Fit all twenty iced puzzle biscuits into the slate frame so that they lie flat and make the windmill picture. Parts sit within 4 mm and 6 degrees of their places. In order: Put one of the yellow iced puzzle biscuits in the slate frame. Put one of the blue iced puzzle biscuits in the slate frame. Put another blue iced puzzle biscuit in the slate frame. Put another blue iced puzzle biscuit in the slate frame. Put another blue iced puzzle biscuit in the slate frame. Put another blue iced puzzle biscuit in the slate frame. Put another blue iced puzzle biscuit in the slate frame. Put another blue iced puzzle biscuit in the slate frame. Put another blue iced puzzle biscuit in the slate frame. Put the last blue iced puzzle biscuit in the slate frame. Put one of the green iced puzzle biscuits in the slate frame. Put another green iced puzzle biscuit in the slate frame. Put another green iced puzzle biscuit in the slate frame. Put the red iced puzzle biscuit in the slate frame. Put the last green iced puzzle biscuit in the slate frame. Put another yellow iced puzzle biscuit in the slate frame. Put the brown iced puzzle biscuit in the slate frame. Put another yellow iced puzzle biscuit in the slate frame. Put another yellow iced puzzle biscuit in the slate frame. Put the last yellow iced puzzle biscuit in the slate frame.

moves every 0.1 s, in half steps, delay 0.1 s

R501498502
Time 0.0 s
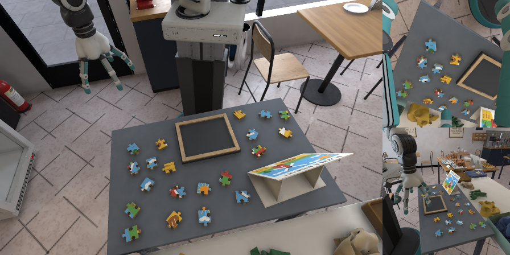C554 R417613394500600500597500477158t500410647i585472647m553573647r447573647l415472647e474492455

Ri502499499l498499499
Ri510497495l490497495
Ri519494489l481494489
Ri518494489l482494489
Ri516495489l484495489
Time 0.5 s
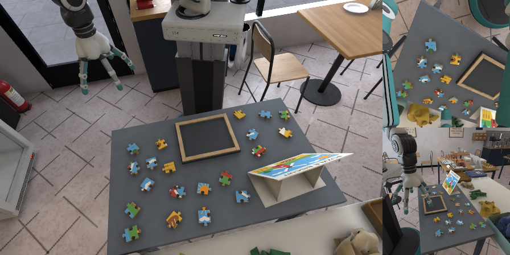C554 R417613394500600500597500477158t500410647i601467638m553573647r447573647l399467638e474492455

Ri512496491l488496491
hold
hold
hold
B503497500
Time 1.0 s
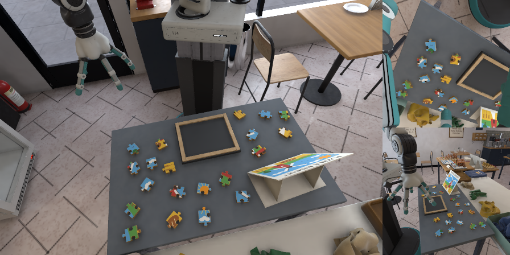C554 R417613394500600500597500477158t500410647i613463629m553573647r447573647l387463629e474492455

B509488500
B518477500
B526466500
B532458499
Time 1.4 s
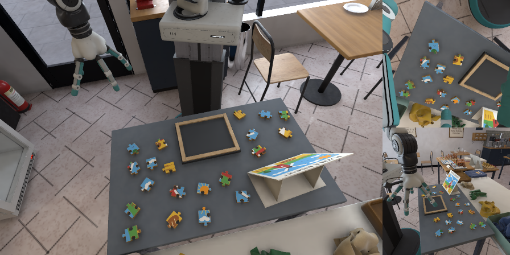C554 R410612391499600500597500477158t500410647i613463629m553573647r447573647l387463629e463492451

B536454499
B537453499
B535456500
R502498504 B530461500
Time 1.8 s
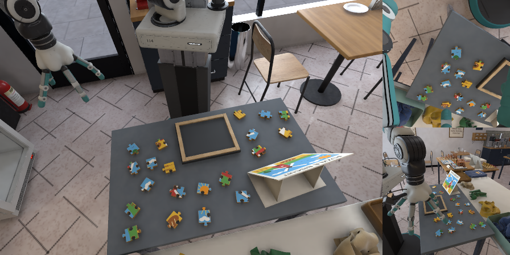C554 R385613380500600500597500477158t500410647i613463629m553573647r447573647l387463629e440492440

B524469500
B516480500
B507491500
hold
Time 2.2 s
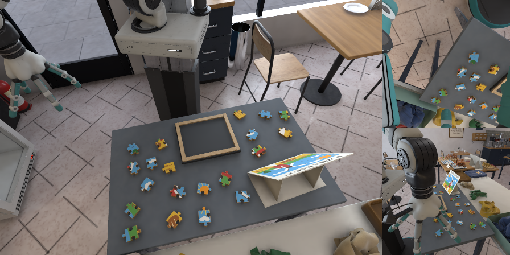C554 R371613374500600500597500477158t500410647i613463629m553573647r447573647l387463629e429492435

hold
hold
hold
hold
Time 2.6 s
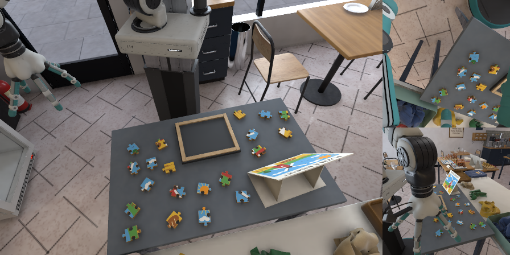C554 R373613374500600500597500477158t500410647i613463629m553573647r447573647l387463629e429492435

hold
hold
hold
R514496504
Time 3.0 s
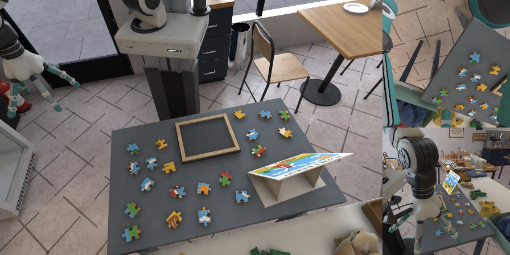C554 R372613374500600500597500477158t500410647i613463629m553573647r447573647l387463629e429492435

R531494503
R559488504500502500500
R587484505
R608480505500502500500
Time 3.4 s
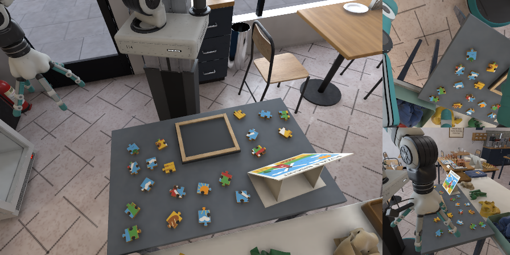C554 R381611374500600500597500476158t500410647i613463629m553573647r447573647l387463629e436490440

R621478504
R626476506499502498500
R626476506499504498500
R625478507
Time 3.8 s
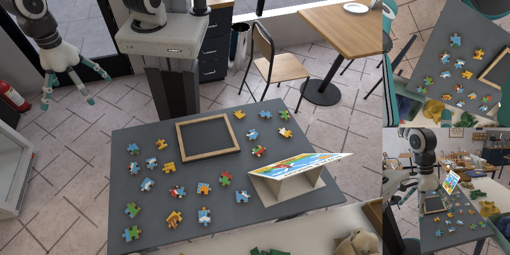C554 R411606375499600500597501474158t500410647i613463629m553573647r447573647l387463629e447488453

R625478507501502497500
R626478506501502497500
R625478504501502497500
R624476505501504497500
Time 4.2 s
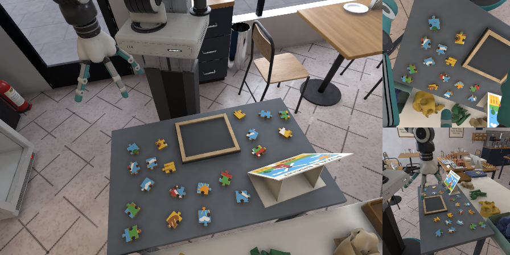C554 R439602376498600500596502472158t500410647i613463629m553573647r447573647l387463629e450488464

R624476505
R625478504500502496500
R625478502500502496500
R625478502501502497500
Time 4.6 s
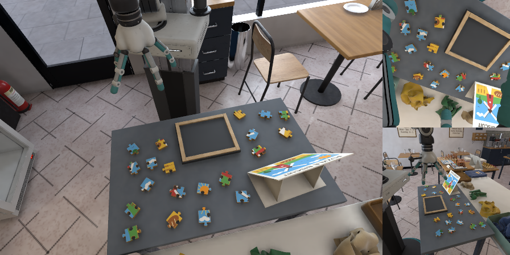C554 R463597378499600500595501470158t500410647i613463629m553573647r447573647l387463629e447488466

R623478503501502497500
R614478504
R596482504501502497500
R567486502
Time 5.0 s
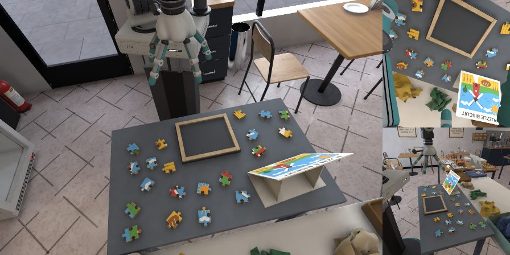C554 R489593378499600500595501469158t500410647i613463629m553573647r447573647l387463629e447488460

R539492501
R516496500
R503498501499502498500
hold
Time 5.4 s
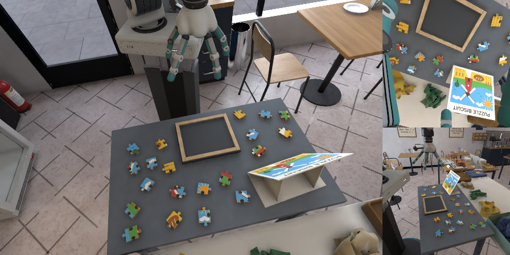C554 R496592379499600500595501468158t500410647i613463629m553573647r447573647l387463629e448488458

R498498501
hold
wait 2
R496498502
hold
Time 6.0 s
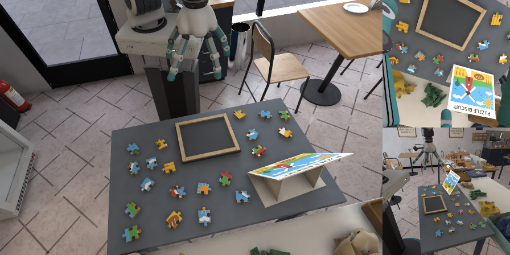C554 R496592379499600500595500467158t500410647i613463629m553573647r447573647l387463629e448488458

R496498502
hold
hold
R506498499501494502500
R518498495505486504500
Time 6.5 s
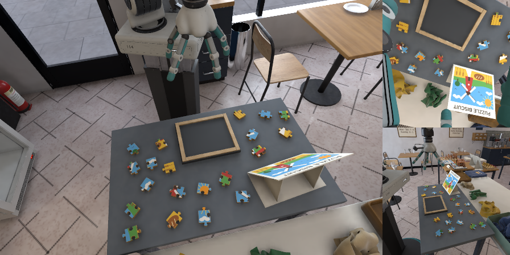C554 R497591379499600500595501469158t500410647i613463629m553573647r447573647l387463629e448488457

R535500490508472510500
R550500486510462515500
R556500485513458516500
R554500486515460515500
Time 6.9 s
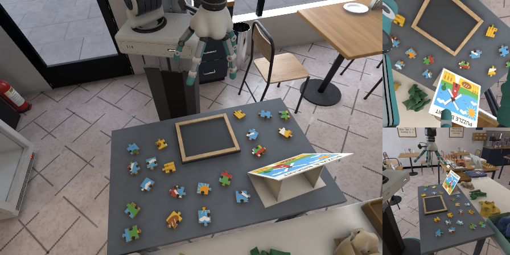C554 R507592376488599506599512495158t500410647i613463629m553573647r447573647l387463629e457489446

R538500490512470509500
R523500496507480505500
R507498501
hold
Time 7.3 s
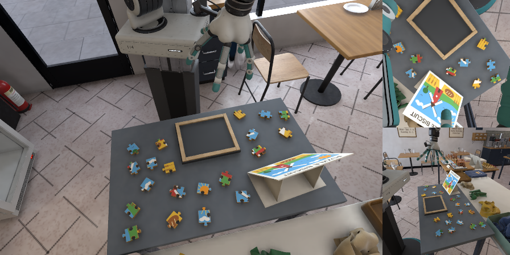C554 R513592374481598510598517512158t500410647i613463629m553573647r447573647l387463629e463490439

hold
hold
R490498499499504498500
R480498497496512497500
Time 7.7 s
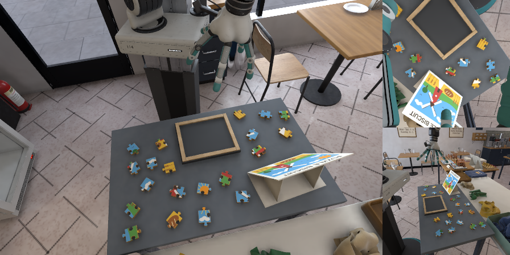C554 R512592374483598510598517509158t500410647i613463629m553573647r447573647l387463629e463490440

R460498494494524497500
R442498491491534496500
R423498485487548493500
R408498482486558492500
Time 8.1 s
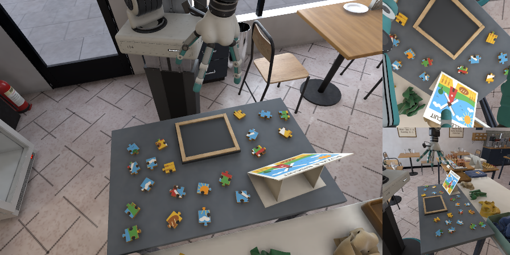C554 R499592371489599506597512478158t500410647i613463629m553573647r447573647l387463629e456489445

R400498480486562492500
R403498480488562491500
R418498483491554491500
R436498487493542495500
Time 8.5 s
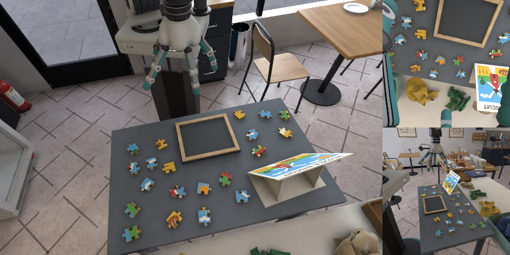C554 R480592366499600502579502439158t500410647i613463629m553573647r447573647l387463629e450488453

R457498492496528497500
R473498497498516496500
hold
R494498501
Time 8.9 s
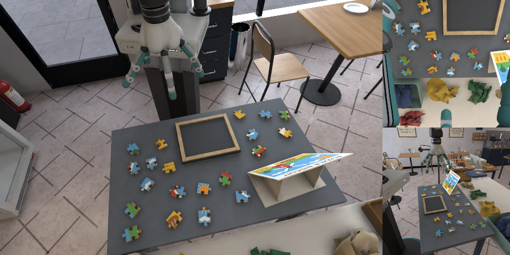C554 R475592365501600500572500431158t500410647i613463629m553573647r447573647l387463629e449488455

hold
hold
R503500496498492501500
R507500487498482501500
R515498473500468500500
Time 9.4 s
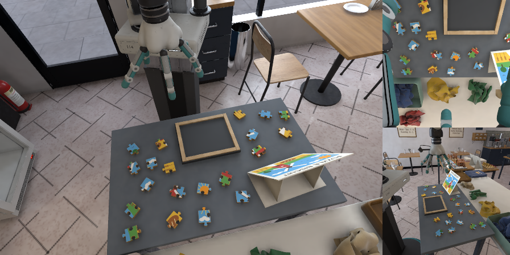C554 R476592364500600500575500434158t500410647i613463629m553573647r447573647l387463629e450488453

R524498460500452500500
R532500446500434500500
R537500439500424500500
R534500442500430500500
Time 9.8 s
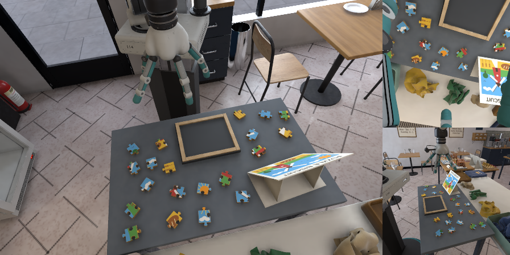C554 R483592352500600500597500477158t500410647i613463629m553573647r447573647l387463629e454489441

R527498453500442500500
R518498470499460498500
R509498484497476499500
R502498495497490499500
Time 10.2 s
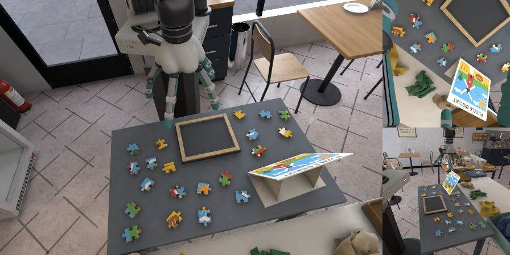C554 R488592345500600501600500508158t500410647i613463629m553573647r447573647l387463629e457491434

hold
hold
R499498503
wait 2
R498498505
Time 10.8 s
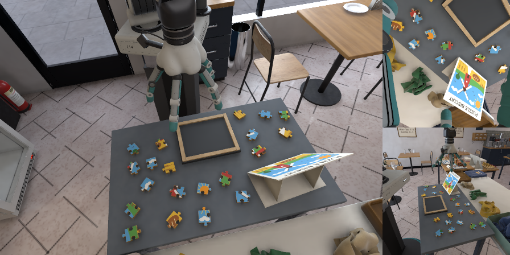C554 R488592344500600500599500510158t500410647i613463629m553573647r447573647l387463629e457491433

hold
hold
R497496504
hold
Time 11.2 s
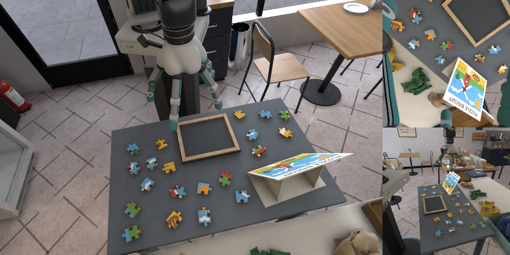C554 R488592344500600500599500510158t500410647i613463629m553573647r447573647l387463629e457491434

hold
R498506501500496500500t500504500m498497500r502497500
R499514498500494500500t500507500m496494500r504494500
R501526493500488500500t500510500m494492500r506492500
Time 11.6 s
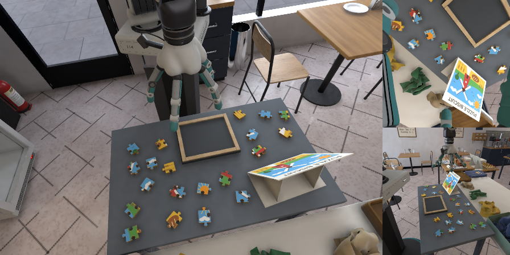C554 R488593344500600500599500513156t500414647i613463629m551570647r449570647l387463629e457491433

R503540489500482500500t500510500m494492500r506492500
R504556486500476500500t500509500m494492500r506492500
R504568482500470500500t500507500m494492500r506492500
R505578477500466500500t500505500m494491500r506491500
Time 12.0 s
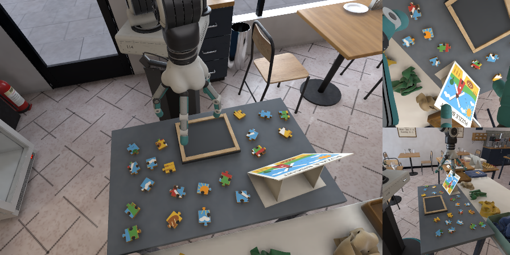C554 R490607340500600501594500533129t500427647i613463629m542558647r458558647l387463629e460494425

R507586476499462498500t500505500m494491500r506491500
R507588476497460499500t500506500m494491500r506491500
R505588477497462499500t500507500m493491500r507491500
R505588477499462498500t500508500m493491500r507491500
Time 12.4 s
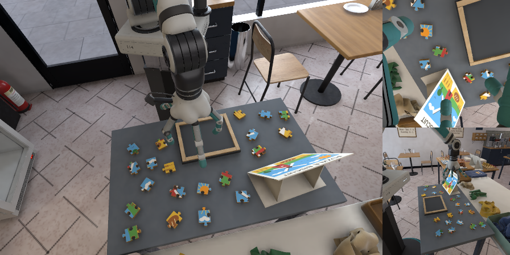C554 R491625334500600500583500556110t500433647i613463629m536549647r464549647l387463629e464501412

R507588476500462500500t500508500m493491500r507491500
R507586476498460501500t500508500m493491500r507491500
R508588477497460499500t500508500m493491500r507491500
R507588476497462499500t500508500m497496500r503496500
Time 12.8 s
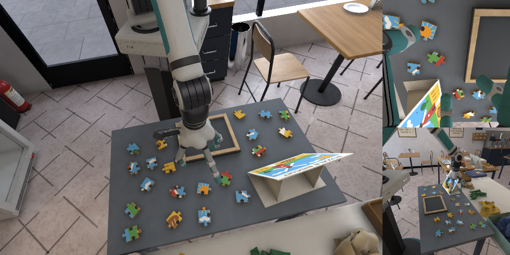C554 R493647328500600501559500581083t500444647i613463629m527537647r473537647l387463629e469512398

R507586476499462498500t500509500m497496500r503496500
R507586476499462498500t500510500
R505588477497462499500t500503499m497496499r503496499
R505582479497466499500t500512497i498501502m493490497r507490497l502501502
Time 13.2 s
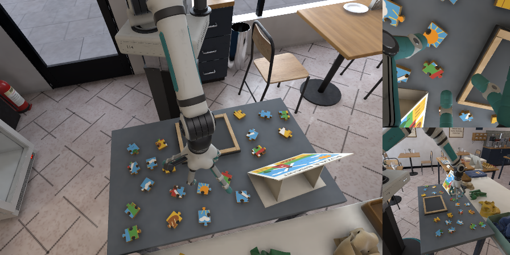C554 R495667322500600501533500594071t500453647i613463629m524534647r476534647l387463629e473526387

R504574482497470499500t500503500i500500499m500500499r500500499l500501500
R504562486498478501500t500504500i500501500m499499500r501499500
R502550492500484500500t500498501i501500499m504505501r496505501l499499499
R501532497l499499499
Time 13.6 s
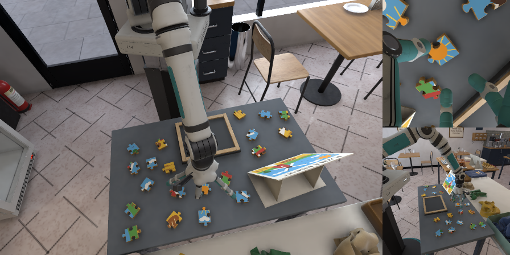C554 R496679319499600501519499598065t500458646i612464629m523532646r477532646l388464630e475538380

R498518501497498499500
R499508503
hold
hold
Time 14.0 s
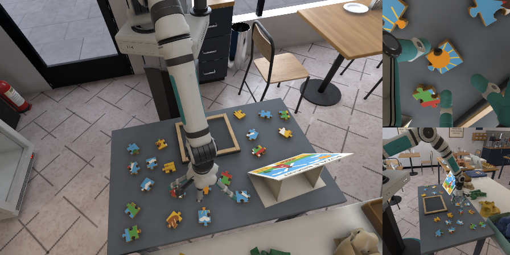C554 R496682319500600500518500598070t500457646i613464629m525534646r475534646l387463629e475540380

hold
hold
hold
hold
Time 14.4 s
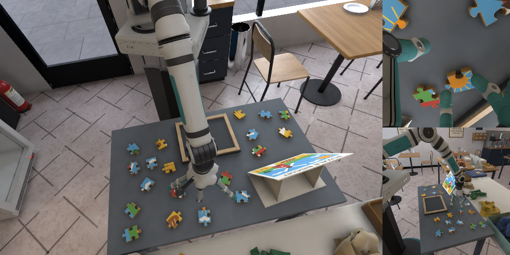C554 R496682319500600500518500598070t500457646i613464629m525534646r475534646l387463629e475540380

R498486505500502500500
R500478512500506500500
R507476533500516500500
R512484555500526500500
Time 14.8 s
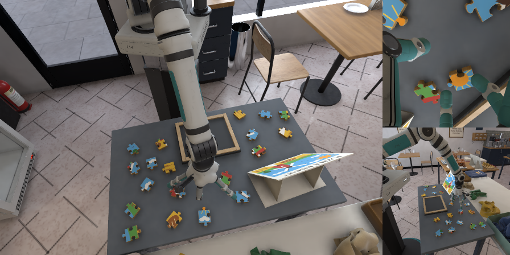C554 R497679322500600500524500597070t500457646i613464629m525534646r475534646l387463629e475536382

R515494565500532500500
R516506562500530500500
R510516543502520499500
R502518520502510499500
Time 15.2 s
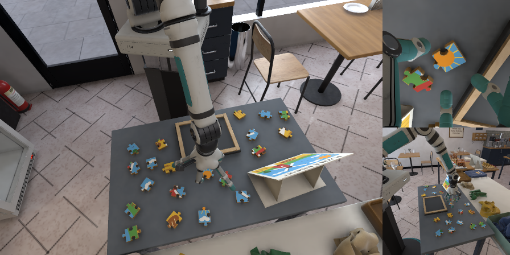C554 R500680334500600500543500590070t500457646i613464629m525534646r475535646l387463629e478532385

R499512507
hold
R499498503
hold
R498500501t500501500m499499500r501499500
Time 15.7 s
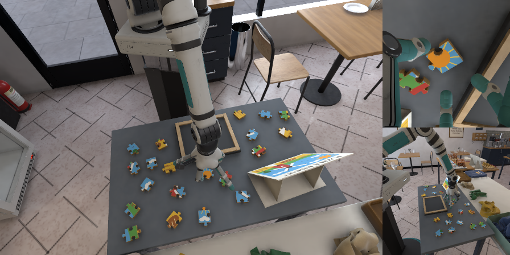C554 R500682334500600500545500589070t500457646i613464629m525534646r475535646l387463629e479533385

R499512503t500505500m497497500r503496500
R500524504t500508500m495494500r505494500
R500530504t500510500m494492500r506492500
R499530503t500511500m494491500r506491500
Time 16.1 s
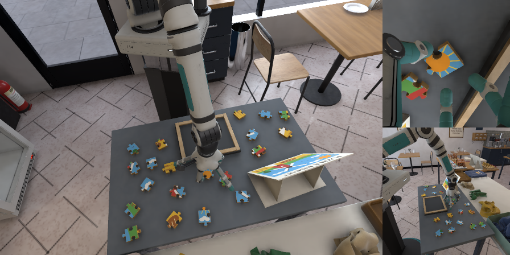C554 R501687334500600500545500590053t500466646i613464629m520528646r480528646l387463629e480536383

R497522504t500511500m494491500r506491500
R498510501t500511500m494491500r507491500
Rt500500499m500499499r500500499
R497502504t500503498i497501503m499497498r501498498l502501502
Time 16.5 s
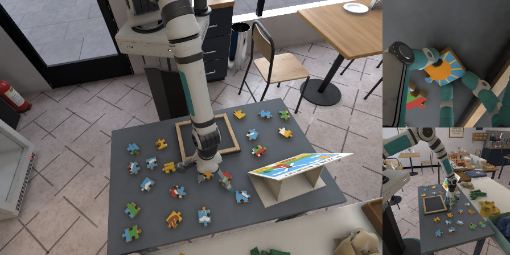C554 R500690334500600500545500590042t500471647i612464629m517524647r484524647l387463629e480539382

Rt500505496i494502505m499496497r501496497l506502506
Rr501497498l507502506
Rt500506498i494502505m498495499r501495499l507502506
Ri494502505l507502505
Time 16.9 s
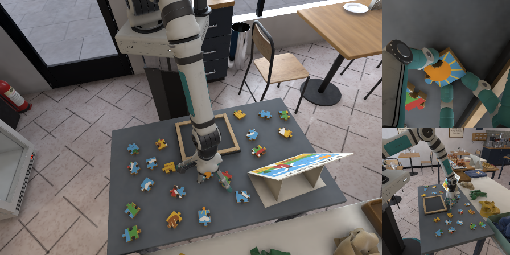C554 R500690334500600500545500590041t500472646i607466634m516524646r484523646l395466636e480539382

R499494503i494502505
R499484503i494502504l503501502
R499470503i493502504m499495498
R503452505500510500500
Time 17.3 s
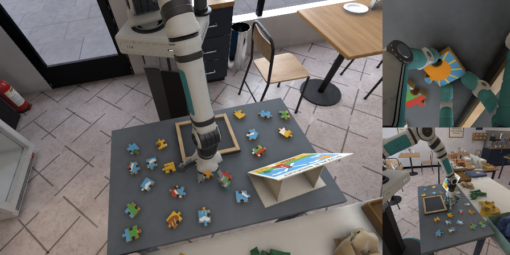C554 R500686335500600500545500589040t500472646i598469641m516523646r484522646l403468642e480537383

R506442511500522500500i494502504
R511450517500538500500i494502503
R518466524500552500500
R524482530500572500500
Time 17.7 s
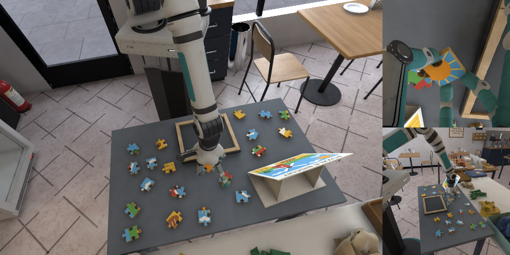C554 R503677338500600500567500574040t500472646i592470644m516523646r484522646l403468642e480529388

R529492536500586500500i497501501
R531496540500592500500
R531496540500594500500
R531498540500594500500
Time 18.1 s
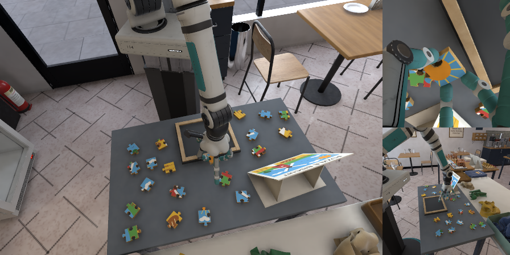C554 R510676346500600500599500516040t500472646i589471645m516523646r484522646l403468642e484526392

R531498540500592500500
R530498538500592500500
R530498538501594497500m500495498r500496498
R530498538499594498500
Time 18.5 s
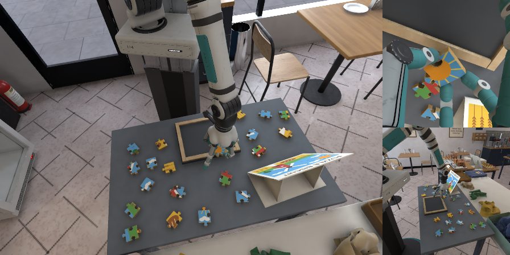C554 R517676354500600500586500448040t500472646i589471645m516523646r484522646l403468642e489525396

R531498540500592500500
R530502538500588500500
R525510534500578500500
R519518526502562499500
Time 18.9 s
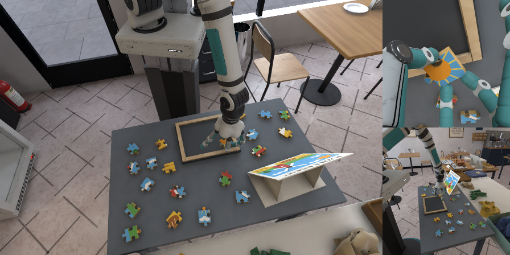C554 R524677362499600500537500407040t500472646i589471645m517523646r484522645l403468642e494525399

R510522515501538497500t500507497r499496500
R504520507499516498500
R498512505
hold
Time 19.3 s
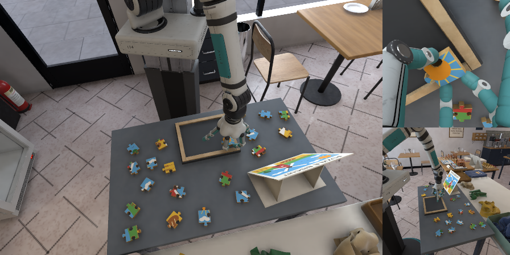C554 R525682364500600500520500402040t500472646i589471645m517523646r483522646l403468642e496528399

hold
hold
R500498500500498500500
R502500499500496500500
R503500501500496500500
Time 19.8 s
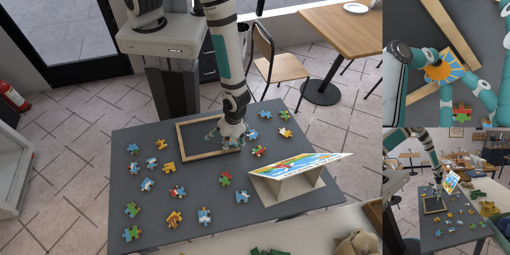C554 R525682363500600500521500402040t500472646i589471645m517523646r483522646l403468642e496528398

R501502502500496500500
R499504503
R496506502
R498506501
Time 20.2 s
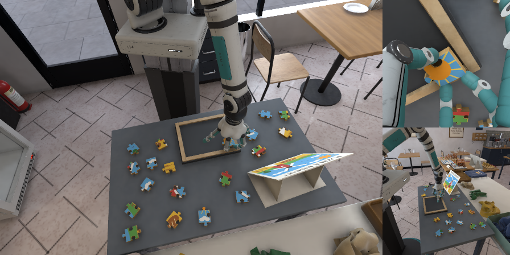C554 R526683363500600500523500403040t500472646i589471645m517523646r483522646l403468642e497529398

R499506503
R499502503
hold
hold
hold
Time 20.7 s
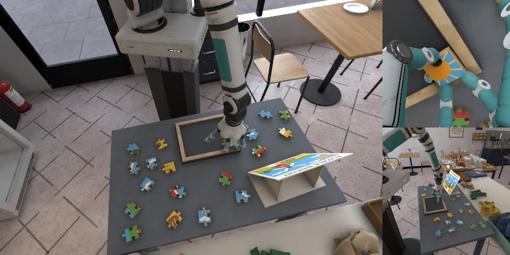C554 R526684363500600500523500403040t500472646i589471645m517523646r483522646l403468642e497530398

Rt500505498m501496499r500497499l498499499
Rt500502500m500499500r500499500l499500500
R499498503500502500500t500499500m500501500r499500500
Rr499501500
Rt500499499m501501500
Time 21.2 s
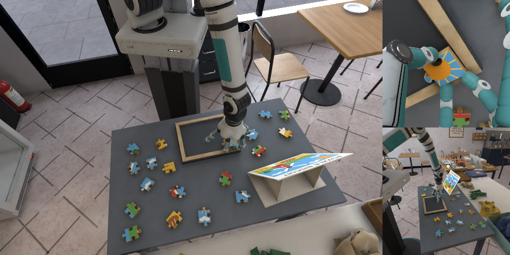C554 R526684363500600500522500402043t500470647i589471645m517524646r483523647l404469642e497530398

R498494501r499501500
R498484501t500497500i502499499m503502500r498503500
R495472503t500493500i509497495m505505500r496506500l493498495
R484460500t500489500i513496492m506508500r494508500l491497493
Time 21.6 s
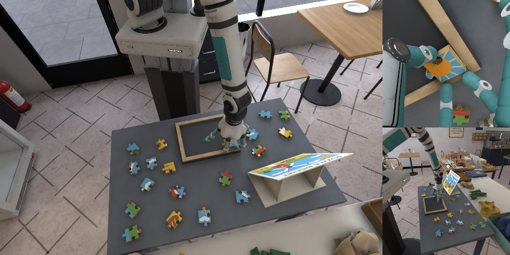C554 R526681363500600500522500402049t500467646i591471644m519526646r481526646l404469642e496528399

R467454498500498500500t500489500i513496492m507510500r493509500l487496490
R445462491t500493500i514495490m504507500r495507500l489496491
R423474488500498500500i511496492
R402486483i508497494l495498496
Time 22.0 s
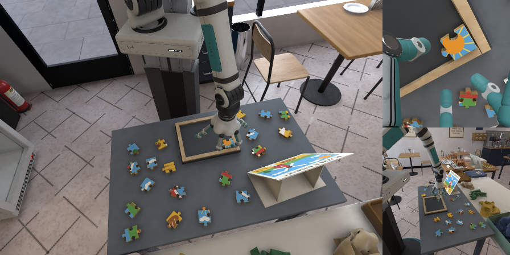C554 R512673360500600500523500403071t500456646i609465632m525535646r475535647l395466636e488520399

R388492479500498500500
R381498479i502499498l496499497
R380498477498496501500l496499496
R380498477i501500499l496499496
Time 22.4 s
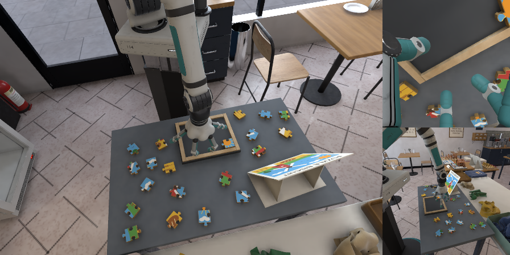C554 R486673355501600500525500403071t500456646i612463630m525535646r474535647l392465633e473517394

R379498480
R378498478501498502500l498499498
R381498479501496502500
R385504478l495498496
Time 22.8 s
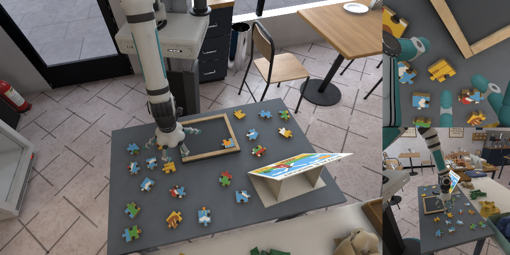C554 R460673350501600501527500404071t500456646i613464629m525535646r474535647l392465634e457517391

R395510480498498501500
R419522485l496499496
R443532492499498503500
R470532496l499500499
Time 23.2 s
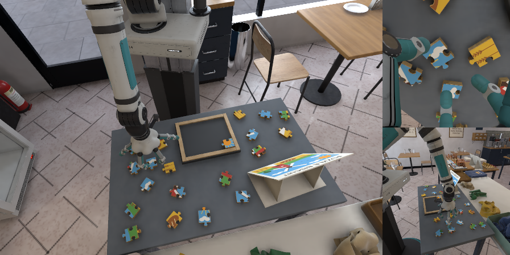C554 R445678346501600500529500404071t500456646i613464629m525535646r474535647l388464630e446521386

R488526500
R498516501
hold
hold
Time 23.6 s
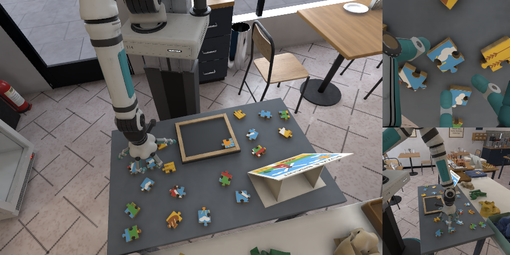C554 R444682346500600500529500404071t500456646i613464629m525535646r474535647l388463629e446525384

hold
R499510503t500503500m499498500r502497500
R499524503t500507500m497495500r504494500
R499532503t500510500m495492500r506492500
R499530503t500511500m494491500r507491500
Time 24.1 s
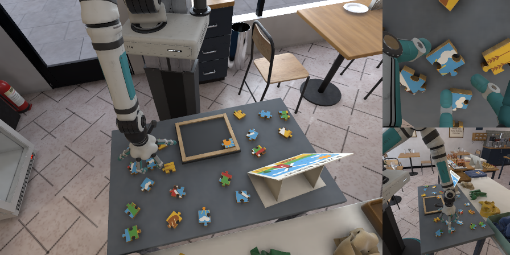C554 R444685346500600500529500404063t500461646i613464629m524533646r477532647l388463629e446528382

R499520503t500511500m493491500r507491500
R499510503t500511500m493491500r507490500
R499504503t500503500m497496500r501499500
Rt500503498i498500502m500499499r501498498l501500501
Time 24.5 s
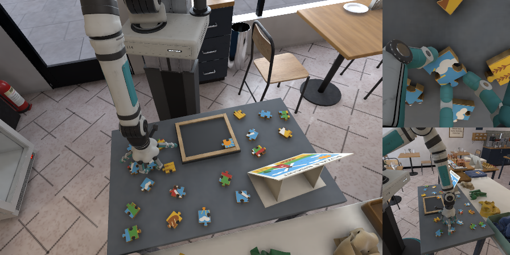C554 R444689346500600500529500404043t500471648i613464629m517524647r483524648l388463629e446531380

Rt500506496i494502505m500497497r502496496l505502505
Rr502495497l506502505
Rt500507497i494502505m498495498r503494498l506502505
Ri494502505l506502505
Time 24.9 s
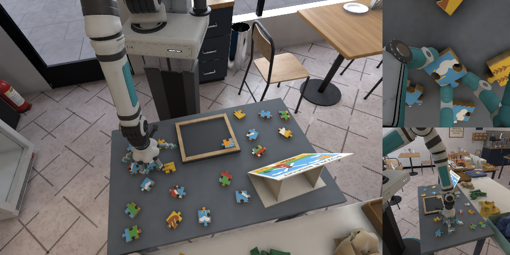C554 R444690346500600500529500404043t500471646i607465634m517524645r484524646l393465634e446531380

R498496501i494502505l506502505
R498486501t500507498i494502504l506502504
R499472503i494502504r502494498l506502504
R503452505500496500500i493502504l506502504
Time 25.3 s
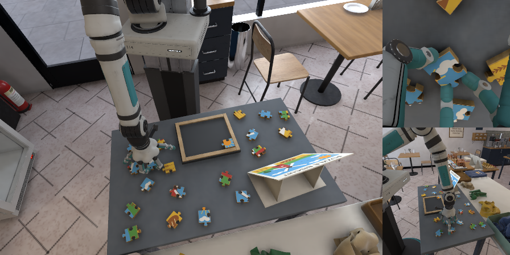C554 R444688346500600500529500404042t500471646i601467639m517524646r484524646l399467639e446529381

R507442505500490500500i493502504m499495499l507502504
R516444505500478500500i493502504
R524456507500466500500i494502503
R535470510500454500500i495502502r501494498l503501502
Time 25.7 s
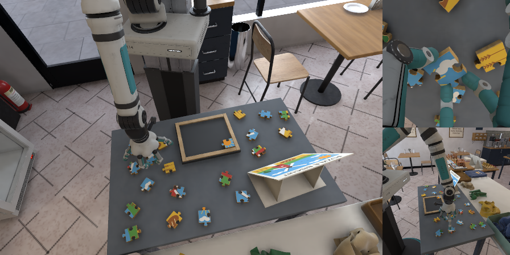C554 R447677347500600500540500408042t500471647i593470643m517524646r484524646l406469643e448520388

R546482513500442500500l503501502
R559490516502428499500
R569496517502414499500l501500500
R574498519500408500500
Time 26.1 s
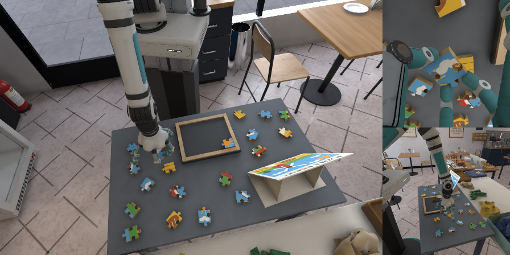C554 R458674349500600500578501438042t500471647i589471645m517524646r483523646l409470645e456517390

R575498520499406498500
R575498520499404498500l501501500
R575498520500404500500
R575498520502404499500
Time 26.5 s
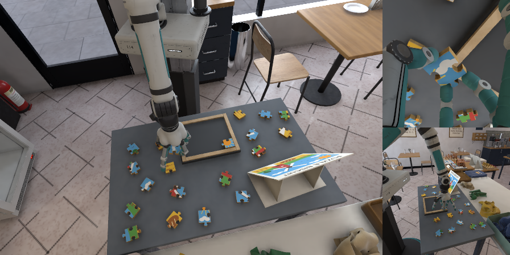C554 R477674354499600500599501514042t500471647i589471645m517524646r483523646l410471645e467517392

R575498520502404499500
R575498520499404498500
R577498519499404498500
R577498519502404499500
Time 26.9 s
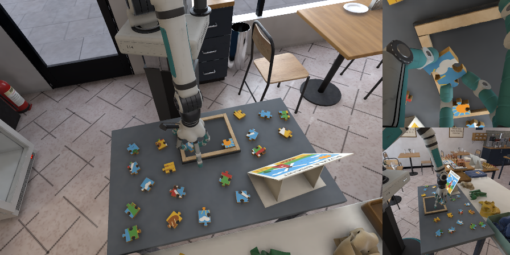C554 R494674358500600500564501577042t500471647i589471645m517524646r483523646l411471645e477518396

R575500520502404499500
R570502519499412498500t500508497m499495499r500494499
R562506516499422498500
R547518515499438498500
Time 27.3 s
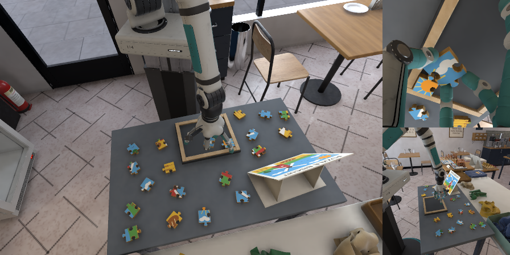C554 R508674361499600500510500600042t500471647i589471645m517524646r483523647l411471645e486520399

R533528509501456497500
R516530505502476499500
R505526502500492500500
R500514504
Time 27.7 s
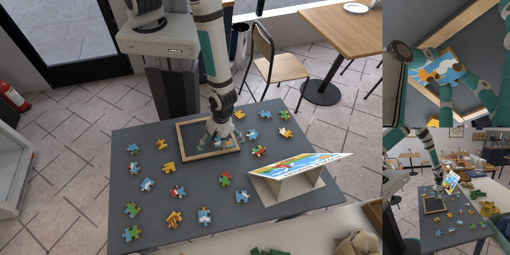C554 R515680363499600501481499598042t500471647i589471645m517524647r483523647l411471645e491525397

R499502503
hold
hold
hold
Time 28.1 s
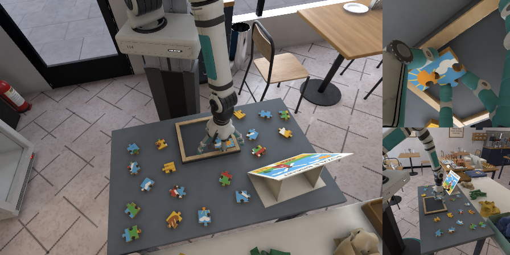C554 R515682363500600500481500598042t500471647i589471645m517524647r483523647l411471645e491526396

R499500503499498498500
R497502504500496500500
R497504504
R499506503
R499506503
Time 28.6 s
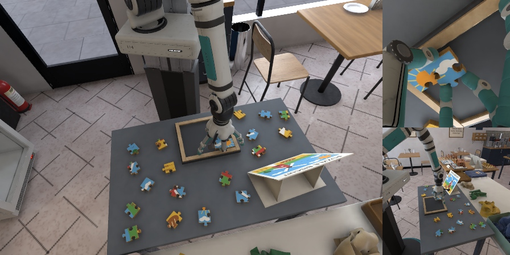C554 R515683363500600500480500598042t500471647i589471645m517524647r483523647l411471645e491527396

R498506501
hold
hold
hold
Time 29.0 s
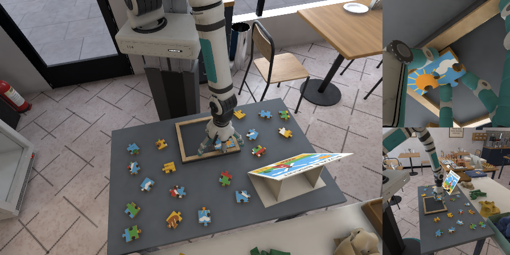C554 R515684363500600500480500598042t500471647i589471645m517524647r483523647l411471645e492528395

R497498504t500504498m500497499r500497499
R498498505499498498500t500499500m500499500r500499500
Rm500501500r500501500
Rm501501500r499501500
Rt500500499m501501500r499501500
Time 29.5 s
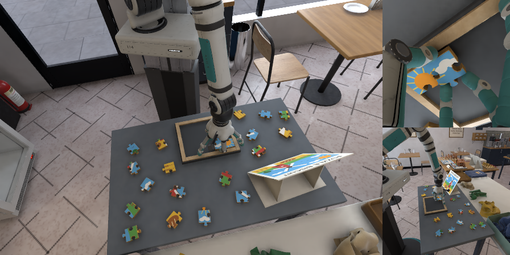C554 R515684363500600500479500598044t500469647i589471645m517524647r483524647l411471645e491527396

R498494501t500499500i502499499m502501500r498501500l498499499
R499484503t500495500i503499499m503504500r496504500l497499499
R502472504500506500500t500492500i511496494m505506500r495507500l488496493
R514466508500522500500t500490500i513496492m506508500r494509500l485495491
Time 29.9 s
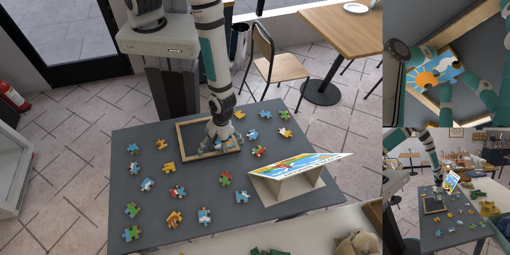C554 R515682363500600500479500598051t500466647i591471644m519527647r480526647l408470644e491525397

R527466512500542500500i513496492m505507500l485495490
R542478518500564500500t500496500i511496492l489496491
R554488523500580500500i508497494l492497493
R559494525500586500500i507498494
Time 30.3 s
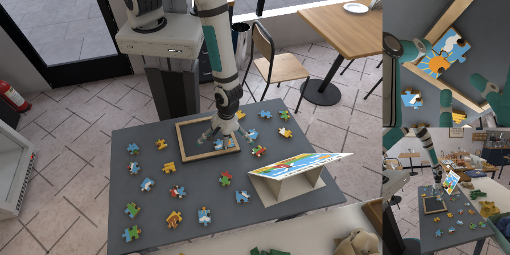C554 R522676366500600500517500599069t500458647i606466635m525534647r475534647l392465633e494522402

R560496522500588500500i505498496
R558498523500588500500i504499497
R559498525500588500500l499500499
R557500526502590499500
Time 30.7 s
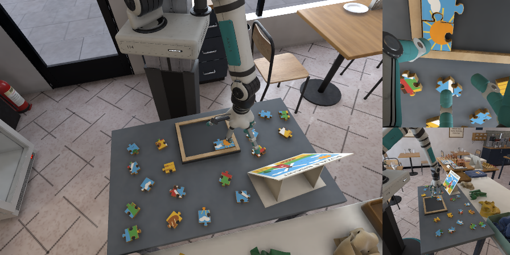C554 R536676371499600499574501567070t500458647i613463629m525535647r475534647l388464630e501524406

R559500525501590497500
R558502523499586498500
R550508520500576500500
R538518516500560500500
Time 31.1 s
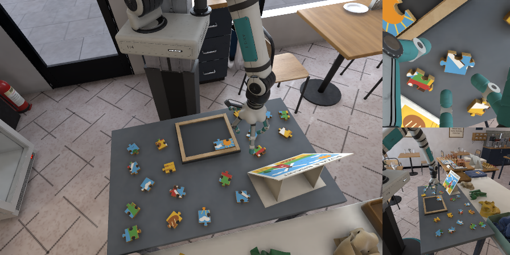C554 R550677376499600500600501502070t500458647i613463629m525535647r475534647l387464629e507528410

R521522509499536498500
R506522506499514498500
R499512503
R498504501502500499500
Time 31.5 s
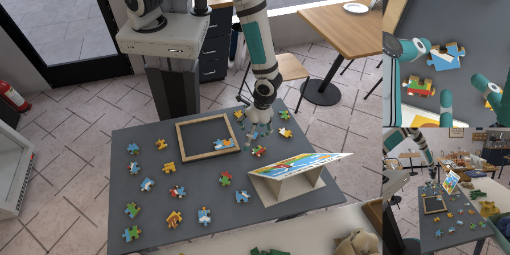C554 R553682377500600499599500485070t500458647i613463629m525535647r475534647l387464629e510532410

hold
hold
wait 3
R500496500
hold
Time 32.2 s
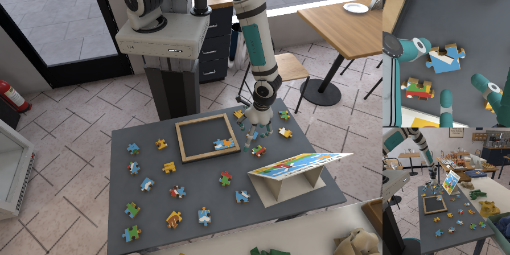C554 R553682377500600500599500485070t500458647i613463629m525535647r475534647l387464629e510532409

R498498501
hold
Rt500501500m500499500r501499500
R498506501t500504500m498496500r503496500
R496520502500502500500t500508500m495494500r505493500
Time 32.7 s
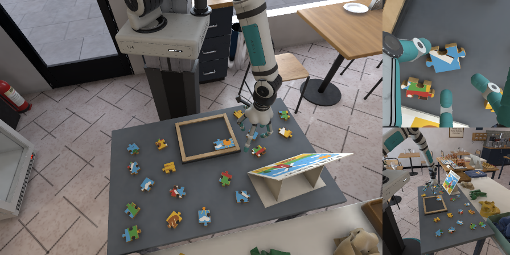C554 R553683377500600500599500485065t500460647i613463629m524533647r476532647l387464629e510533409

R497528504t500510500m494492500r506491500
R497532504t500511500m493491500r507491500
R496526502t500511500m493490500r507490500
R496516502t500511500m493490500r504495500
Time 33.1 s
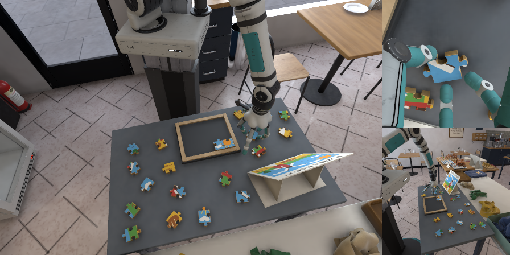C554 R553689377500600500599500484041t500472647i613463629m517523647r483523648l387464629e512538408

Rt500501499m499499499r502498499
R498502501t500504497i499500501m498499498r503495497l501500501
Rt500507495i496501504m496497496r506492495l504501504
Ri493502506r505493497l506502505
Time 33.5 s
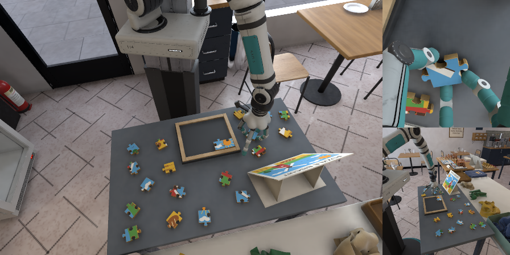C554 R553690377500600500599500484040t500473646i612464630m517522646r483523647l388464630e513538407

Rt500507497i493502506m496497498l506502505
R499498503i494502505l506502505
Rt500506498i494502505l506502505
Ri494502505r505493497l506502504
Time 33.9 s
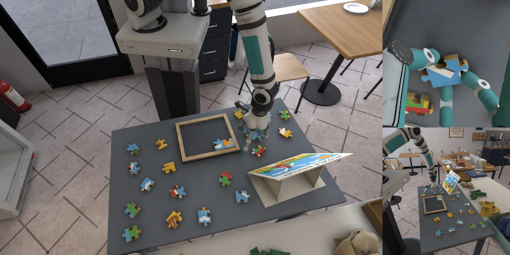C554 R553690377500600500599500484039t500473646i603466637m516522646r483523647l396466637e513538407

R498496501l506502504
R498484501l506502504
R496470500m496498499l507502504
R490454499497504499500
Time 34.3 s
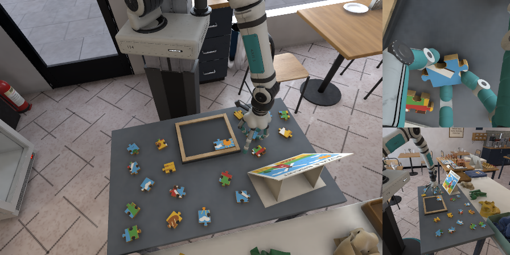C554 R553687377500600500599500484040t500473646i600467640m516522646r483523647l403468641e512536408

R479444495500510500500l506502503
R465448490500518500500l506502503
R447462483500524500500
R431478478500532500500
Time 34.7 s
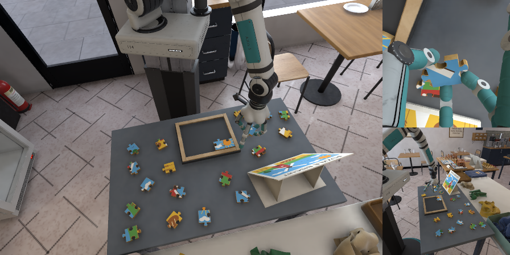C554 R544676374500600500595500469040t500473646i600468640m516522646r483523647l410471645e505526409

R415488474500540500500
R398494467500548500500
R388498463501554502500
R388500463500554500500
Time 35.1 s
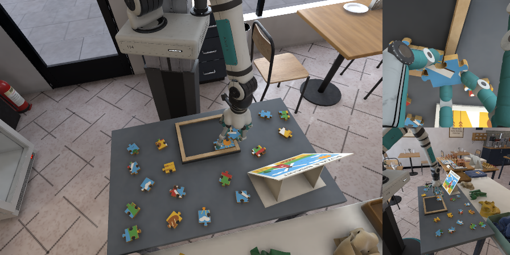C554 R525675367500600500580500441040t500473646i600468640m516522646r483523647l411471645e494522403

R396504468498548501500
R416512476499538503500
R440520483501528502500
R469526490500516500500
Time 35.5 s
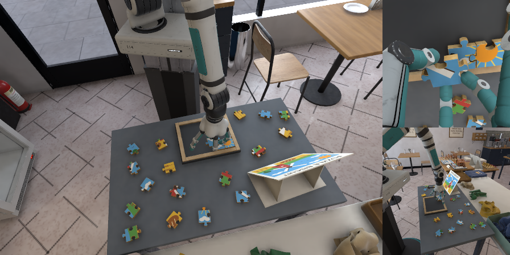C554 R506678361500600500559500419040t500473646i600468640m516522646r483523647l411471645e485522396

R487524498498506501500
R496512502
hold
hold
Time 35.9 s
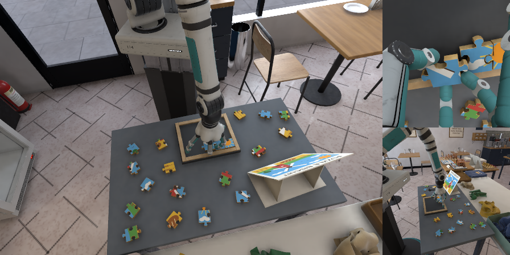C554 R505682360500600500557500418040t500473646i600468640m516522646r483523647l411471645e485525394

hold
R500500504500498500500
R503500505
R502500504500498500500m497498499r506492496
R499500503
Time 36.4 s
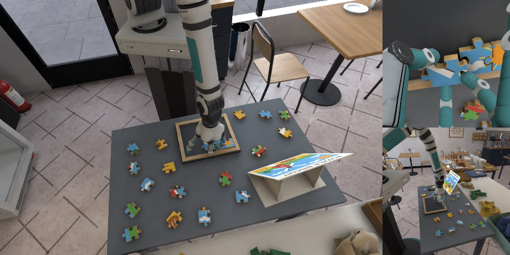C554 R505682361500600500558500418040t500473646i600468640m516522646r483523647l411471645e486525394

R499504503
R499504503
R499502503
hold
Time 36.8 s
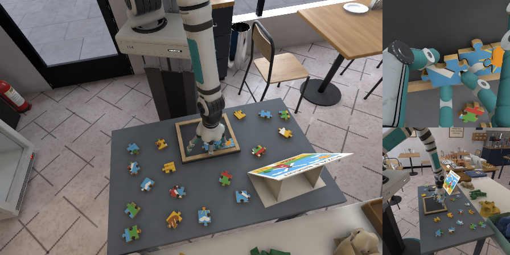C554 R505683361500600500558500419040t500473646i600468640m516522646r483523647l411471645e486526393

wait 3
R497500504
hold
hold
R497500504500498500500t500503499m499499500r503496498
R497500504500496500500t500499500m500499500r501500500
Rm501500500r500501500
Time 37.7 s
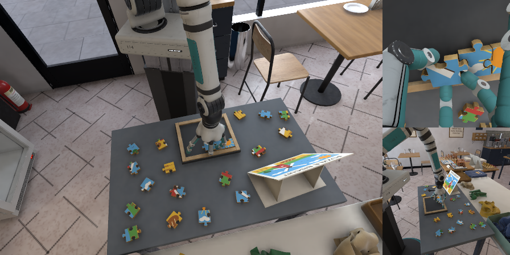C554 R505683361500600500559500419040t500473647i600468640m516522646r483523647l411471645e486526393

R498500501m501501500r500501500
Rt500500499m501502500r499501500
R499496503t500499500
R499484503t500495500i501500499m504506501r497504500l498500499
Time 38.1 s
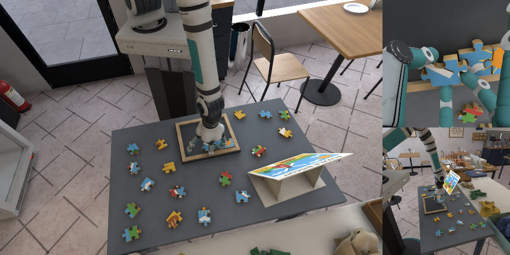C554 R505683361500600500560500420043t500471646i600468640m517523646r482525648l411471645e486526393

R499468498t500492500i507498495m506508500r496506499l488496493
R499452487500496500500t500489500i508498494m507509500r494508499l484495491
R501444472498492501500t500489500i509497493m507509500r494509499l485495490
R506454444499484503500i507498494m504506500l488496491
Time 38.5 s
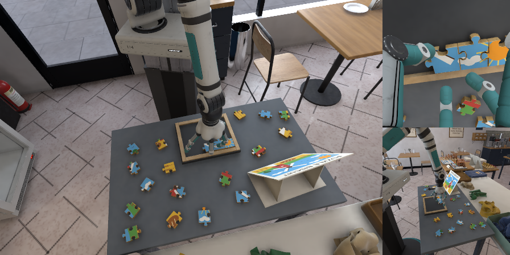C554 R505676359500600500561500421061t500461647i606466636m523531646r477531647l398467638e483520397

R513470415499478503500i505498495l491497493
R518482392499472503500i504499496
R519486378499468503500l497499497
R522490374499464503500
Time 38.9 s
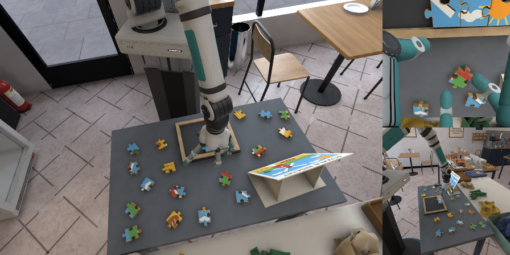C554 R509670339498600499574501433072t500456647i609465633m526535646r474536646l389464631e482526391

R524494377499464503500l498499497
R525502395499464503500l498499498
R527512417499464503500
R532528441498468505500
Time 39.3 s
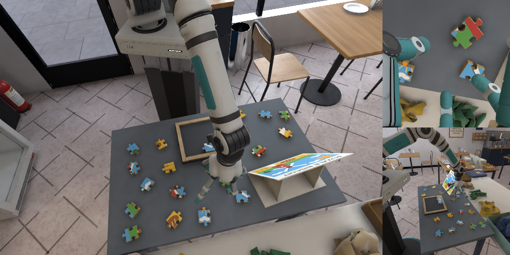C554 R514670314496600499590503456072t500456647i609465632m526535646r474536646l391464632e484542382

R532540462497478504500l496499496
R523540483496488502500
R509532495
R501516502
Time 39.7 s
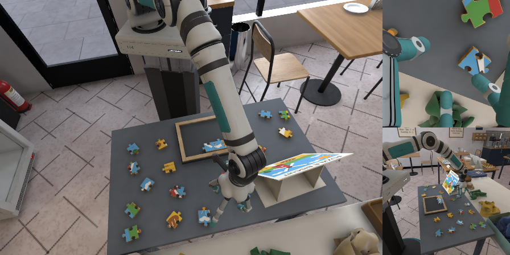C554 R520679306493600498595506470072t500456647i609465632m526535646r474536646l389464631e488554379

R496504502
hold
R497498504500500500500
R499500503
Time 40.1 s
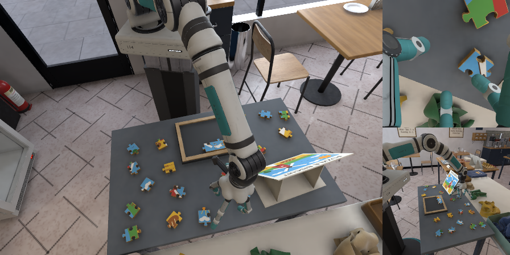C554 R520680306493600498595506469072t500456647i609465632m526535646r474536646l389464631e488554379

R499510503
R499520503
R499524503
R499524503
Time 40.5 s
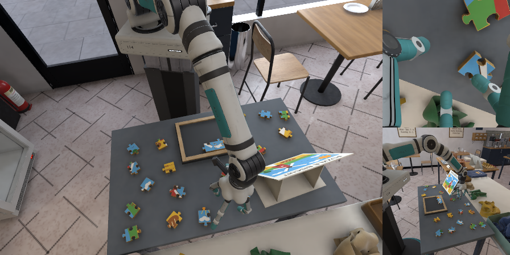C554 R520684306493600498595506469072t500456647i609465632m526535646r474536646l389464631e488557379

R499520503
R498510501
R491504500
R481502499m500501501
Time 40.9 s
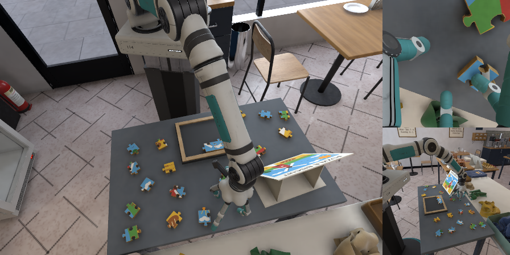C554 R520687306494600498595505470072t500456647i609465632m526535646r474536646l389464631e488560378

R465502494m500501501
R454502491
R449502489m500500501
R449502489
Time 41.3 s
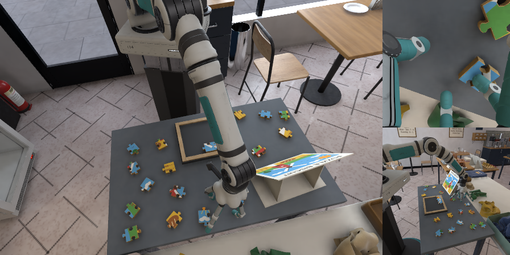C554 R512686303494600498595505469073t500456647i609465632m527537646r474536646l389464631e484558376

R459502493m499499501
R473502497
R485498501
R492494502m498498501
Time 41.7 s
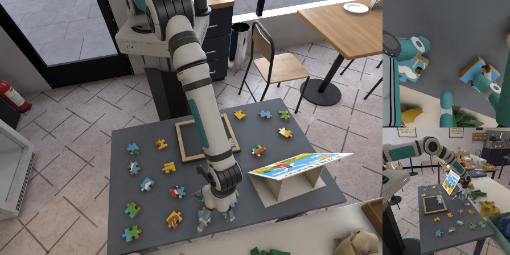C554 R507686302494600498595505469074t500456647i609465632m527537647r474536646l389464631e481558375

R497486504
R505480504500496500500
R518478508501486497500i504498496m500500499
R532480512503478496500
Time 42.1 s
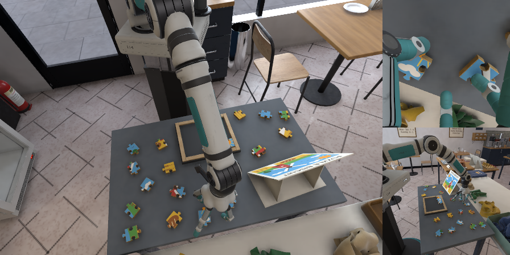C554 R507684302494600498596505472072t500456647i610465632m525535648r474536646l389464631e481555376

R541486516503474494500
R543492515503472494500
R532496512502478495500m501500500
R518498508502486495500
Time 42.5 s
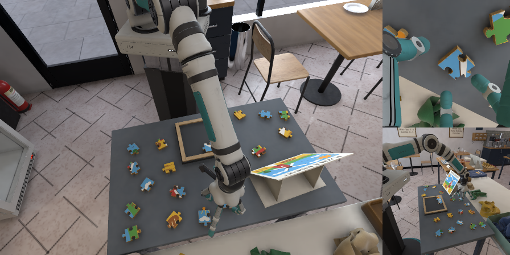C554 R516682304498600499600502491072t500456647i612464630m525535646r474536646l389464631e484555378

R507498505
hold
hold
hold
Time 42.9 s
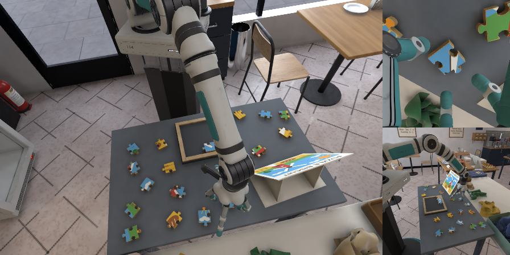C554 R518682305500600500600500495072t500456647i612464630m526535647r474536646l389464631e484555378

R500510504t500503500i501500499m498498500r502497500l498499498
R502524504t500507500m496495500r504495500
R504530503t500510500m494492500r506492500
R503528501t500511500m493491500r506491500
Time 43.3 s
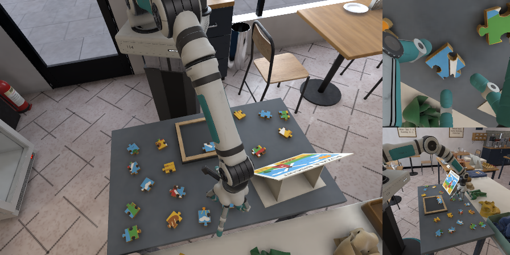C554 R518686305500600500600500495061t500462647i611464631m523531647r477532646l389464631e485559377

R499520503t500511500m493490500r507490500
R497510504t500511500m493490500r507490500
R499502503t500503500m499498500r502498500
Rt500503498i501500499m499498498r501498498l499500499
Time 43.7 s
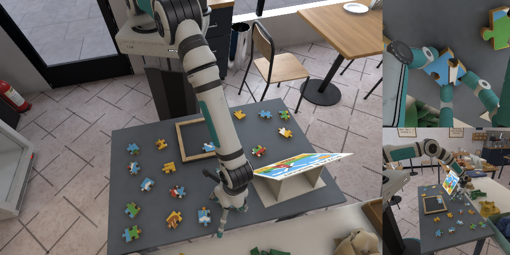C554 R519689305500600500600500495043t500471648i611464631m517524648r483524648l389464631e485561377

Rt500506496i497501502m498496497r501496497l503501503
Ri494502505l506502505
Rt500508497i494502505m497495498r503495498l507502506
Ri496501503l506502505
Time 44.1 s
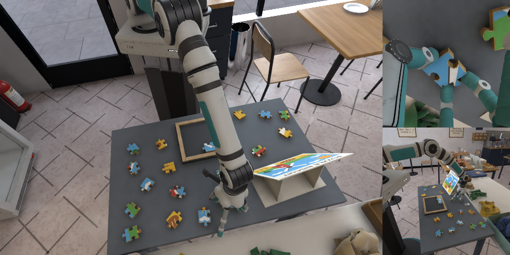C554 R519690305500600500600500495042t500471646i603467638m517524646r483524646l396466637e485561377

Ri498501502l504501503
Ri498500501m498494498r502494498l503501502
R496490502
R497476504
R497458506500498500500i497501502l502501501
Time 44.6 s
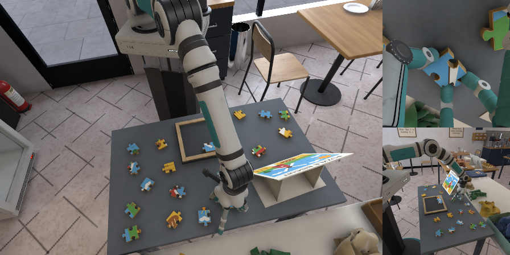C554 R518689305500600500600500495042t500471646i600467640m516524646r483524646l400467640e485559377

R495444512500490500500
R490442524500480500500i496502502l503501502
R484450536500468500500i498501501r501494498l504501502
R476466552500454500500
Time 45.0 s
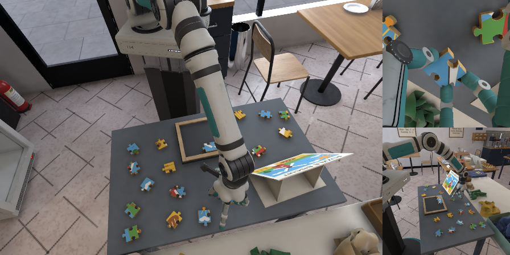C554 R517678309500600500600500506042t500471646i596469642m516523646r483524646l403468641e484547380

R470482566501440502500i497501502m499494498
R463492582501426502500l503501501
R457496597500412500500l503501502
R451496607500402500500i499500500l504501502
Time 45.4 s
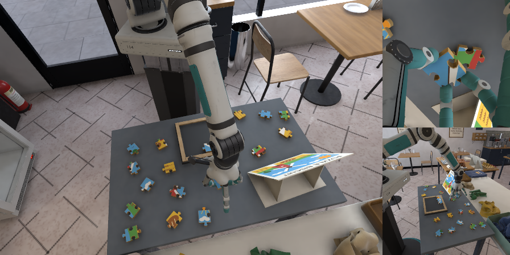C554 R510675324500600500585500553042t500471646i593470644m517523646r483524646l407470643e481533386

R450498612500398500500
R452500608501402502500
R455500600501408502500i498501501l501501500
R462508585503422501500
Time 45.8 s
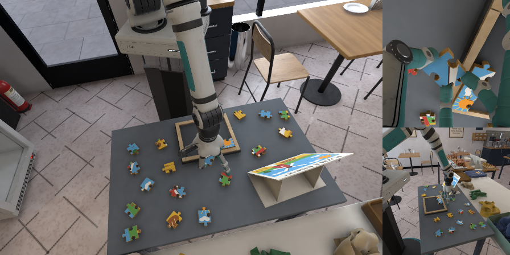C554 R500675347500600499527501596042t500471646i593470644m517523646r483524646l410470645e478522393

R469518565502440499500
R479526541500462500500
R491528521500482500500
R498522508
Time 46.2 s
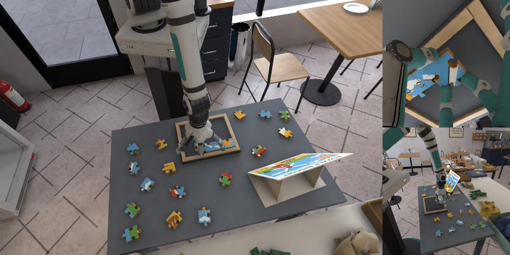C554 R494680359500600500487500599042t500471646i591471645m517523646r483524646l411471645e479522392

hold
R498500501500500500500
hold
hold
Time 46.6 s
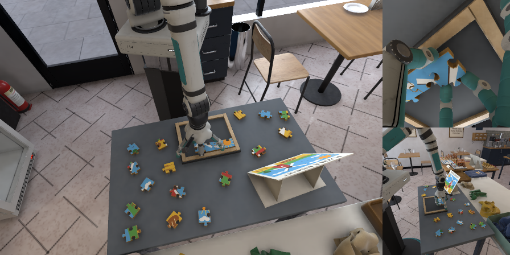C554 R494682359500600500486500599042t500471646i591471645m517523646r483524646l411471645e479524391

R499500503500494500500
R499502503500488500500
R499504503500490500500
R498504501
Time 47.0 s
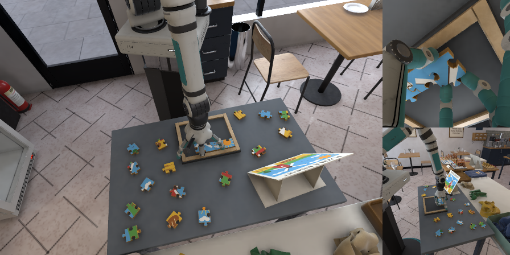C554 R494683359500600500480500598042t500471646i591471645m517523646r483524646l411471645e479524391

R498504501
R497504504
hold
hold
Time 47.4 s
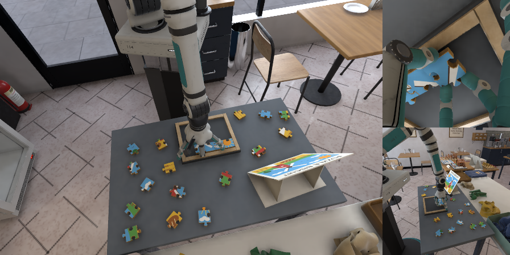C554 R494684359500600500480500598042t500471646i591471645m517523646r483524646l411471645e479525390

hold
R500498500500502500500t500504498m500497499r500497499
Rt500499500m500499500r500499500
R500498500m500501500r500501500
Rm501501500r499501500
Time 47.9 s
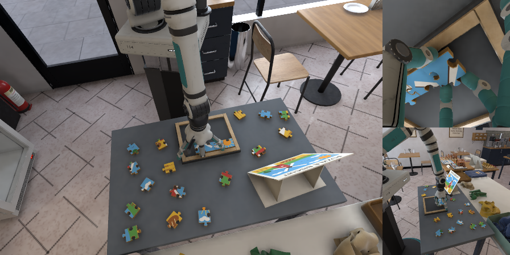C554 R494684359500600501481499598044t500469647i591471645m517524646r482524646l411471645e479525390

Rt500500499m501501500r499501500
R498494501t500499500m501501500r499501500
R496482502498502501500t500495500i501500499m503504500r497504500l498499499
R496470502498506501500t500491500i511496493m505507500r495507500l489496494
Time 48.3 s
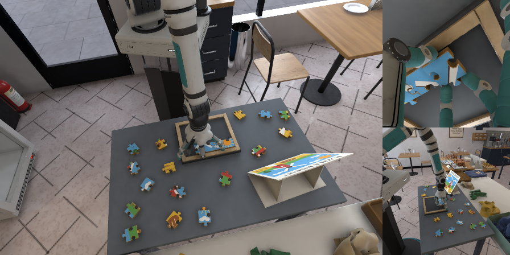C554 R494682359500600500482500598048t500468647i591471645m518526646r481526646l411471645e479524391

R489462497499520498500t500489500i515495490m507509500r493509500l484495491
R480460488499538498500t500491500m506508500l485495490
R470472482500562500500t500495500i511496492l488496491
R460484476500580500500i508498494l491497493
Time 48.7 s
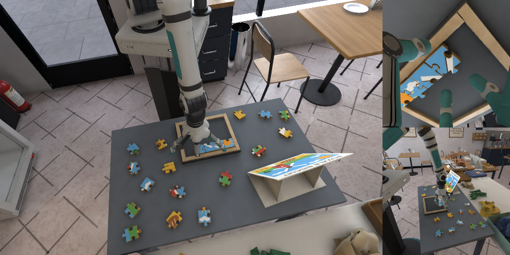C554 R490675356500600500510500599070t500456647i605466635m525535646r475534646l394466635e475519394

R454492470500592500500i506498495
R451496470502600499500i504499496l497499497
R451500470500604500500
R450498468500604500500i502499498l498499498
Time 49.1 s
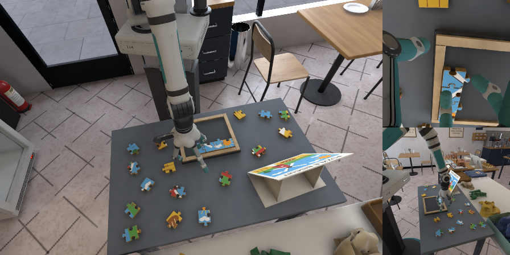C554 R480674349500600500575500566072t500456647i611464630m525536646r474535646l390464632e468519391

R450498471500602500500i501499499
R450498471501602502500
R450498471501602502500
R450498468498602501500
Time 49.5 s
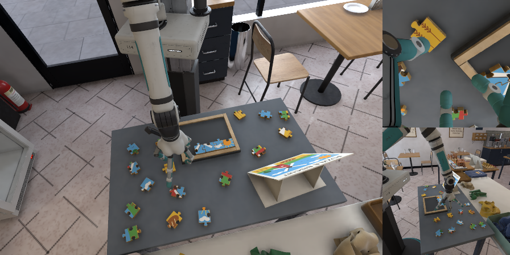C554 R468674341500600500599500485072t500456647i613463629m525536646r474535646l387463629e461521388

R450498468498604501500
R450498468500604500500
R450498471500602500500
R450498471500602500500
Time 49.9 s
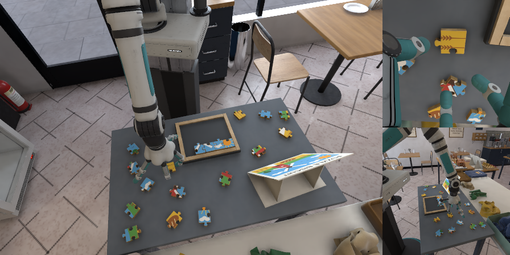C554 R459674335500600500567500426072t500456647i612463629m525536646r474535646l387463629e455523385

R450498468500604500500
R451500470500602500500
R451500470498600501500
R452502471498596501500
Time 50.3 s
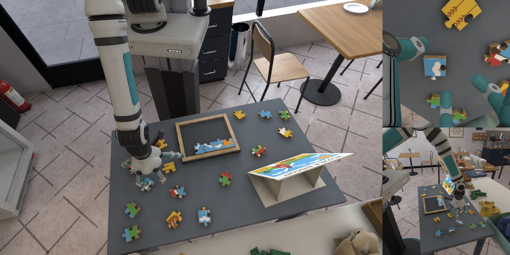C554 R447675326500600500487500401072t500456647i612463629m525536646r474535646l387463629e448526383

R461514478500580500500
R472524483500560500500
R484528491500534500500
R493528499498512501500
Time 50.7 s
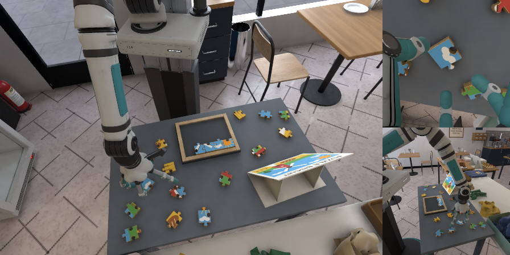C554 R442680323500600500451501413072t500456647i612463629m525536646r474535646l387463629e445532379

R497516504498502501500
hold
R498498501
hold
R499502503t500502500m499499500r501499500
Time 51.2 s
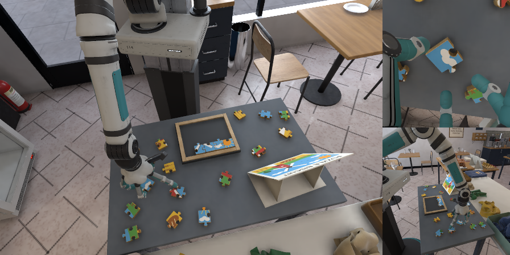C554 R442682323500600500451500413072t500456647i612463629m525536646r474535646l387463629e445533378

R499512503t500505500m497496500r503496500
R499524503t500508500m495493500r505494500
R499530503500502500500t500510500m494491500r506492500
R501530502t500511500m494490500r507491500
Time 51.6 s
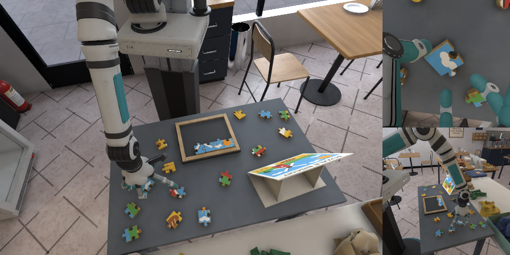C554 R442686323500600500451500413061t500462647i612463629m522531646r478531646l387463629e445537377

R501522502t500511500m493490500r507491500
R499510503t500511500m493491500r507491500
R497502504t500502499i500501501m499499499r501499499
Rt500505496i498501503m499497497r501496497l503501503
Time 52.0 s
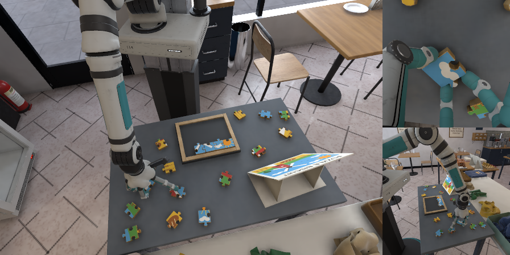C554 R442690323500600500450500413042t500471648i613463629m516523648r483524648l387463629e445539375

Rt500506496i494502505l507503506
Rt500508497i494502505m497494498r503493498l508503507
Ri494502505l506502505
Ri494502505l506502505
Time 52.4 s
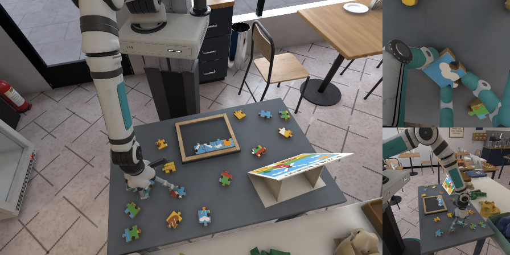C554 R442690323500600500450500413042t500471646i607465634m516523646r483524646l394466635e445540375

R499496503i494502505m498495498l506502505
R499486503i494502504l506502504
R499470503500498500500i494502504r502493497l503501502
R503452505500492500500i494502504l501500501
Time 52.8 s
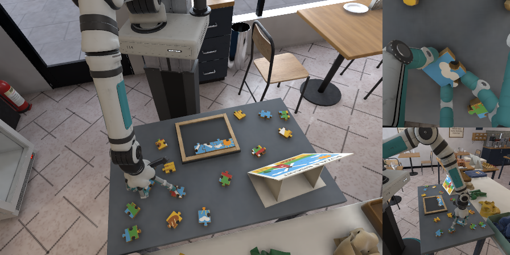C554 R442688323500600500450500413042t500471647i600467639m516523646r483524647l401468640e445537376

R509442509500484500500i493502504m499495498l503501502
R519448517500470500500
R528460526500456500500r502494498l501500501
R539476533502438499500i497501502l501500500
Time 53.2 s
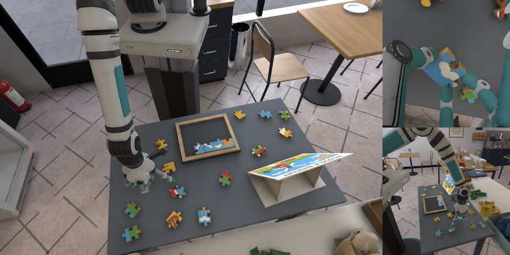C554 R446677325500600500466500406042t500471647i594469643m516523646r483524646l403469642e447528382

R550488541502422499500
R558496548500410500500
R563498552500404500500i499500500r501493498l503501501
R564498554502400499500i500500499l504502502
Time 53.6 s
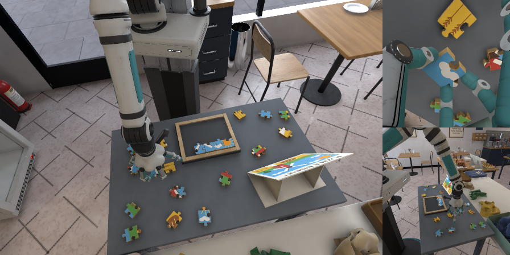C554 R457675334500600500526500403042t500471647i591470645m516523646r483524646l404469642e455523385

R564498554501400497500
R563498552499400498500i498501501m499495499l505502502
R563498552500400500500
R563498552500402500500
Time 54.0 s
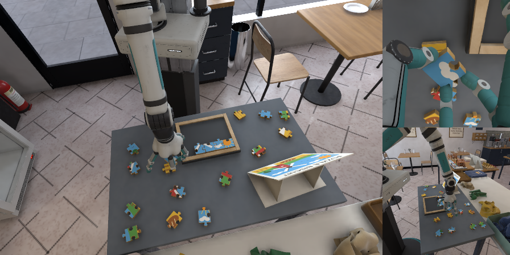C554 R473675347500600500590500456042t500471647i590471645m516523646r483523647l410471645e464520389

R559502550500406500500
R545512541502424499500
R532522530502444499500
R519528517499468498500
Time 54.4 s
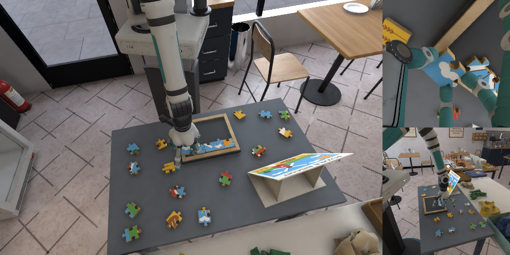C554 R483677355499600500600501509042t500471647i589471646m516523647r483523647l411471645e471521391

R508526510499486498500
R500514504
hold
hold
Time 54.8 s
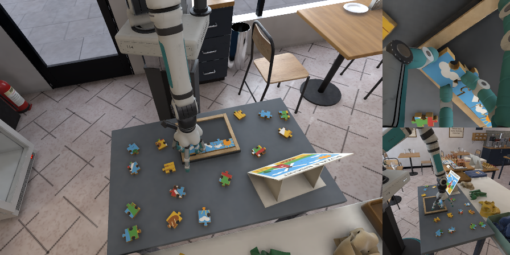C554 R485682357500600500598500519042t500471647i589471646m516523647r483523647l411471645e473523389

hold
hold
R499500503500504500500m500494498
R499504503500506500500
R499506503
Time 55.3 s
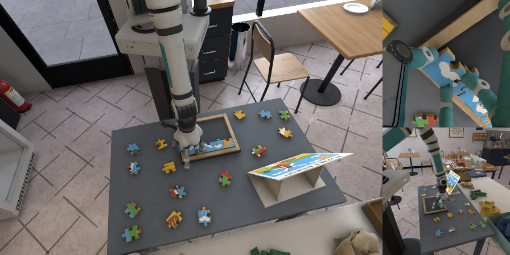C554 R485682357500600500599500517042t500471647i589471646m517522647r483523647l411471645e473524389

R499504503
R499502503
hold
hold
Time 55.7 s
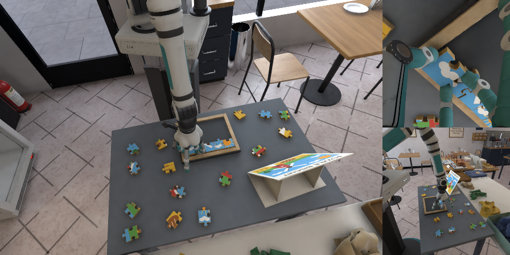C554 R485683357500600500599500517042t500471647i589471646m517522646r483523646l411471645e473524388

Rt500505498m500498499r500497499
R496500502t500501500m500500501r500500501
Rt500499500m500501500r500501500
Rm501501500r499501500
Rt500499500
R499496503i502499499m502502500r498501500l498499499
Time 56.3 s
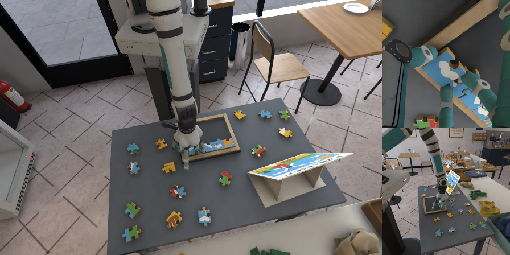C554 R485683357500600500599500517044t500468647i589471646m517523646r483524646l411471645e473524388

R499484503t500495499i503499499m505505500r496505500l497499499
R499472498t500491499i513496492m506508500r493508500l487496493
R503464480500502500500t500490499i513496492m506509500r493509500l484495491
R506462458t500492500i513496492m505508500r495508500l485495490
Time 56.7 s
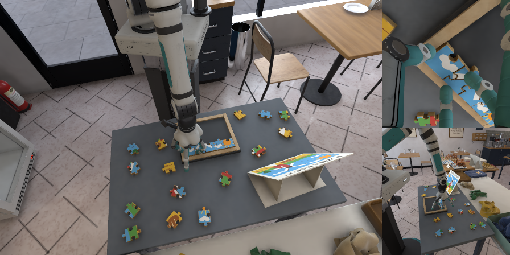C554 R485679356500600500599500517058t500462647i596469642m522529646r478529646l404469642e472521391

R512472427500504500500i512496491l488496491
R516482405500506500500i510497492l492497493
R519492389500508500500i505498496
R521496384500508500500l498499498
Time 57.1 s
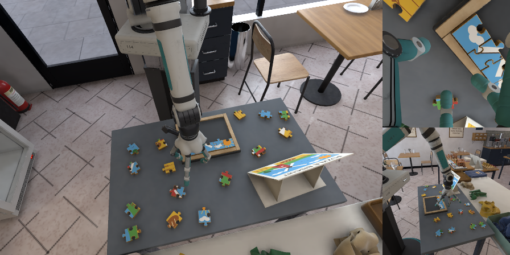C554 R488674338500600500599500513071t500456647i609465633m526535646r475535646l389464631e472526387

R521498381500506500500i503499497l498499498
R521498381497506499500
R521502384497508499500
R519506389497508499500
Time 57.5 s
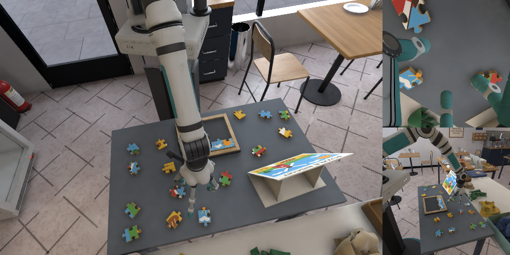C554 R494675309500600501600500507072t500456647i612463629m526535646r474536646l388463629e472541378

R514514410497506499500
R510522435
R506526465497502499500
R503526489
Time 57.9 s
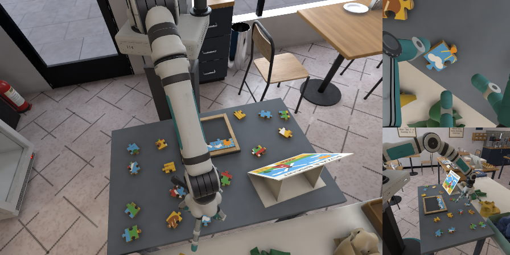C554 R497680293500600501600500504072t500456647i613463629m526535646r474536646l387463629e473557373

R500514500
hold
hold
R497498504500500500500
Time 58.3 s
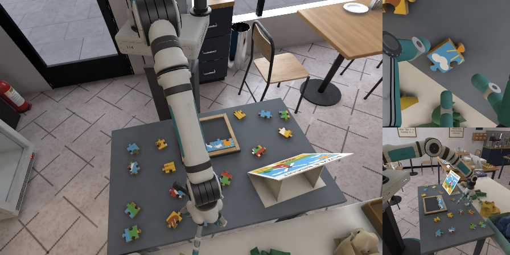C554 R497682293500600500600500503072t500456647i613463629m526535646r474536646l387463629e473559373

hold
R499500503t500502500m499499500r501499500
R499510503t500506500m497496500r503496500
R499522503t500509500m495493500r505493500
R499530503t500510500m494492500r506491500
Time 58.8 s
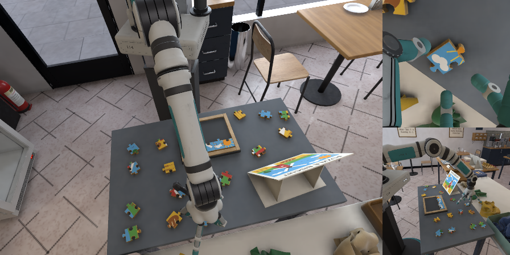C554 R497684293500600500600500503066t500460647i613463629m524533646r476534646l387463629e473561372

R499530503t500511500m493491500r506491500
R500522504t500511500m493491500r507490500
R499510503t500508500m493491500r507490500
Rt500502499m500499499r500499499
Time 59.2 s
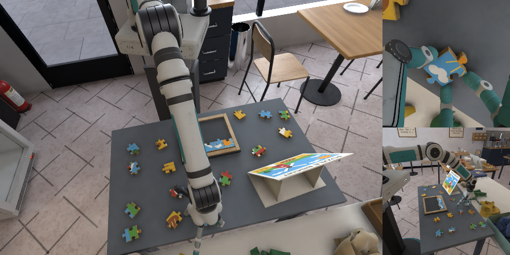C554 R497689293500600500600500503043t500471648i613463629m517524647r483524647l387463629e474565372

R497502504500498500500t500505497i498501502m500497498r500498498l501501501
Rt500508496i494502505m499496497r501496497l505502505
Rl508503507
Rt500508497i494502505m498494498r502494498l508503507
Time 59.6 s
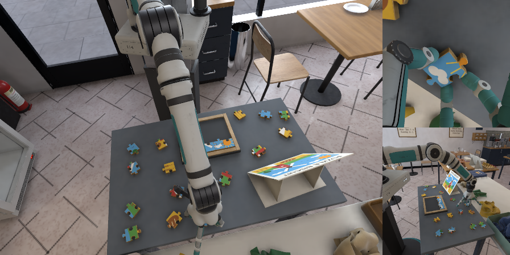C554 R497690293500600500600500504042t500472647i609465632m516524646r483524646l390465632e474566372

Ri494502505m499494498l507502505
R499496503i494502505l506502504
R499486503i494502504r501494498l504501503
R499470503500502500500i494502504l506502504
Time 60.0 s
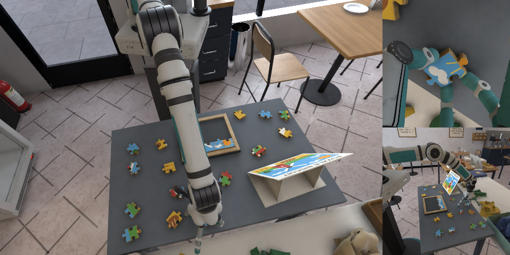C554 R497690293500600500600500504042t500472647i603467638m516524646r483524646l399467639e474565372

R499448507500506500500i494502504
R502436512500510500500i493502504l502500501
R505440522500520500500m500494498l501500500
R508452532500532500500l501500500
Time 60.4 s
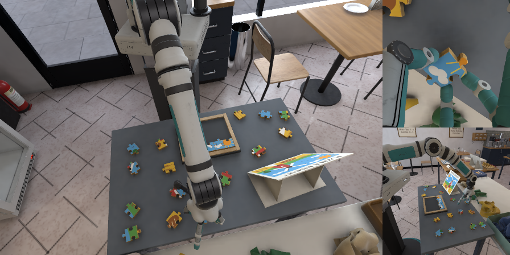C554 R498679295500600500600500498042t500472647i595469642m516524646r483524646l403469642e474553374

R512466543500544500500i496501502l502501501
R515480556500556500500l504501502
R520490569500570500500
R524494581502582499500i498501501r500494498l503501502
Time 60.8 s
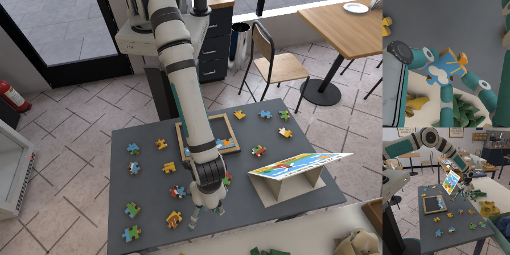C554 R501673305500600499592500462042t500472647i591470644m517524646r483524646l406469643e476542379

R526496589502590499500l503501501
R526498589500592500500
R526498589500592500500
R525498587502590499500l501501500
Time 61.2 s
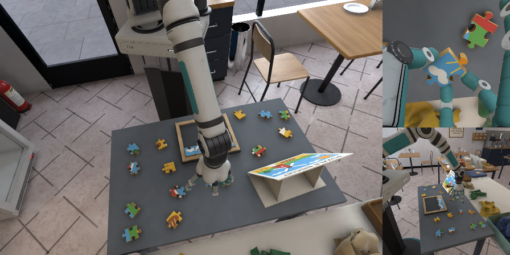C554 R507673324500600499548500412042t500472647i590471645m517524646r483524646l410471645e480532386

R524498585502590499500
R526498584500590500500
R527496586500588500500
R525496587500588500500i499500500m501494499
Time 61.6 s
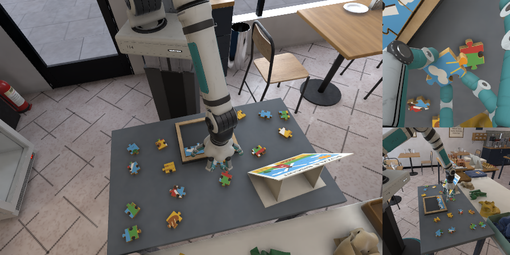C554 R513673344500600500475499403042t500472647i590471645m517524646r483524646l411471645e485525393

R524498585502588499500
R525498582502588499500
R524498581500586500500
R522504577500580500500
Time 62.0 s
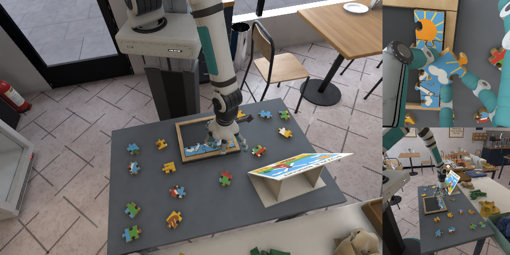C554 R519673362499600500421499439042t500472647i589471645m517523646r483524646l411471645e490520401

R520510569499572498500r499494499
R514522554500556500500
R510530538502538499500
R504532520502520499500
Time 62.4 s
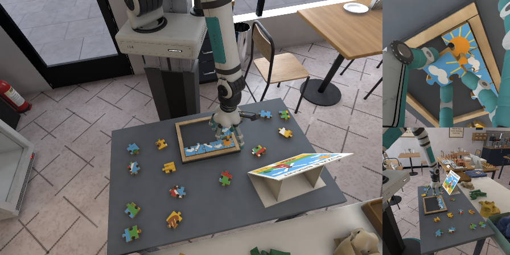C554 R522677373499600500403499475042t500472647i589471645m517523646r483524646l411471645e495521404

R499528507
R498516501
R498504501499500498500
hold
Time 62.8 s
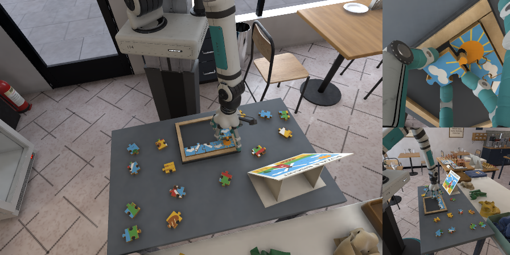C554 R522682374500600500402500481042t500472647i589471645m517523646r483524646l411471645e497524402

hold
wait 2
R501498502
R503500501
R500504500
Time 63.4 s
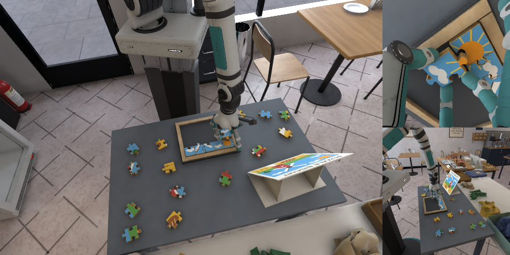C554 R523682374500600500402500481042t500472647i589471645m517523646r483524646l411471645e497525402

R498506501
hold
hold
R499498503
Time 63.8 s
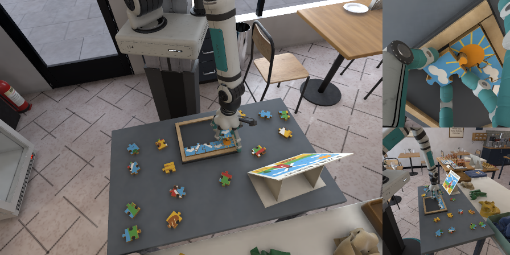C554 R523683374500600500402500481042t500472647i589471645m517523646r483524646l411471645e497525402

hold
Rt500506498m501496499r499496499
Rt500502500m500498500r500498500
Rt500499500m500501500r500501500
Rm501501500r499501500
Rt500500499
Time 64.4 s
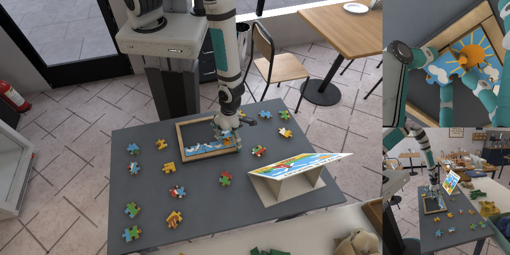C554 R523683374500600500402500481044t500470648i589471645m517524647r483525647l411471645e497525402

Rt500500499m501501500r499501500
Rt500497500i502500499m503502500r497502500l498499499
Rt500492500i509497495m505506500r496505500l491497496
Rt500490500i516495491m507509500r494507500l487496493
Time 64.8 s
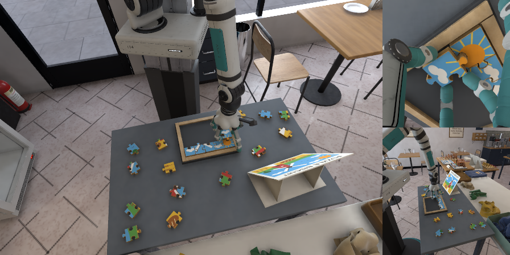C554 R523683374500600500402500481048t500468647i590471645m519526647r481526647l410471644e497525402

Rt500490500i516495490m506509500r494508500l487496492
Ri514495490m504506500l488496491
Ri509497492l489496491
Ri506498495
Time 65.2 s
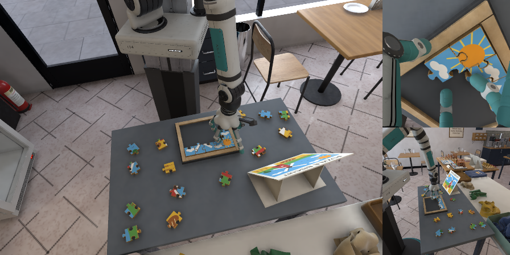C554 R523683374500600500402500481070t500457647i609465633m525535647r475534647l393466634e497525402

Ri504499497l495498496
Rl497499498
hold
hold
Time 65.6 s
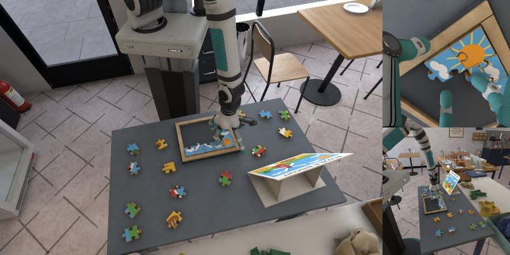C554 R523683374500600500402500481071t500456647i613463629m525535647r475535647l387463629e497525402

hold
R498496501
R499486503
R503474505500498500500
R516466512500490500500
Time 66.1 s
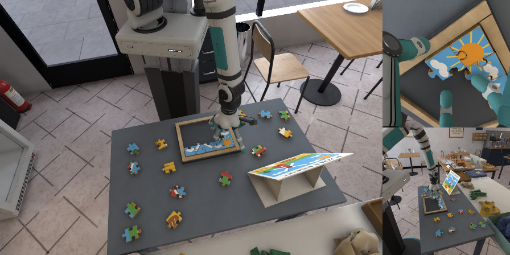C554 R523680375500600500402500480071t500456647i613463629m525535647r475535647l387464629e497523403

R529466520500480500500
R551474531500470500500
R569484542500458500500
R588492552500448500500
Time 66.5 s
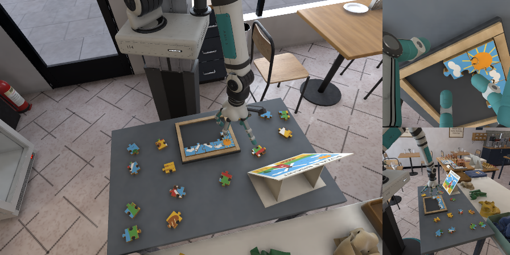C554 R536675382500600500411500454071t500456647i613463629m525535647r475535647l387464629e500521410

R597496561500442500500
R602498561500438500500
R600498561500438500500
R594502558502442499500
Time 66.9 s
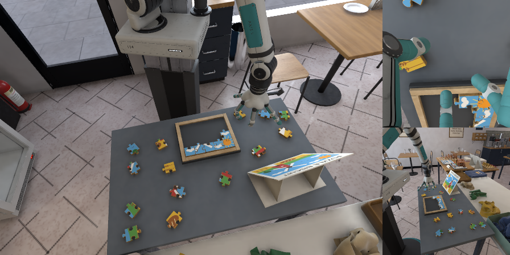C554 R556675394499600499437499423071t500456647i613463629m525535647r475535647l387464629e511524420

R583506552502448499500
R568514540501458497500
R548522529501470497500
R524526514502484499500
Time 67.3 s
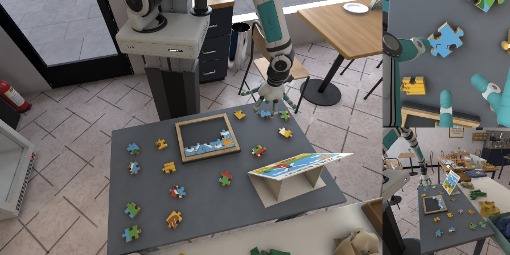C554 R571678403500600500465500406071t500456647i613463629m525535647r475535647l387464629e519531426

R507524505
R499514503
R496504502499500498500
hold
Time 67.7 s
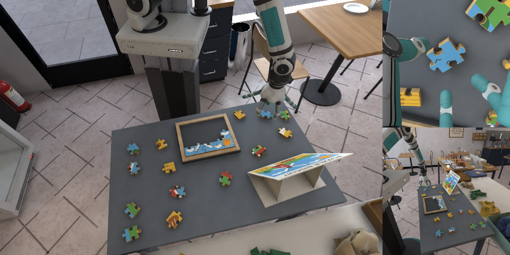C554 R572682404500600500467500406071t500456647i613463629m525535647r475535647l387464629e521534426

hold
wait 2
R499498498
hold
R497498499
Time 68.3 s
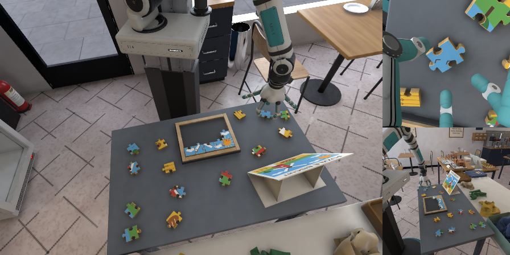C554 R573682404500600500467500406071t500456647i613463629m525535647r475535647l387464629e520534426

hold
hold
R497510499t500503500m499498500r501498500
R497524499500502500500t500506500m497496500r503495500
R498532501t500509500m495493500r505493500
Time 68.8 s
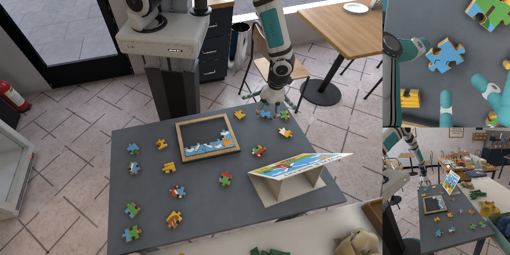C554 R572684403500600500466500406067t500459647i613463629m525534647r476533647l387464629e521536425

R498530501t500511500m494491500r507491500
R496522502t500511500m493491500r507491500
R498510501t500511500m493490500r507490500
R498502501t500506500m493491500r506491500
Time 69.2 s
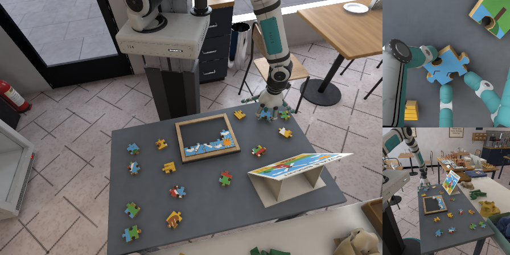C554 R572690404500600500466500406042t500472648i613463629m517524647r483523648l387464629e523540424

Rt500503499m500499499r501498499
Rt500506496i499500501m499497497r502497497l501500501
Rt500509495i495502505m498496496r503496496l505502504
Ri493502506r502495497l507502506
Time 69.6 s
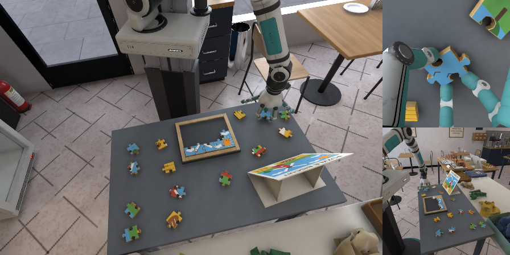C554 R572690404500600500466500406041t500472647i612464630m517524646r484523647l389464631e523540424

Rt500507497i493502506m498495498l506502505
R497496499i494502505l506502505
R498486501i494502505r502494498l506502505
R497470499i494502504l506502504
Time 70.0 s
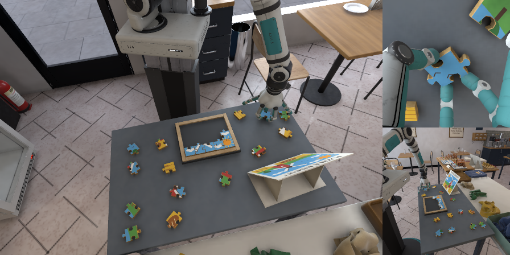C554 R572689403500600500466500406040t500473646i604466637m516524646r484523646l396466637e523539425

R491452496500498500500i496501503m499495498l505502504
R482442492500496500500
R466446484500492500500i497501502r501494498l504501502
R450456475500488500500i499500500l500499500
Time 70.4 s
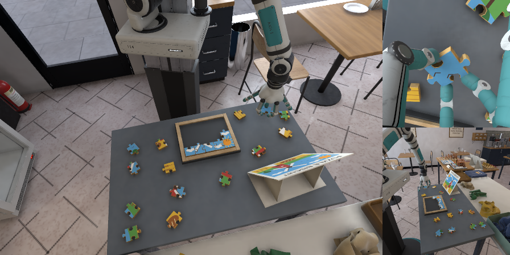C554 R569678401500600500469500405040t500473646i600467640m516524646r484523646l402468641e517530425

R431472465500484500500
R415484458501480502500i499500500m499495499l501500501
R401494449501474502500i496502503l500501500
R391498443500472500500i494502503
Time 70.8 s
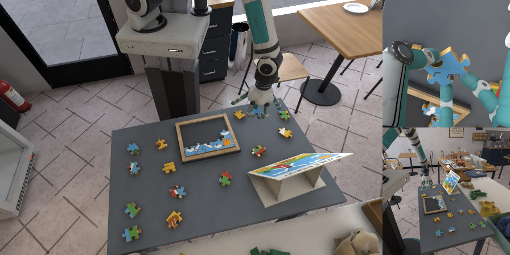C554 R548674390500600500487500401040t500473646i597469642m516524646r484523646l403468642e508522419

R386498442500472500500
R386498442498470501500i498501501l497499498
R390502442498472501500i497501501m500494498
R396506448498474501500
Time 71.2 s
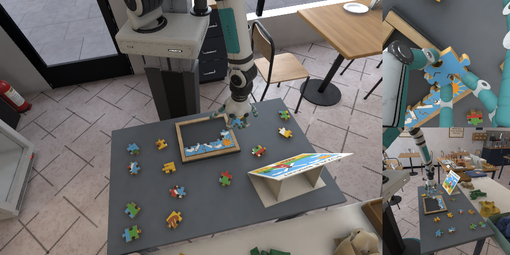C554 R527674379501600500506500400040t500473646i593470644m517524646r484523646l403469642e497519408

R415516458498478501500
R438526470499484503500
R466530484499490503500
R488526495
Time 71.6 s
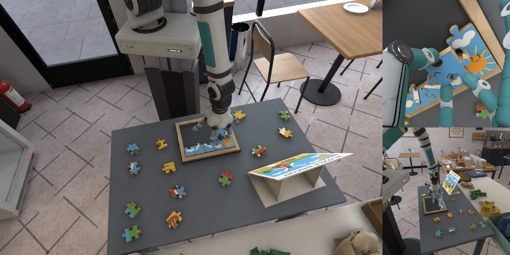C554 R513680371500600500519500402040t500472647i590471645m517523646r484523646l401468641e491522400

R498514501
R497504504
hold
hold
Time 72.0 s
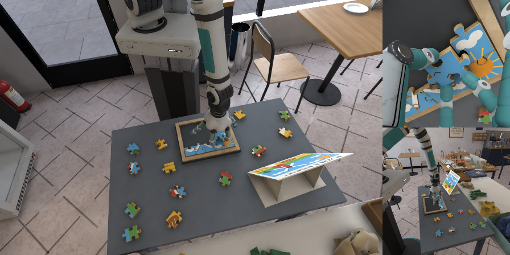C554 R513682371500600500519500402040t500472647i590471645m517523646r484523646l401468641e492523399

hold
Ri499500500r500494498
hold
R500498504
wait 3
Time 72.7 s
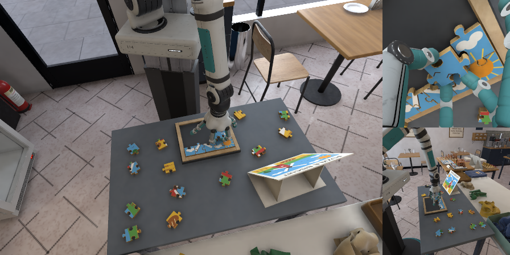C554 R513682372500600500519500402040t500472647i589471645m517523646r484523646l401468641e492523400

R498500501500498500500
R497504499500496500500
R497506499
R498506501
hold
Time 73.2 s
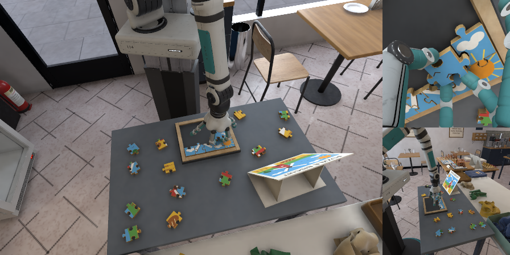C554 R513683371499600500521500402040t500472647i589471645m517523646r484523646l401468641e492524399

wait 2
Rt500504498m500498499r500497499
R497498504499498498500t500501500m500499500r500499500l499500500
Rt500499500m500501500r500501500
R499498503m501501500r499501500
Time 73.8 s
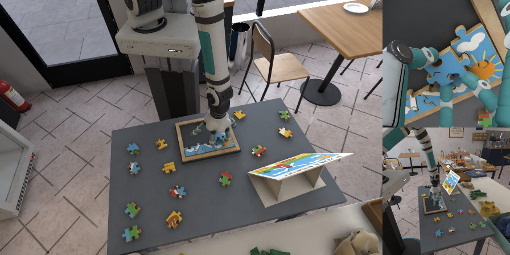C554 R513683372500600500522500402042t500471647i589471645m517523646r484523646l401468641e492524399

Rt500499500
R499494503t500499500i502500499m502501500r498501500
R497482504t500494499i504499498m503504500r496504500l498499499
R494468501500502500500t500490499i514496493m505507500r495507500l492497494
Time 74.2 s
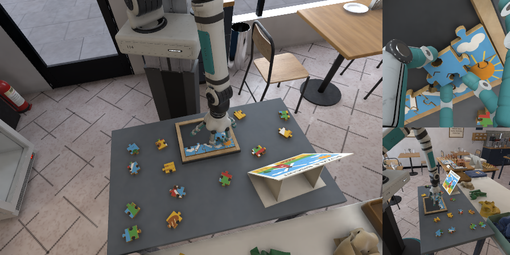C554 R513682372500600500522500402045t500469647i589471644m518525646r482524646l401468640e492523399

R479458495500508500500t500489499i514495492m507509500r494509500l491497492
R462456489500514500500t500491500i516495489m506508500r494508500l493498494
R437466480500524500500i511496491r496506500l493497494
R414478472500532500500i509497493
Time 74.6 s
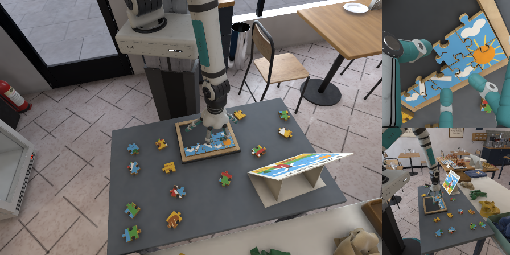C554 R507674370500600499514499401068t500457646i605466635m525534646r476533646l392465634e484516401

R391490464500540500500l496498497
R378496460500546500500
R373500460501548502500
R372498458501548502500l499500499
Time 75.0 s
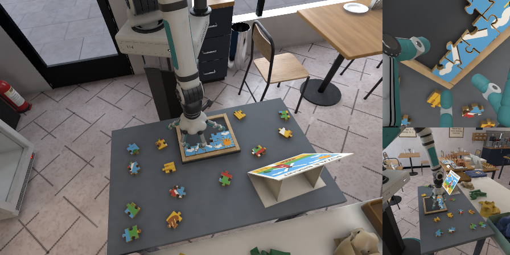C554 R480673360501600500478500402072t500456646i613463629m526535646r474535646l389464631e468515395

R372498458500550500500
R373498460498550501500
R372500458499548503500
R374500457499548503500l497499497
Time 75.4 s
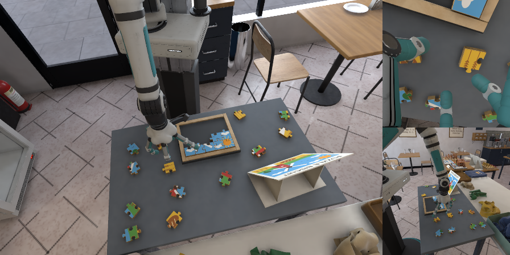C554 R452672350501600500444501417072t500456646i612463630m526535646r474535646l389464631e450516391

R380502461499546503500
R392508466501542502500
R415522474501532502500
R438532479498522501500
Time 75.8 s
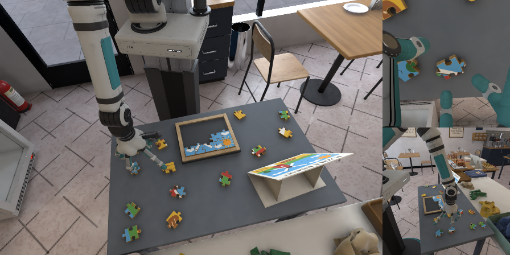C554 R429675343501600501421501438072t500456646i612463630m526535646r474535646l388464630e437521387

R467536491498512501500
R487532498
R498518501
hold
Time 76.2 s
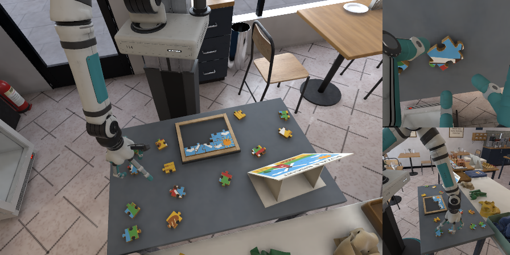C554 R425682341501600500418501443072t500456646i612463630m526535646r474535646l388463630e434527384

hold
hold
R499512503t500503500m498498500r502497500l499500499
R501526502t500506500m496495500r504495500
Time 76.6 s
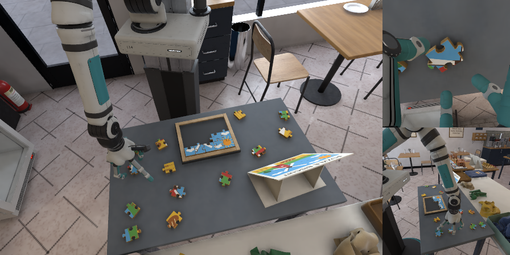C554 R425683341500600500418500442071t500456646i612463630m526535646r475535646l388464630e434528383

R501532502t500509500m494492500r506492500
R501530502t500511500m494491500r506491500
R499520503t500511500m494491500r507491500
R499510503t500511500m493491500r507490500
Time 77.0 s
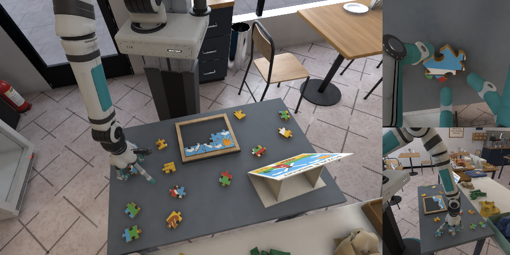C554 R426689341500600500418500442051t500467646i612463630m520527646r480527647l389464631e433533380

Rr504494500
R499500503t500502499m500499499r500498499l499500499
Rt500505496i496501503m500498497r501496496l502501502
Ri493502506l506502505
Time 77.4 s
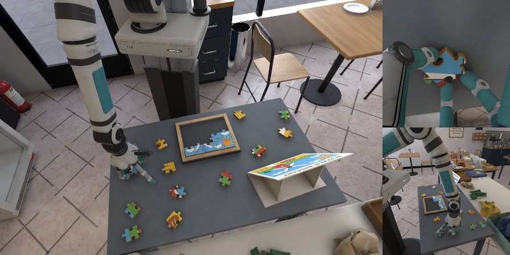C554 R426690341500600500418500442042t500471647i612463630m516523647r483524647l389464631e433533380

Rt500508497m498495499r503493498l507502506
Ri494502505l507502505
R499496503i494502505l506502504
R499484503i494502505l505501503
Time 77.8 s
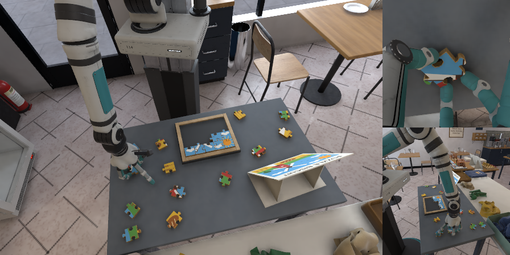C554 R426690341500600500418500442040t500472646i605466636m516523646r484523647l397467638e433533380

R499470503i494502504l507502504
R506450503500502500500i497501502l507502504
R516438509500504500500l507502504
R534440516500506500500i498501501r502493497l506502503
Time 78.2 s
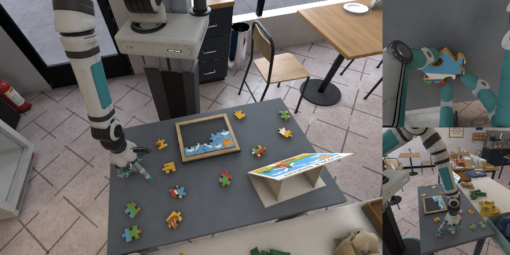C554 R427682341500600500418500443040t500472646i599468641m516522646r484523647l405469642e435525385

R551454522500508500500
R573470529500512500500i497501502l504501502
R590484535500514500500i497501502
R605492541500516500500
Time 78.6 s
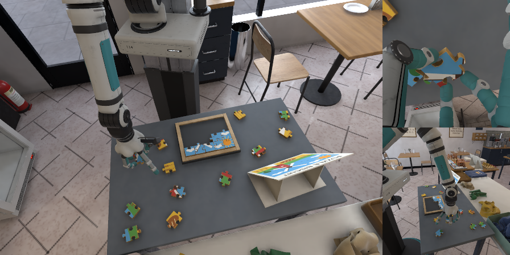C554 R443673347500600500413500451040t500472647i596469642m516522646r484523647l410471645e445518390

R614496545500518500500
R620498548501518497500
R620498548501520497500
R620500548501520497500
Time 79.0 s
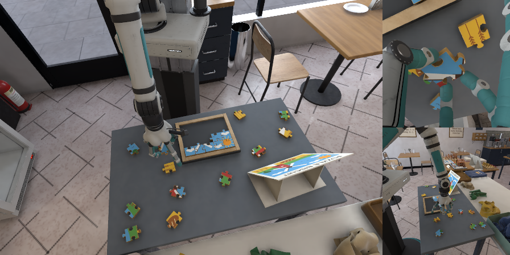C554 R469673357499600500407499463040t500472647i594469643m516522646r484523647l411471645e461515393

R619500546499518498500
R614502545499518498500
R605506542502518499500
R585520533502514499500
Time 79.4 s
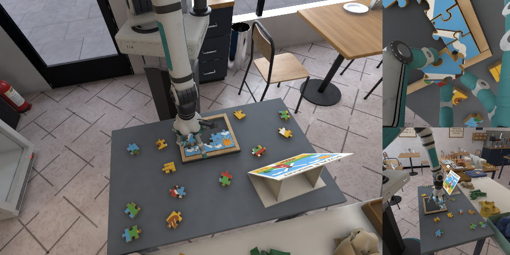C554 R491674366499600500403499475040t500472647i594469643m516522646r484523647l411471645e478516398

R559530525499510498500m499495498r501493498
R530534513
R510530506501502497500
R501516502
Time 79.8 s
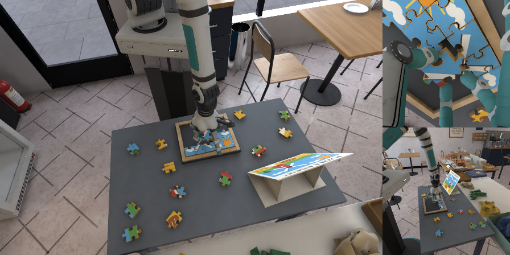C554 R502680370499600500402499481040t500472647i594469643m516522646r483522647l411471645e485521397

R498504501
hold
hold
R498500501
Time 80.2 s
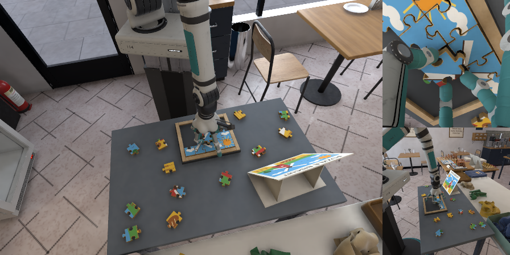C554 R502682370500600500402500481040t500472647i594469643m516522646r483522647l411471645e486522396

R498502501500502500500
R498504501m500496499
R498506501
hold
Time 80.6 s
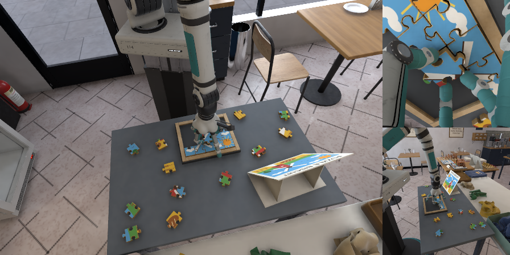C554 R502683370500600500402500482040t500472647i594469643m516522646r483522647l411471645e486523395

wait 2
Rt500506498m500497499r501495498
R496498502t500502499m500499499r500498499
Rt500499500m500501500r500501500
hold
Rt500499500m501501500r499501500
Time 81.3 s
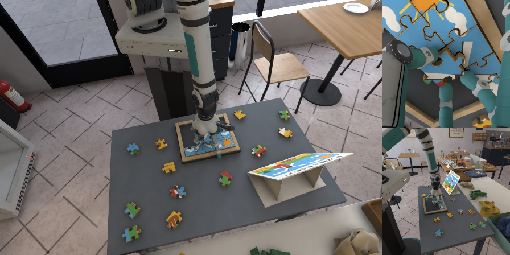C554 R502683370500600500402500482042t500470647i594469643m516523646r483524647l411471645e486523395

R499496503t500499500
R498484501t500497500m503502500r497502500
R496472497500498500500t500493500i506498496m505505500r496505500l492498496
R490464485500490500500t500490500i510497493m506508501r494508500l487496492
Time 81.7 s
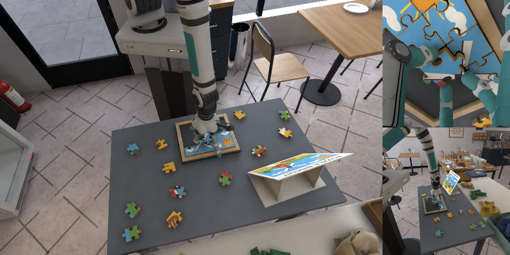C554 R502680369500600500402500482049t500467647i595469643m519525646r481526647l410470645e485521397

R480464468500478500500t500490500i513496490m506509500r494509500l485495491
R466472443500464500500i512496490m505507500l487496491
R455484422500454500500i509497492m503504500l489496491
R446494406500444500500i506498495l492498493
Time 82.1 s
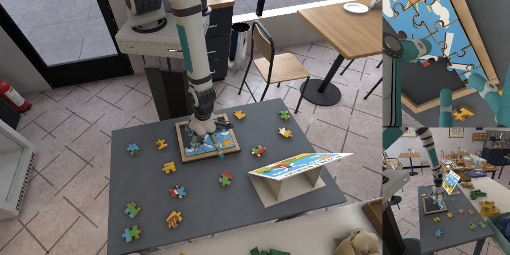C554 R497675360500600500407500462068t500457647i608465633m524533647r475534647l395466635e477519395

R442496395498436501500l494498495
R439498390498432501500
R439498392500432500500
R441500398500436500500
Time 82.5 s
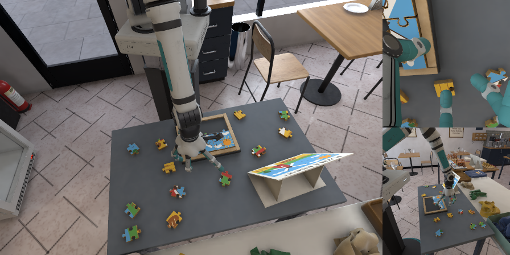C554 R484674336500600500436500424070t500457647i612464629m525534647r475535647l387463629e468526386

R445504405498440501500
R456514424497452499500
R468524447497466499500
R483528473498480501500
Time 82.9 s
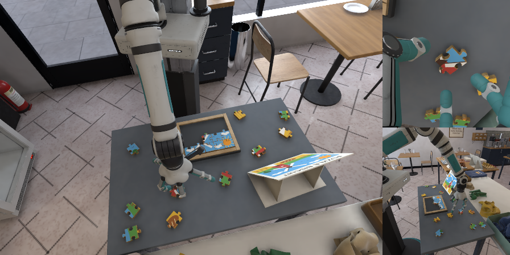C554 R474677317501600501471501404070t500457647i612464629m525534647r475535647l387463629e462535378

R493526492
R498514501
hold
R499498503
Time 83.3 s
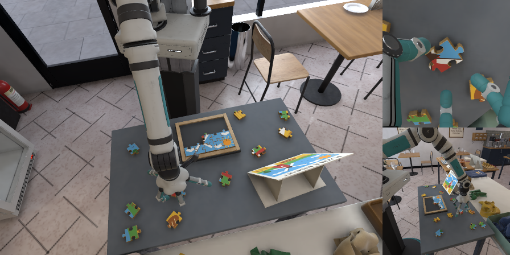C554 R472681314500600500477500403070t500457647i612464629m525534647r475535647l387463629e462539377

hold
R499502503t500502500m499498500r501498500
R499512503t500506500m497496500r504495500
R497524504t500509500m495493500r505493500
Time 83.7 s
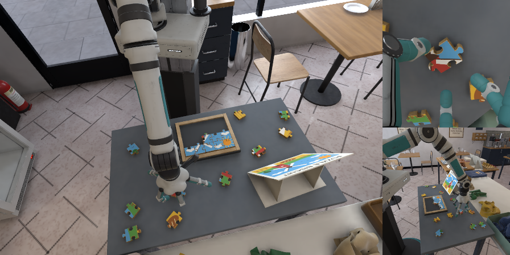C554 R473684315500600500476500403063t500461647i612464629m523532647r477532647l387463629e462540376

R497530504t500511500m493491500r507491500
R497530504t500511500m493491500r507491500
R499522503t500511500m493490500r507490500
R498510501t500504500m497495500r503495500
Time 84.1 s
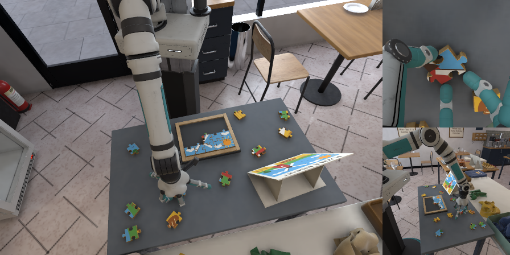C554 R472689315500600500476500403041t500472648i612464629m516523647r484523648l387463629e462544374

R499504503t500504498i499500501m499498498r502497498l501501501
Rt500507496i494502505m498496497r502496497l505502504
Rl507502506
Ri494502505l506502505
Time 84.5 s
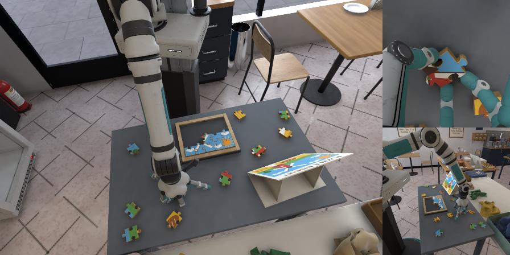C554 R472690315500600500476500403040t500472646i608465633m516523646r484523647l391465633e462545374

Ri494502505m499496498l506502505
Ri494502505r501495498l506502505
R499496503i494502504l506502504
R499484503i494502504l506502504
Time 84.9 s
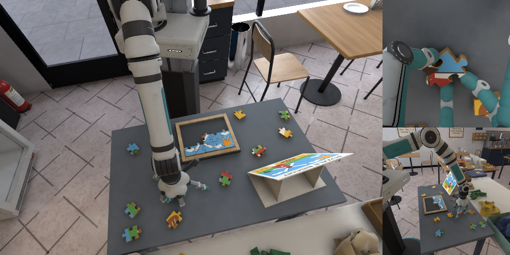C554 R473690315500600500476500403040t500472646i600467639m516523646r484523646l399467639e462545374

R497468504i494502504
R499450507500492500500i493502504l506502503
R502440512500482500500
R506446519500466500500m500495499l505502503
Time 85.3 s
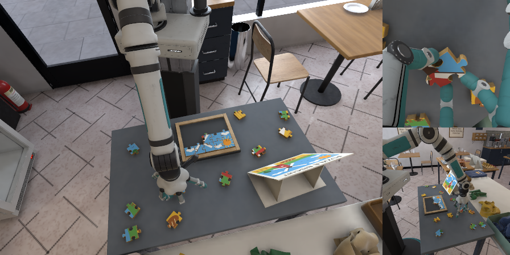C554 R473679316500600500486500401040t500472646i594469643m516523646r484523646l406469643e462537378

R508460527500452500500i496501502l505502503
R511476537500434500500
R513488545500418500500
R517496552500408500500i498501501r500495498
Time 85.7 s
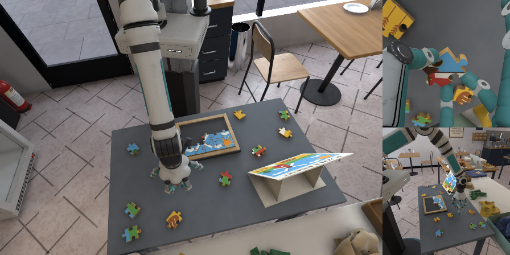C554 R476675324500600500539500408040t500472646i591470645m516523646r484523646l410471645e463530382

R519498556500400500500
R518498558500398500500
R517496557500398500500
R517498557502396499500
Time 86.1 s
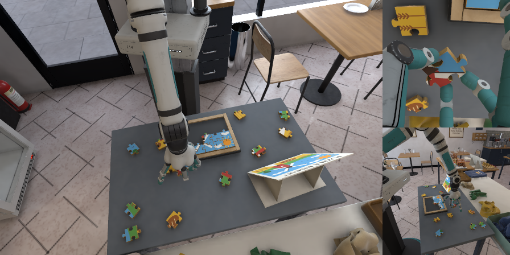C554 R480675337500600500592500461040t500472646i590471645m516523646r484523646l410471645e466525386

R519498556503396501500
R519498556500396500500
R520498557500396500500
R518498558500398500500
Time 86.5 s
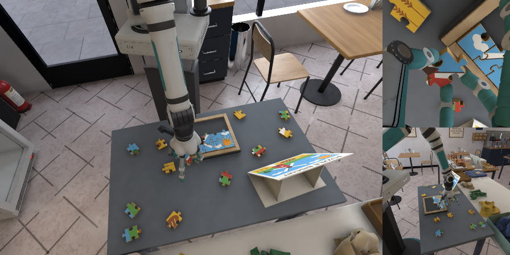C554 R484675347500600500596500529040t500472646i590471645m516523646r484523646l410471645e470521390

R517498557500398500500
R517498557500396500500
R517498557500396500500
R517500557502398499500
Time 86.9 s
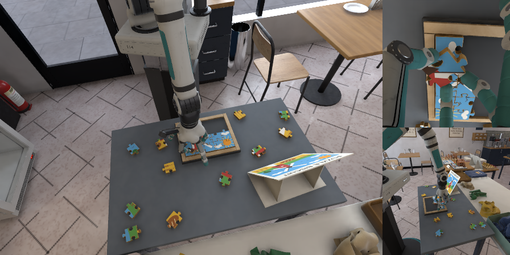C554 R488675359500600500548501588040t500472646i590471645m516523646r484523646l410471645e474518394

R516504555502402499500
R514512547499418498500
R512520534499438498500
R504528520500464500500
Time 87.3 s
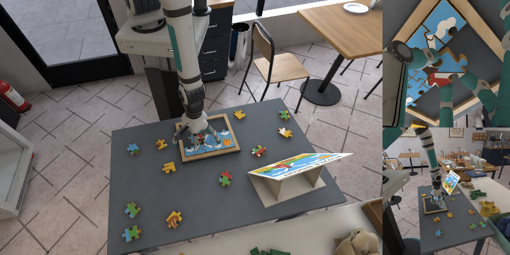C554 R492678369500600500488500599040t500472646i590471645m516523646r484523646l410471645e478518396

R500528509500486500500
R499516503m500495499r499495499
hold
R499498503500500500500
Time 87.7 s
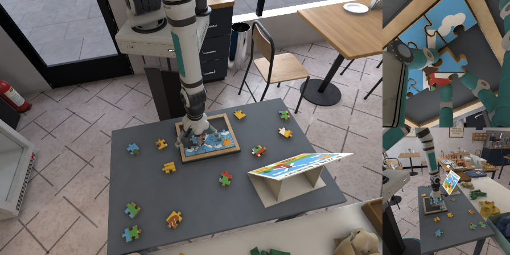C554 R492682369500600500481500598040t500472646i590471645m516523646r483523646l410471645e480521394

hold
hold
hold
R500500500
R500504500
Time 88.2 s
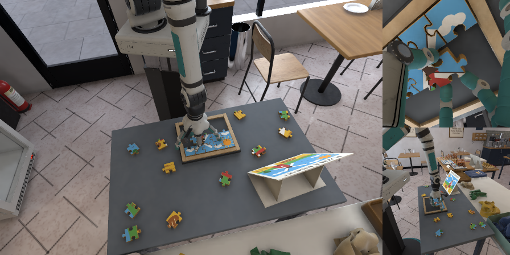C554 R492682369500600500481500598040t500472646i590471645m516523646r483523646l410471645e480521394

R498506501
hold
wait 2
R500500504t500503498m500497499r500498499
Rt500501500m500499500r500499500
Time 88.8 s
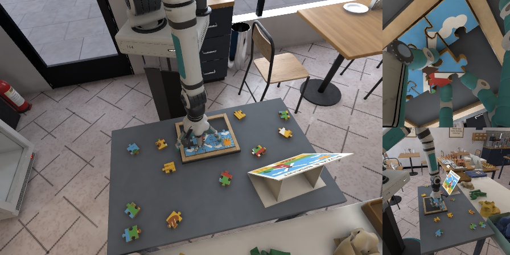C554 R492683369500600500481500598040t500472646i590471645m516523646r483523646l410471645e480522393

Rt500499500m500501500r500501500
Rm501501500r499501500
R499498503t500499500m501501500
R498494501t500498500m502501500r498501500
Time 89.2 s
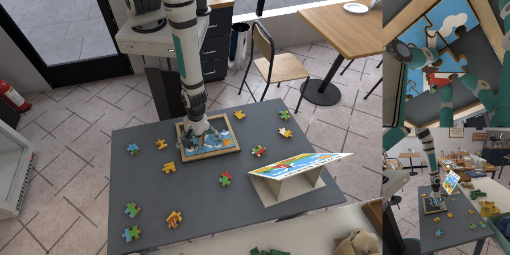C554 R492683369500600500481500598043t500471646i590471645m516524647r483524646l410471645e480522393

R496486502t500494500i502500499m504504500r496504500l499499499
R495474503t500490500i512496493m506507500r495507500l488496493
R480464502500506500500t500489500i513496492m507509500r494509500l484495490
R463462500500514500500t500492500i513496492m506507500r495507500l483494488
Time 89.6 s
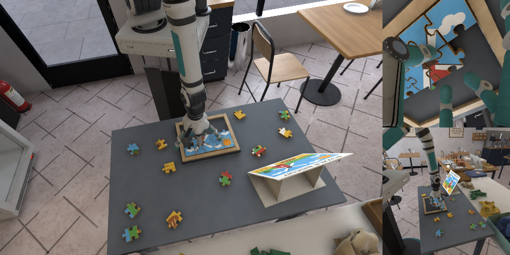C554 R491678369500600500483500599060t500461647i598468640m522530647r478530646l401468640e478518396

R440470499500526500500i512496491l489496491
R420480496500534500500i510497492l492497493
R399490494500542500500i507497494r499501500
R384496493500548500500i504498496m500501500l497499497
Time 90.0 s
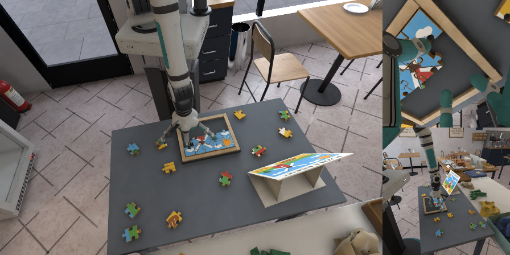C554 R477674368500600500503500600069t500457647i609465632m525534647r475534646l390464631e466514396

R379498496500550500500i502499498
R379498496498550501500l499500499
R379498496499550503500i501500499
R381500495501550502500
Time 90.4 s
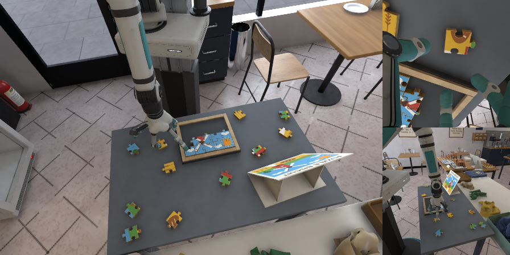C554 R451674366501600500540500592070t500457647i612463630m525535647r475535646l388464629e448513394

R387504494501548502500
R397508495501544502500
R418518497498534501500
R443528497498522501500
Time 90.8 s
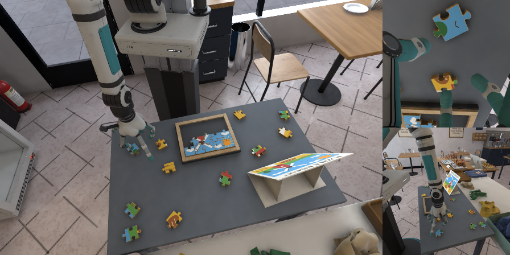C554 R428675365501600500569499573070t500457647i613463629m525535647r475535646l388464629e433516393

R470530500501512502500
R489526501
R498514501
R501504502
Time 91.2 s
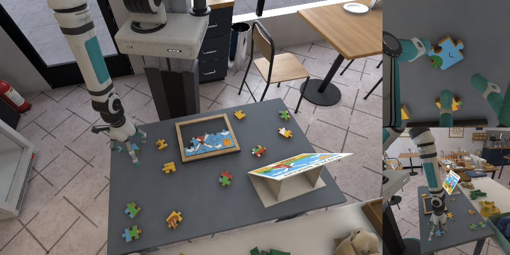C554 R422682364501600501574499567070t500457647i613463629m525535647r475535646l388464629e429521390

hold
hold
R498512501t500502500m499498500r501499500
R498526501t500505500m497496500r503496500
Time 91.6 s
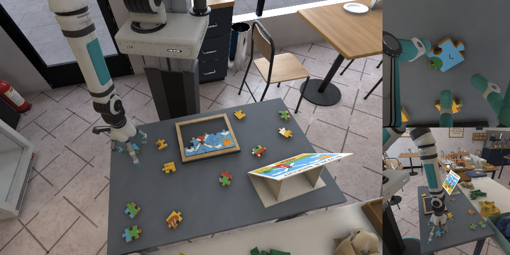C554 R423682364500600500574500567070t500457647i613463629m525535647r475535646l388464629e429522389

R497532504t500508500m495493500r505493500
R497530504t500510500m494491500r506491500
R499522503t500511500m493490500r507491500
R501512502t500511500m493490500r507491500
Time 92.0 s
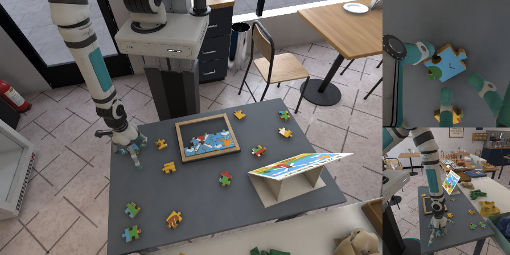C554 R422689364500600500574500567052t500467647i613463629m520527647r480527647l388464629e428527385

Rt500509500r505493500
Rt500502498i499500501m499498498r500499499l501500501
Rt500505496i496501504m498496496r501497497l503501503
Ri494502505l506502505
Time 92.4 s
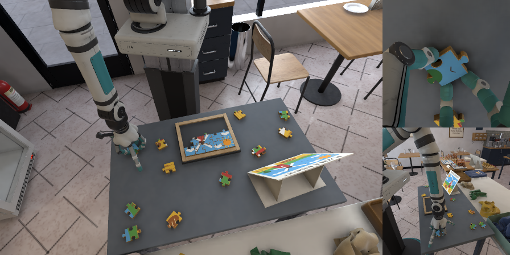C554 R423690364500600500574500567042t500471647i612463629m517524647r484523647l388464629e428528385

R498498501t500508497i494502505m496493498r503495498l506502505
Ri494502505m497494499l506502505
R498496501i494502505r502496499l506502505
R499486503i494502504m497493498l506502504
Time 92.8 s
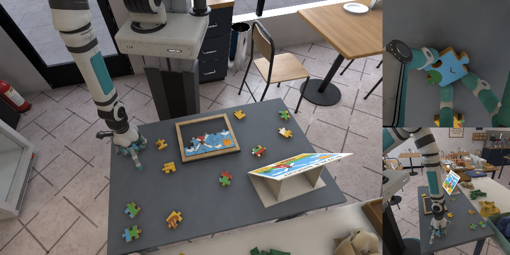C554 R422690364500600500574500567040t500472646i605466636m516523647r484523646l395466636e428528385

R499470503i494502504l506502504
R502454504500506500500i494502504m497493497l506502504
R506444503500516500500i494502504l507502504
R515448503500528500500i493502504l507502504
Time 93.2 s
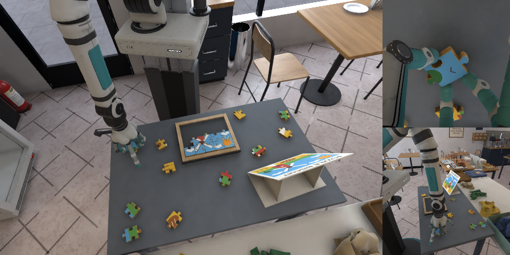C554 R423683364500600500576500565040t500472646i598468640m516523647r484523646l402468640e430520390

R524458503500542500500i494502503l507502504
R533474502500558500500
R538486502500572500500i496502502m498493498l504501502
R543494504500580500500
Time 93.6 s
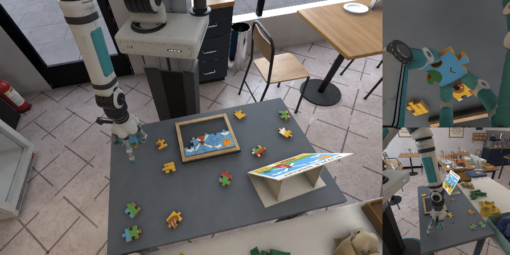C554 R430675365500600500597500526040t500472646i591470644m516523647r484522646l409470644e436515393

R548498504499586498500
R548498504499590498500
R548498504500590500500
R548498504500590500500
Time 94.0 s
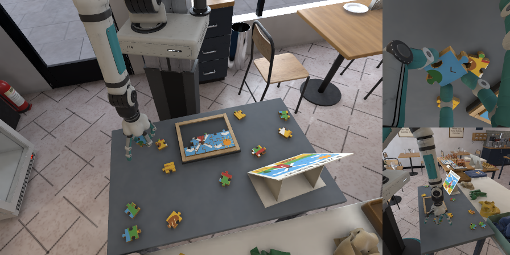C554 R441675365499600500592500461040t500472646i590471645m517523647r484523646l411471645e443514393

R548500504499590498500m498492497r501496499
R548498504499590498500
R548498504499588498500
R548498504499588498500
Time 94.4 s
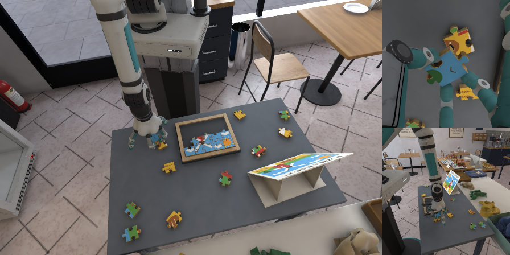C554 R451675365500600499548500412040t500472646i590471645m517522647r484522646l411471645e451514393

R547498506502590499500
R547498506502590499500
R548498504499590498500
R548498504499590498500
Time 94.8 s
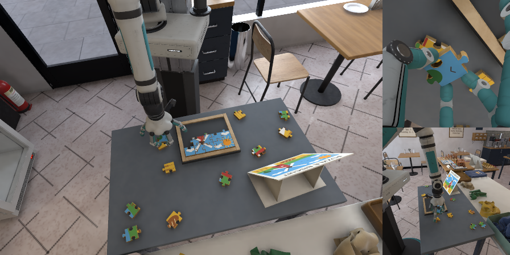C554 R461675366500600500490500400040t500472646i589471645m517522647r484522646l411471645e458514394

R548498504499588498500
R548500504500588500500r500496499
R548500504500590500500
R548502504499590498500
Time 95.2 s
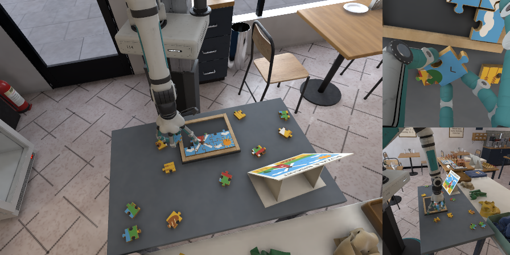C554 R473675366499600500424500434040t500472646i589471645m517522647r484522646l411471645e465515394

R541508505499580498500
R531518503499564498500
R522524502500542500500
R511528503500520500500
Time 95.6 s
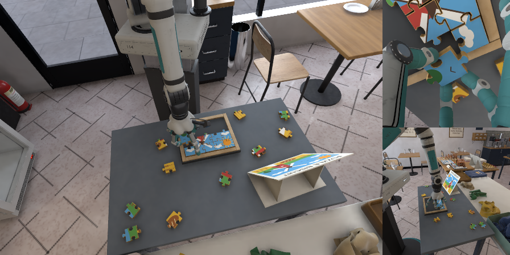C554 R480678367500600500403500475040t500472646i589471645m517522647r484522646l411471645e471518393

R502522504499508498500
R499508503499502498500
hold
hold
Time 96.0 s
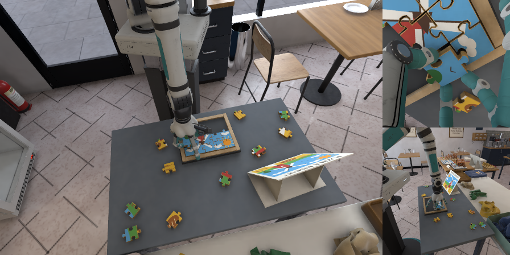C554 R481682367500600500402500481040t500472646i589471645m517522647r484522646l411471645e472521391

R497500504500498500500
R497504504500496500500
R498506501
R498504501
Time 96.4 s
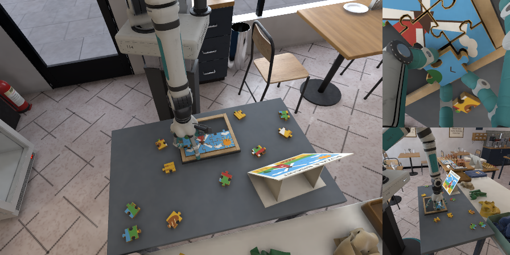C554 R481683367500600500402500479040t500472646i589471645m517522647r484522646l411471645e472521390

R499502503
hold
Rr499496499
hold
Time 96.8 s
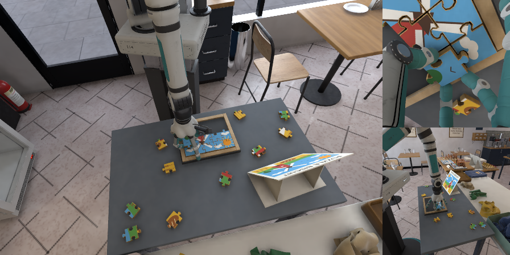C554 R481683367500600500402500479040t500472646i589471645m517522647r484522646l411471645e472522390

Rt500506498m498494497r499497499
Rt500502499m500498499r500499500
R498500501500498500500t500499500m501500500r500501500
Rm501500500
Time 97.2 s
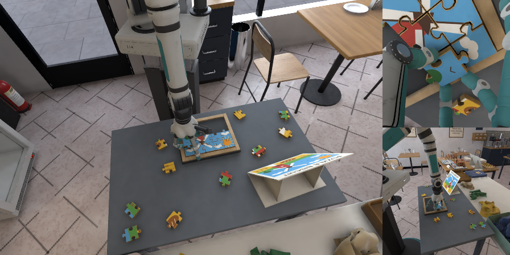C554 R481683367500600500402500478042t500471646i589471645m517523647r484523646l411471645e472522390

Rt500499500m501501500r499501500
R499498503t500499500r499501500
R499494503t500496500m502502500r498502500
R498484501t500492500i508497496m505506500r496505500l492498496
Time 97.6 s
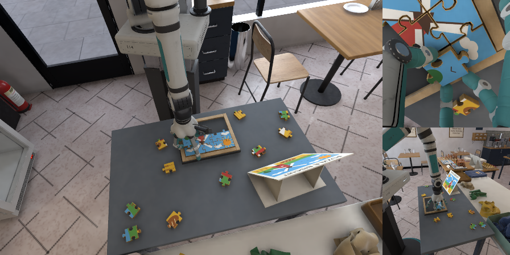C554 R481683367500600500402500478047t500468646i590471645m519525647r482525646l411471645e472522390

R496474500500502500500t500489500i513496492m506508500r494508500l485495491
R487462489500506500500t500489500i513496492m506509500r493510500l484495490
R477458474500510500500t500493500i513496491l486495490
R463464454500516500500t500497500i510496493l490497492
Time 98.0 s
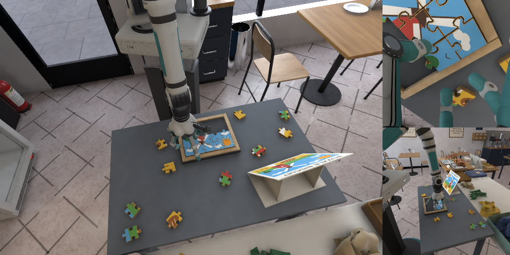C554 R478675362500600500401500483070t500456646i605466636m525534647r475534647l393465634e469516394

R450476438500522500500i508497493r498502500l493498494
R439488422500528500500i505498495
R430496411500534500500
R426498406498536501500i504499496
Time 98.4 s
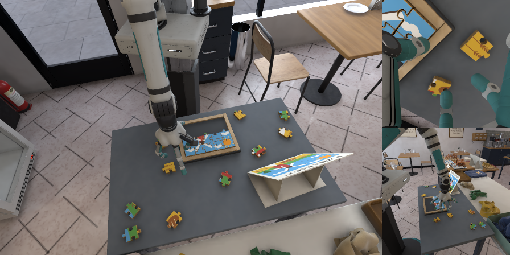C554 R466673347500600500400500503072t500456647i608465633m525535647r474535647l388464630e459518390

R424498407498534501500i504499496l499500499
R424498407498534501500
R426498406498534501500
R426498406500534500500
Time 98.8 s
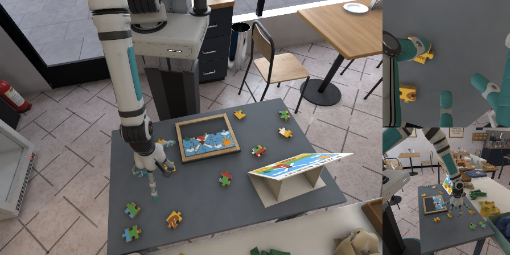C554 R450673326500600500404500529072t500456647i609465633m525535647r474535647l387464629e449526383

R427498408500534500500
R431502412498532501500
R439510422498530501500
R452522442498522501500
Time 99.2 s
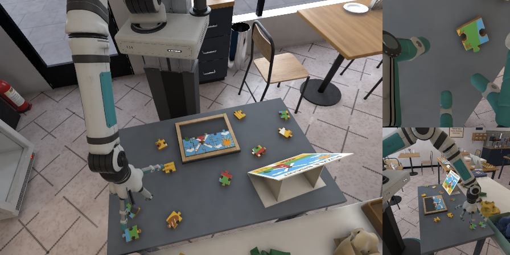C554 R435674306501600501414500551072t500456647i608465633m525535647r474535647l387464629e441538376

R467530461498514501500
R482532480498508501500
R494526494
R498514501
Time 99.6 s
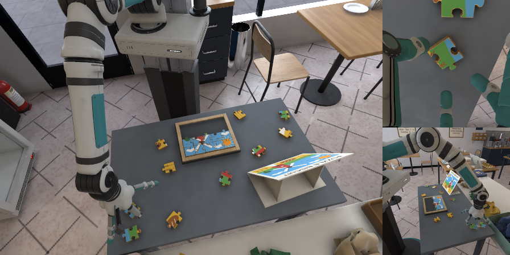C554 R431681300500600501418500557072t500456647i608465633m525535647r474535647l387464629e439547373

hold
hold
R499510503t500502500m498498499r501499500
R499524503500502500500t500505500m496495499r503496500
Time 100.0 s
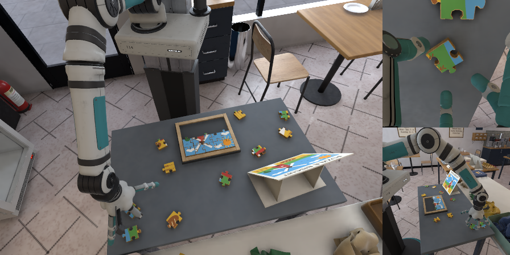C554 R431682300500600500418500557071t500456647i608465633m525535647r474535647l387464629e439548372

R499532503t500508500m494492500r505493500
R499532503t500510500m493491500r506491500
R499522503t500511500m493491500r507491500
R499510503t500511500m493490500r507490500
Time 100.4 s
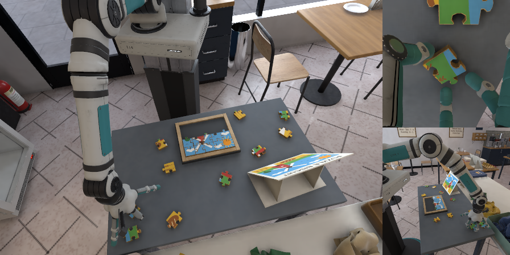C554 R431689300500600500419500558046t500469647i608465633m517524647r481526647l387464629e439553371

R499502503t500511500m497496500r507491500
Rt500501499m500498499r501499499
Rt500504497i503499497m498496497r501497497l502500502
Rt500507495i500499500m496493496r503495496l504501504
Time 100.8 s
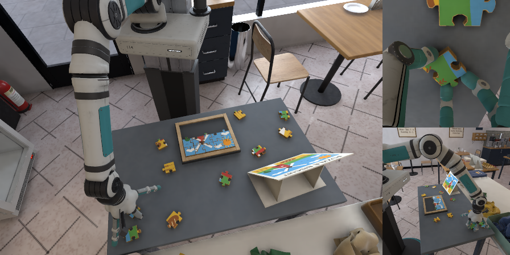C554 R431690300500600500419500558043t500470647i608465633m517523647r483524647l387464629e439554371

Rt500507497i496501503r502495498l506502505
Ri495502504m497495498l506502505
R499496503i494502504l506502505
R499484503i494502504l506502505
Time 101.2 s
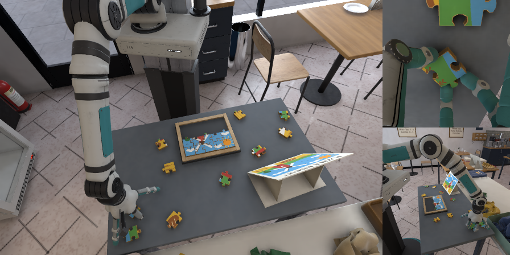C554 R431689300500600500419500558042t500471646i602467638m516523646r483524646l395466635e439554371

R499468503i494502504l506502504
R504448507i494502504m498495498l506502504
R511436517500498500500i493502504l506502504
R526438527500492500500l507502504
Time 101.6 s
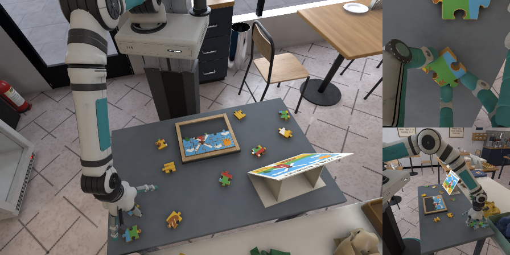C554 R432680302500600500418500558042t500471646i596469642m516523646r483524646l401468640e440545374

R540450540500488500500l507502504
R554468553500486500500i497501502l506502503
R564482563500484500500i497501502l505502503
R578492576502480499500
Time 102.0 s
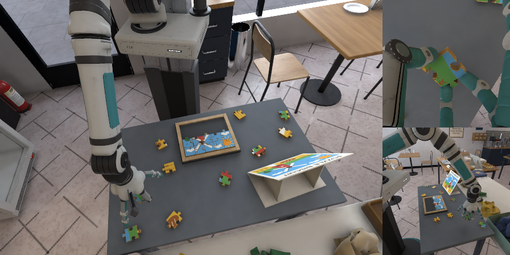C554 R444673312500600499413500549042t500471646i592470644m516523646r483524646l408470644e446532379

R588496586502476499500i499500500m498494498
R593498590500476500500
R594498592500476500500
R594500592502476499500i499501500
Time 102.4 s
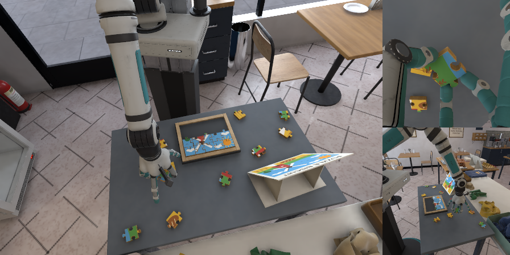C554 R467673334499600499405499530042t500470646i591470644m516522646r483524646l410471645e458523385

R593500590502476499500
R593498590501474497500
R593498590501474497500
R591498591500476500500
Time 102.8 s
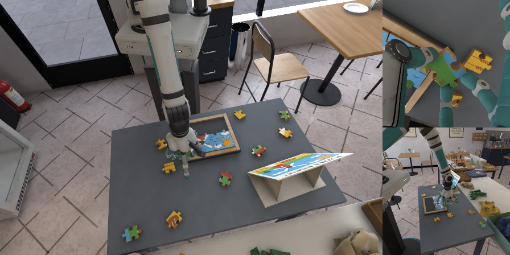C554 R487673353500600499401500511042t500470646i589471645m516522646r483524646l410471645e470518393

R593498590500476500500
R594498592502476499500
R593498590502476499500
R587502584501476497500
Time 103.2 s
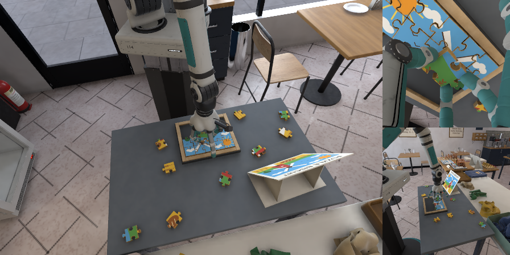C554 R508673373499600499400499492042t500470646i589471645m516522646r483524646l410471645e485515402

R579510577501478497500
R563522561502484499500
R545534544502490499500m499495498r501495498
R524536523501494497500
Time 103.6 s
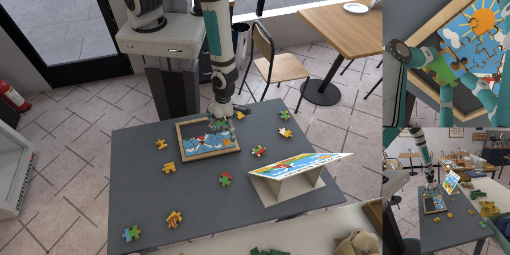C554 R520679385499600500402499482042t500470646i589471645m516522646r483523646l410471645e496519408

R508530510
R499516503
R498504501500500500500
hold
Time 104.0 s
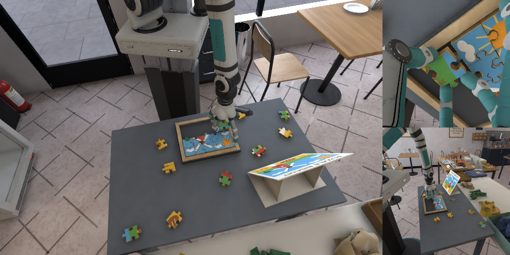C554 R521682385500600500402500481042t500470646i589471645m516522646r483523646l410471645e499522407

hold
R497500499500502500500
hold
R497500499500502500500
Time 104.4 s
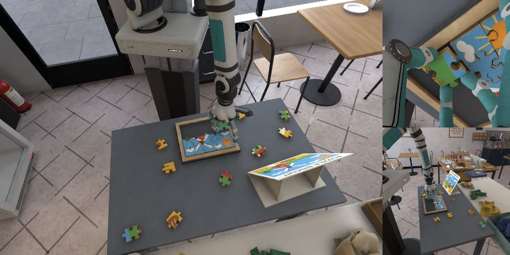C554 R521682385500600500402500482042t500470646i589471645m516522646r483523646l410471645e499522407

R499500498
R498504501500502500500
R498506501
hold
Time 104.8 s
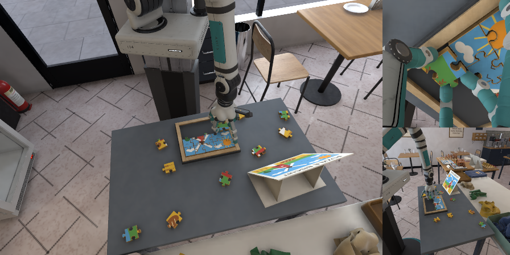C554 R521683385499600500401499483042t500470646i589471645m516522646r483523646l410471645e499523406

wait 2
R499498503t500504498m499497499r500498499
Rt500499500m500499500r500499500
Rm500501500r500501500
Rm501501500r499501500
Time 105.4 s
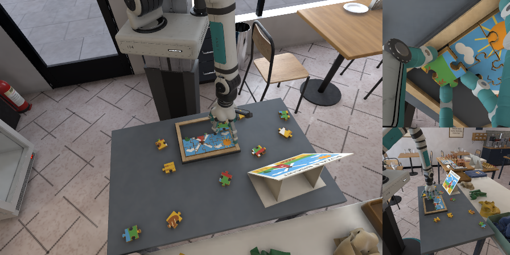C554 R521683385500600500401500483044t500468647i589471645m516523646r483524646l410471645e499523406

Rt500500499m501501500r499501500
R499494503t500499500m501501500r499501500
R496482502t500495500i502499499m503504500r497504500l498499499
R495470498499498498500t500492500i511496494m506508500r495507500l488496493
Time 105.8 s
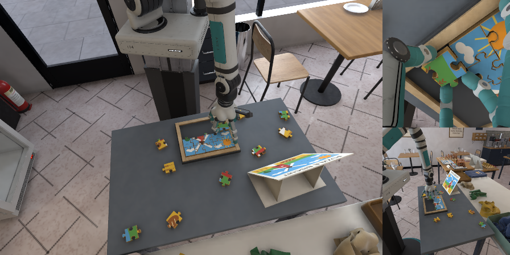C554 R521681384500600500402500483050t500466647i590471644m518526646r481527646l409471645e499522407

R485460490500492500500t500490500i516495491m508510500r493509500l484495490
R471458477501486502500t500492500i515495490m507508500r494508500l484495489
R454466457500478500500i512496491m504505500l489496491
R437478439500468500500i509497493l492497493
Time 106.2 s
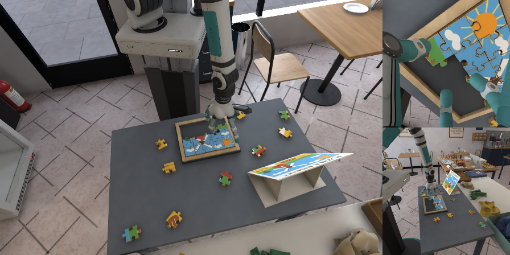C554 R515674379500600500404500473070t500457647i606466635m525534647r475535646l393465634e491516407

R421488423501460502500l494498495
R412496414502456504500i503499497
R407500410501454502500
R407500410501452502500i502499498
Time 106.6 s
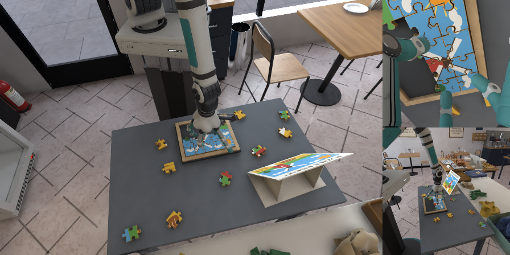C554 R497673360499600501417500443072t500456647i610464632m526535647r474536646l387463629e478517397

R407498410501452502500
R407498410501452502500
R407498410501452502500
R408498411501452502500
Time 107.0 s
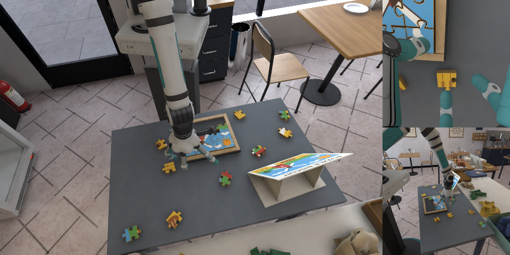C554 R477673340498600502443501418072t500456647i613463629m526535647r474536646l387463629e465522388

R407498410501452502500
R407498410501454502500
R407498410501454502500
R408498411501452502500
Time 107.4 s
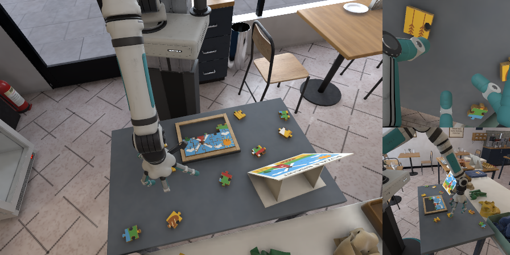C554 R457673319497600503475502403072t500456647i613463629m526535647r474536646l387463629e454530381

R408498411501452502500
R408498411501452502500
R411500412503454501500
R415502416503458501500
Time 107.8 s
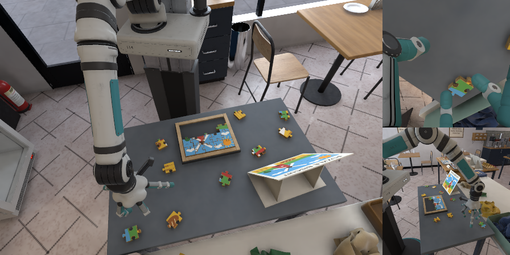C554 R437673299496600504511505401072t500456647i613463629m526535647r474536646l387463629e444543374

R428512432501464502500
R448522451498472501500
R470528475498484501500
R489526492
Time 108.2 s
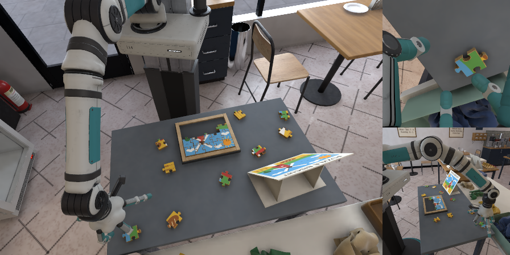C554 R425678288494600504532506405072t500456647i613463629m526535647r474536646l387463629e439558370

R497516499
hold
hold
hold
R500510504
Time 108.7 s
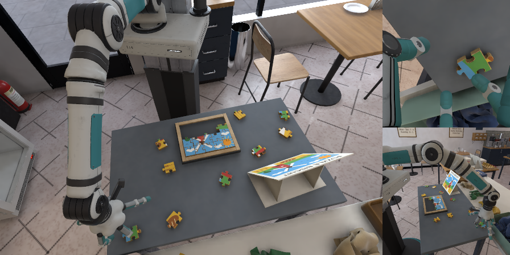C554 R425680287494600504532505405072t500456647i613463629m526535647r474536646l387463629e438560369

R500522504
R500528504
R501526502
R501520502
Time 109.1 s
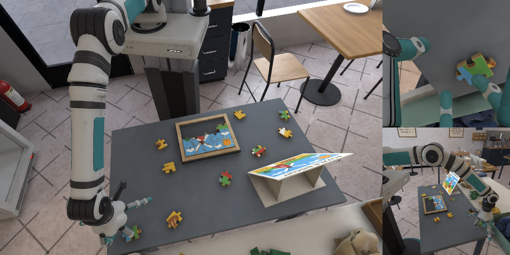C554 R425685288494600504532506405072t500456647i613463629m526535647r474536646l387463629e439564369

R500510504
R501504511
R501504518
R503502530
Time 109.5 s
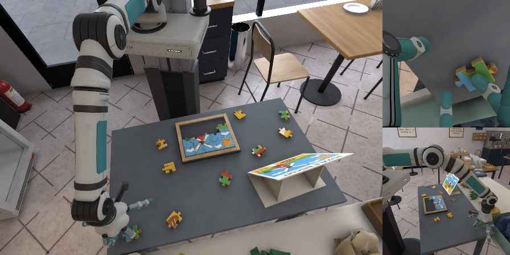C554 R426687289494600503532505405072t500456647i613463629m524536646r474536646l387463629e439564369

R507502542m502500501
R510502547m503500501
R510502547
R507502537
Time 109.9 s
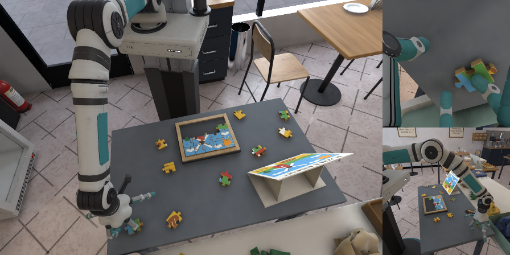C554 R428687297494600503532504405072t500456647i613463629m524535646r474536646l387463629e439555370

R505502525m503501501
R501498513
R499492507m504501501
R504484503502498499500m503500501
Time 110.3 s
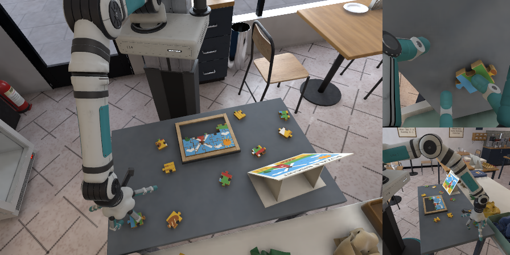C554 R428686300494600503532505405072t500456647i613463629m526536646r474536646l387463629e439553371

R511476494499498498500m501500500
R525476479497500495500m498500500
R539482467496500493500
R536490469496500493500
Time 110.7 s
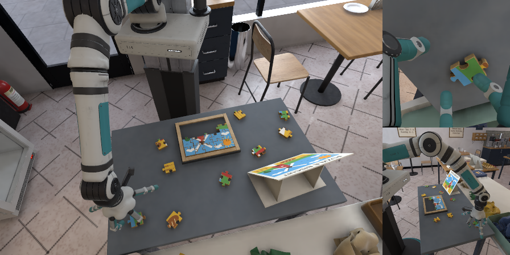C554 R434682295498600502533503405073t500456647i613463629m527536647r474536646l387463629e442552371

R524496478495500496500
R510498490496500497500
R503498501
hold
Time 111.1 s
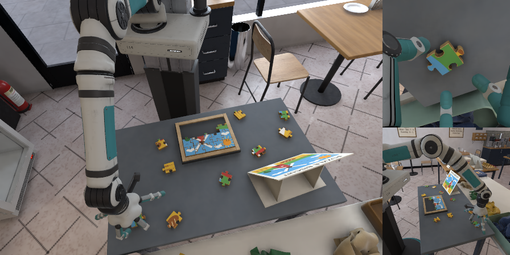C554 R437682292500600500532500405073t500456647i613463629m526536647r474536646l387463629e443554370

hold
R497510499t500502500m499498500r501499500
R495524496t500505500m497495500r503496500
R495532496t500508500m495493500r505493500
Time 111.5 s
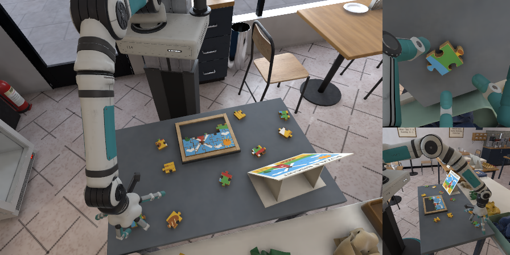C554 R437684292500600500533500405071t500457647i613463629m526535647r474535646l387463629e443556370

R498530496t500510500m493491500r506492500
R498520501t500511500m493490500r507491500
R499510503t500511500m493490500r507491500
R498502501t500511500m493490499r507491500
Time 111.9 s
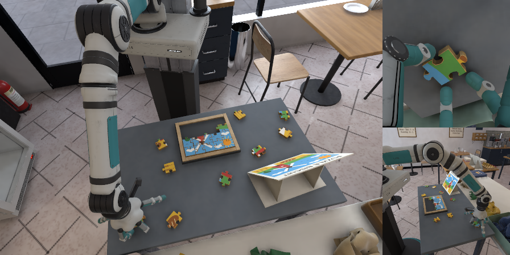C554 R437689291500600500532500405047t500469647i613463629m518525647r481526647l387463629e442561369

Rt500501500m499499499r504494500
Rt500503498i499500501m498497498r500498499l501500501
Rt500507496i496502504m497495497r501496497l504501504
Rt500508496i492503507r501497497l507502506
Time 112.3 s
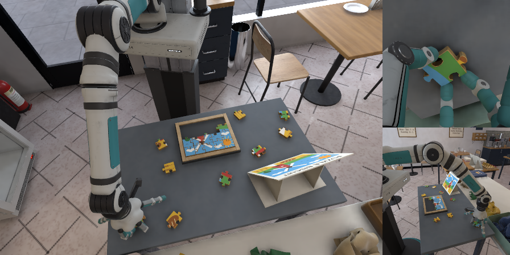C554 R437690290500600500532500405041t500471647i612463630m516523647r484523647l388463630e442561369

Rt500509497m497494498r502495498l507502506
R499496503i493502506l506502505
R499484503i494502505m498493498l506502505
R499468503i494502504r502494498l506502505
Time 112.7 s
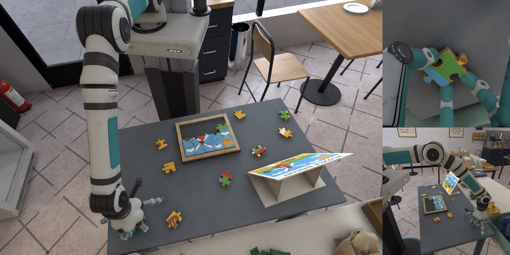C554 R437690291500600500532500405040t500472647i604466637m515523647r484523647l395466636e442560369

R504448507499498498500
R509436516500494500500
R520438528500490500500
R532450542502484499500
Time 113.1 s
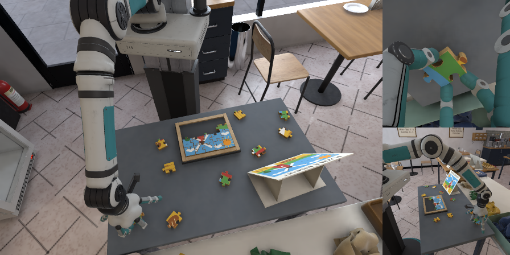C554 R438678292500600499535499406040t500472647i595469643m516522647r484523647l400467640e444548372

R542468555502476499500
R553482567500470500500
R566492582500464500500
R574494594500458500500
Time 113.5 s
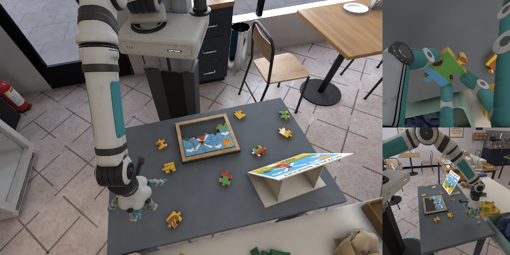C554 R449673305500600499553499415040t500472647i594469644m516522647r484523647l400467640e450535378

R578496601502456499500
R581498602502456499500
R580500600500456500500
R580498600500456500500m499493498r501494498
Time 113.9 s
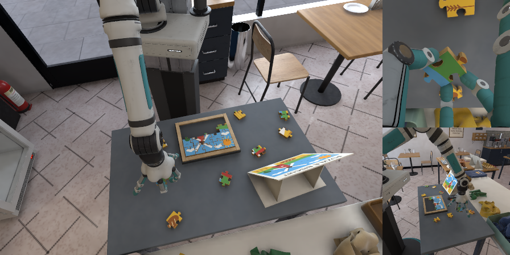C554 R466673327500600499578500437040t500472647i594469644m516522647r484523647l400467640e460524385

R581498602502456499500
R581498602502456499500
R580498600502456499500
R578498601502456499500
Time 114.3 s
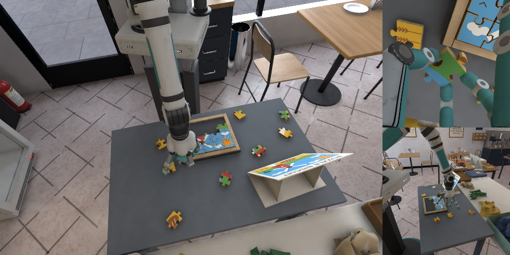C554 R484673348500600499594500466040t500472647i594469644m516522647r484523647l400467640e471518393

R580498600500456500500
R580498600500456500500
R574502594502458499500
R564510583502464499500
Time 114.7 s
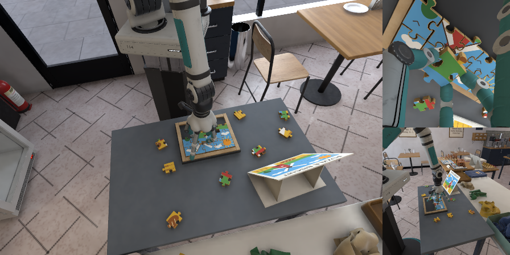C554 R502673370499600499600501499040t500472647i594469644m516522647r484523647l400467640e484515403

R549522564501472497500
R534532545501480497500
R518536524502490499500t500508496m500493498r500494498
R507530508
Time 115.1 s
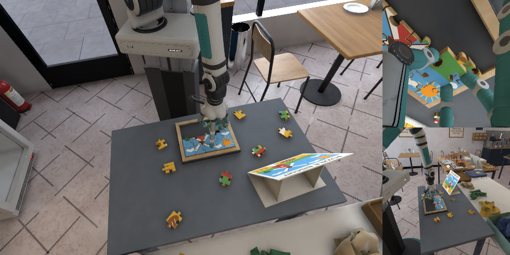C554 R512679383500600500598500519040t500472647i594469644m516522647r484523647l400467640e493519405

R499516503
hold
R498498501
hold
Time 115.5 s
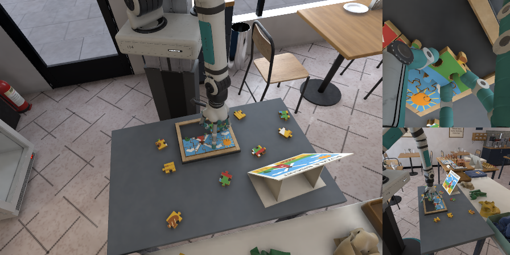C554 R512682383500600500598500519040t500472647i594469644m516522647r484523646l400467640e494521403

hold
R499500503500502500500
R499504503500504500500
R499506503500504500500
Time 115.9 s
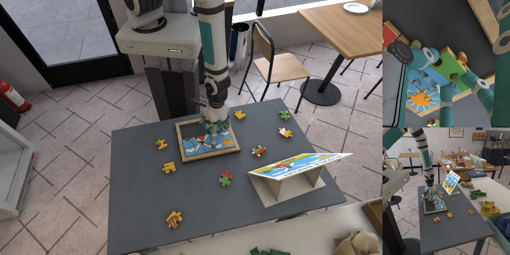C554 R512682383500600500598500517040t500472647i594469644m516522647r484523646l400467640e494521403

R498506501
hold
hold
R497500504t500507498i504499497m500495499r499495499
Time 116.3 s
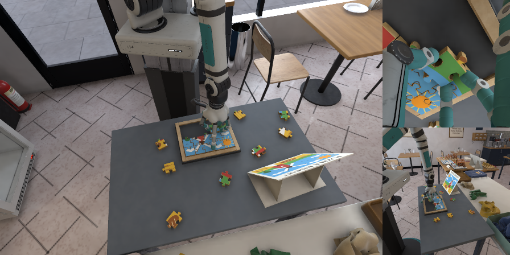C554 R512683383500600500599500517040t500472647i594469644m516522647r484523646l400467640e495522403

Rt500502499i502499499m500498499r500498499
Rt500499500i501500500m501500500r500501500
Rm501501500r500501500
Rt500500499r499501500
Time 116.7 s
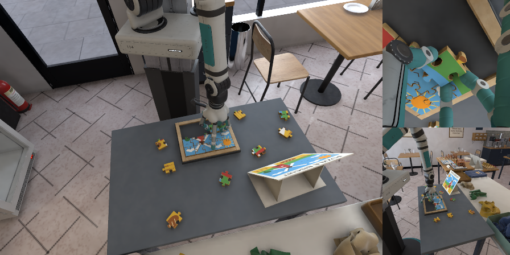C554 R512683383500600500599500517042t500469647i595470644m516522647r484523646l400467640e495522403

R496496502t500500499m502502500r499501500
R496484502t500498499i503499498m504504500r497503500l498499498
R500472500499504498500t500494500i508497495m506508500r496506500l494498496
R500466491499520498500t500490500i509497493m506509500r494508500l492498494
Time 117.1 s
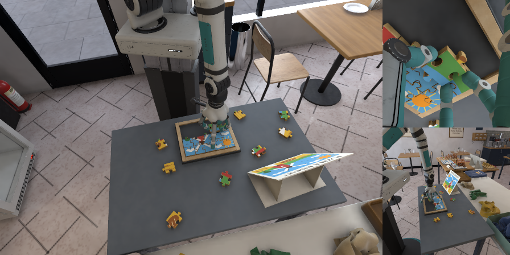C554 R512679383501600500599499513052t500466647i600468640m520527647r480527646l397466638e493520404

R498466483500540500500t500489500i508497494m506509500r493509500l490497492
R496474472500562500500t500493500i510497492r495506500l492498493
R498486462500582500500t500497500i510497491
R498494455500594500500i506498495l497499497
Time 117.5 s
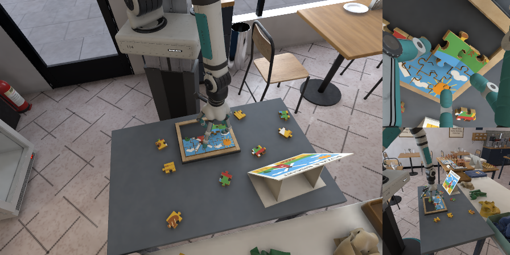C554 R512675376500600500593500463070t500457647i608465634m525534647r475534646l389464631e490517404

R498496455500598500500i504499497
R497494454500598500500i504499497
R496492455500598500500i504499496
R497490454500600500500i503499497
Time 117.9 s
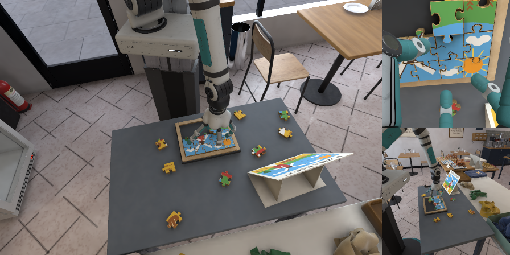C554 R512674366500600500551500414070t500457647i610465632m525535647r475534646l388464630e487519401

R497488454500600500500i503498497
R499488453500600500500
R501488452500598500500
R503490451500598500500i501500499
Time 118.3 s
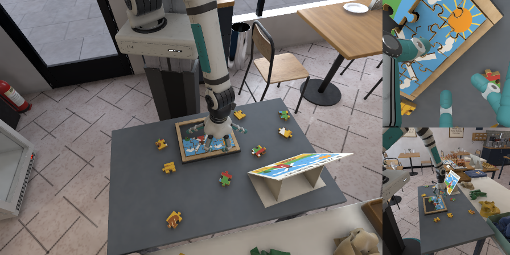C554 R512672355500600500478500402070t500457647i613463629m525535647r475534646l388464630e485520398

R504492450498600501500
R509492450498600501500
R509492450499600498500
R510494447499600498500
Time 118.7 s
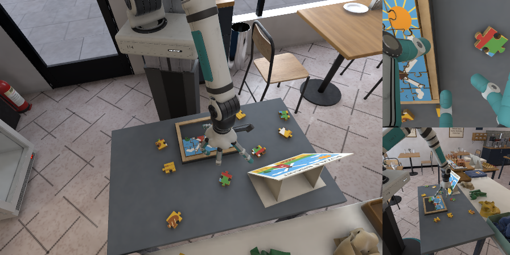C554 R514671342500600500412500452070t500457647i612464629m525535647r475534646l388464630e484524394

R510498447500598500500
R511506449500596500500
R509516450498592501500
R507530459498574501500
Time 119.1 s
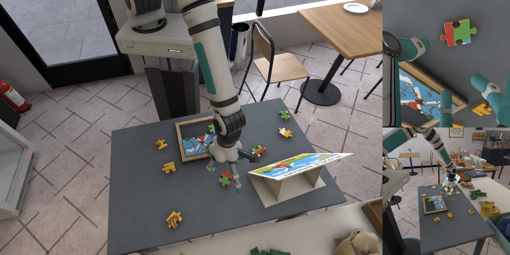C554 R516673332500600500401500513070t500457647i612464629m525535647r475534646l388464630e485531389

R507542471499554498500
R503540485499530498500
R500530496498510501500
R499514503498502501500
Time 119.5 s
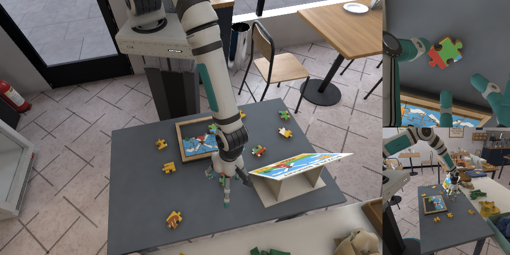C554 R517681327500600500408500539070t500457647i612463629m525535647r475534646l388464630e487540385

hold
R499498503
hold
R498500501t500502500m499498500r501499500
R496510502t500505500m497496500r503496500
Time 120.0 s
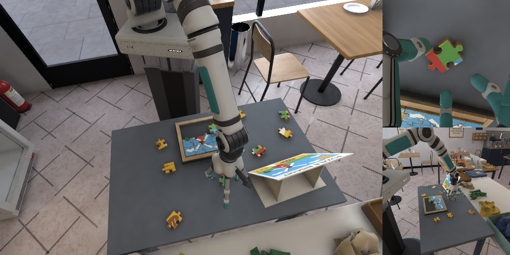C554 R517682327500600500408500539070t500457647i612463629m525535647r475534646l388464630e487540384

R497522504t500508500m495493500r505493500
R499530503t500510500m494491500r506492500
R498530501t500511500m493491500r507491500
R498522501t500511500m493490500r507491500
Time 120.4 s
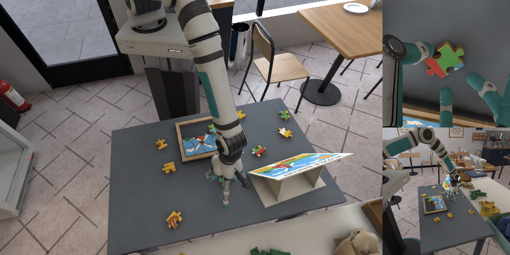C554 R517688327500600500408500539049t500468647i612463629m519526647r481526647l388464630e488545383

R497510504t500511500m493491500r507490500
R499502503t500502499m499498499r500499499
Rt500504496i496501504m499496496r500498497l505501504
Rt500505496i494502505m499495496r500498497l506502505
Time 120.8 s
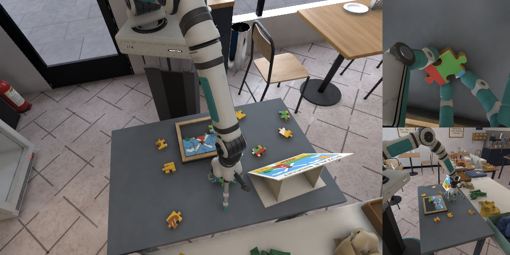C554 R517689327500600500408500539041t500471648i612464629m516524648r484523647l388464630e488546382

Rt500508497i494502505m497493497r502495498l506502505
Ri494502505l506502505
Rt500508498i494502505m497492498l506502505
R497496504i494502505l506502504
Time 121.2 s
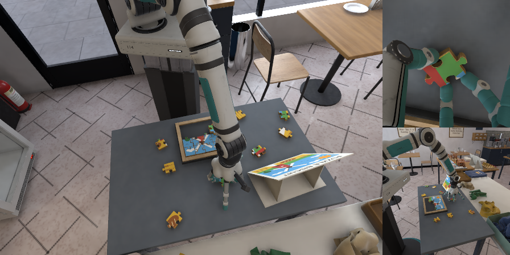C554 R517690327500600500408500539040t500472646i606466635m516523646r484523646l395466636e488546382

R497486504i494502504l506502504
R499470503500498500500t500507497m499493498r501496499l506502504
R497452506499492498500t500506498i499500500r500497500l507502504
R494442515500486500500i499500501l504501502
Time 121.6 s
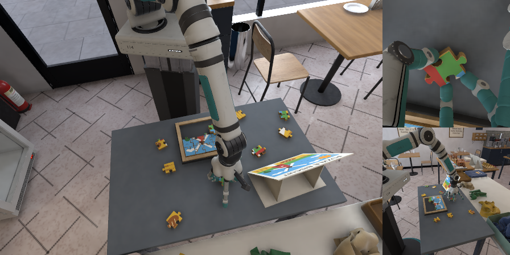C554 R517684328500600500407500536040t500472647i599468640m516523647r484523646l403468641e487541384

R491446525500474500500i498501501
R488460536500460500500i499501501m499494498l499500499
R484476550500444500500t500507497i502500499
R481486561500430500500t500508497i500500499m499493498r501496499
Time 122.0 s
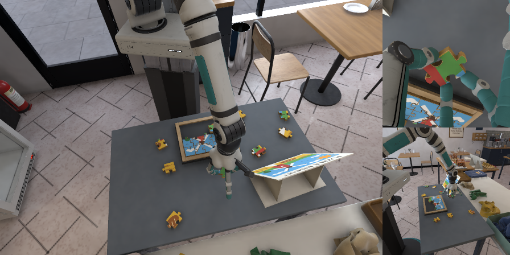C554 R515676333500600500401500514040t500472647i598468641m516523647r484522647l405469642e485531389

R478492572500416500500i500499500m498492497r501495498l502501501
R474496581500406500500t500509496i499500500l504501502
R472498586500402500500i496501502
R474498585501400502500i497501502l504501502
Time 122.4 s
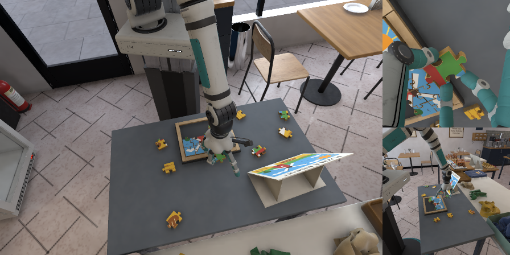C554 R509675352501600499418500443039t500472647i597468641m516522647r484522646l408470643e484523395

R474498585501400502500i496502502l503501502
R473500583500402500500i496501502
R474500581500406500500i498501501
R475504575500412500500i497501501m499492497
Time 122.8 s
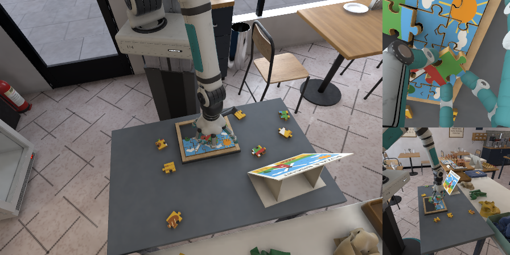C554 R504675369500600499478499403039t500472647i593470644m516522647r484522646l410471645e484517400

R479514562500428500500
R486522544501448502500
R492526527503472501500i498501501r500495499
R495524512502490499500
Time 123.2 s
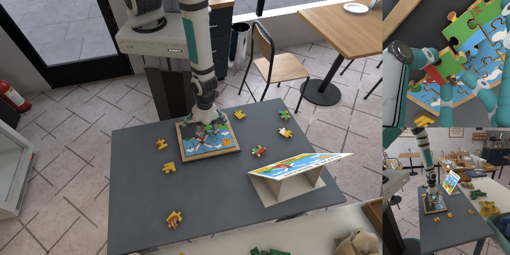C554 R501680379500600500518500402039t500472647i590471644m517522647r484522646l411471645e486518400

R497514504500498500500t500508497m499493498r499496499
R498504501t500507497i502499499m499494498r498497499l497499499
Ri505498498l495499498
Ri505498497l495499497
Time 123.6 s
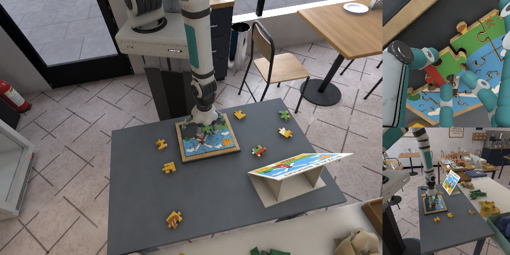C554 R501682380500600500519500402040t500472647i590471645m517522647r484522647l409470644e487520399

Ri504498498
R499498503
R500498504500498500500i502499499l498499499
R500500504
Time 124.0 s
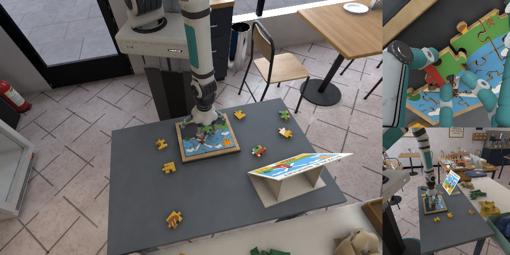C554 R501682380500600500519500402040t500472647i595469642m517523647r484522646l405470642e487520399

hold
R501502502
R499504503
R499504503
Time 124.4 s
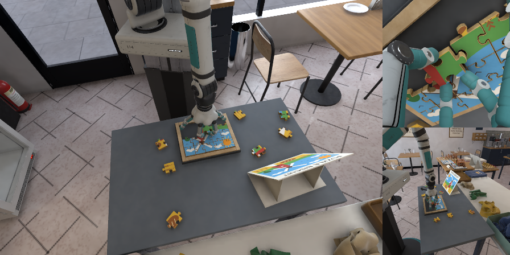C554 R501683380500600500520500402040t500472647i596468642m517523647r484522646l404469641e488521399

hold
hold
R498498501499498498500t500505498m500496499r499498500
R498498501499496498500t500502500m500498500r500499500
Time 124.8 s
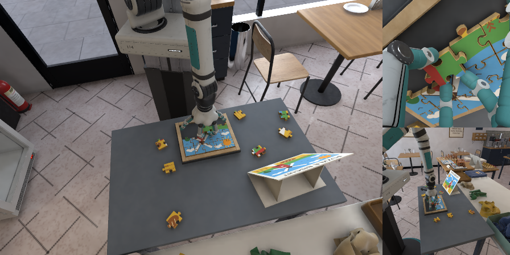C554 R501683380500600500521500402040t500472647i596468642m516523647r484522646l404469642e488521399

R496498502500498500500t500499500m500501500r500501500
hold
R499498503m501501500r499501500
R499496503t500499500
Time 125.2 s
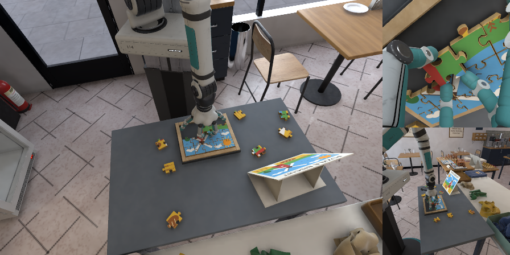C554 R501683380500600500521500402043t500470647i596468642m516524647r484523647l404469642e488521399

R499486503t500497500m503502500r497502500
R503474501500498500500t500493500i506498497m504505500r496505500l495498497
R517466493500496500500t500491499i511497493m506508499r494508500l489496493
R537466484500494500500t500490499i511497492m506509499r493510500l488496491
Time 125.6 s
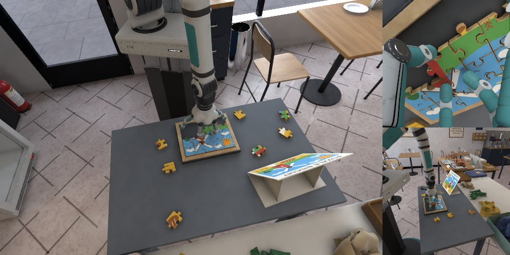C554 R502679380500600500522500403051t500465647i600467640m520527647r480526647l401468640e487518401

R562474473500490500500i509497492m505507500r495507500l490497492
R583482464500486500500i507498494l496499497
R598492458500484500500t500499500i507498494
R603496455500484500500l496499497
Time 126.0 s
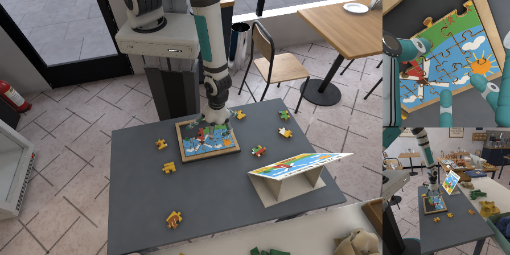C554 R517675373500600500531500405070t500457646i608465633m525534647r475534647l392465633e493519404

R605498454499484498500i503499497l496499496
R605498454499484498500
R603502455499484498500l497499497
R596506459499484498500i502499498
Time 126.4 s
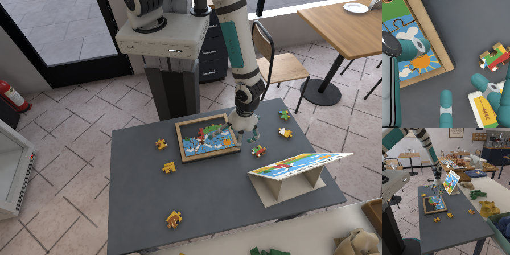C554 R540675362500600500542500409070t500457646i611464631m525535647r475534647l390464632e502529403

R577514467499486498500
R555522476499490498500
R528526489i501500499
R508524498
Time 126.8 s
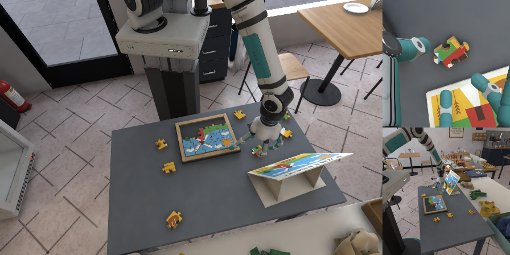C554 R556679356500600500550500413070t500457646i613463629m525535647r475534647l388464630e508539401

R498514501
R498502501
R498498501500500500500
hold
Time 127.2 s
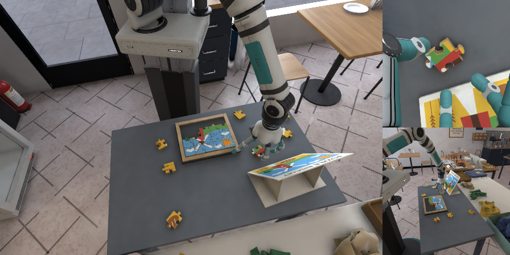C554 R556682355500600500550500413070t500457646i613463629m525535647r475534647l388464630e508541400

hold
R499510503t500501500m499498500r501499500l499499499
R499524503t500505500m497495500r503496500
R496532502t500508500m495493500r505493500
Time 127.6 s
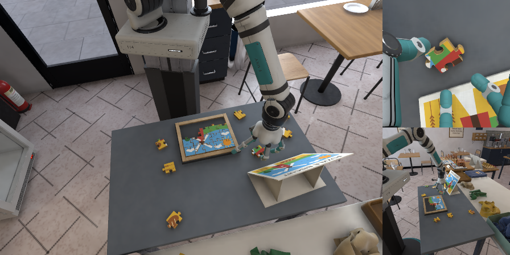C554 R557683355500600500550500413069t500457646i613463629m525534647r475534647l388464630e509543400

R498530501t500510500m493491500r507491500l499500499
R498520501t500511500m493491500r507490500
R499510503t500511500m493490500r507490500
Rt500511500m495493500r507491500
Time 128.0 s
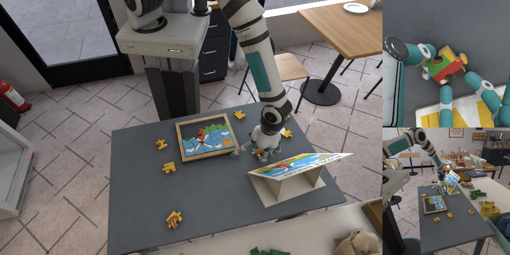C554 R557690355500600500550500413043t500471647i613463629m517523647r483524647l389464631e510547399

Rt500501499m499498499r501499499
Rt500503497i498501502m498496497r502496497l499500499
Rt500506496i494502505m496494496r503494496l503501502
Rm497495497l506502505
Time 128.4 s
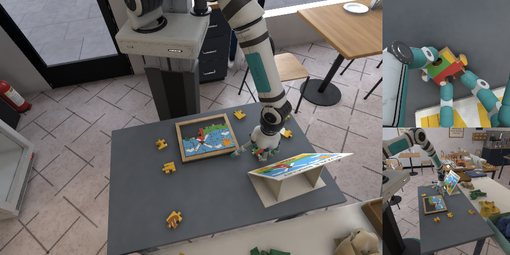C554 R557690355500600500550500413040t500471646i611464631m516522647r484522647l390465632e510547399

R498498501i494502505r502495498l507502506
R498496501i494502505l505501503
R498486501i494502505m498496498l503501502
R497474504i494502504
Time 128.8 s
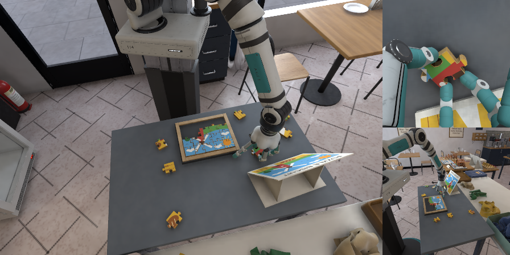C554 R556689355500600500550500413040t500471646i605466636m515522646r484522647l399467639e510546399

R493458504500498500500i494502504m499495499l505502503
R489444506500494500500i493502504
R478444510500488500500i493502504r501495498l505502503
R465454515500482500500i493502504l505501502
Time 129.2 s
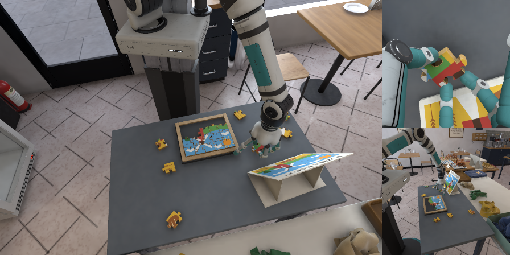C554 R555680356500600500553500415040t500471646i597469641m516522647r484522647l403469642e506537401

R450468521500474500500i494502503l504501502
R437478526500466500500i495501502l504501502
R423488531500460500500l504501502
R415494533500454500500
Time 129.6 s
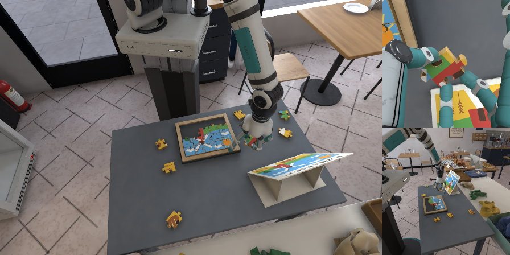C554 R541674361501600500573499432040t500471646i590471645m516522647r484522646l409470644e500527403

R410498536501452502500
R407498535499450503500
R407498535498450501500
R408498537500450500500
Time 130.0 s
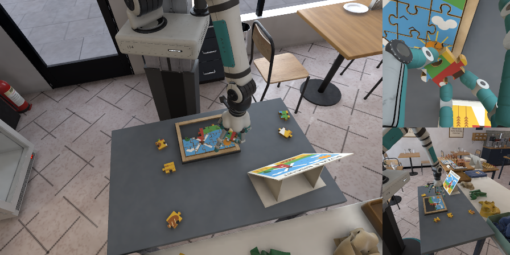C554 R524674367500600499591499459040t500471646i589471645m516522647r484522646l411471645e492520403

R407498538501450502500
R407500535501450502500
R412504535500452500500
R420508533500456500500
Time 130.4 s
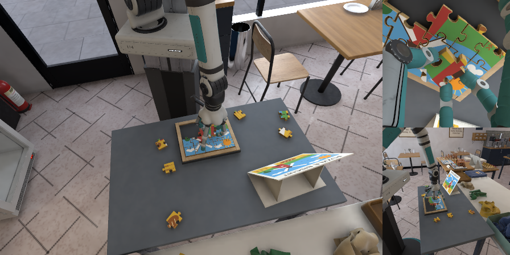C554 R504674375501600500600499495040t500471646i589471645m516522647r484522646l411471645e483515402

R437518526499466503500
R457528517499476503500m500495498r500495498
R478530510500488500500
R491524505500496500500
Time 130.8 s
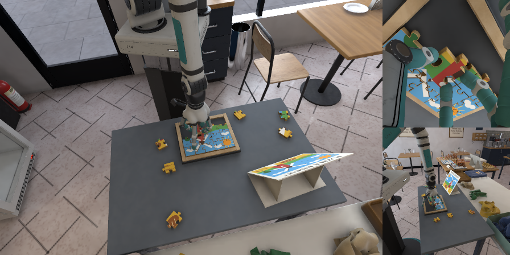C554 R492680379500600500598500519040t500471646i589471645m516521646r484522646l411471645e481518398

R496512502
R497502504
hold
hold
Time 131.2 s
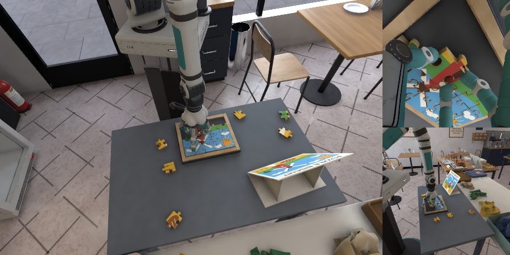C554 R491682379500600500598500519040t500471646i589471645m516521646r484522646l411471645e481519396

R501500502
R503500501
R503500501500498500500
R501502502
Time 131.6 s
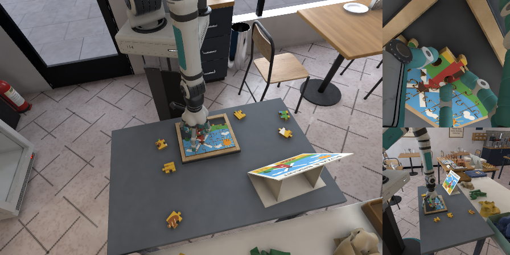C554 R492682379500600500598500519040t500471646i589471645m516521646r484522646l411471645e482520396

R499504503
R499506503
hold
hold
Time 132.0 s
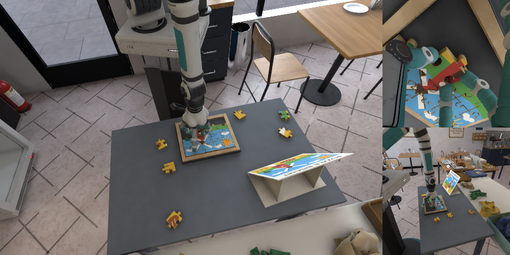C554 R492683379500600500598500520039t500471647i589471645m516521646r484521646l411471645e482521396

Rt500508497r499495499
hold
Rt500506497m500497499r499496499
Rt500502500m500499500r500499500
R497500504t500499500m501500500r500501500
Rm501501500
Rt500500499r499501500
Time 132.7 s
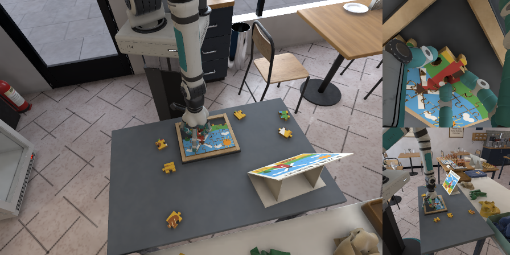C554 R492683379500600500598500520041t500469647i589471645m516521646r483522646l411471645e482521396

R496498502t500500499m501501500r499501500
R496494502t500497499m503503500r497503500
R499482503t500493500i508498496m506507500r495508500l492498496
R504470503t500489500i513496493m507509500r494509500l487496492
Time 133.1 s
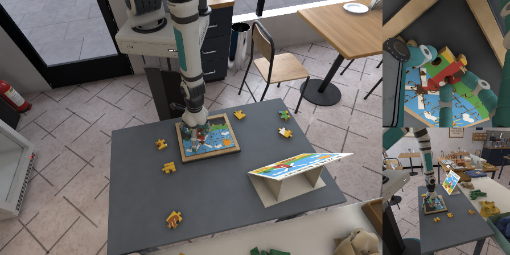C554 R492683379500600500598500520046t500467646i589471645m518523646r482524646l411471645e482519397

R517460506500508500500t500489501i513496492m507511501r493510501l484495490
R534456511500518500500t500494500i513496491l487496491
R559466516500530500500i511497492l489497492
R581478519500540500500i509497493r499502500l492498494
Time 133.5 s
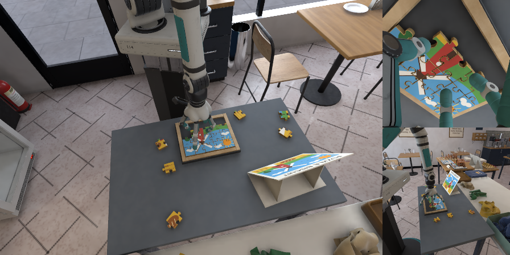C554 R497674381500600500599500510070t500456647i605466636m525534647r475534647l394465635e484513404

R605490525500550500500i506498495
R620496528501560497500l498499498
R628498530501564497500
R628498530501564497500
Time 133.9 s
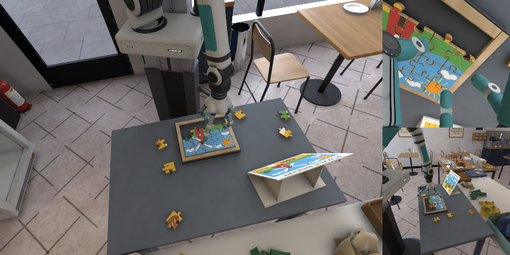C554 R525673387500600499594500465071t500456646i612463630m525535647r474535647l388464630e496515413

R628498530502564499500
R627498528502566499500
R627498528499566498500
R630500529499564498500
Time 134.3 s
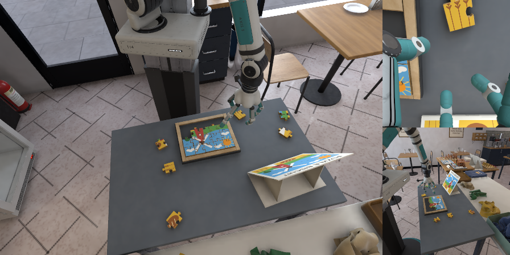C554 R549672392499600500570500429071t500456646i612463629m525535647r474535647l388463630e509522420

R630498529501564497500
R626498529501564497500
R616502525501558497500
R604508523501552497500
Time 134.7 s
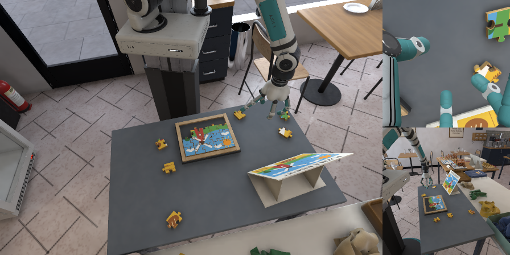C554 R578673399499600500530500405071t500456646i612463629m525535647r474535647l388463630e520532426

R579520518499540498500
R555532513499528498500
R528536505501516497500
R508532502
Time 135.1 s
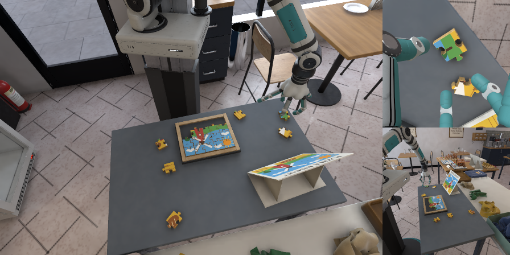C554 R594678402499600500503500400071t500456646i612463629m525535647r474535647l388463630e526544427

R497518499
hold
hold
R498498501
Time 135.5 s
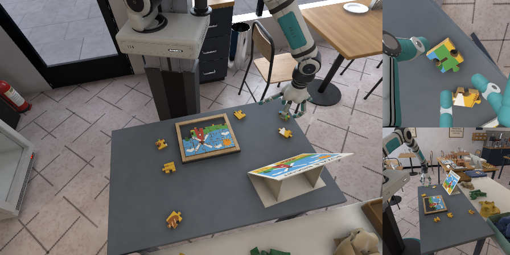C554 R594682402500600500502500400071t500456646i612463629m525535647r474535647l388463630e527546427

R498500501t500501500m499498500r501498500
R498512501t500505500m497495500r503496500
R497524499t500508500m495493500r505493500
R497532499t500510500m494491500r506491500
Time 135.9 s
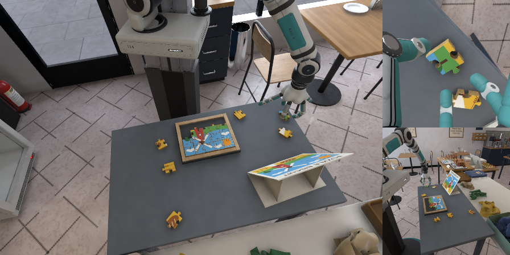C554 R594685402500600500502500400063t500460646i612463629m523531647r477532647l388463630e528548427

R497530499t500511500m493491500r507490500
R496522500t500511500m493490500r507490500
R497510499t500511500m495494500r507491500
R498504501t500502499i499500501m498498499r502498499
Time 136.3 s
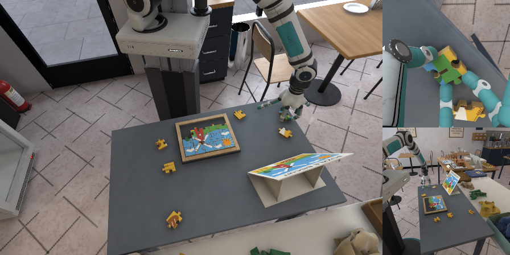C554 R594689402500600500502500400042t500470648i613463629m516523648r484523648l388463630e529551426

Rt500505497i496502504m498496497r502496497l503501503
Rt500506496i494502505m498495496l507502506
Rt500509497i493502506m497492497r503493497l508503507
Ri494502505l507502506
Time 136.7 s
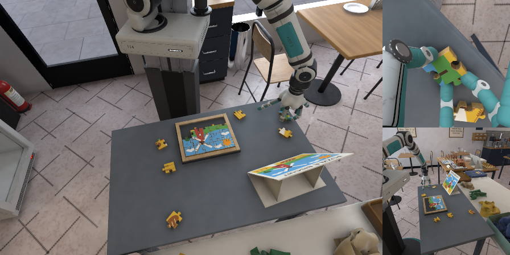C554 R594690402500600500502500400041t500471646i607465634m516523646r484523646l393465635e529552426

Ri494502505r502493498l506502505
R498496501i494502505
R498486501
R496470500
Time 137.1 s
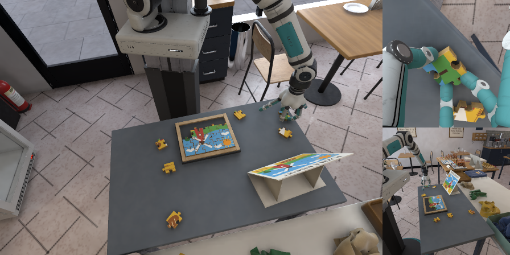C554 R594688402500600500502500400041t500470647i600467640m515523647r484522647l399467639e528551426

R490450499500498500500
R483436498500494500500m499493498l502501501
R468438495500486500500
R454450491500480500500
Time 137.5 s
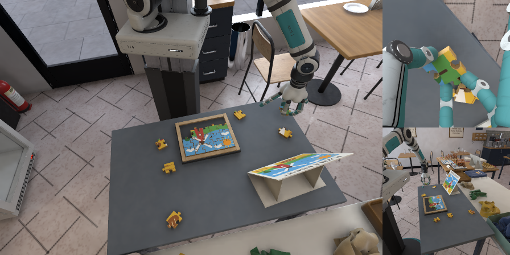C554 R590677402501600500507500400041t500470647i600468640m516522647r484522647l401468640e524540427

R438468486500474500500r501493498l503501502
R421482482498466501500t500509496l505501503
R402492479499458503500
R386496476501452502500
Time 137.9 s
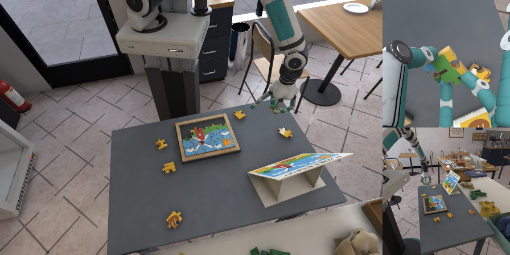C554 R574673398500600499532499405041t500470647i600468640m516522647r484522647l405469643e517529424

R379498475500446500500
R375498475500444500500
R374498474499444503500
R374498474499446503500
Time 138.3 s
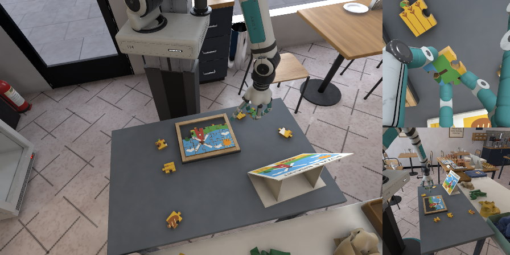C554 R547673392501600500567499426041t500470647i600468640m516522647r484522647l406469643e506520418

R374500474500444500500
R374500474500444500500
R374498474499444503500m500493498r501493498l501501500
R374498474499444503500
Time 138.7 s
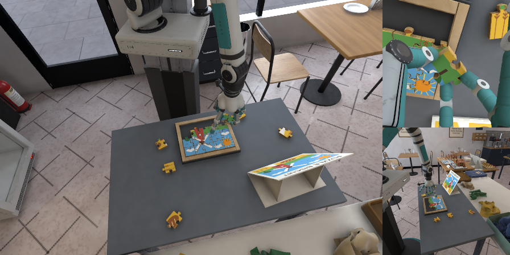C554 R520673385501600500592499460041t500470647i600468640m516522647r484522647l406469643e494515411

R375498475498444501500
R376500474498446501500l503501501
R385504477498450501500
R400510480499456503500
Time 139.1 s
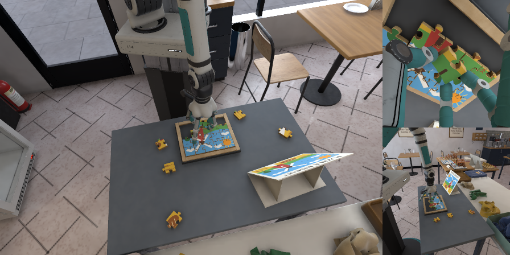C554 R491673379501600500600499503041t500470647i600468640m517522647r484522647l409471644e479512403

R422522483499466503500
R446534489500474500500
R472536495500486500500
R490530499r500493498l501500501
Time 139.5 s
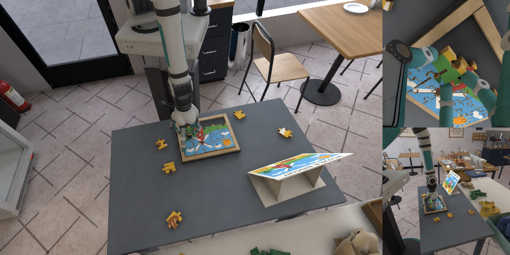C554 R481680377501600500598499519041t500470647i600468640m517522647r484522647l410471644e473517395

R496516502
hold
R498498501498500501500
R498498501
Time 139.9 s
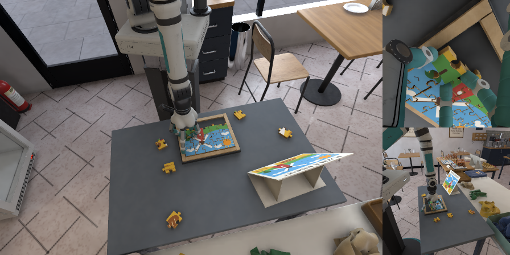C554 R481682377500600500598500519041t500470647i600468640m517522647r484522647l410471645e474519393

hold
hold
R501498502
R502498504
R502500504
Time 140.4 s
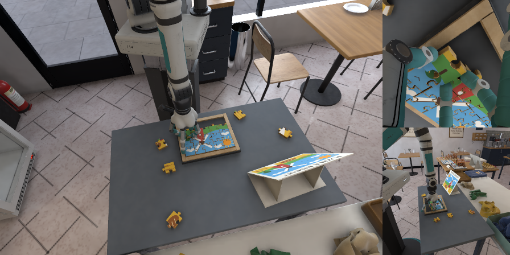C554 R481682377500600500598500519041t500470647i600468640m517522647r484522647l411471645e474519393

hold
R501502502
R499504503
R499504503
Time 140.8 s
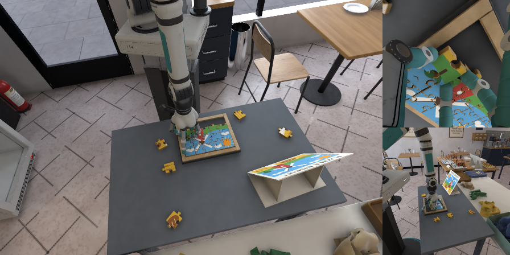C554 R482683377500600500598500519041t500470647i600468640m517522647r484522647l411471645e475520393

hold
hold
R496498502t500508497m500495499r500495498
R495500503500498500500t500503499m500498499r500498499
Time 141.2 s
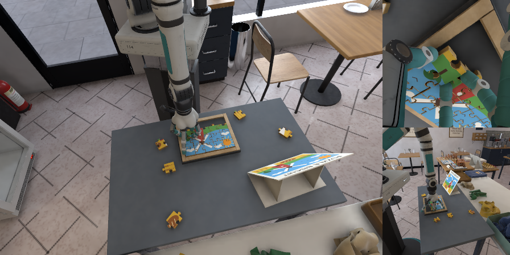C554 R482683377500600500598500519041t500470647i600468640m517522647r484522647l411471645e475520393

Rt500499500m501500500r500501500
Rm501500500
R499498503t500499500m501501500r499501500
R499494503m502501500
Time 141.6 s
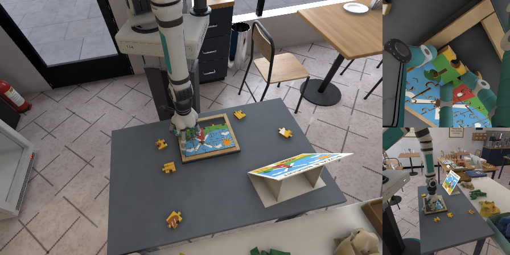C554 R481683377500600500598500520044t500468647i600468640m517523647r483523647l411471645e475520393

R499484503t500498499m503503500r497503500
R505470504t500494499i504499497m505506500r495506500l492498496
R522462511500496500500t500491499i507498495m506508500r494508500l487496492
R542462523500492500500t500490500m506509500r494509500l484495489
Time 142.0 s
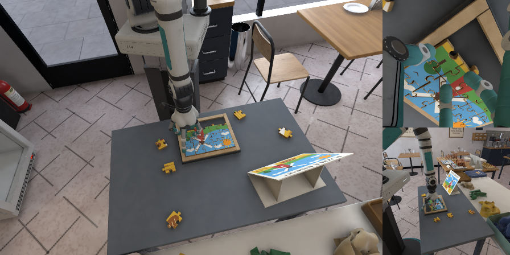C554 R485677378500600500598500522059t500461646i604466637m522529647r478529647l402468641e475515397

R570472537500486500500i506498495m505507500r495507500l485495489
R597484547500482500500t500497500
R611492553502480499500i504499497l493498495
R615496556501480497500i504499497l496499497
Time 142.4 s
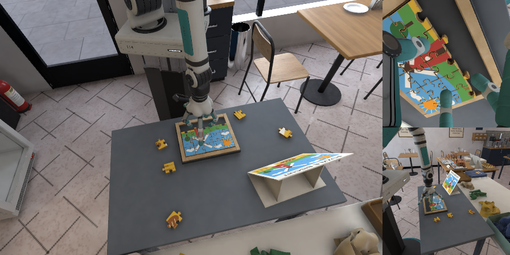C554 R506674388499600500594501535071t500456647i608465634m526535647r474535647l389464631e487513407

R617500559501480497500i504499497
R619500558499480498500i504498496
R616500557502480499500
R609504554502480499500
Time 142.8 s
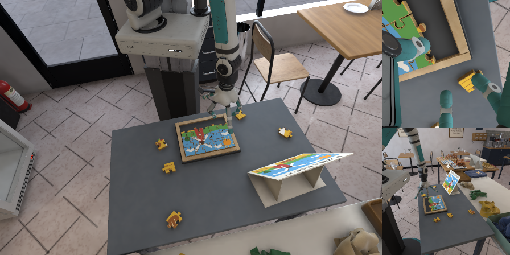C554 R531674401499600500588501548072t500456646i612463630m526535647r474535647l388464630e501515419

R590516544501482497500
R566528532501488497500
R535532517501494497500
R512528505
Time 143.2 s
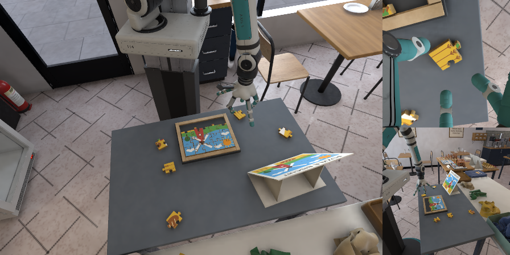C554 R544680407500600500583500555072t500456646i612463629m526535647r474535647l388464630e511521424

R500516500
hold
R498500501
hold
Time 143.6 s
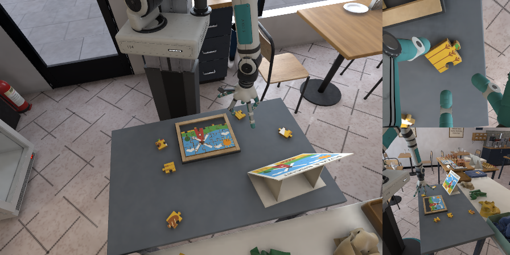C554 R544682407500600500584500555072t500456646i612463629m526535647r474535647l388464630e512523423

hold
hold
hold
R497498499
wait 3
R499512498500502500500t500503500m497497500r503497500
R499526498500504500500t500507500m495494500r505494500
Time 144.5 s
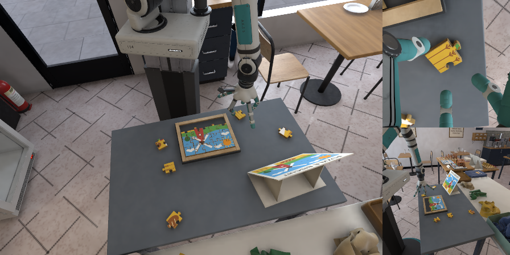C554 R544682406501600500584500555072t500456646i612463629m526535647r474535647l388464630e512524423

R499532498500504500500t500510500m493492500r507491500
R497530499500504500500t500511500m493491500r507490500
R497522499t500511500m493490499r507490499
R498512501t500511500m493490499r507490499
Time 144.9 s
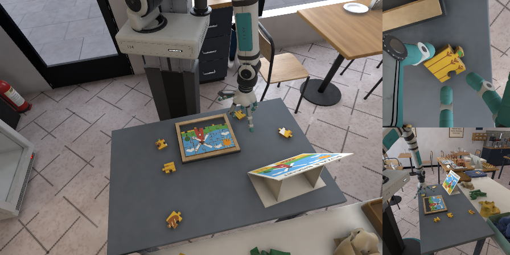C554 R544689406500600500585500552045t500469647i612463629m518525647r482524647l388464630e515530421

Rt500502500m497495500r502498500
Rt500503498m500498499r501498499
Rt500507496i496502503m499496497r502495497l502500502
Ri494502505l506502505
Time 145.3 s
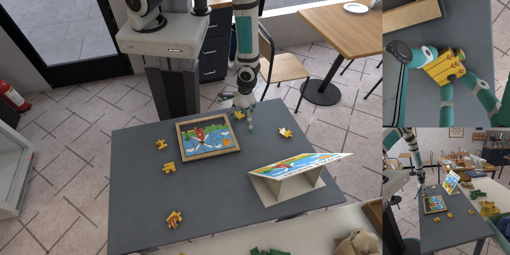C554 R544690406500600500585500552042t500470647i611464630m516523647r484523647l388464630e516530421

Rt500509497i494502505m498494498r503494498l508502507
Rt500508497i494502505r502494498
R498496501i494502505l506502505
R498486501i494502504l505502504
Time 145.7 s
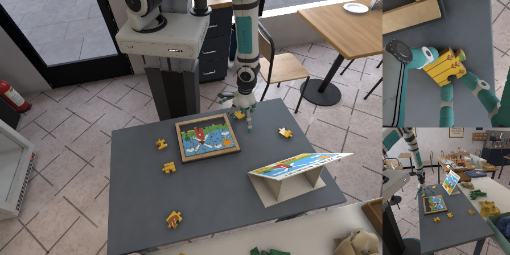C554 R544689406500600500585500552041t500471647i603466637m516523647r485523647l397466638e516530421

R498472501500502500500i494502504
R496458500500510500500i494502504l503501502
R492450498500520500500i493502504
R488454495500536500500i493502504r501493498
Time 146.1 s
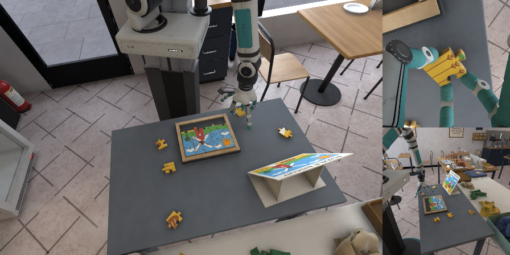C554 R543682406500600500589500545041t500471647i597468641m516523647r485523647l401468640e512523422

R485466494500552500500i494502503l501500501
R481480494500570500500i495502503m499494498l502501501
R479490491500584500500
R476498490500590500500
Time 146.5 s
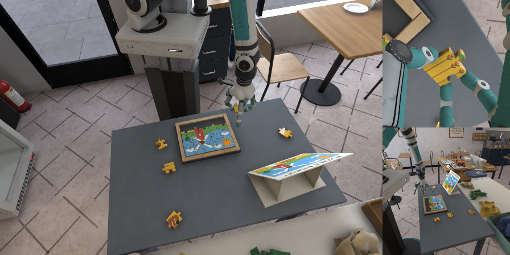C554 R540677404500600500600500497041t500470647i590471645m516523647r484522647l403469641e508519422

R474498489500594500500l503501501
R474498489500596500500
R474498489500598500500l504501502
R475498491500598500500l505501502
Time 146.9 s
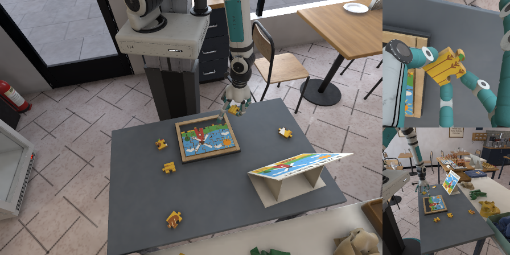C554 R534677402500600500573500431041t500470647i590471645m516523647r484522647l406470643e505518420

R475498491500598500500
R474500489500596500500
R474500489500596500500
R474498489500598500500
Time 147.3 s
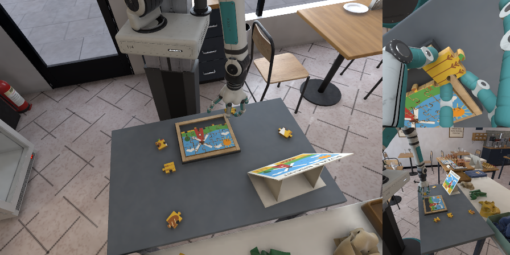C554 R529677399500600500508500400041t500470647i590471645m516523647r484522647l410471644e503517418

R473498492499598498500
R473498492499596498500m500493498r501493498l501501501
R475498491500596500500
R475500488500598500500
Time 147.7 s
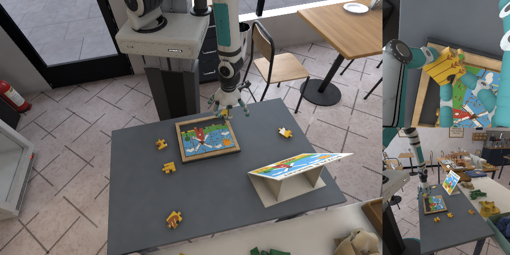C554 R524677397500600500439500421041t500470647i590471645m516523647r484522647l411471645e500517415

R475502491500596500500
R477506495500582500500
R481512494500566500500
R489518497500542500500
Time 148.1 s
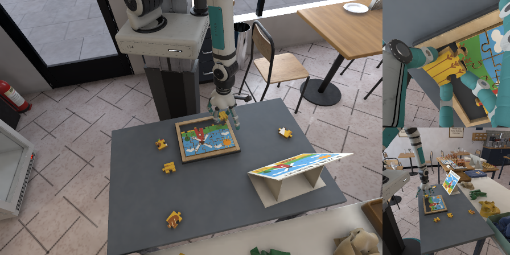C554 R519679395500600500404500472041t500470647i590471645m517522647r484522647l411471645e499518412

R495520498500518500500
R496514500
Rr500493498
R499498503500500500500
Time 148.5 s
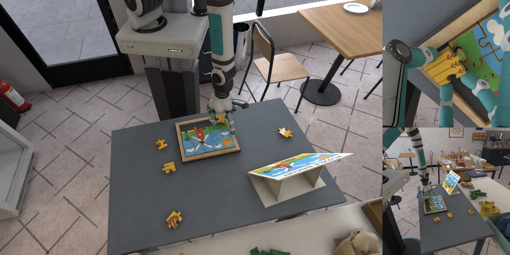C554 R518682395500600500402500480041t500470647i590471645m516522647r484522647l411471645e500520410

hold
R498498501
R496500502
R497502504
R499506503
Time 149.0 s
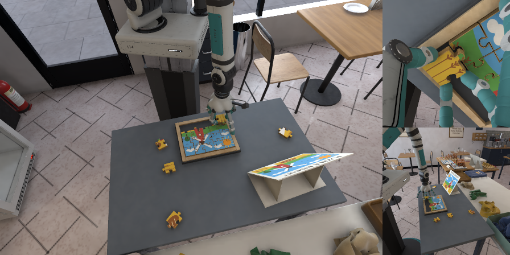C554 R518682395500600500402500480041t500470647i590471645m516522647r484522647l411471645e500520410

R499506503
R498502501
hold
hold
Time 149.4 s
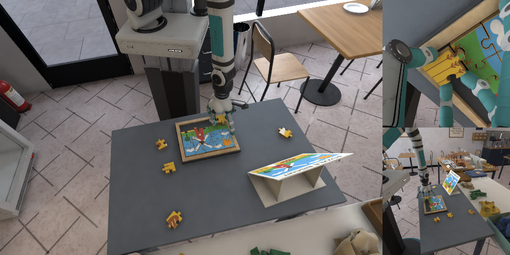C554 R518683395500600500402500480041t500470647i590471645m516522647r484522647l411471645e501521410

hold
R498500501500498500500t500504498m500497499r500496499
R498500501500496500500t500499500m500499500r500499500
Rm500501500r500501500
Rm501501500r499501500
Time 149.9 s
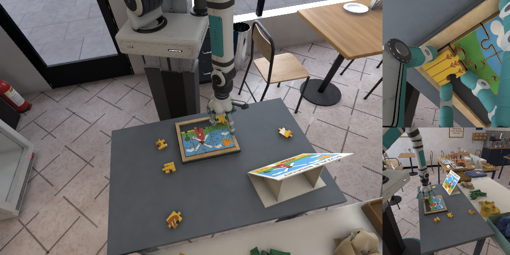C554 R518683395500600500402500478043t500468647i590471645m516523647r484522647l411471645e501521410

R496496502t500500499m501501500r499501500
R498494501t500499500m502501500r498501500
R498484501t500495500i502499499m504504500r496504500l498499499
R497472499t500492500i512496493m505507500r494508500l488496493
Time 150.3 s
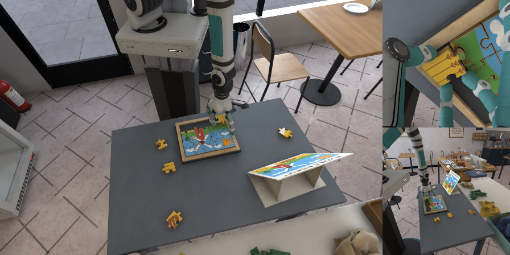C554 R518681395500600500402500478050t500465647i590471645m519526647r481525647l410471645e500520410

R491462487t500490500i513496492m506509500r493510500l487495492
R483458468500498500500t500490500i513496492m507510500r493510500l487496492
R471464443500496500500t500491500i512496491m506509500r494509500l488496491
R461476421500496500500t500495500i510497492l490497493
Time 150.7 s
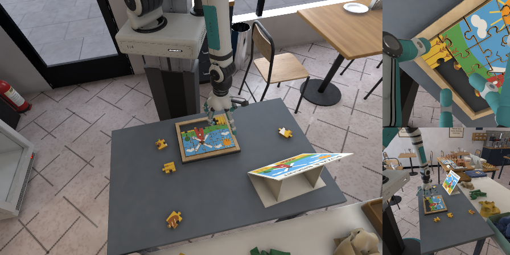C554 R514673386500600500403500477075t500453647i607465634m526536647r474536647l394466635e493514410

R452488403500496500500i505498495l492497493
R446496393498494501500i504499496l495498496
R444498389498494501500
R446498388498494501500i505498495l497499497
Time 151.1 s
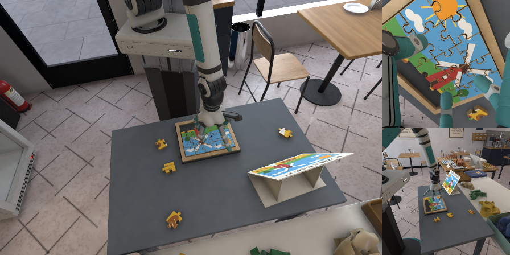C554 R503672362500600500404500473079t500452647i608465634m528538647r472538647l388464630e482516400

R446498388498494501500i505498495l498500498
R444500389500494500500l499500499
R444498389500494500500i502499498l498499498
R444498389498494501500i502499498
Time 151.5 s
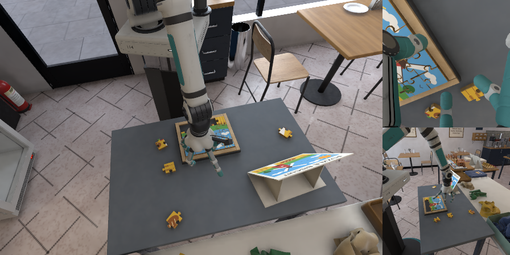C554 R491672337501600501405501468079t500452647i609465633m528538647r472539647l388464630e473523389

R446498388498494501500l498499498
R446498388498494501500i504499496
R446498388498494501500
R445498391498494501500
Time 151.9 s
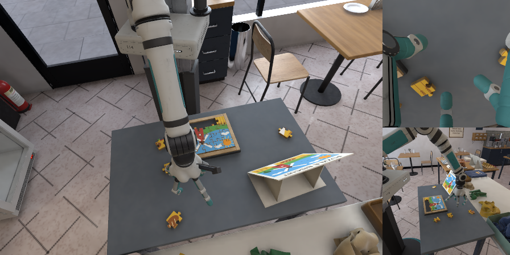C554 R481673315500600501407500464079t500452647i609465633m528538647r472539647l387463629e466533380

R449502398497496499500
R453510407497496499500
R463522429498496501500
R475532450
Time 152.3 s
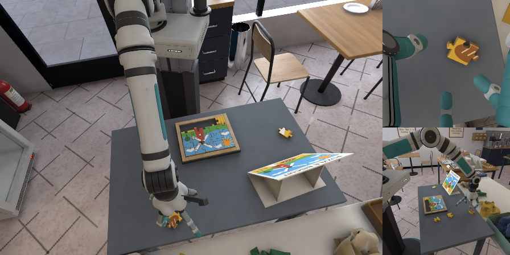C554 R471675294500600501408501461079t500452647i609465633m528538647r472539647l387463629e460548373

R487534475
R494528494497498499500
R498514501
hold
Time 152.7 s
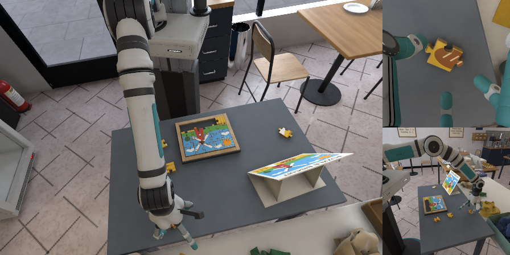C554 R469682291500600500408500460079t500452647i609465633m528538647r472539647l387463629e459556370

hold
R499498503
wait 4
R502510504500502500500t500504500m498497500r503496500
R502524504t500508500m496494500r505493500
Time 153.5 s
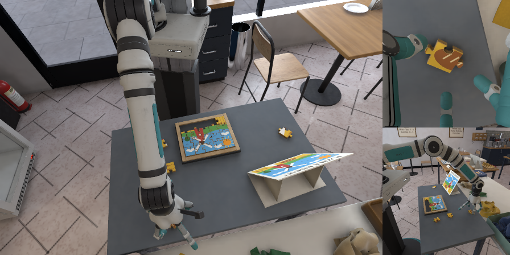C554 R470682291500600500408500460079t500452647i609465633m528538647r472538647l387463629e459556370

R501532502t500511500m494491500r506491500
R500530500t500511500m493490500r507490500
R501520502t500511499m493490499r507490499
R499510503t500511499m493490499
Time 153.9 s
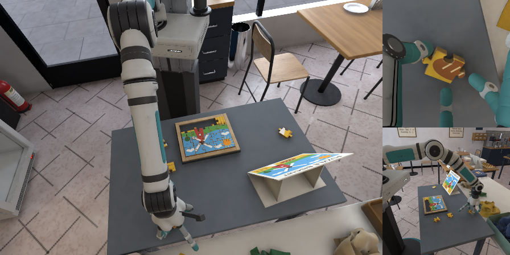C554 R470689290500600500408500461052t500466647i609465633m520528647r480527647l387463629e460562369

Rt500501500m499499500r502497500
R497500504t500503498m498498498r503497498l501501501
Rt500506497i501500499m496495497r505495497l504501504
Rt500507497i497501503l507502506
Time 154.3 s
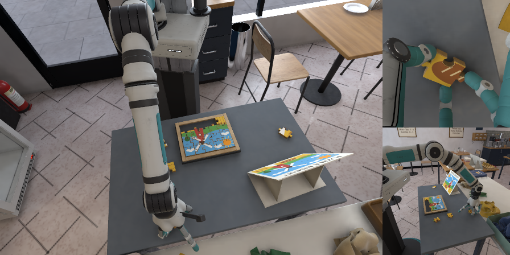C554 R470690290500600500408500461050t500467647i609465633m520527647r481525647l388464630e460562369

Ri495502504r504496498
Ri495502504l506502505
R499496503i495501503l506502505
R499488503i494502504l506502505
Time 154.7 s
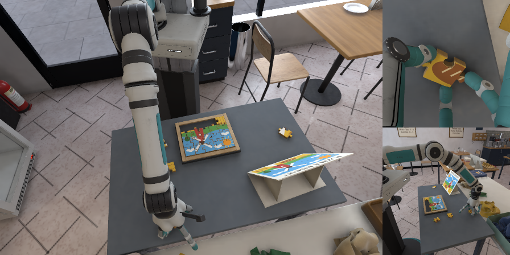C554 R470690290500600500408500461049t500468646i602467638m520526646r481525646l395466636e460562369

R499476503r504497498l506502504
R501456506i494502504l503501502
R502442512500502500500
R506442524500504500500i496501502l503501502
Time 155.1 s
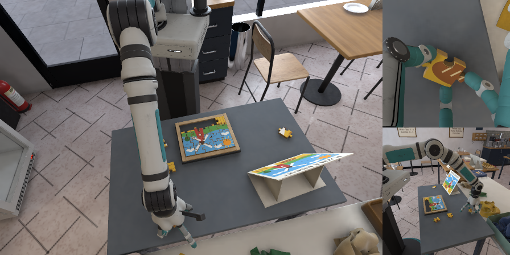C554 R471682292500600500408500461049t500468646i596469642m520526646r481525646l401467640e460555371

R510450535500506500500
R518460549500510500500
R523472563500512500500i498501501
R528484576502514499500
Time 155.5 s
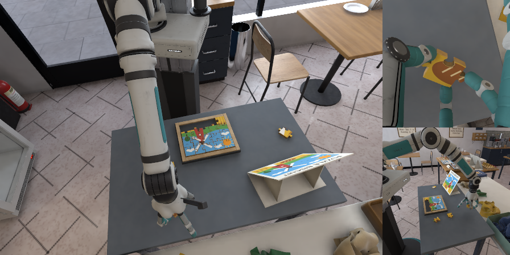C554 R474673301500600499405500468049t500468646i593470643m520526646r481525646l403468642e462541376

R530492584502516499500i497501501r505497499
R532496587500516500500
R531498590500516500500i497501501
R532498592502518499500
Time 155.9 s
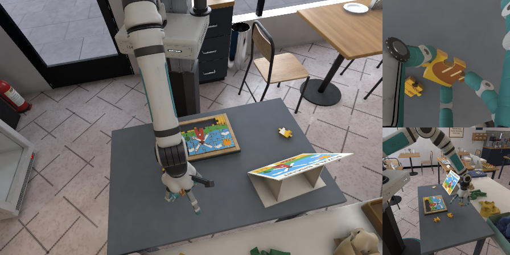C554 R481673320500600499402500479049t500468646i590471645m520527646r482526647l404468642e466530382

R532498592502518499500
R534498591500516500500
R534498591501516502500
R534496591503518501500
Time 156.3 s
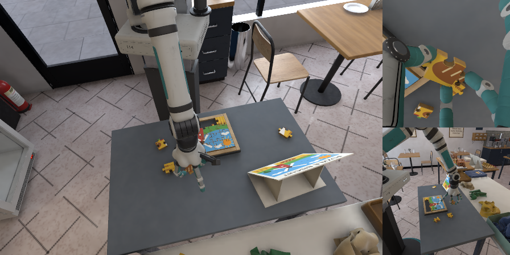C554 R488673337500600499400500491049t500468646i589471645m520527646r482526647l404468642e472522389

R531496590502518499500
R531498590501516497500
R532500592500516500500
R534498591500518500500
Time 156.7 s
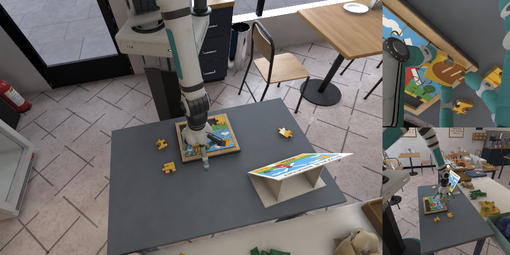C554 R495672357500600500400500504049t500468646i589471645m520527646r482526647l404468642e478517397

R534498591502518499500
R533498589502516499500m494496498r505496498
R531500590500516500500
R529506587500516500500
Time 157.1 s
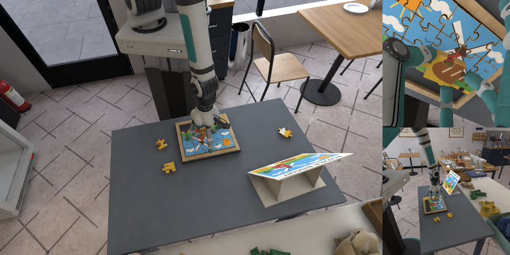C554 R504673378500600499402500519049t500468646i589471645m520527647r482526647l404468642e485513405

R527514579502514499500
R522526561502512499500
R513534541500508500500
R504532520
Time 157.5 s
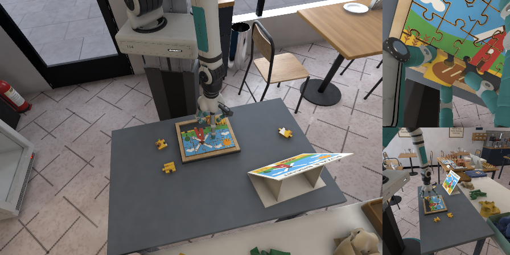C554 R508677391499600500404499527049t500468646i589471645m519527647r482526647l404468642e493516408

R499524507
R499512503501500497500
hold
R498498501
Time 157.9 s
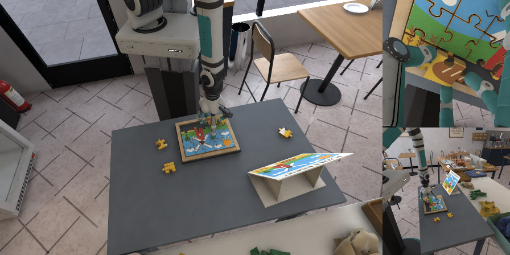C554 R509682393500600500404500528049t500468646i589471645m519527647r482526647l404468642e495519407

hold
hold
R496500502500496500500
R496500500500492500500
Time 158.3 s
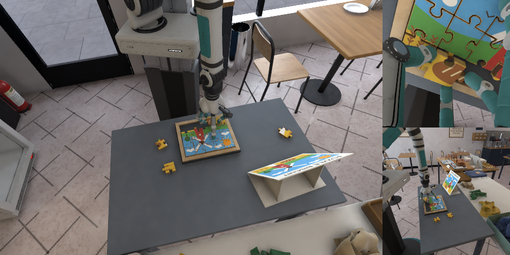C554 R509682393500600500404500526049t500468646i589471645m519527647r482526647l404468642e495519407

R496500500500494500500
R496500502500496500500
R497504504
R499506503
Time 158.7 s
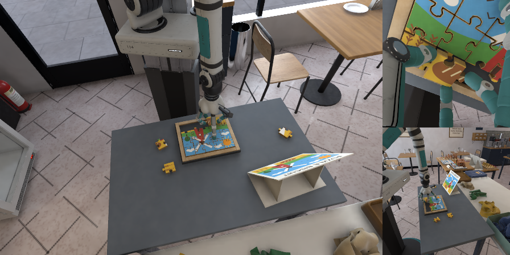C554 R508682393500600500403500523049t500468646i589471645m519527647r482526647l404468642e495520406

R498504501m495494497
hold
hold
hold
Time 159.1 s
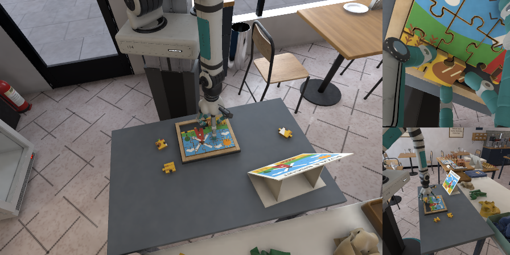C554 R508683393500600500403500523049t500468646i589471645m520527646r482526647l404468642e496520406

hold
Rt500503499m497497499r503498499
Rt500499500m500500501r500499500
Rm500501500r500501500
R499498503500502500500m500501500r499501500
Rt500499500m500501499
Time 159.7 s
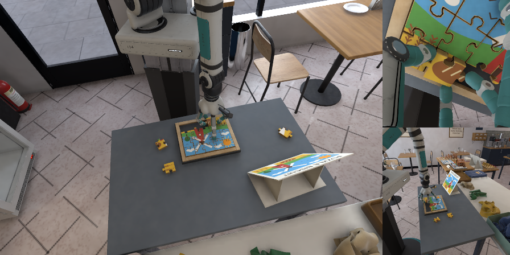C554 R508683393500600500403500523051t500466646i589471645m521528647r481526647l404468642e496520406

R498496501r499501500
R498486501t500495500i502499499m503504500r497504500l499500499
R494476501500498500500t500492500i512496494m505507500r495508500l492497494
R478466494500496500500t500492500i516495491r495508499l490497493
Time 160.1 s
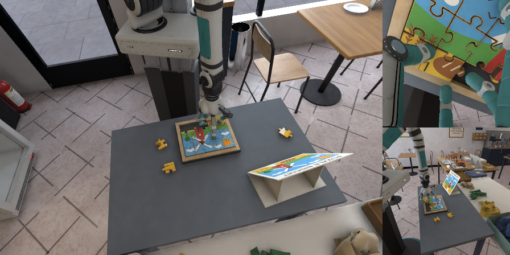C554 R508680393500600500403500523060t500462646i592470644m523531647r478530647l402468641e494518407

R457464485500492500500i515495490l489497492
R433472473500488500500i510497492r498502500l490497492
R411484467500484500500i509497493
R398492460500482500500
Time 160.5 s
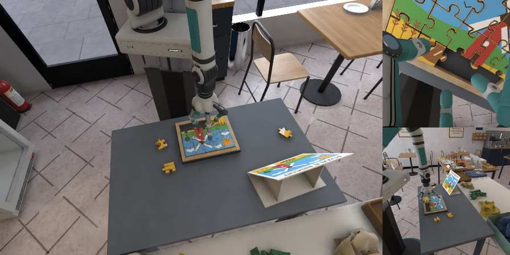C554 R495675387500600500401500515071t500457646i608465633m526535646r474535647l390464631e483513404

R392496457500482500500i504498496l498499498
R389500456498482501500i502499498
R389500456498480501500
R393502458498480501500
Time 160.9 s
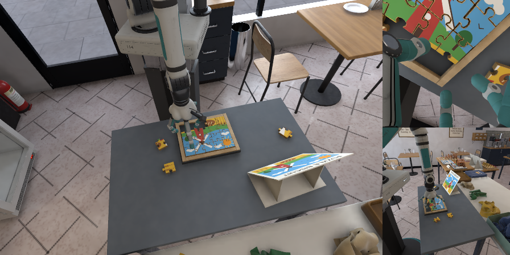C554 R471675377501600500400501501071t500457646i612463629m526535646r474535647l388463630e465512397

R399506462498482501500
R419518469501486502500
R442526477501490502500
R468528488
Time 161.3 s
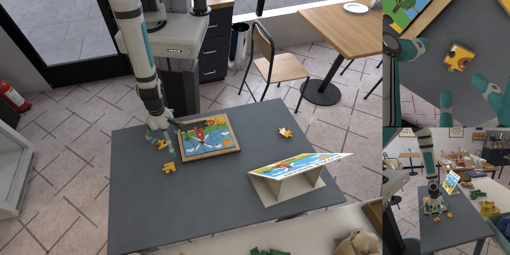C554 R454678370501600501401501490071t500457646i613463629m526535646r474535647l388463630e452516391

R486524496498498501500
R496514502
hold
hold
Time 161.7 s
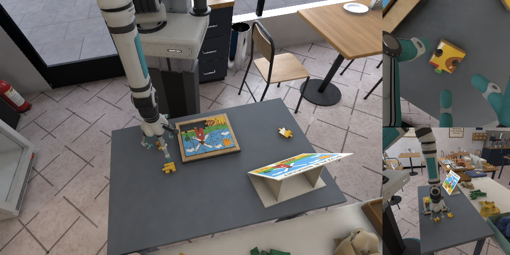C554 R452682369500600500401500489071t500457646i613463629m526535646r474535647l388463630e451519388

R498512501t500501500m499499500r502498500
R498524501t500505500m497496500r504495500
R498530501t500508500m495493500r506493500
R498530501t500510500m494492500r506491499
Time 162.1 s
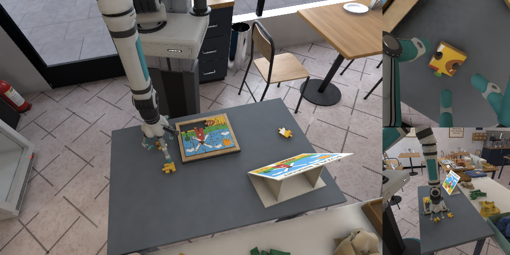C554 R452686369500600500401500489062t500461646i613463629m523532646r478531647l388463630e451523385

R499522503t500511500m493491500r507491499
R499512503t500511500m493491500r507490500
Rt500511500m493490500r506492500
Rt500502499m499498499r501499499
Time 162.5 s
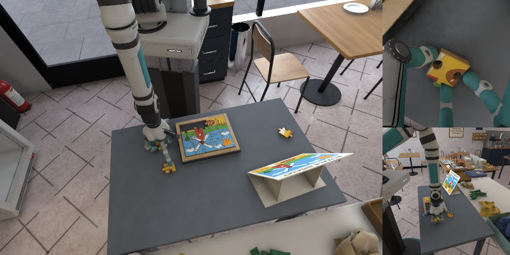C554 R452690369500600500401500489041t500472647i613463629m517524647r484522647l388463630e452526383

Rt500504497i495502504m498497497r502497497l502501502
Rt500505496i494502505m498496496l506502505
Rt500508497i494502505m496494498r503495498l507503506
Rt500506498i494502505r503496499l506502505
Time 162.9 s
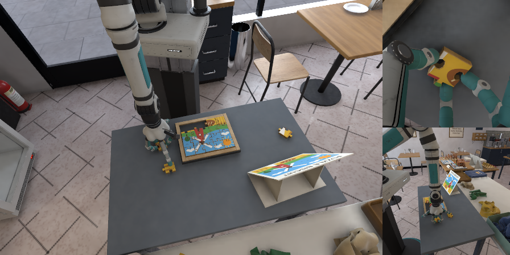C554 R452690369500600500401500489036t500474645i608465633m516522646r485520645l393465634e452526383

R499496503i494502505l506502505
R499484503t500504499i494502504m498496498r502498499l506502505
R499468503500498500500t500503499i494502504r501499499
R502452504500492500500i494502504l501500500
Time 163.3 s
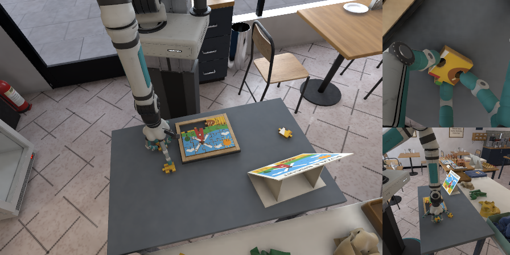C554 R452687369500600500401500488036t500474646i600467639m515522646r486520646l399467639e452523385

R508442507500482500500i495502503m499497499l498499498
R518448513500466500500
R528464517500450500500
R537480518500434500500t500504498m498496498r501498499
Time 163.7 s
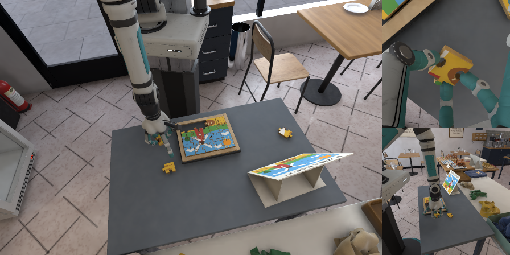C554 R456676371500600500406500465036t500474646i596469642m516522646r486520645l401468641e454514393

R547490522500418500500t500505498i499500501m498495498l496499497
R551496527500406500500i497501502m497495498r501497499l497499498
R555498529502400499500i496501502l498500499
R558498530502398499500i495501502l499500499
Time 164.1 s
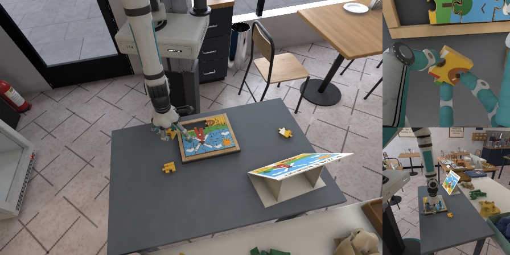C554 R468675376500600500450500413035t500475646i593470643m515522646r486520645l400467640e463513396

R558498530499398498500m498495498
R558498530499398498500
R558498530500398500500i499501501l503501502
R557498528500396500500l505501503
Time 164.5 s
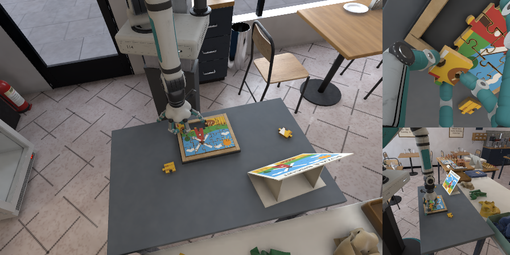C554 R479675382500600500516500401035t500474646i590470644m515522646r486519645l400468640e473513399

R557498528500396500500
R555500529502398499500
R555502529502404499500
R546510525500418500500t500506498r502498499l502501501
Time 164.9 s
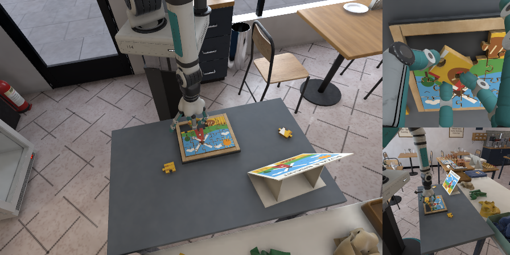C554 R493676388500600500585500448035t500474646i590471645m515522646r486519645l405469643e483513404

R534520520499436498500
R518526513501464497500
R506526503500486500500m498494498r502497499l502501501
R501516502500496500500t500505498m498495498r501498500
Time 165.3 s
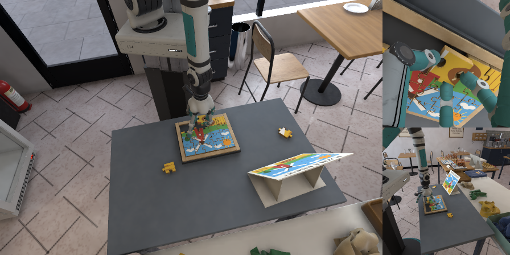C554 R498680391500600500597500476035t500475646i589471645m516522646r486520645l407470644e489518403

Rt500504499i503499499m499496499r500498500l500500499
Ri505498498l498499499
Rt500504498i505498497l497499498
Rl497499498
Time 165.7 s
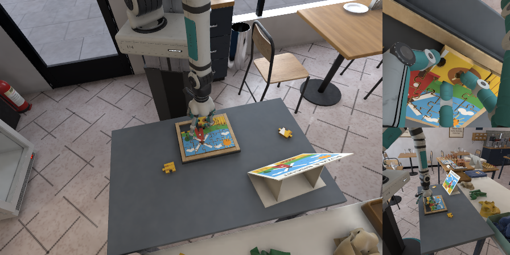C554 R498682391500600500597500477036t500475647i593470644m516522646r486520646l406470643e489518403

R498500496500494500500
R499502494500490500500
R502502495500492500500i502499499l499500499
R501500497499494498500
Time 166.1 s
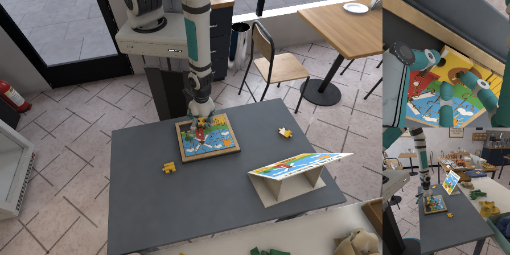C554 R499682390500600500598500482036t500475646i595469642m516522646r486520646l405469642e489519402

R497502499
R496506502500500500500
hold
hold
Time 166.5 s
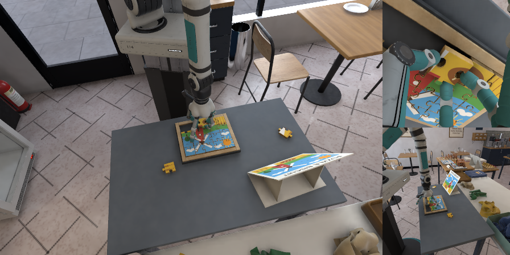C554 R499683389500600500599500484036t500475646i597468641m516522646r486520646l404469641e490520401

hold
R499500503t500502499m499498499r500499499
Rt500499500m500499500r501500500
Rm501501500r500501500
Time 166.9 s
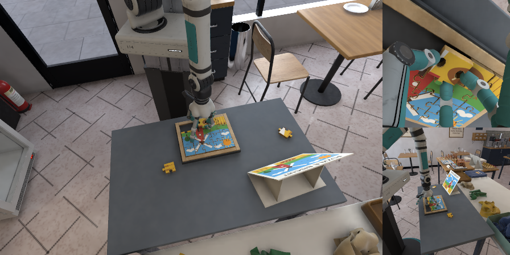C554 R499683389500600500599500483036t500473646i597468641m516522646r486520646l404469641e490520401

R498498501500502500500r499501500
Rt500499500m501502500r499501500
R501494502500500500500m501502500r499502500
R501484502t500495500i501500499m504505500r497505500l499500499
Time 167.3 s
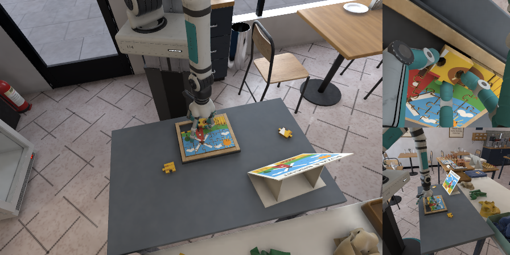C554 R499683389500600500598500483039t500472647i597468641m517524646r485521646l404469641e490520401

R501470502500498500500t500492500i508497494m505507501r494508501l492497495
R516460500500492500500t500489500i511496492m507509500r492510501l490497494
R535456497500484500500t500489500i510497493m506508500r492510500l487496491
R562466493500472500500i508498494r495507500l490497493
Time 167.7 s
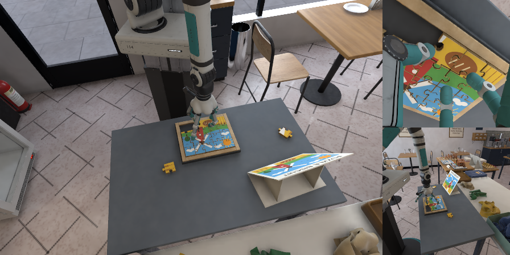C554 R504674389500600500600500491065t500460647i607465634m524533646r477532646l393465634e488514407

R586478490500462500500i506498495
R607490487500454500500l496499497
R622496485500446500500
R628498484502444499500i502500499
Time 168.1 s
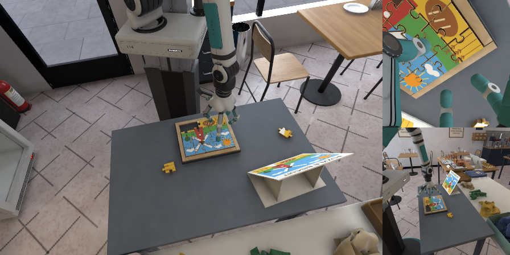C554 R525673386499600500597501523069t500457647i612463630m525535646r475534646l387464630e497516412

R628498484501444497500
R628498484501444497500
R628498484499444498500
R628498484499444498500
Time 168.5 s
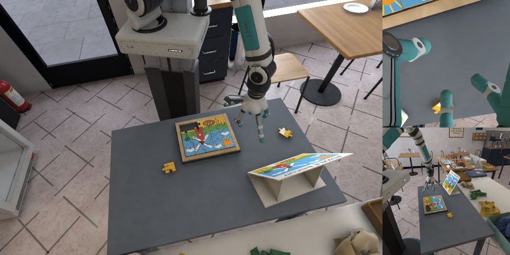C554 R554673382499600500579501561069t500457647i612464630m525535646r475534646l387464629e508525415

R627498485499444498500
R618502486499448498500i502499498
R604508486501454497500
R579520491501464497500
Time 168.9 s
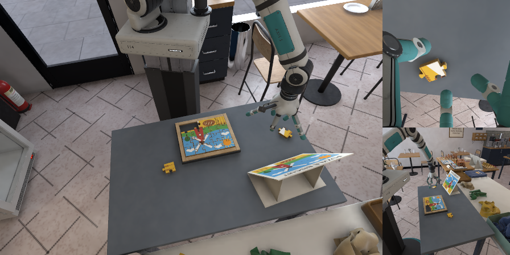C554 R580674379499600500549500587069t500457647i612464630m525535646r475534646l387464629e518538415

R555532492499476498500i500500499
R529536498499488498500
R509530500
R498516501499500498500
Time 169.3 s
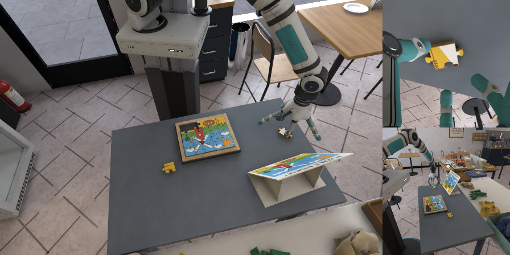C554 R589681378500600500538500592069t500457647i612464629m525535646r475534646l387464629e522549415

Ri500500501
hold
R498498501i500500501
R498500501t500502500m499499500r501499500
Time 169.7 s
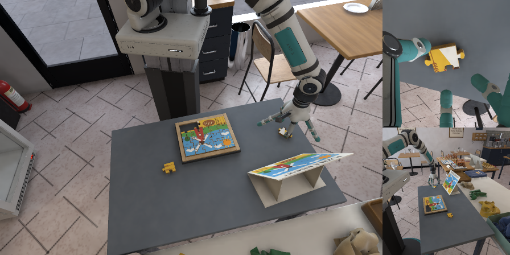C554 R588682378500600500538500592069t500457647i613463629m525535646r475534646l387464629e523549415

R497512499t500505500m497496500r503496500
R497524499t500508500m495493500r505493500
R496532500t500510500m494491500r506491500
R498530501t500511500m493491500r507490500
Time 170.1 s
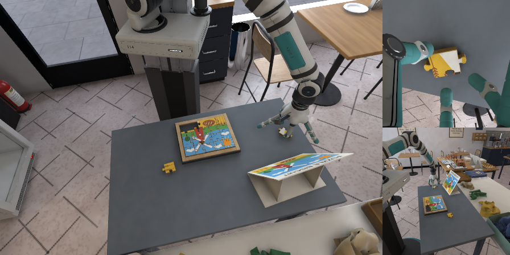C554 R588686378500600500538500592055t500465647i611464631m521529647r479529647l387464629e523553414

R498520501t500511500m493490500r507490500
R498510501t500511500m493490500r506491500
R498504501t500502499m499498499r501498499l501500500
Rt500505496i498501502m497498497r503496496l504501503
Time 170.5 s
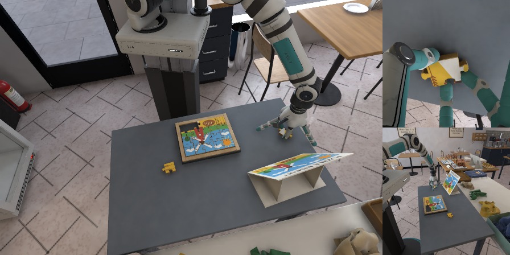C554 R588689378500600500538500592040t500473648i611464631m517522648r483523648l388464630e524555414

Ri494502505r504495496l507502506
Rt500509497i492503507m495496498r506492497l507502505
Rt500508498l505501504
Ri494502505
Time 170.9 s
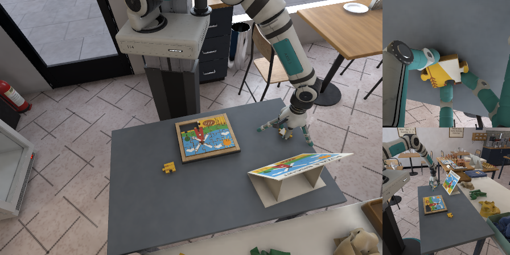C554 R588690378500600500539500592039t500473647i604466637m516522647r483523647l400467640e524556414

R496496502r505492497l501500500
R496486502
R496470502500502500500
R492448502500504500500i498500501l504502503
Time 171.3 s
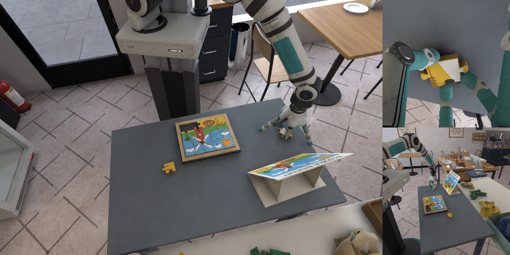C554 R588686378500600500539500592039t500473647i601467639m516522647r483523647l401468640e523553414

R484436504500510500500l506502504
R471438505500518500500
R455452506500526500500i498501501r506492496l502500501
R439468509500536500500i497501502m495497498l501500500
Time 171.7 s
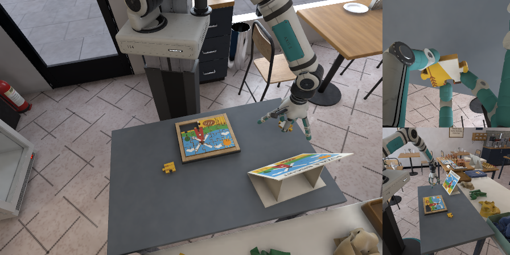C554 R582675379501600500551500586039t500473647i599468641m516522647r483523647l406469643e519540415

R423482510501546502500
R406492511501558502500i497501502l501501500
R389496513500566500500i498501501l502501501
R376498516500574500500l503501501
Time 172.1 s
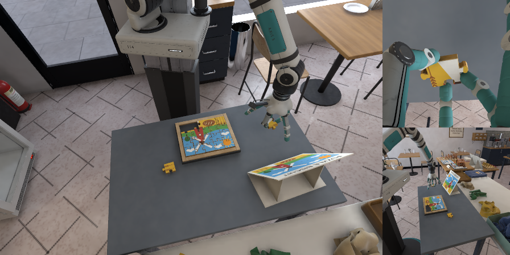C554 R559673381501600500585500552039t500473647i595469643m515522647r483523647l407470644e511528415

R373498517500578500500l504501502
R371498518501578502500i498500501
R370498517501578502500
R370498517501580502500
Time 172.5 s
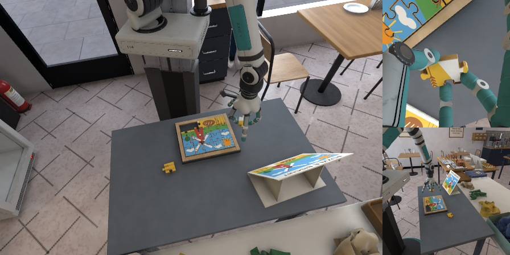C554 R534673384500600500600500502039t500473647i594469643m515522647r483523647l411471645e500518413

R370498517500580500500
R371500518500578500500
R373500517501576502500
R385504515501568502500
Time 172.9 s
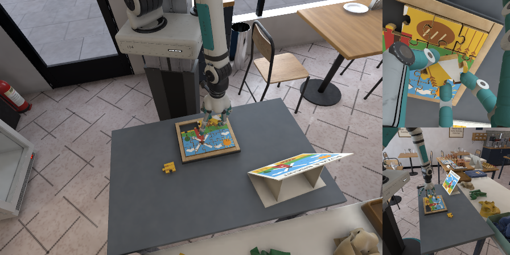C554 R503673388501600500580500440039t500473647i593469644m515522647r483523647l411471645e488512409

R405508514500558500500
R428522510500544500500
R449534507501532502500
R472536506501518502500
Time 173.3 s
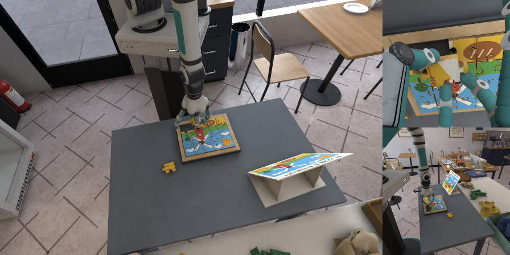C554 R490678389500600500559500419039t500473647i593469644m515522647r483523647l411471645e482514402

R489530504
R496518502
hold
hold
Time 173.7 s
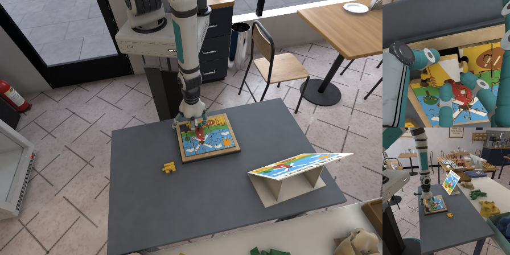C554 R489682389500600500557500418039t500473647i593469644m515522647r483523647l411471645e483518398

R497498504
hold
R500500504500496500500m497497499r507492496
R500500504500494500500
R500500504
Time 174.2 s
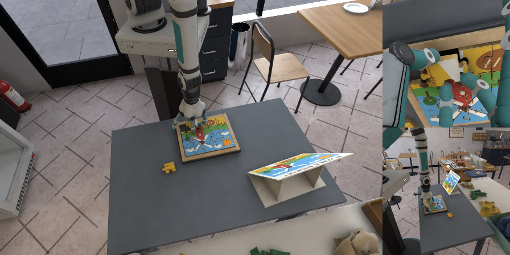C554 R489682390500600500559500420039t500473647i593469644m516522647r483523647l411471645e483518398

R500500504499498498500
R499502503
R499504503500498500500
hold
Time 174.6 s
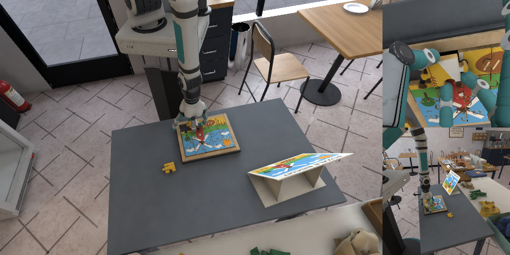C554 R489683390500600500561500420039t500473647i593469644m516522647r483523647l411471645e484519398

hold
hold
R496500502500502500500t500504499m498499499r503496498
R496500502500504500500t500499500m500499500r500499500
Rm500501500r499500500
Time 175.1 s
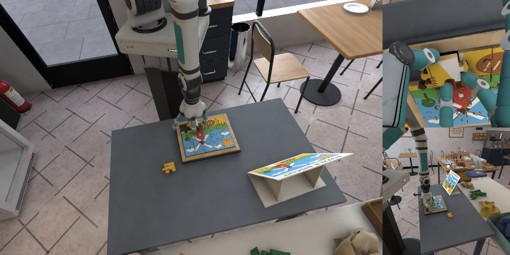C554 R489683390500600500559500419041t500472647i593469644m517522647r483523647l411471645e484519398

Rm500501500r499501500
Rt500500499m500502500
R498496501t500499500m501502500r499502500
R498486501t500495500i501500499m503505500r497505500l498500499
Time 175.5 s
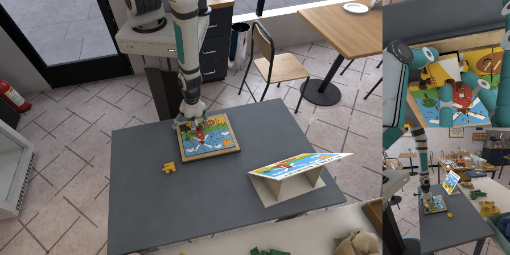C554 R489682390500600500559500419044t500471647i593469644m517524647r482525647l411471645e484519398

R497476499500504500500t500492500i510497493m505507500r495507500l488496493
R492468489500514500500t500490499i512496492m506508499r494507499l484495490
R485466476500528500500t500490500i513496491m506508500r494508500l484495490
R475474459500548500500t500492500i511497492m505506500r496506500l488496491
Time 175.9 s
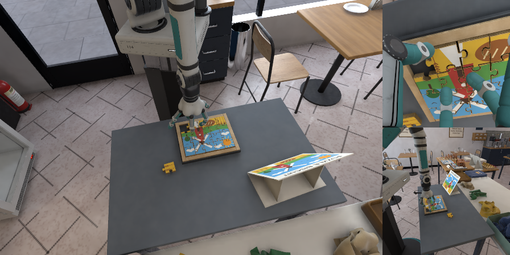C554 R487677387500600500550500413063t500461647i604466637m523531647r477532647l397467637e479514401

R467484445500564500500t500496500i508498493m503504500l491497493
R460494431500578500500i506498495
R457498421500588500500i503499497
R453498419500592500500l497499497
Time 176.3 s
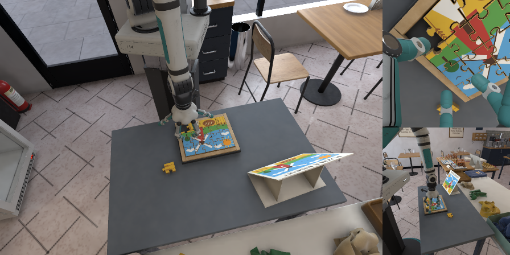C554 R478675370500600501486501401071t500457647i613463629m526535647r474536647l389464631e470514397

R453498419498594501500
R454498420498594501500i502499498
R455500422500592500500l497499497
R456500424500588500500
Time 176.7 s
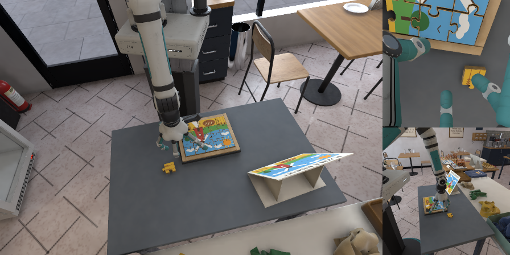C554 R470675354501600500431501427072t500457647i612463630m526535647r474536647l390464631e462518391

R460504431498580501500i501500499
R468514447498562501500
R478524464498544501500
R488526482498524501500i502500498
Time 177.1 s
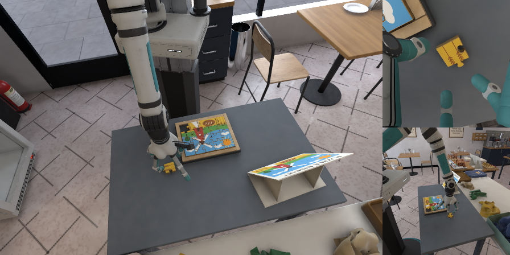C554 R463679341500600500405500470072t500457647i611464631m526535647r474536647l388464630e457524385

R495522496500510500500
R499512503
hold
Ri503499497
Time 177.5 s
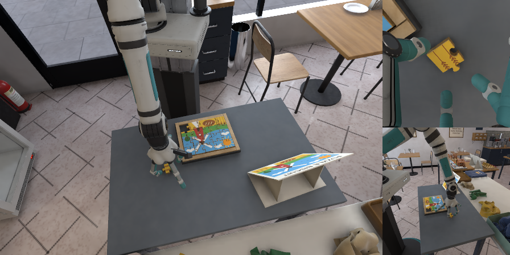C554 R463682341500600500404500473072t500457647i611464631m526535647r474536647l388464630e457527383

hold
R498502501t500502500i502499498m499499500r501498500l499500499
R498512501t500505500m497496500r503495500
R498524501t500508500m495493500r505492500
R497530499t500510500m493491500r507491500l498499498
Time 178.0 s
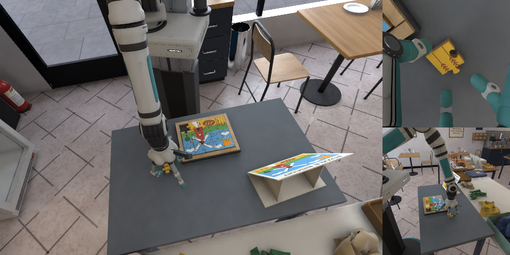C554 R463686340500600500404500472060t500463647i612464630m523531647r478530647l389464631e457529381

R498530501t500511500m493490500r507490500
R498522501t500511500m493490500r507490500
R499512503t500506500m496495500r502498499
Rt500503498i499500500m499498498r502497498l501500500
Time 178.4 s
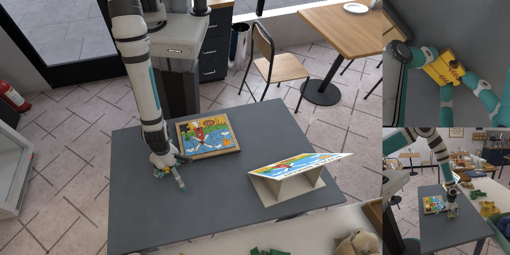C554 R463690340500600500404500472043t500471648i612464630m517524648r483524648l388464630e458533379

Rt500506496i496501504m498496497r503495496l504501503
Ri493502506l507502506
Rt500508497i493502506m498494498r503494498l506502505
Ri493502505l504502503
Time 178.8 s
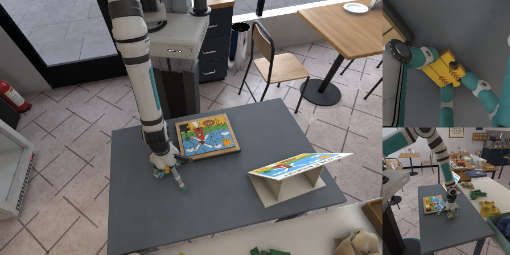C554 R463690340500600500404500472042t500471646i605466636m516524646r484523646l397467638e458533379

Ri494502504r502494499l503501502
R499496503
R499484503i494502504
R499468503498498501500i494502504r502493498l498499499
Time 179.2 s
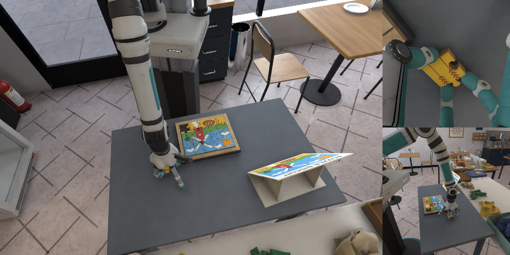C554 R463689340500600500404500472042t500471646i599468640m516523646r484523647l403468642e458532380

R501450511498492501500
R504442520500484500500
R509448534500470500500
R515464549500456500500
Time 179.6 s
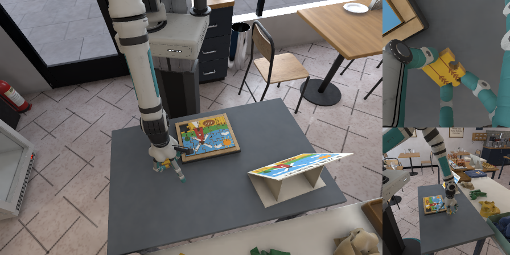C554 R464678344500600499408500460041t500471646i595469643m516523646r484523647l401468640e458522386

R520480566500442500500m500494498r501493497
R525490580502430499500
R530496596502414499500
R534498607500404500500
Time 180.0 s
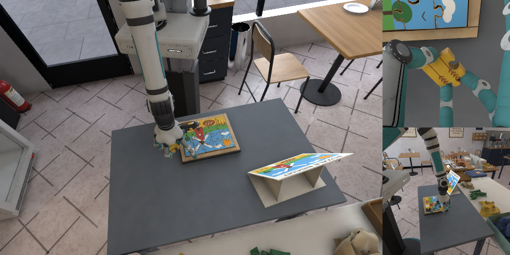C554 R470676364500600500449500414041t500471647i594469643m517523646r484522646l400467640e462516392

R534500607500402500500
R533502601500408500500
R526510581500426500500
R518520561500446500500
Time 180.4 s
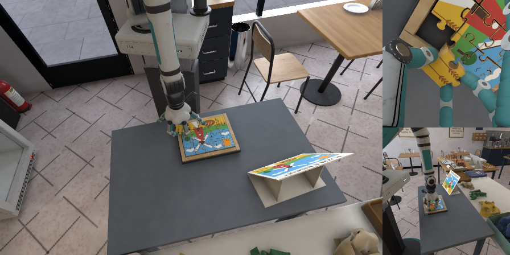C554 R477677383500600499509499400041t500471647i594469643m517523646r484522646l400467640e471514397

R509526536502468499500
R502526517
R499516507500498500500
Rm500495499r500494498
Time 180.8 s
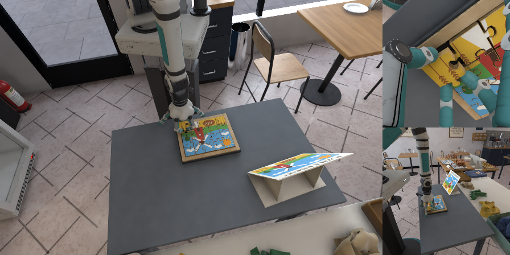C554 R478682386500600500519500402041t500471647i594469643m517523646r484522646l400467640e474518395

R499500503500500500500
hold
hold
R499500498500498500500
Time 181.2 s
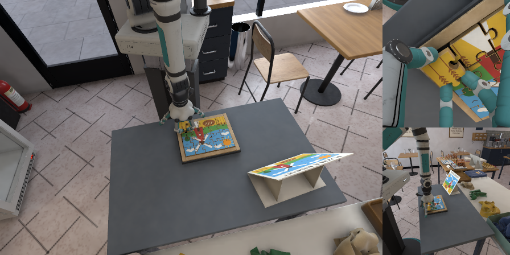C554 R478682386500600500520500402042t500471647i594469643m517523646r484523646l400467640e474518394

R501502497500496500500
R501502497
R500502500500498500500
R498502501
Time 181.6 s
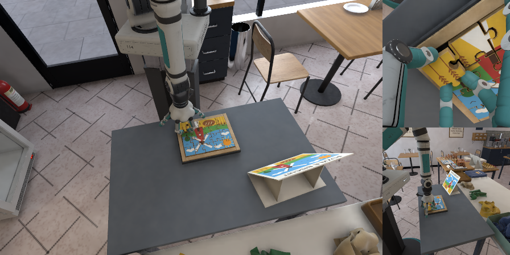C554 R478683386500600500522500402042t500471647i594469643m517523646r484523646l400467640e475519394

R498502501
hold
R499500503
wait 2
R498500505r499494499
R499502507
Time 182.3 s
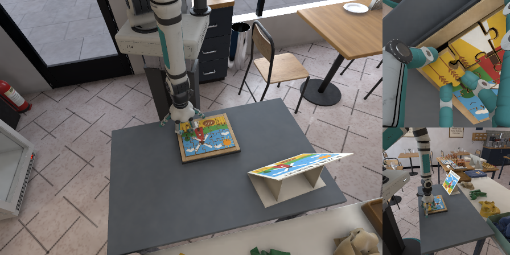C554 R478683386500600500522500402041t500471647i594469643m517523646r483522646l400467640e475519393

R499502507
hold
hold
R498502505500500500500
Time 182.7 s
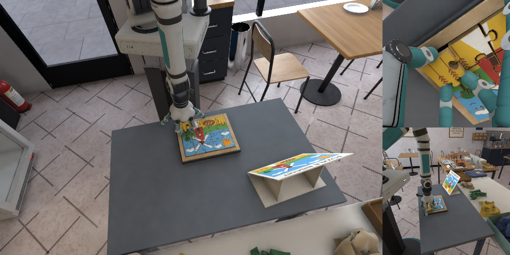C554 R479683386500600500522500402042t500471647i594469643m517523646r483522647l400467640e475519393

hold
hold
hold
R499498503500500500500
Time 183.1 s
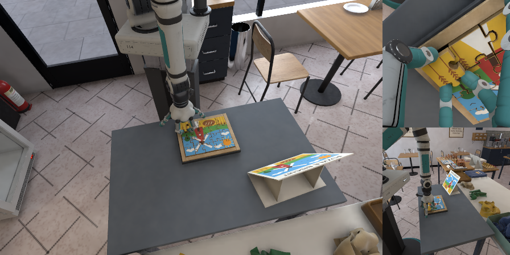C554 R479683386500600499522499402042t500471647i594469643m517523646r483522647l400467640e475519394

hold
hold
hold
R496502502t500507497m501496499r500495499
Rt500503499m500498500r500498500
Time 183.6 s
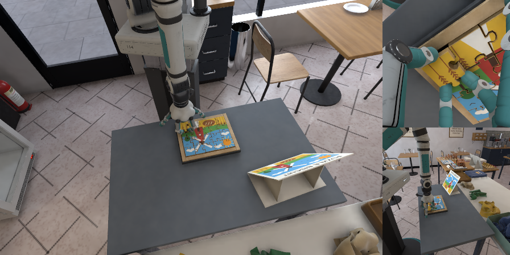C554 R479683386500600499522499402042t500471647i594469643m517523646r483522647l400467640e475519394

R497502504t500499500m500501500r499500500
Rr499501500
Rm501501500
R499498503t500500499m501501500r498502500
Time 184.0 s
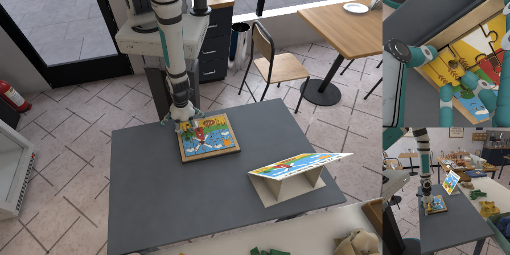C554 R479683386500600499522499402044t500468647i594469643m517523646r483523646l400467640e475519393

R499486503t500498499m502503500r497503500
R502468504t500494499i504499497m505506500r494507500l497499498
R515442510t500491500i510497493m506508500r494508500l493498494
R532420517t500490500i514495490m507509500r494509500
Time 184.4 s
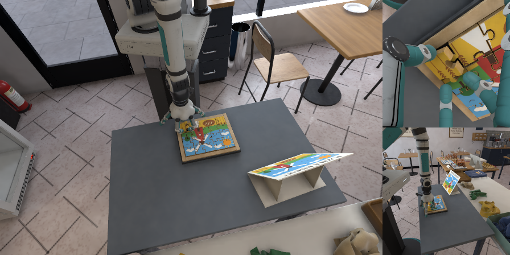C554 R479679387500600499522499402053t500465646i596469642m520527646r479527646l399467639e474513399

R555406525t500490500i512496491m507509500r494509500l496499497
R569404530t500489500i509497493m507509500r494509500l490497491
R570414532t500489500i505498495m507510500r493510500
R564426529t500490500i504499497m506509500r494509500l493498493
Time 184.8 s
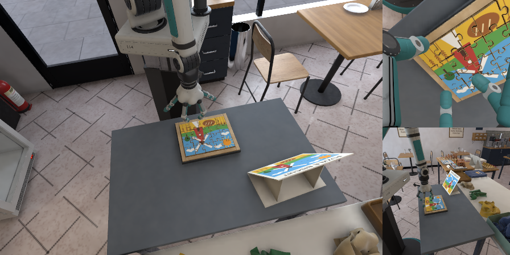C554 R492659392500600499522499402079t500451646i610464632m528538646r472538646l394465635e473498421

R546446521t500494500l493498494
R527468512
R512486505l496499496
R503496501502500499500l497499497
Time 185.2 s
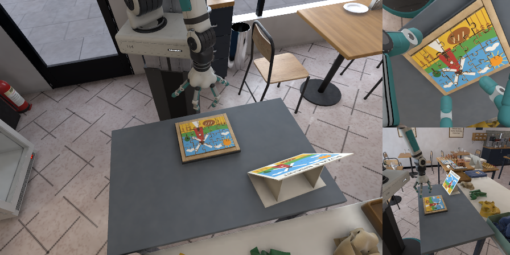C554 R501649396500600499522499402096t500444646i613463629m533545646r467545646l388464630e471495430

R498498501
hold
hold
hold
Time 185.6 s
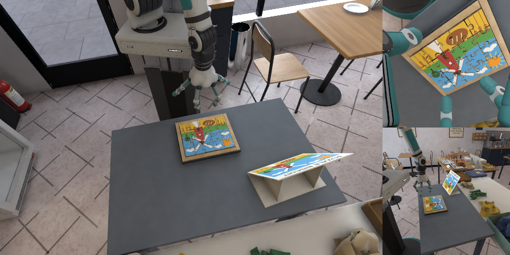C554 R501649396500600500522500402096t500444646i613463629m533545646r467545646l388464630e471495430

hold
hold
hold
hold
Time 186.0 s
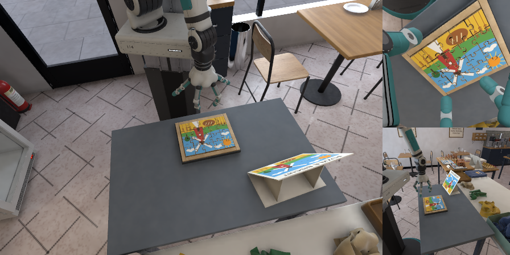C554 R501649396500600500522500402096t500444646i613463629m533545646r467545646l388464630e471495430

hold
hold
hold
hold
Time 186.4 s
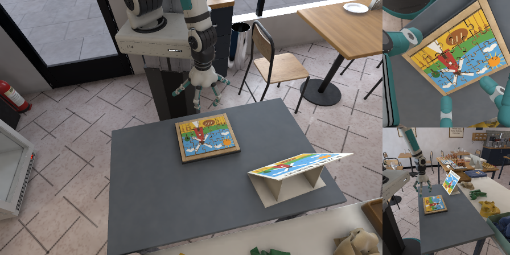C554 R501649396500600500522500402096t500444646i613463629m533545646r467545646l388464630e471495430

done
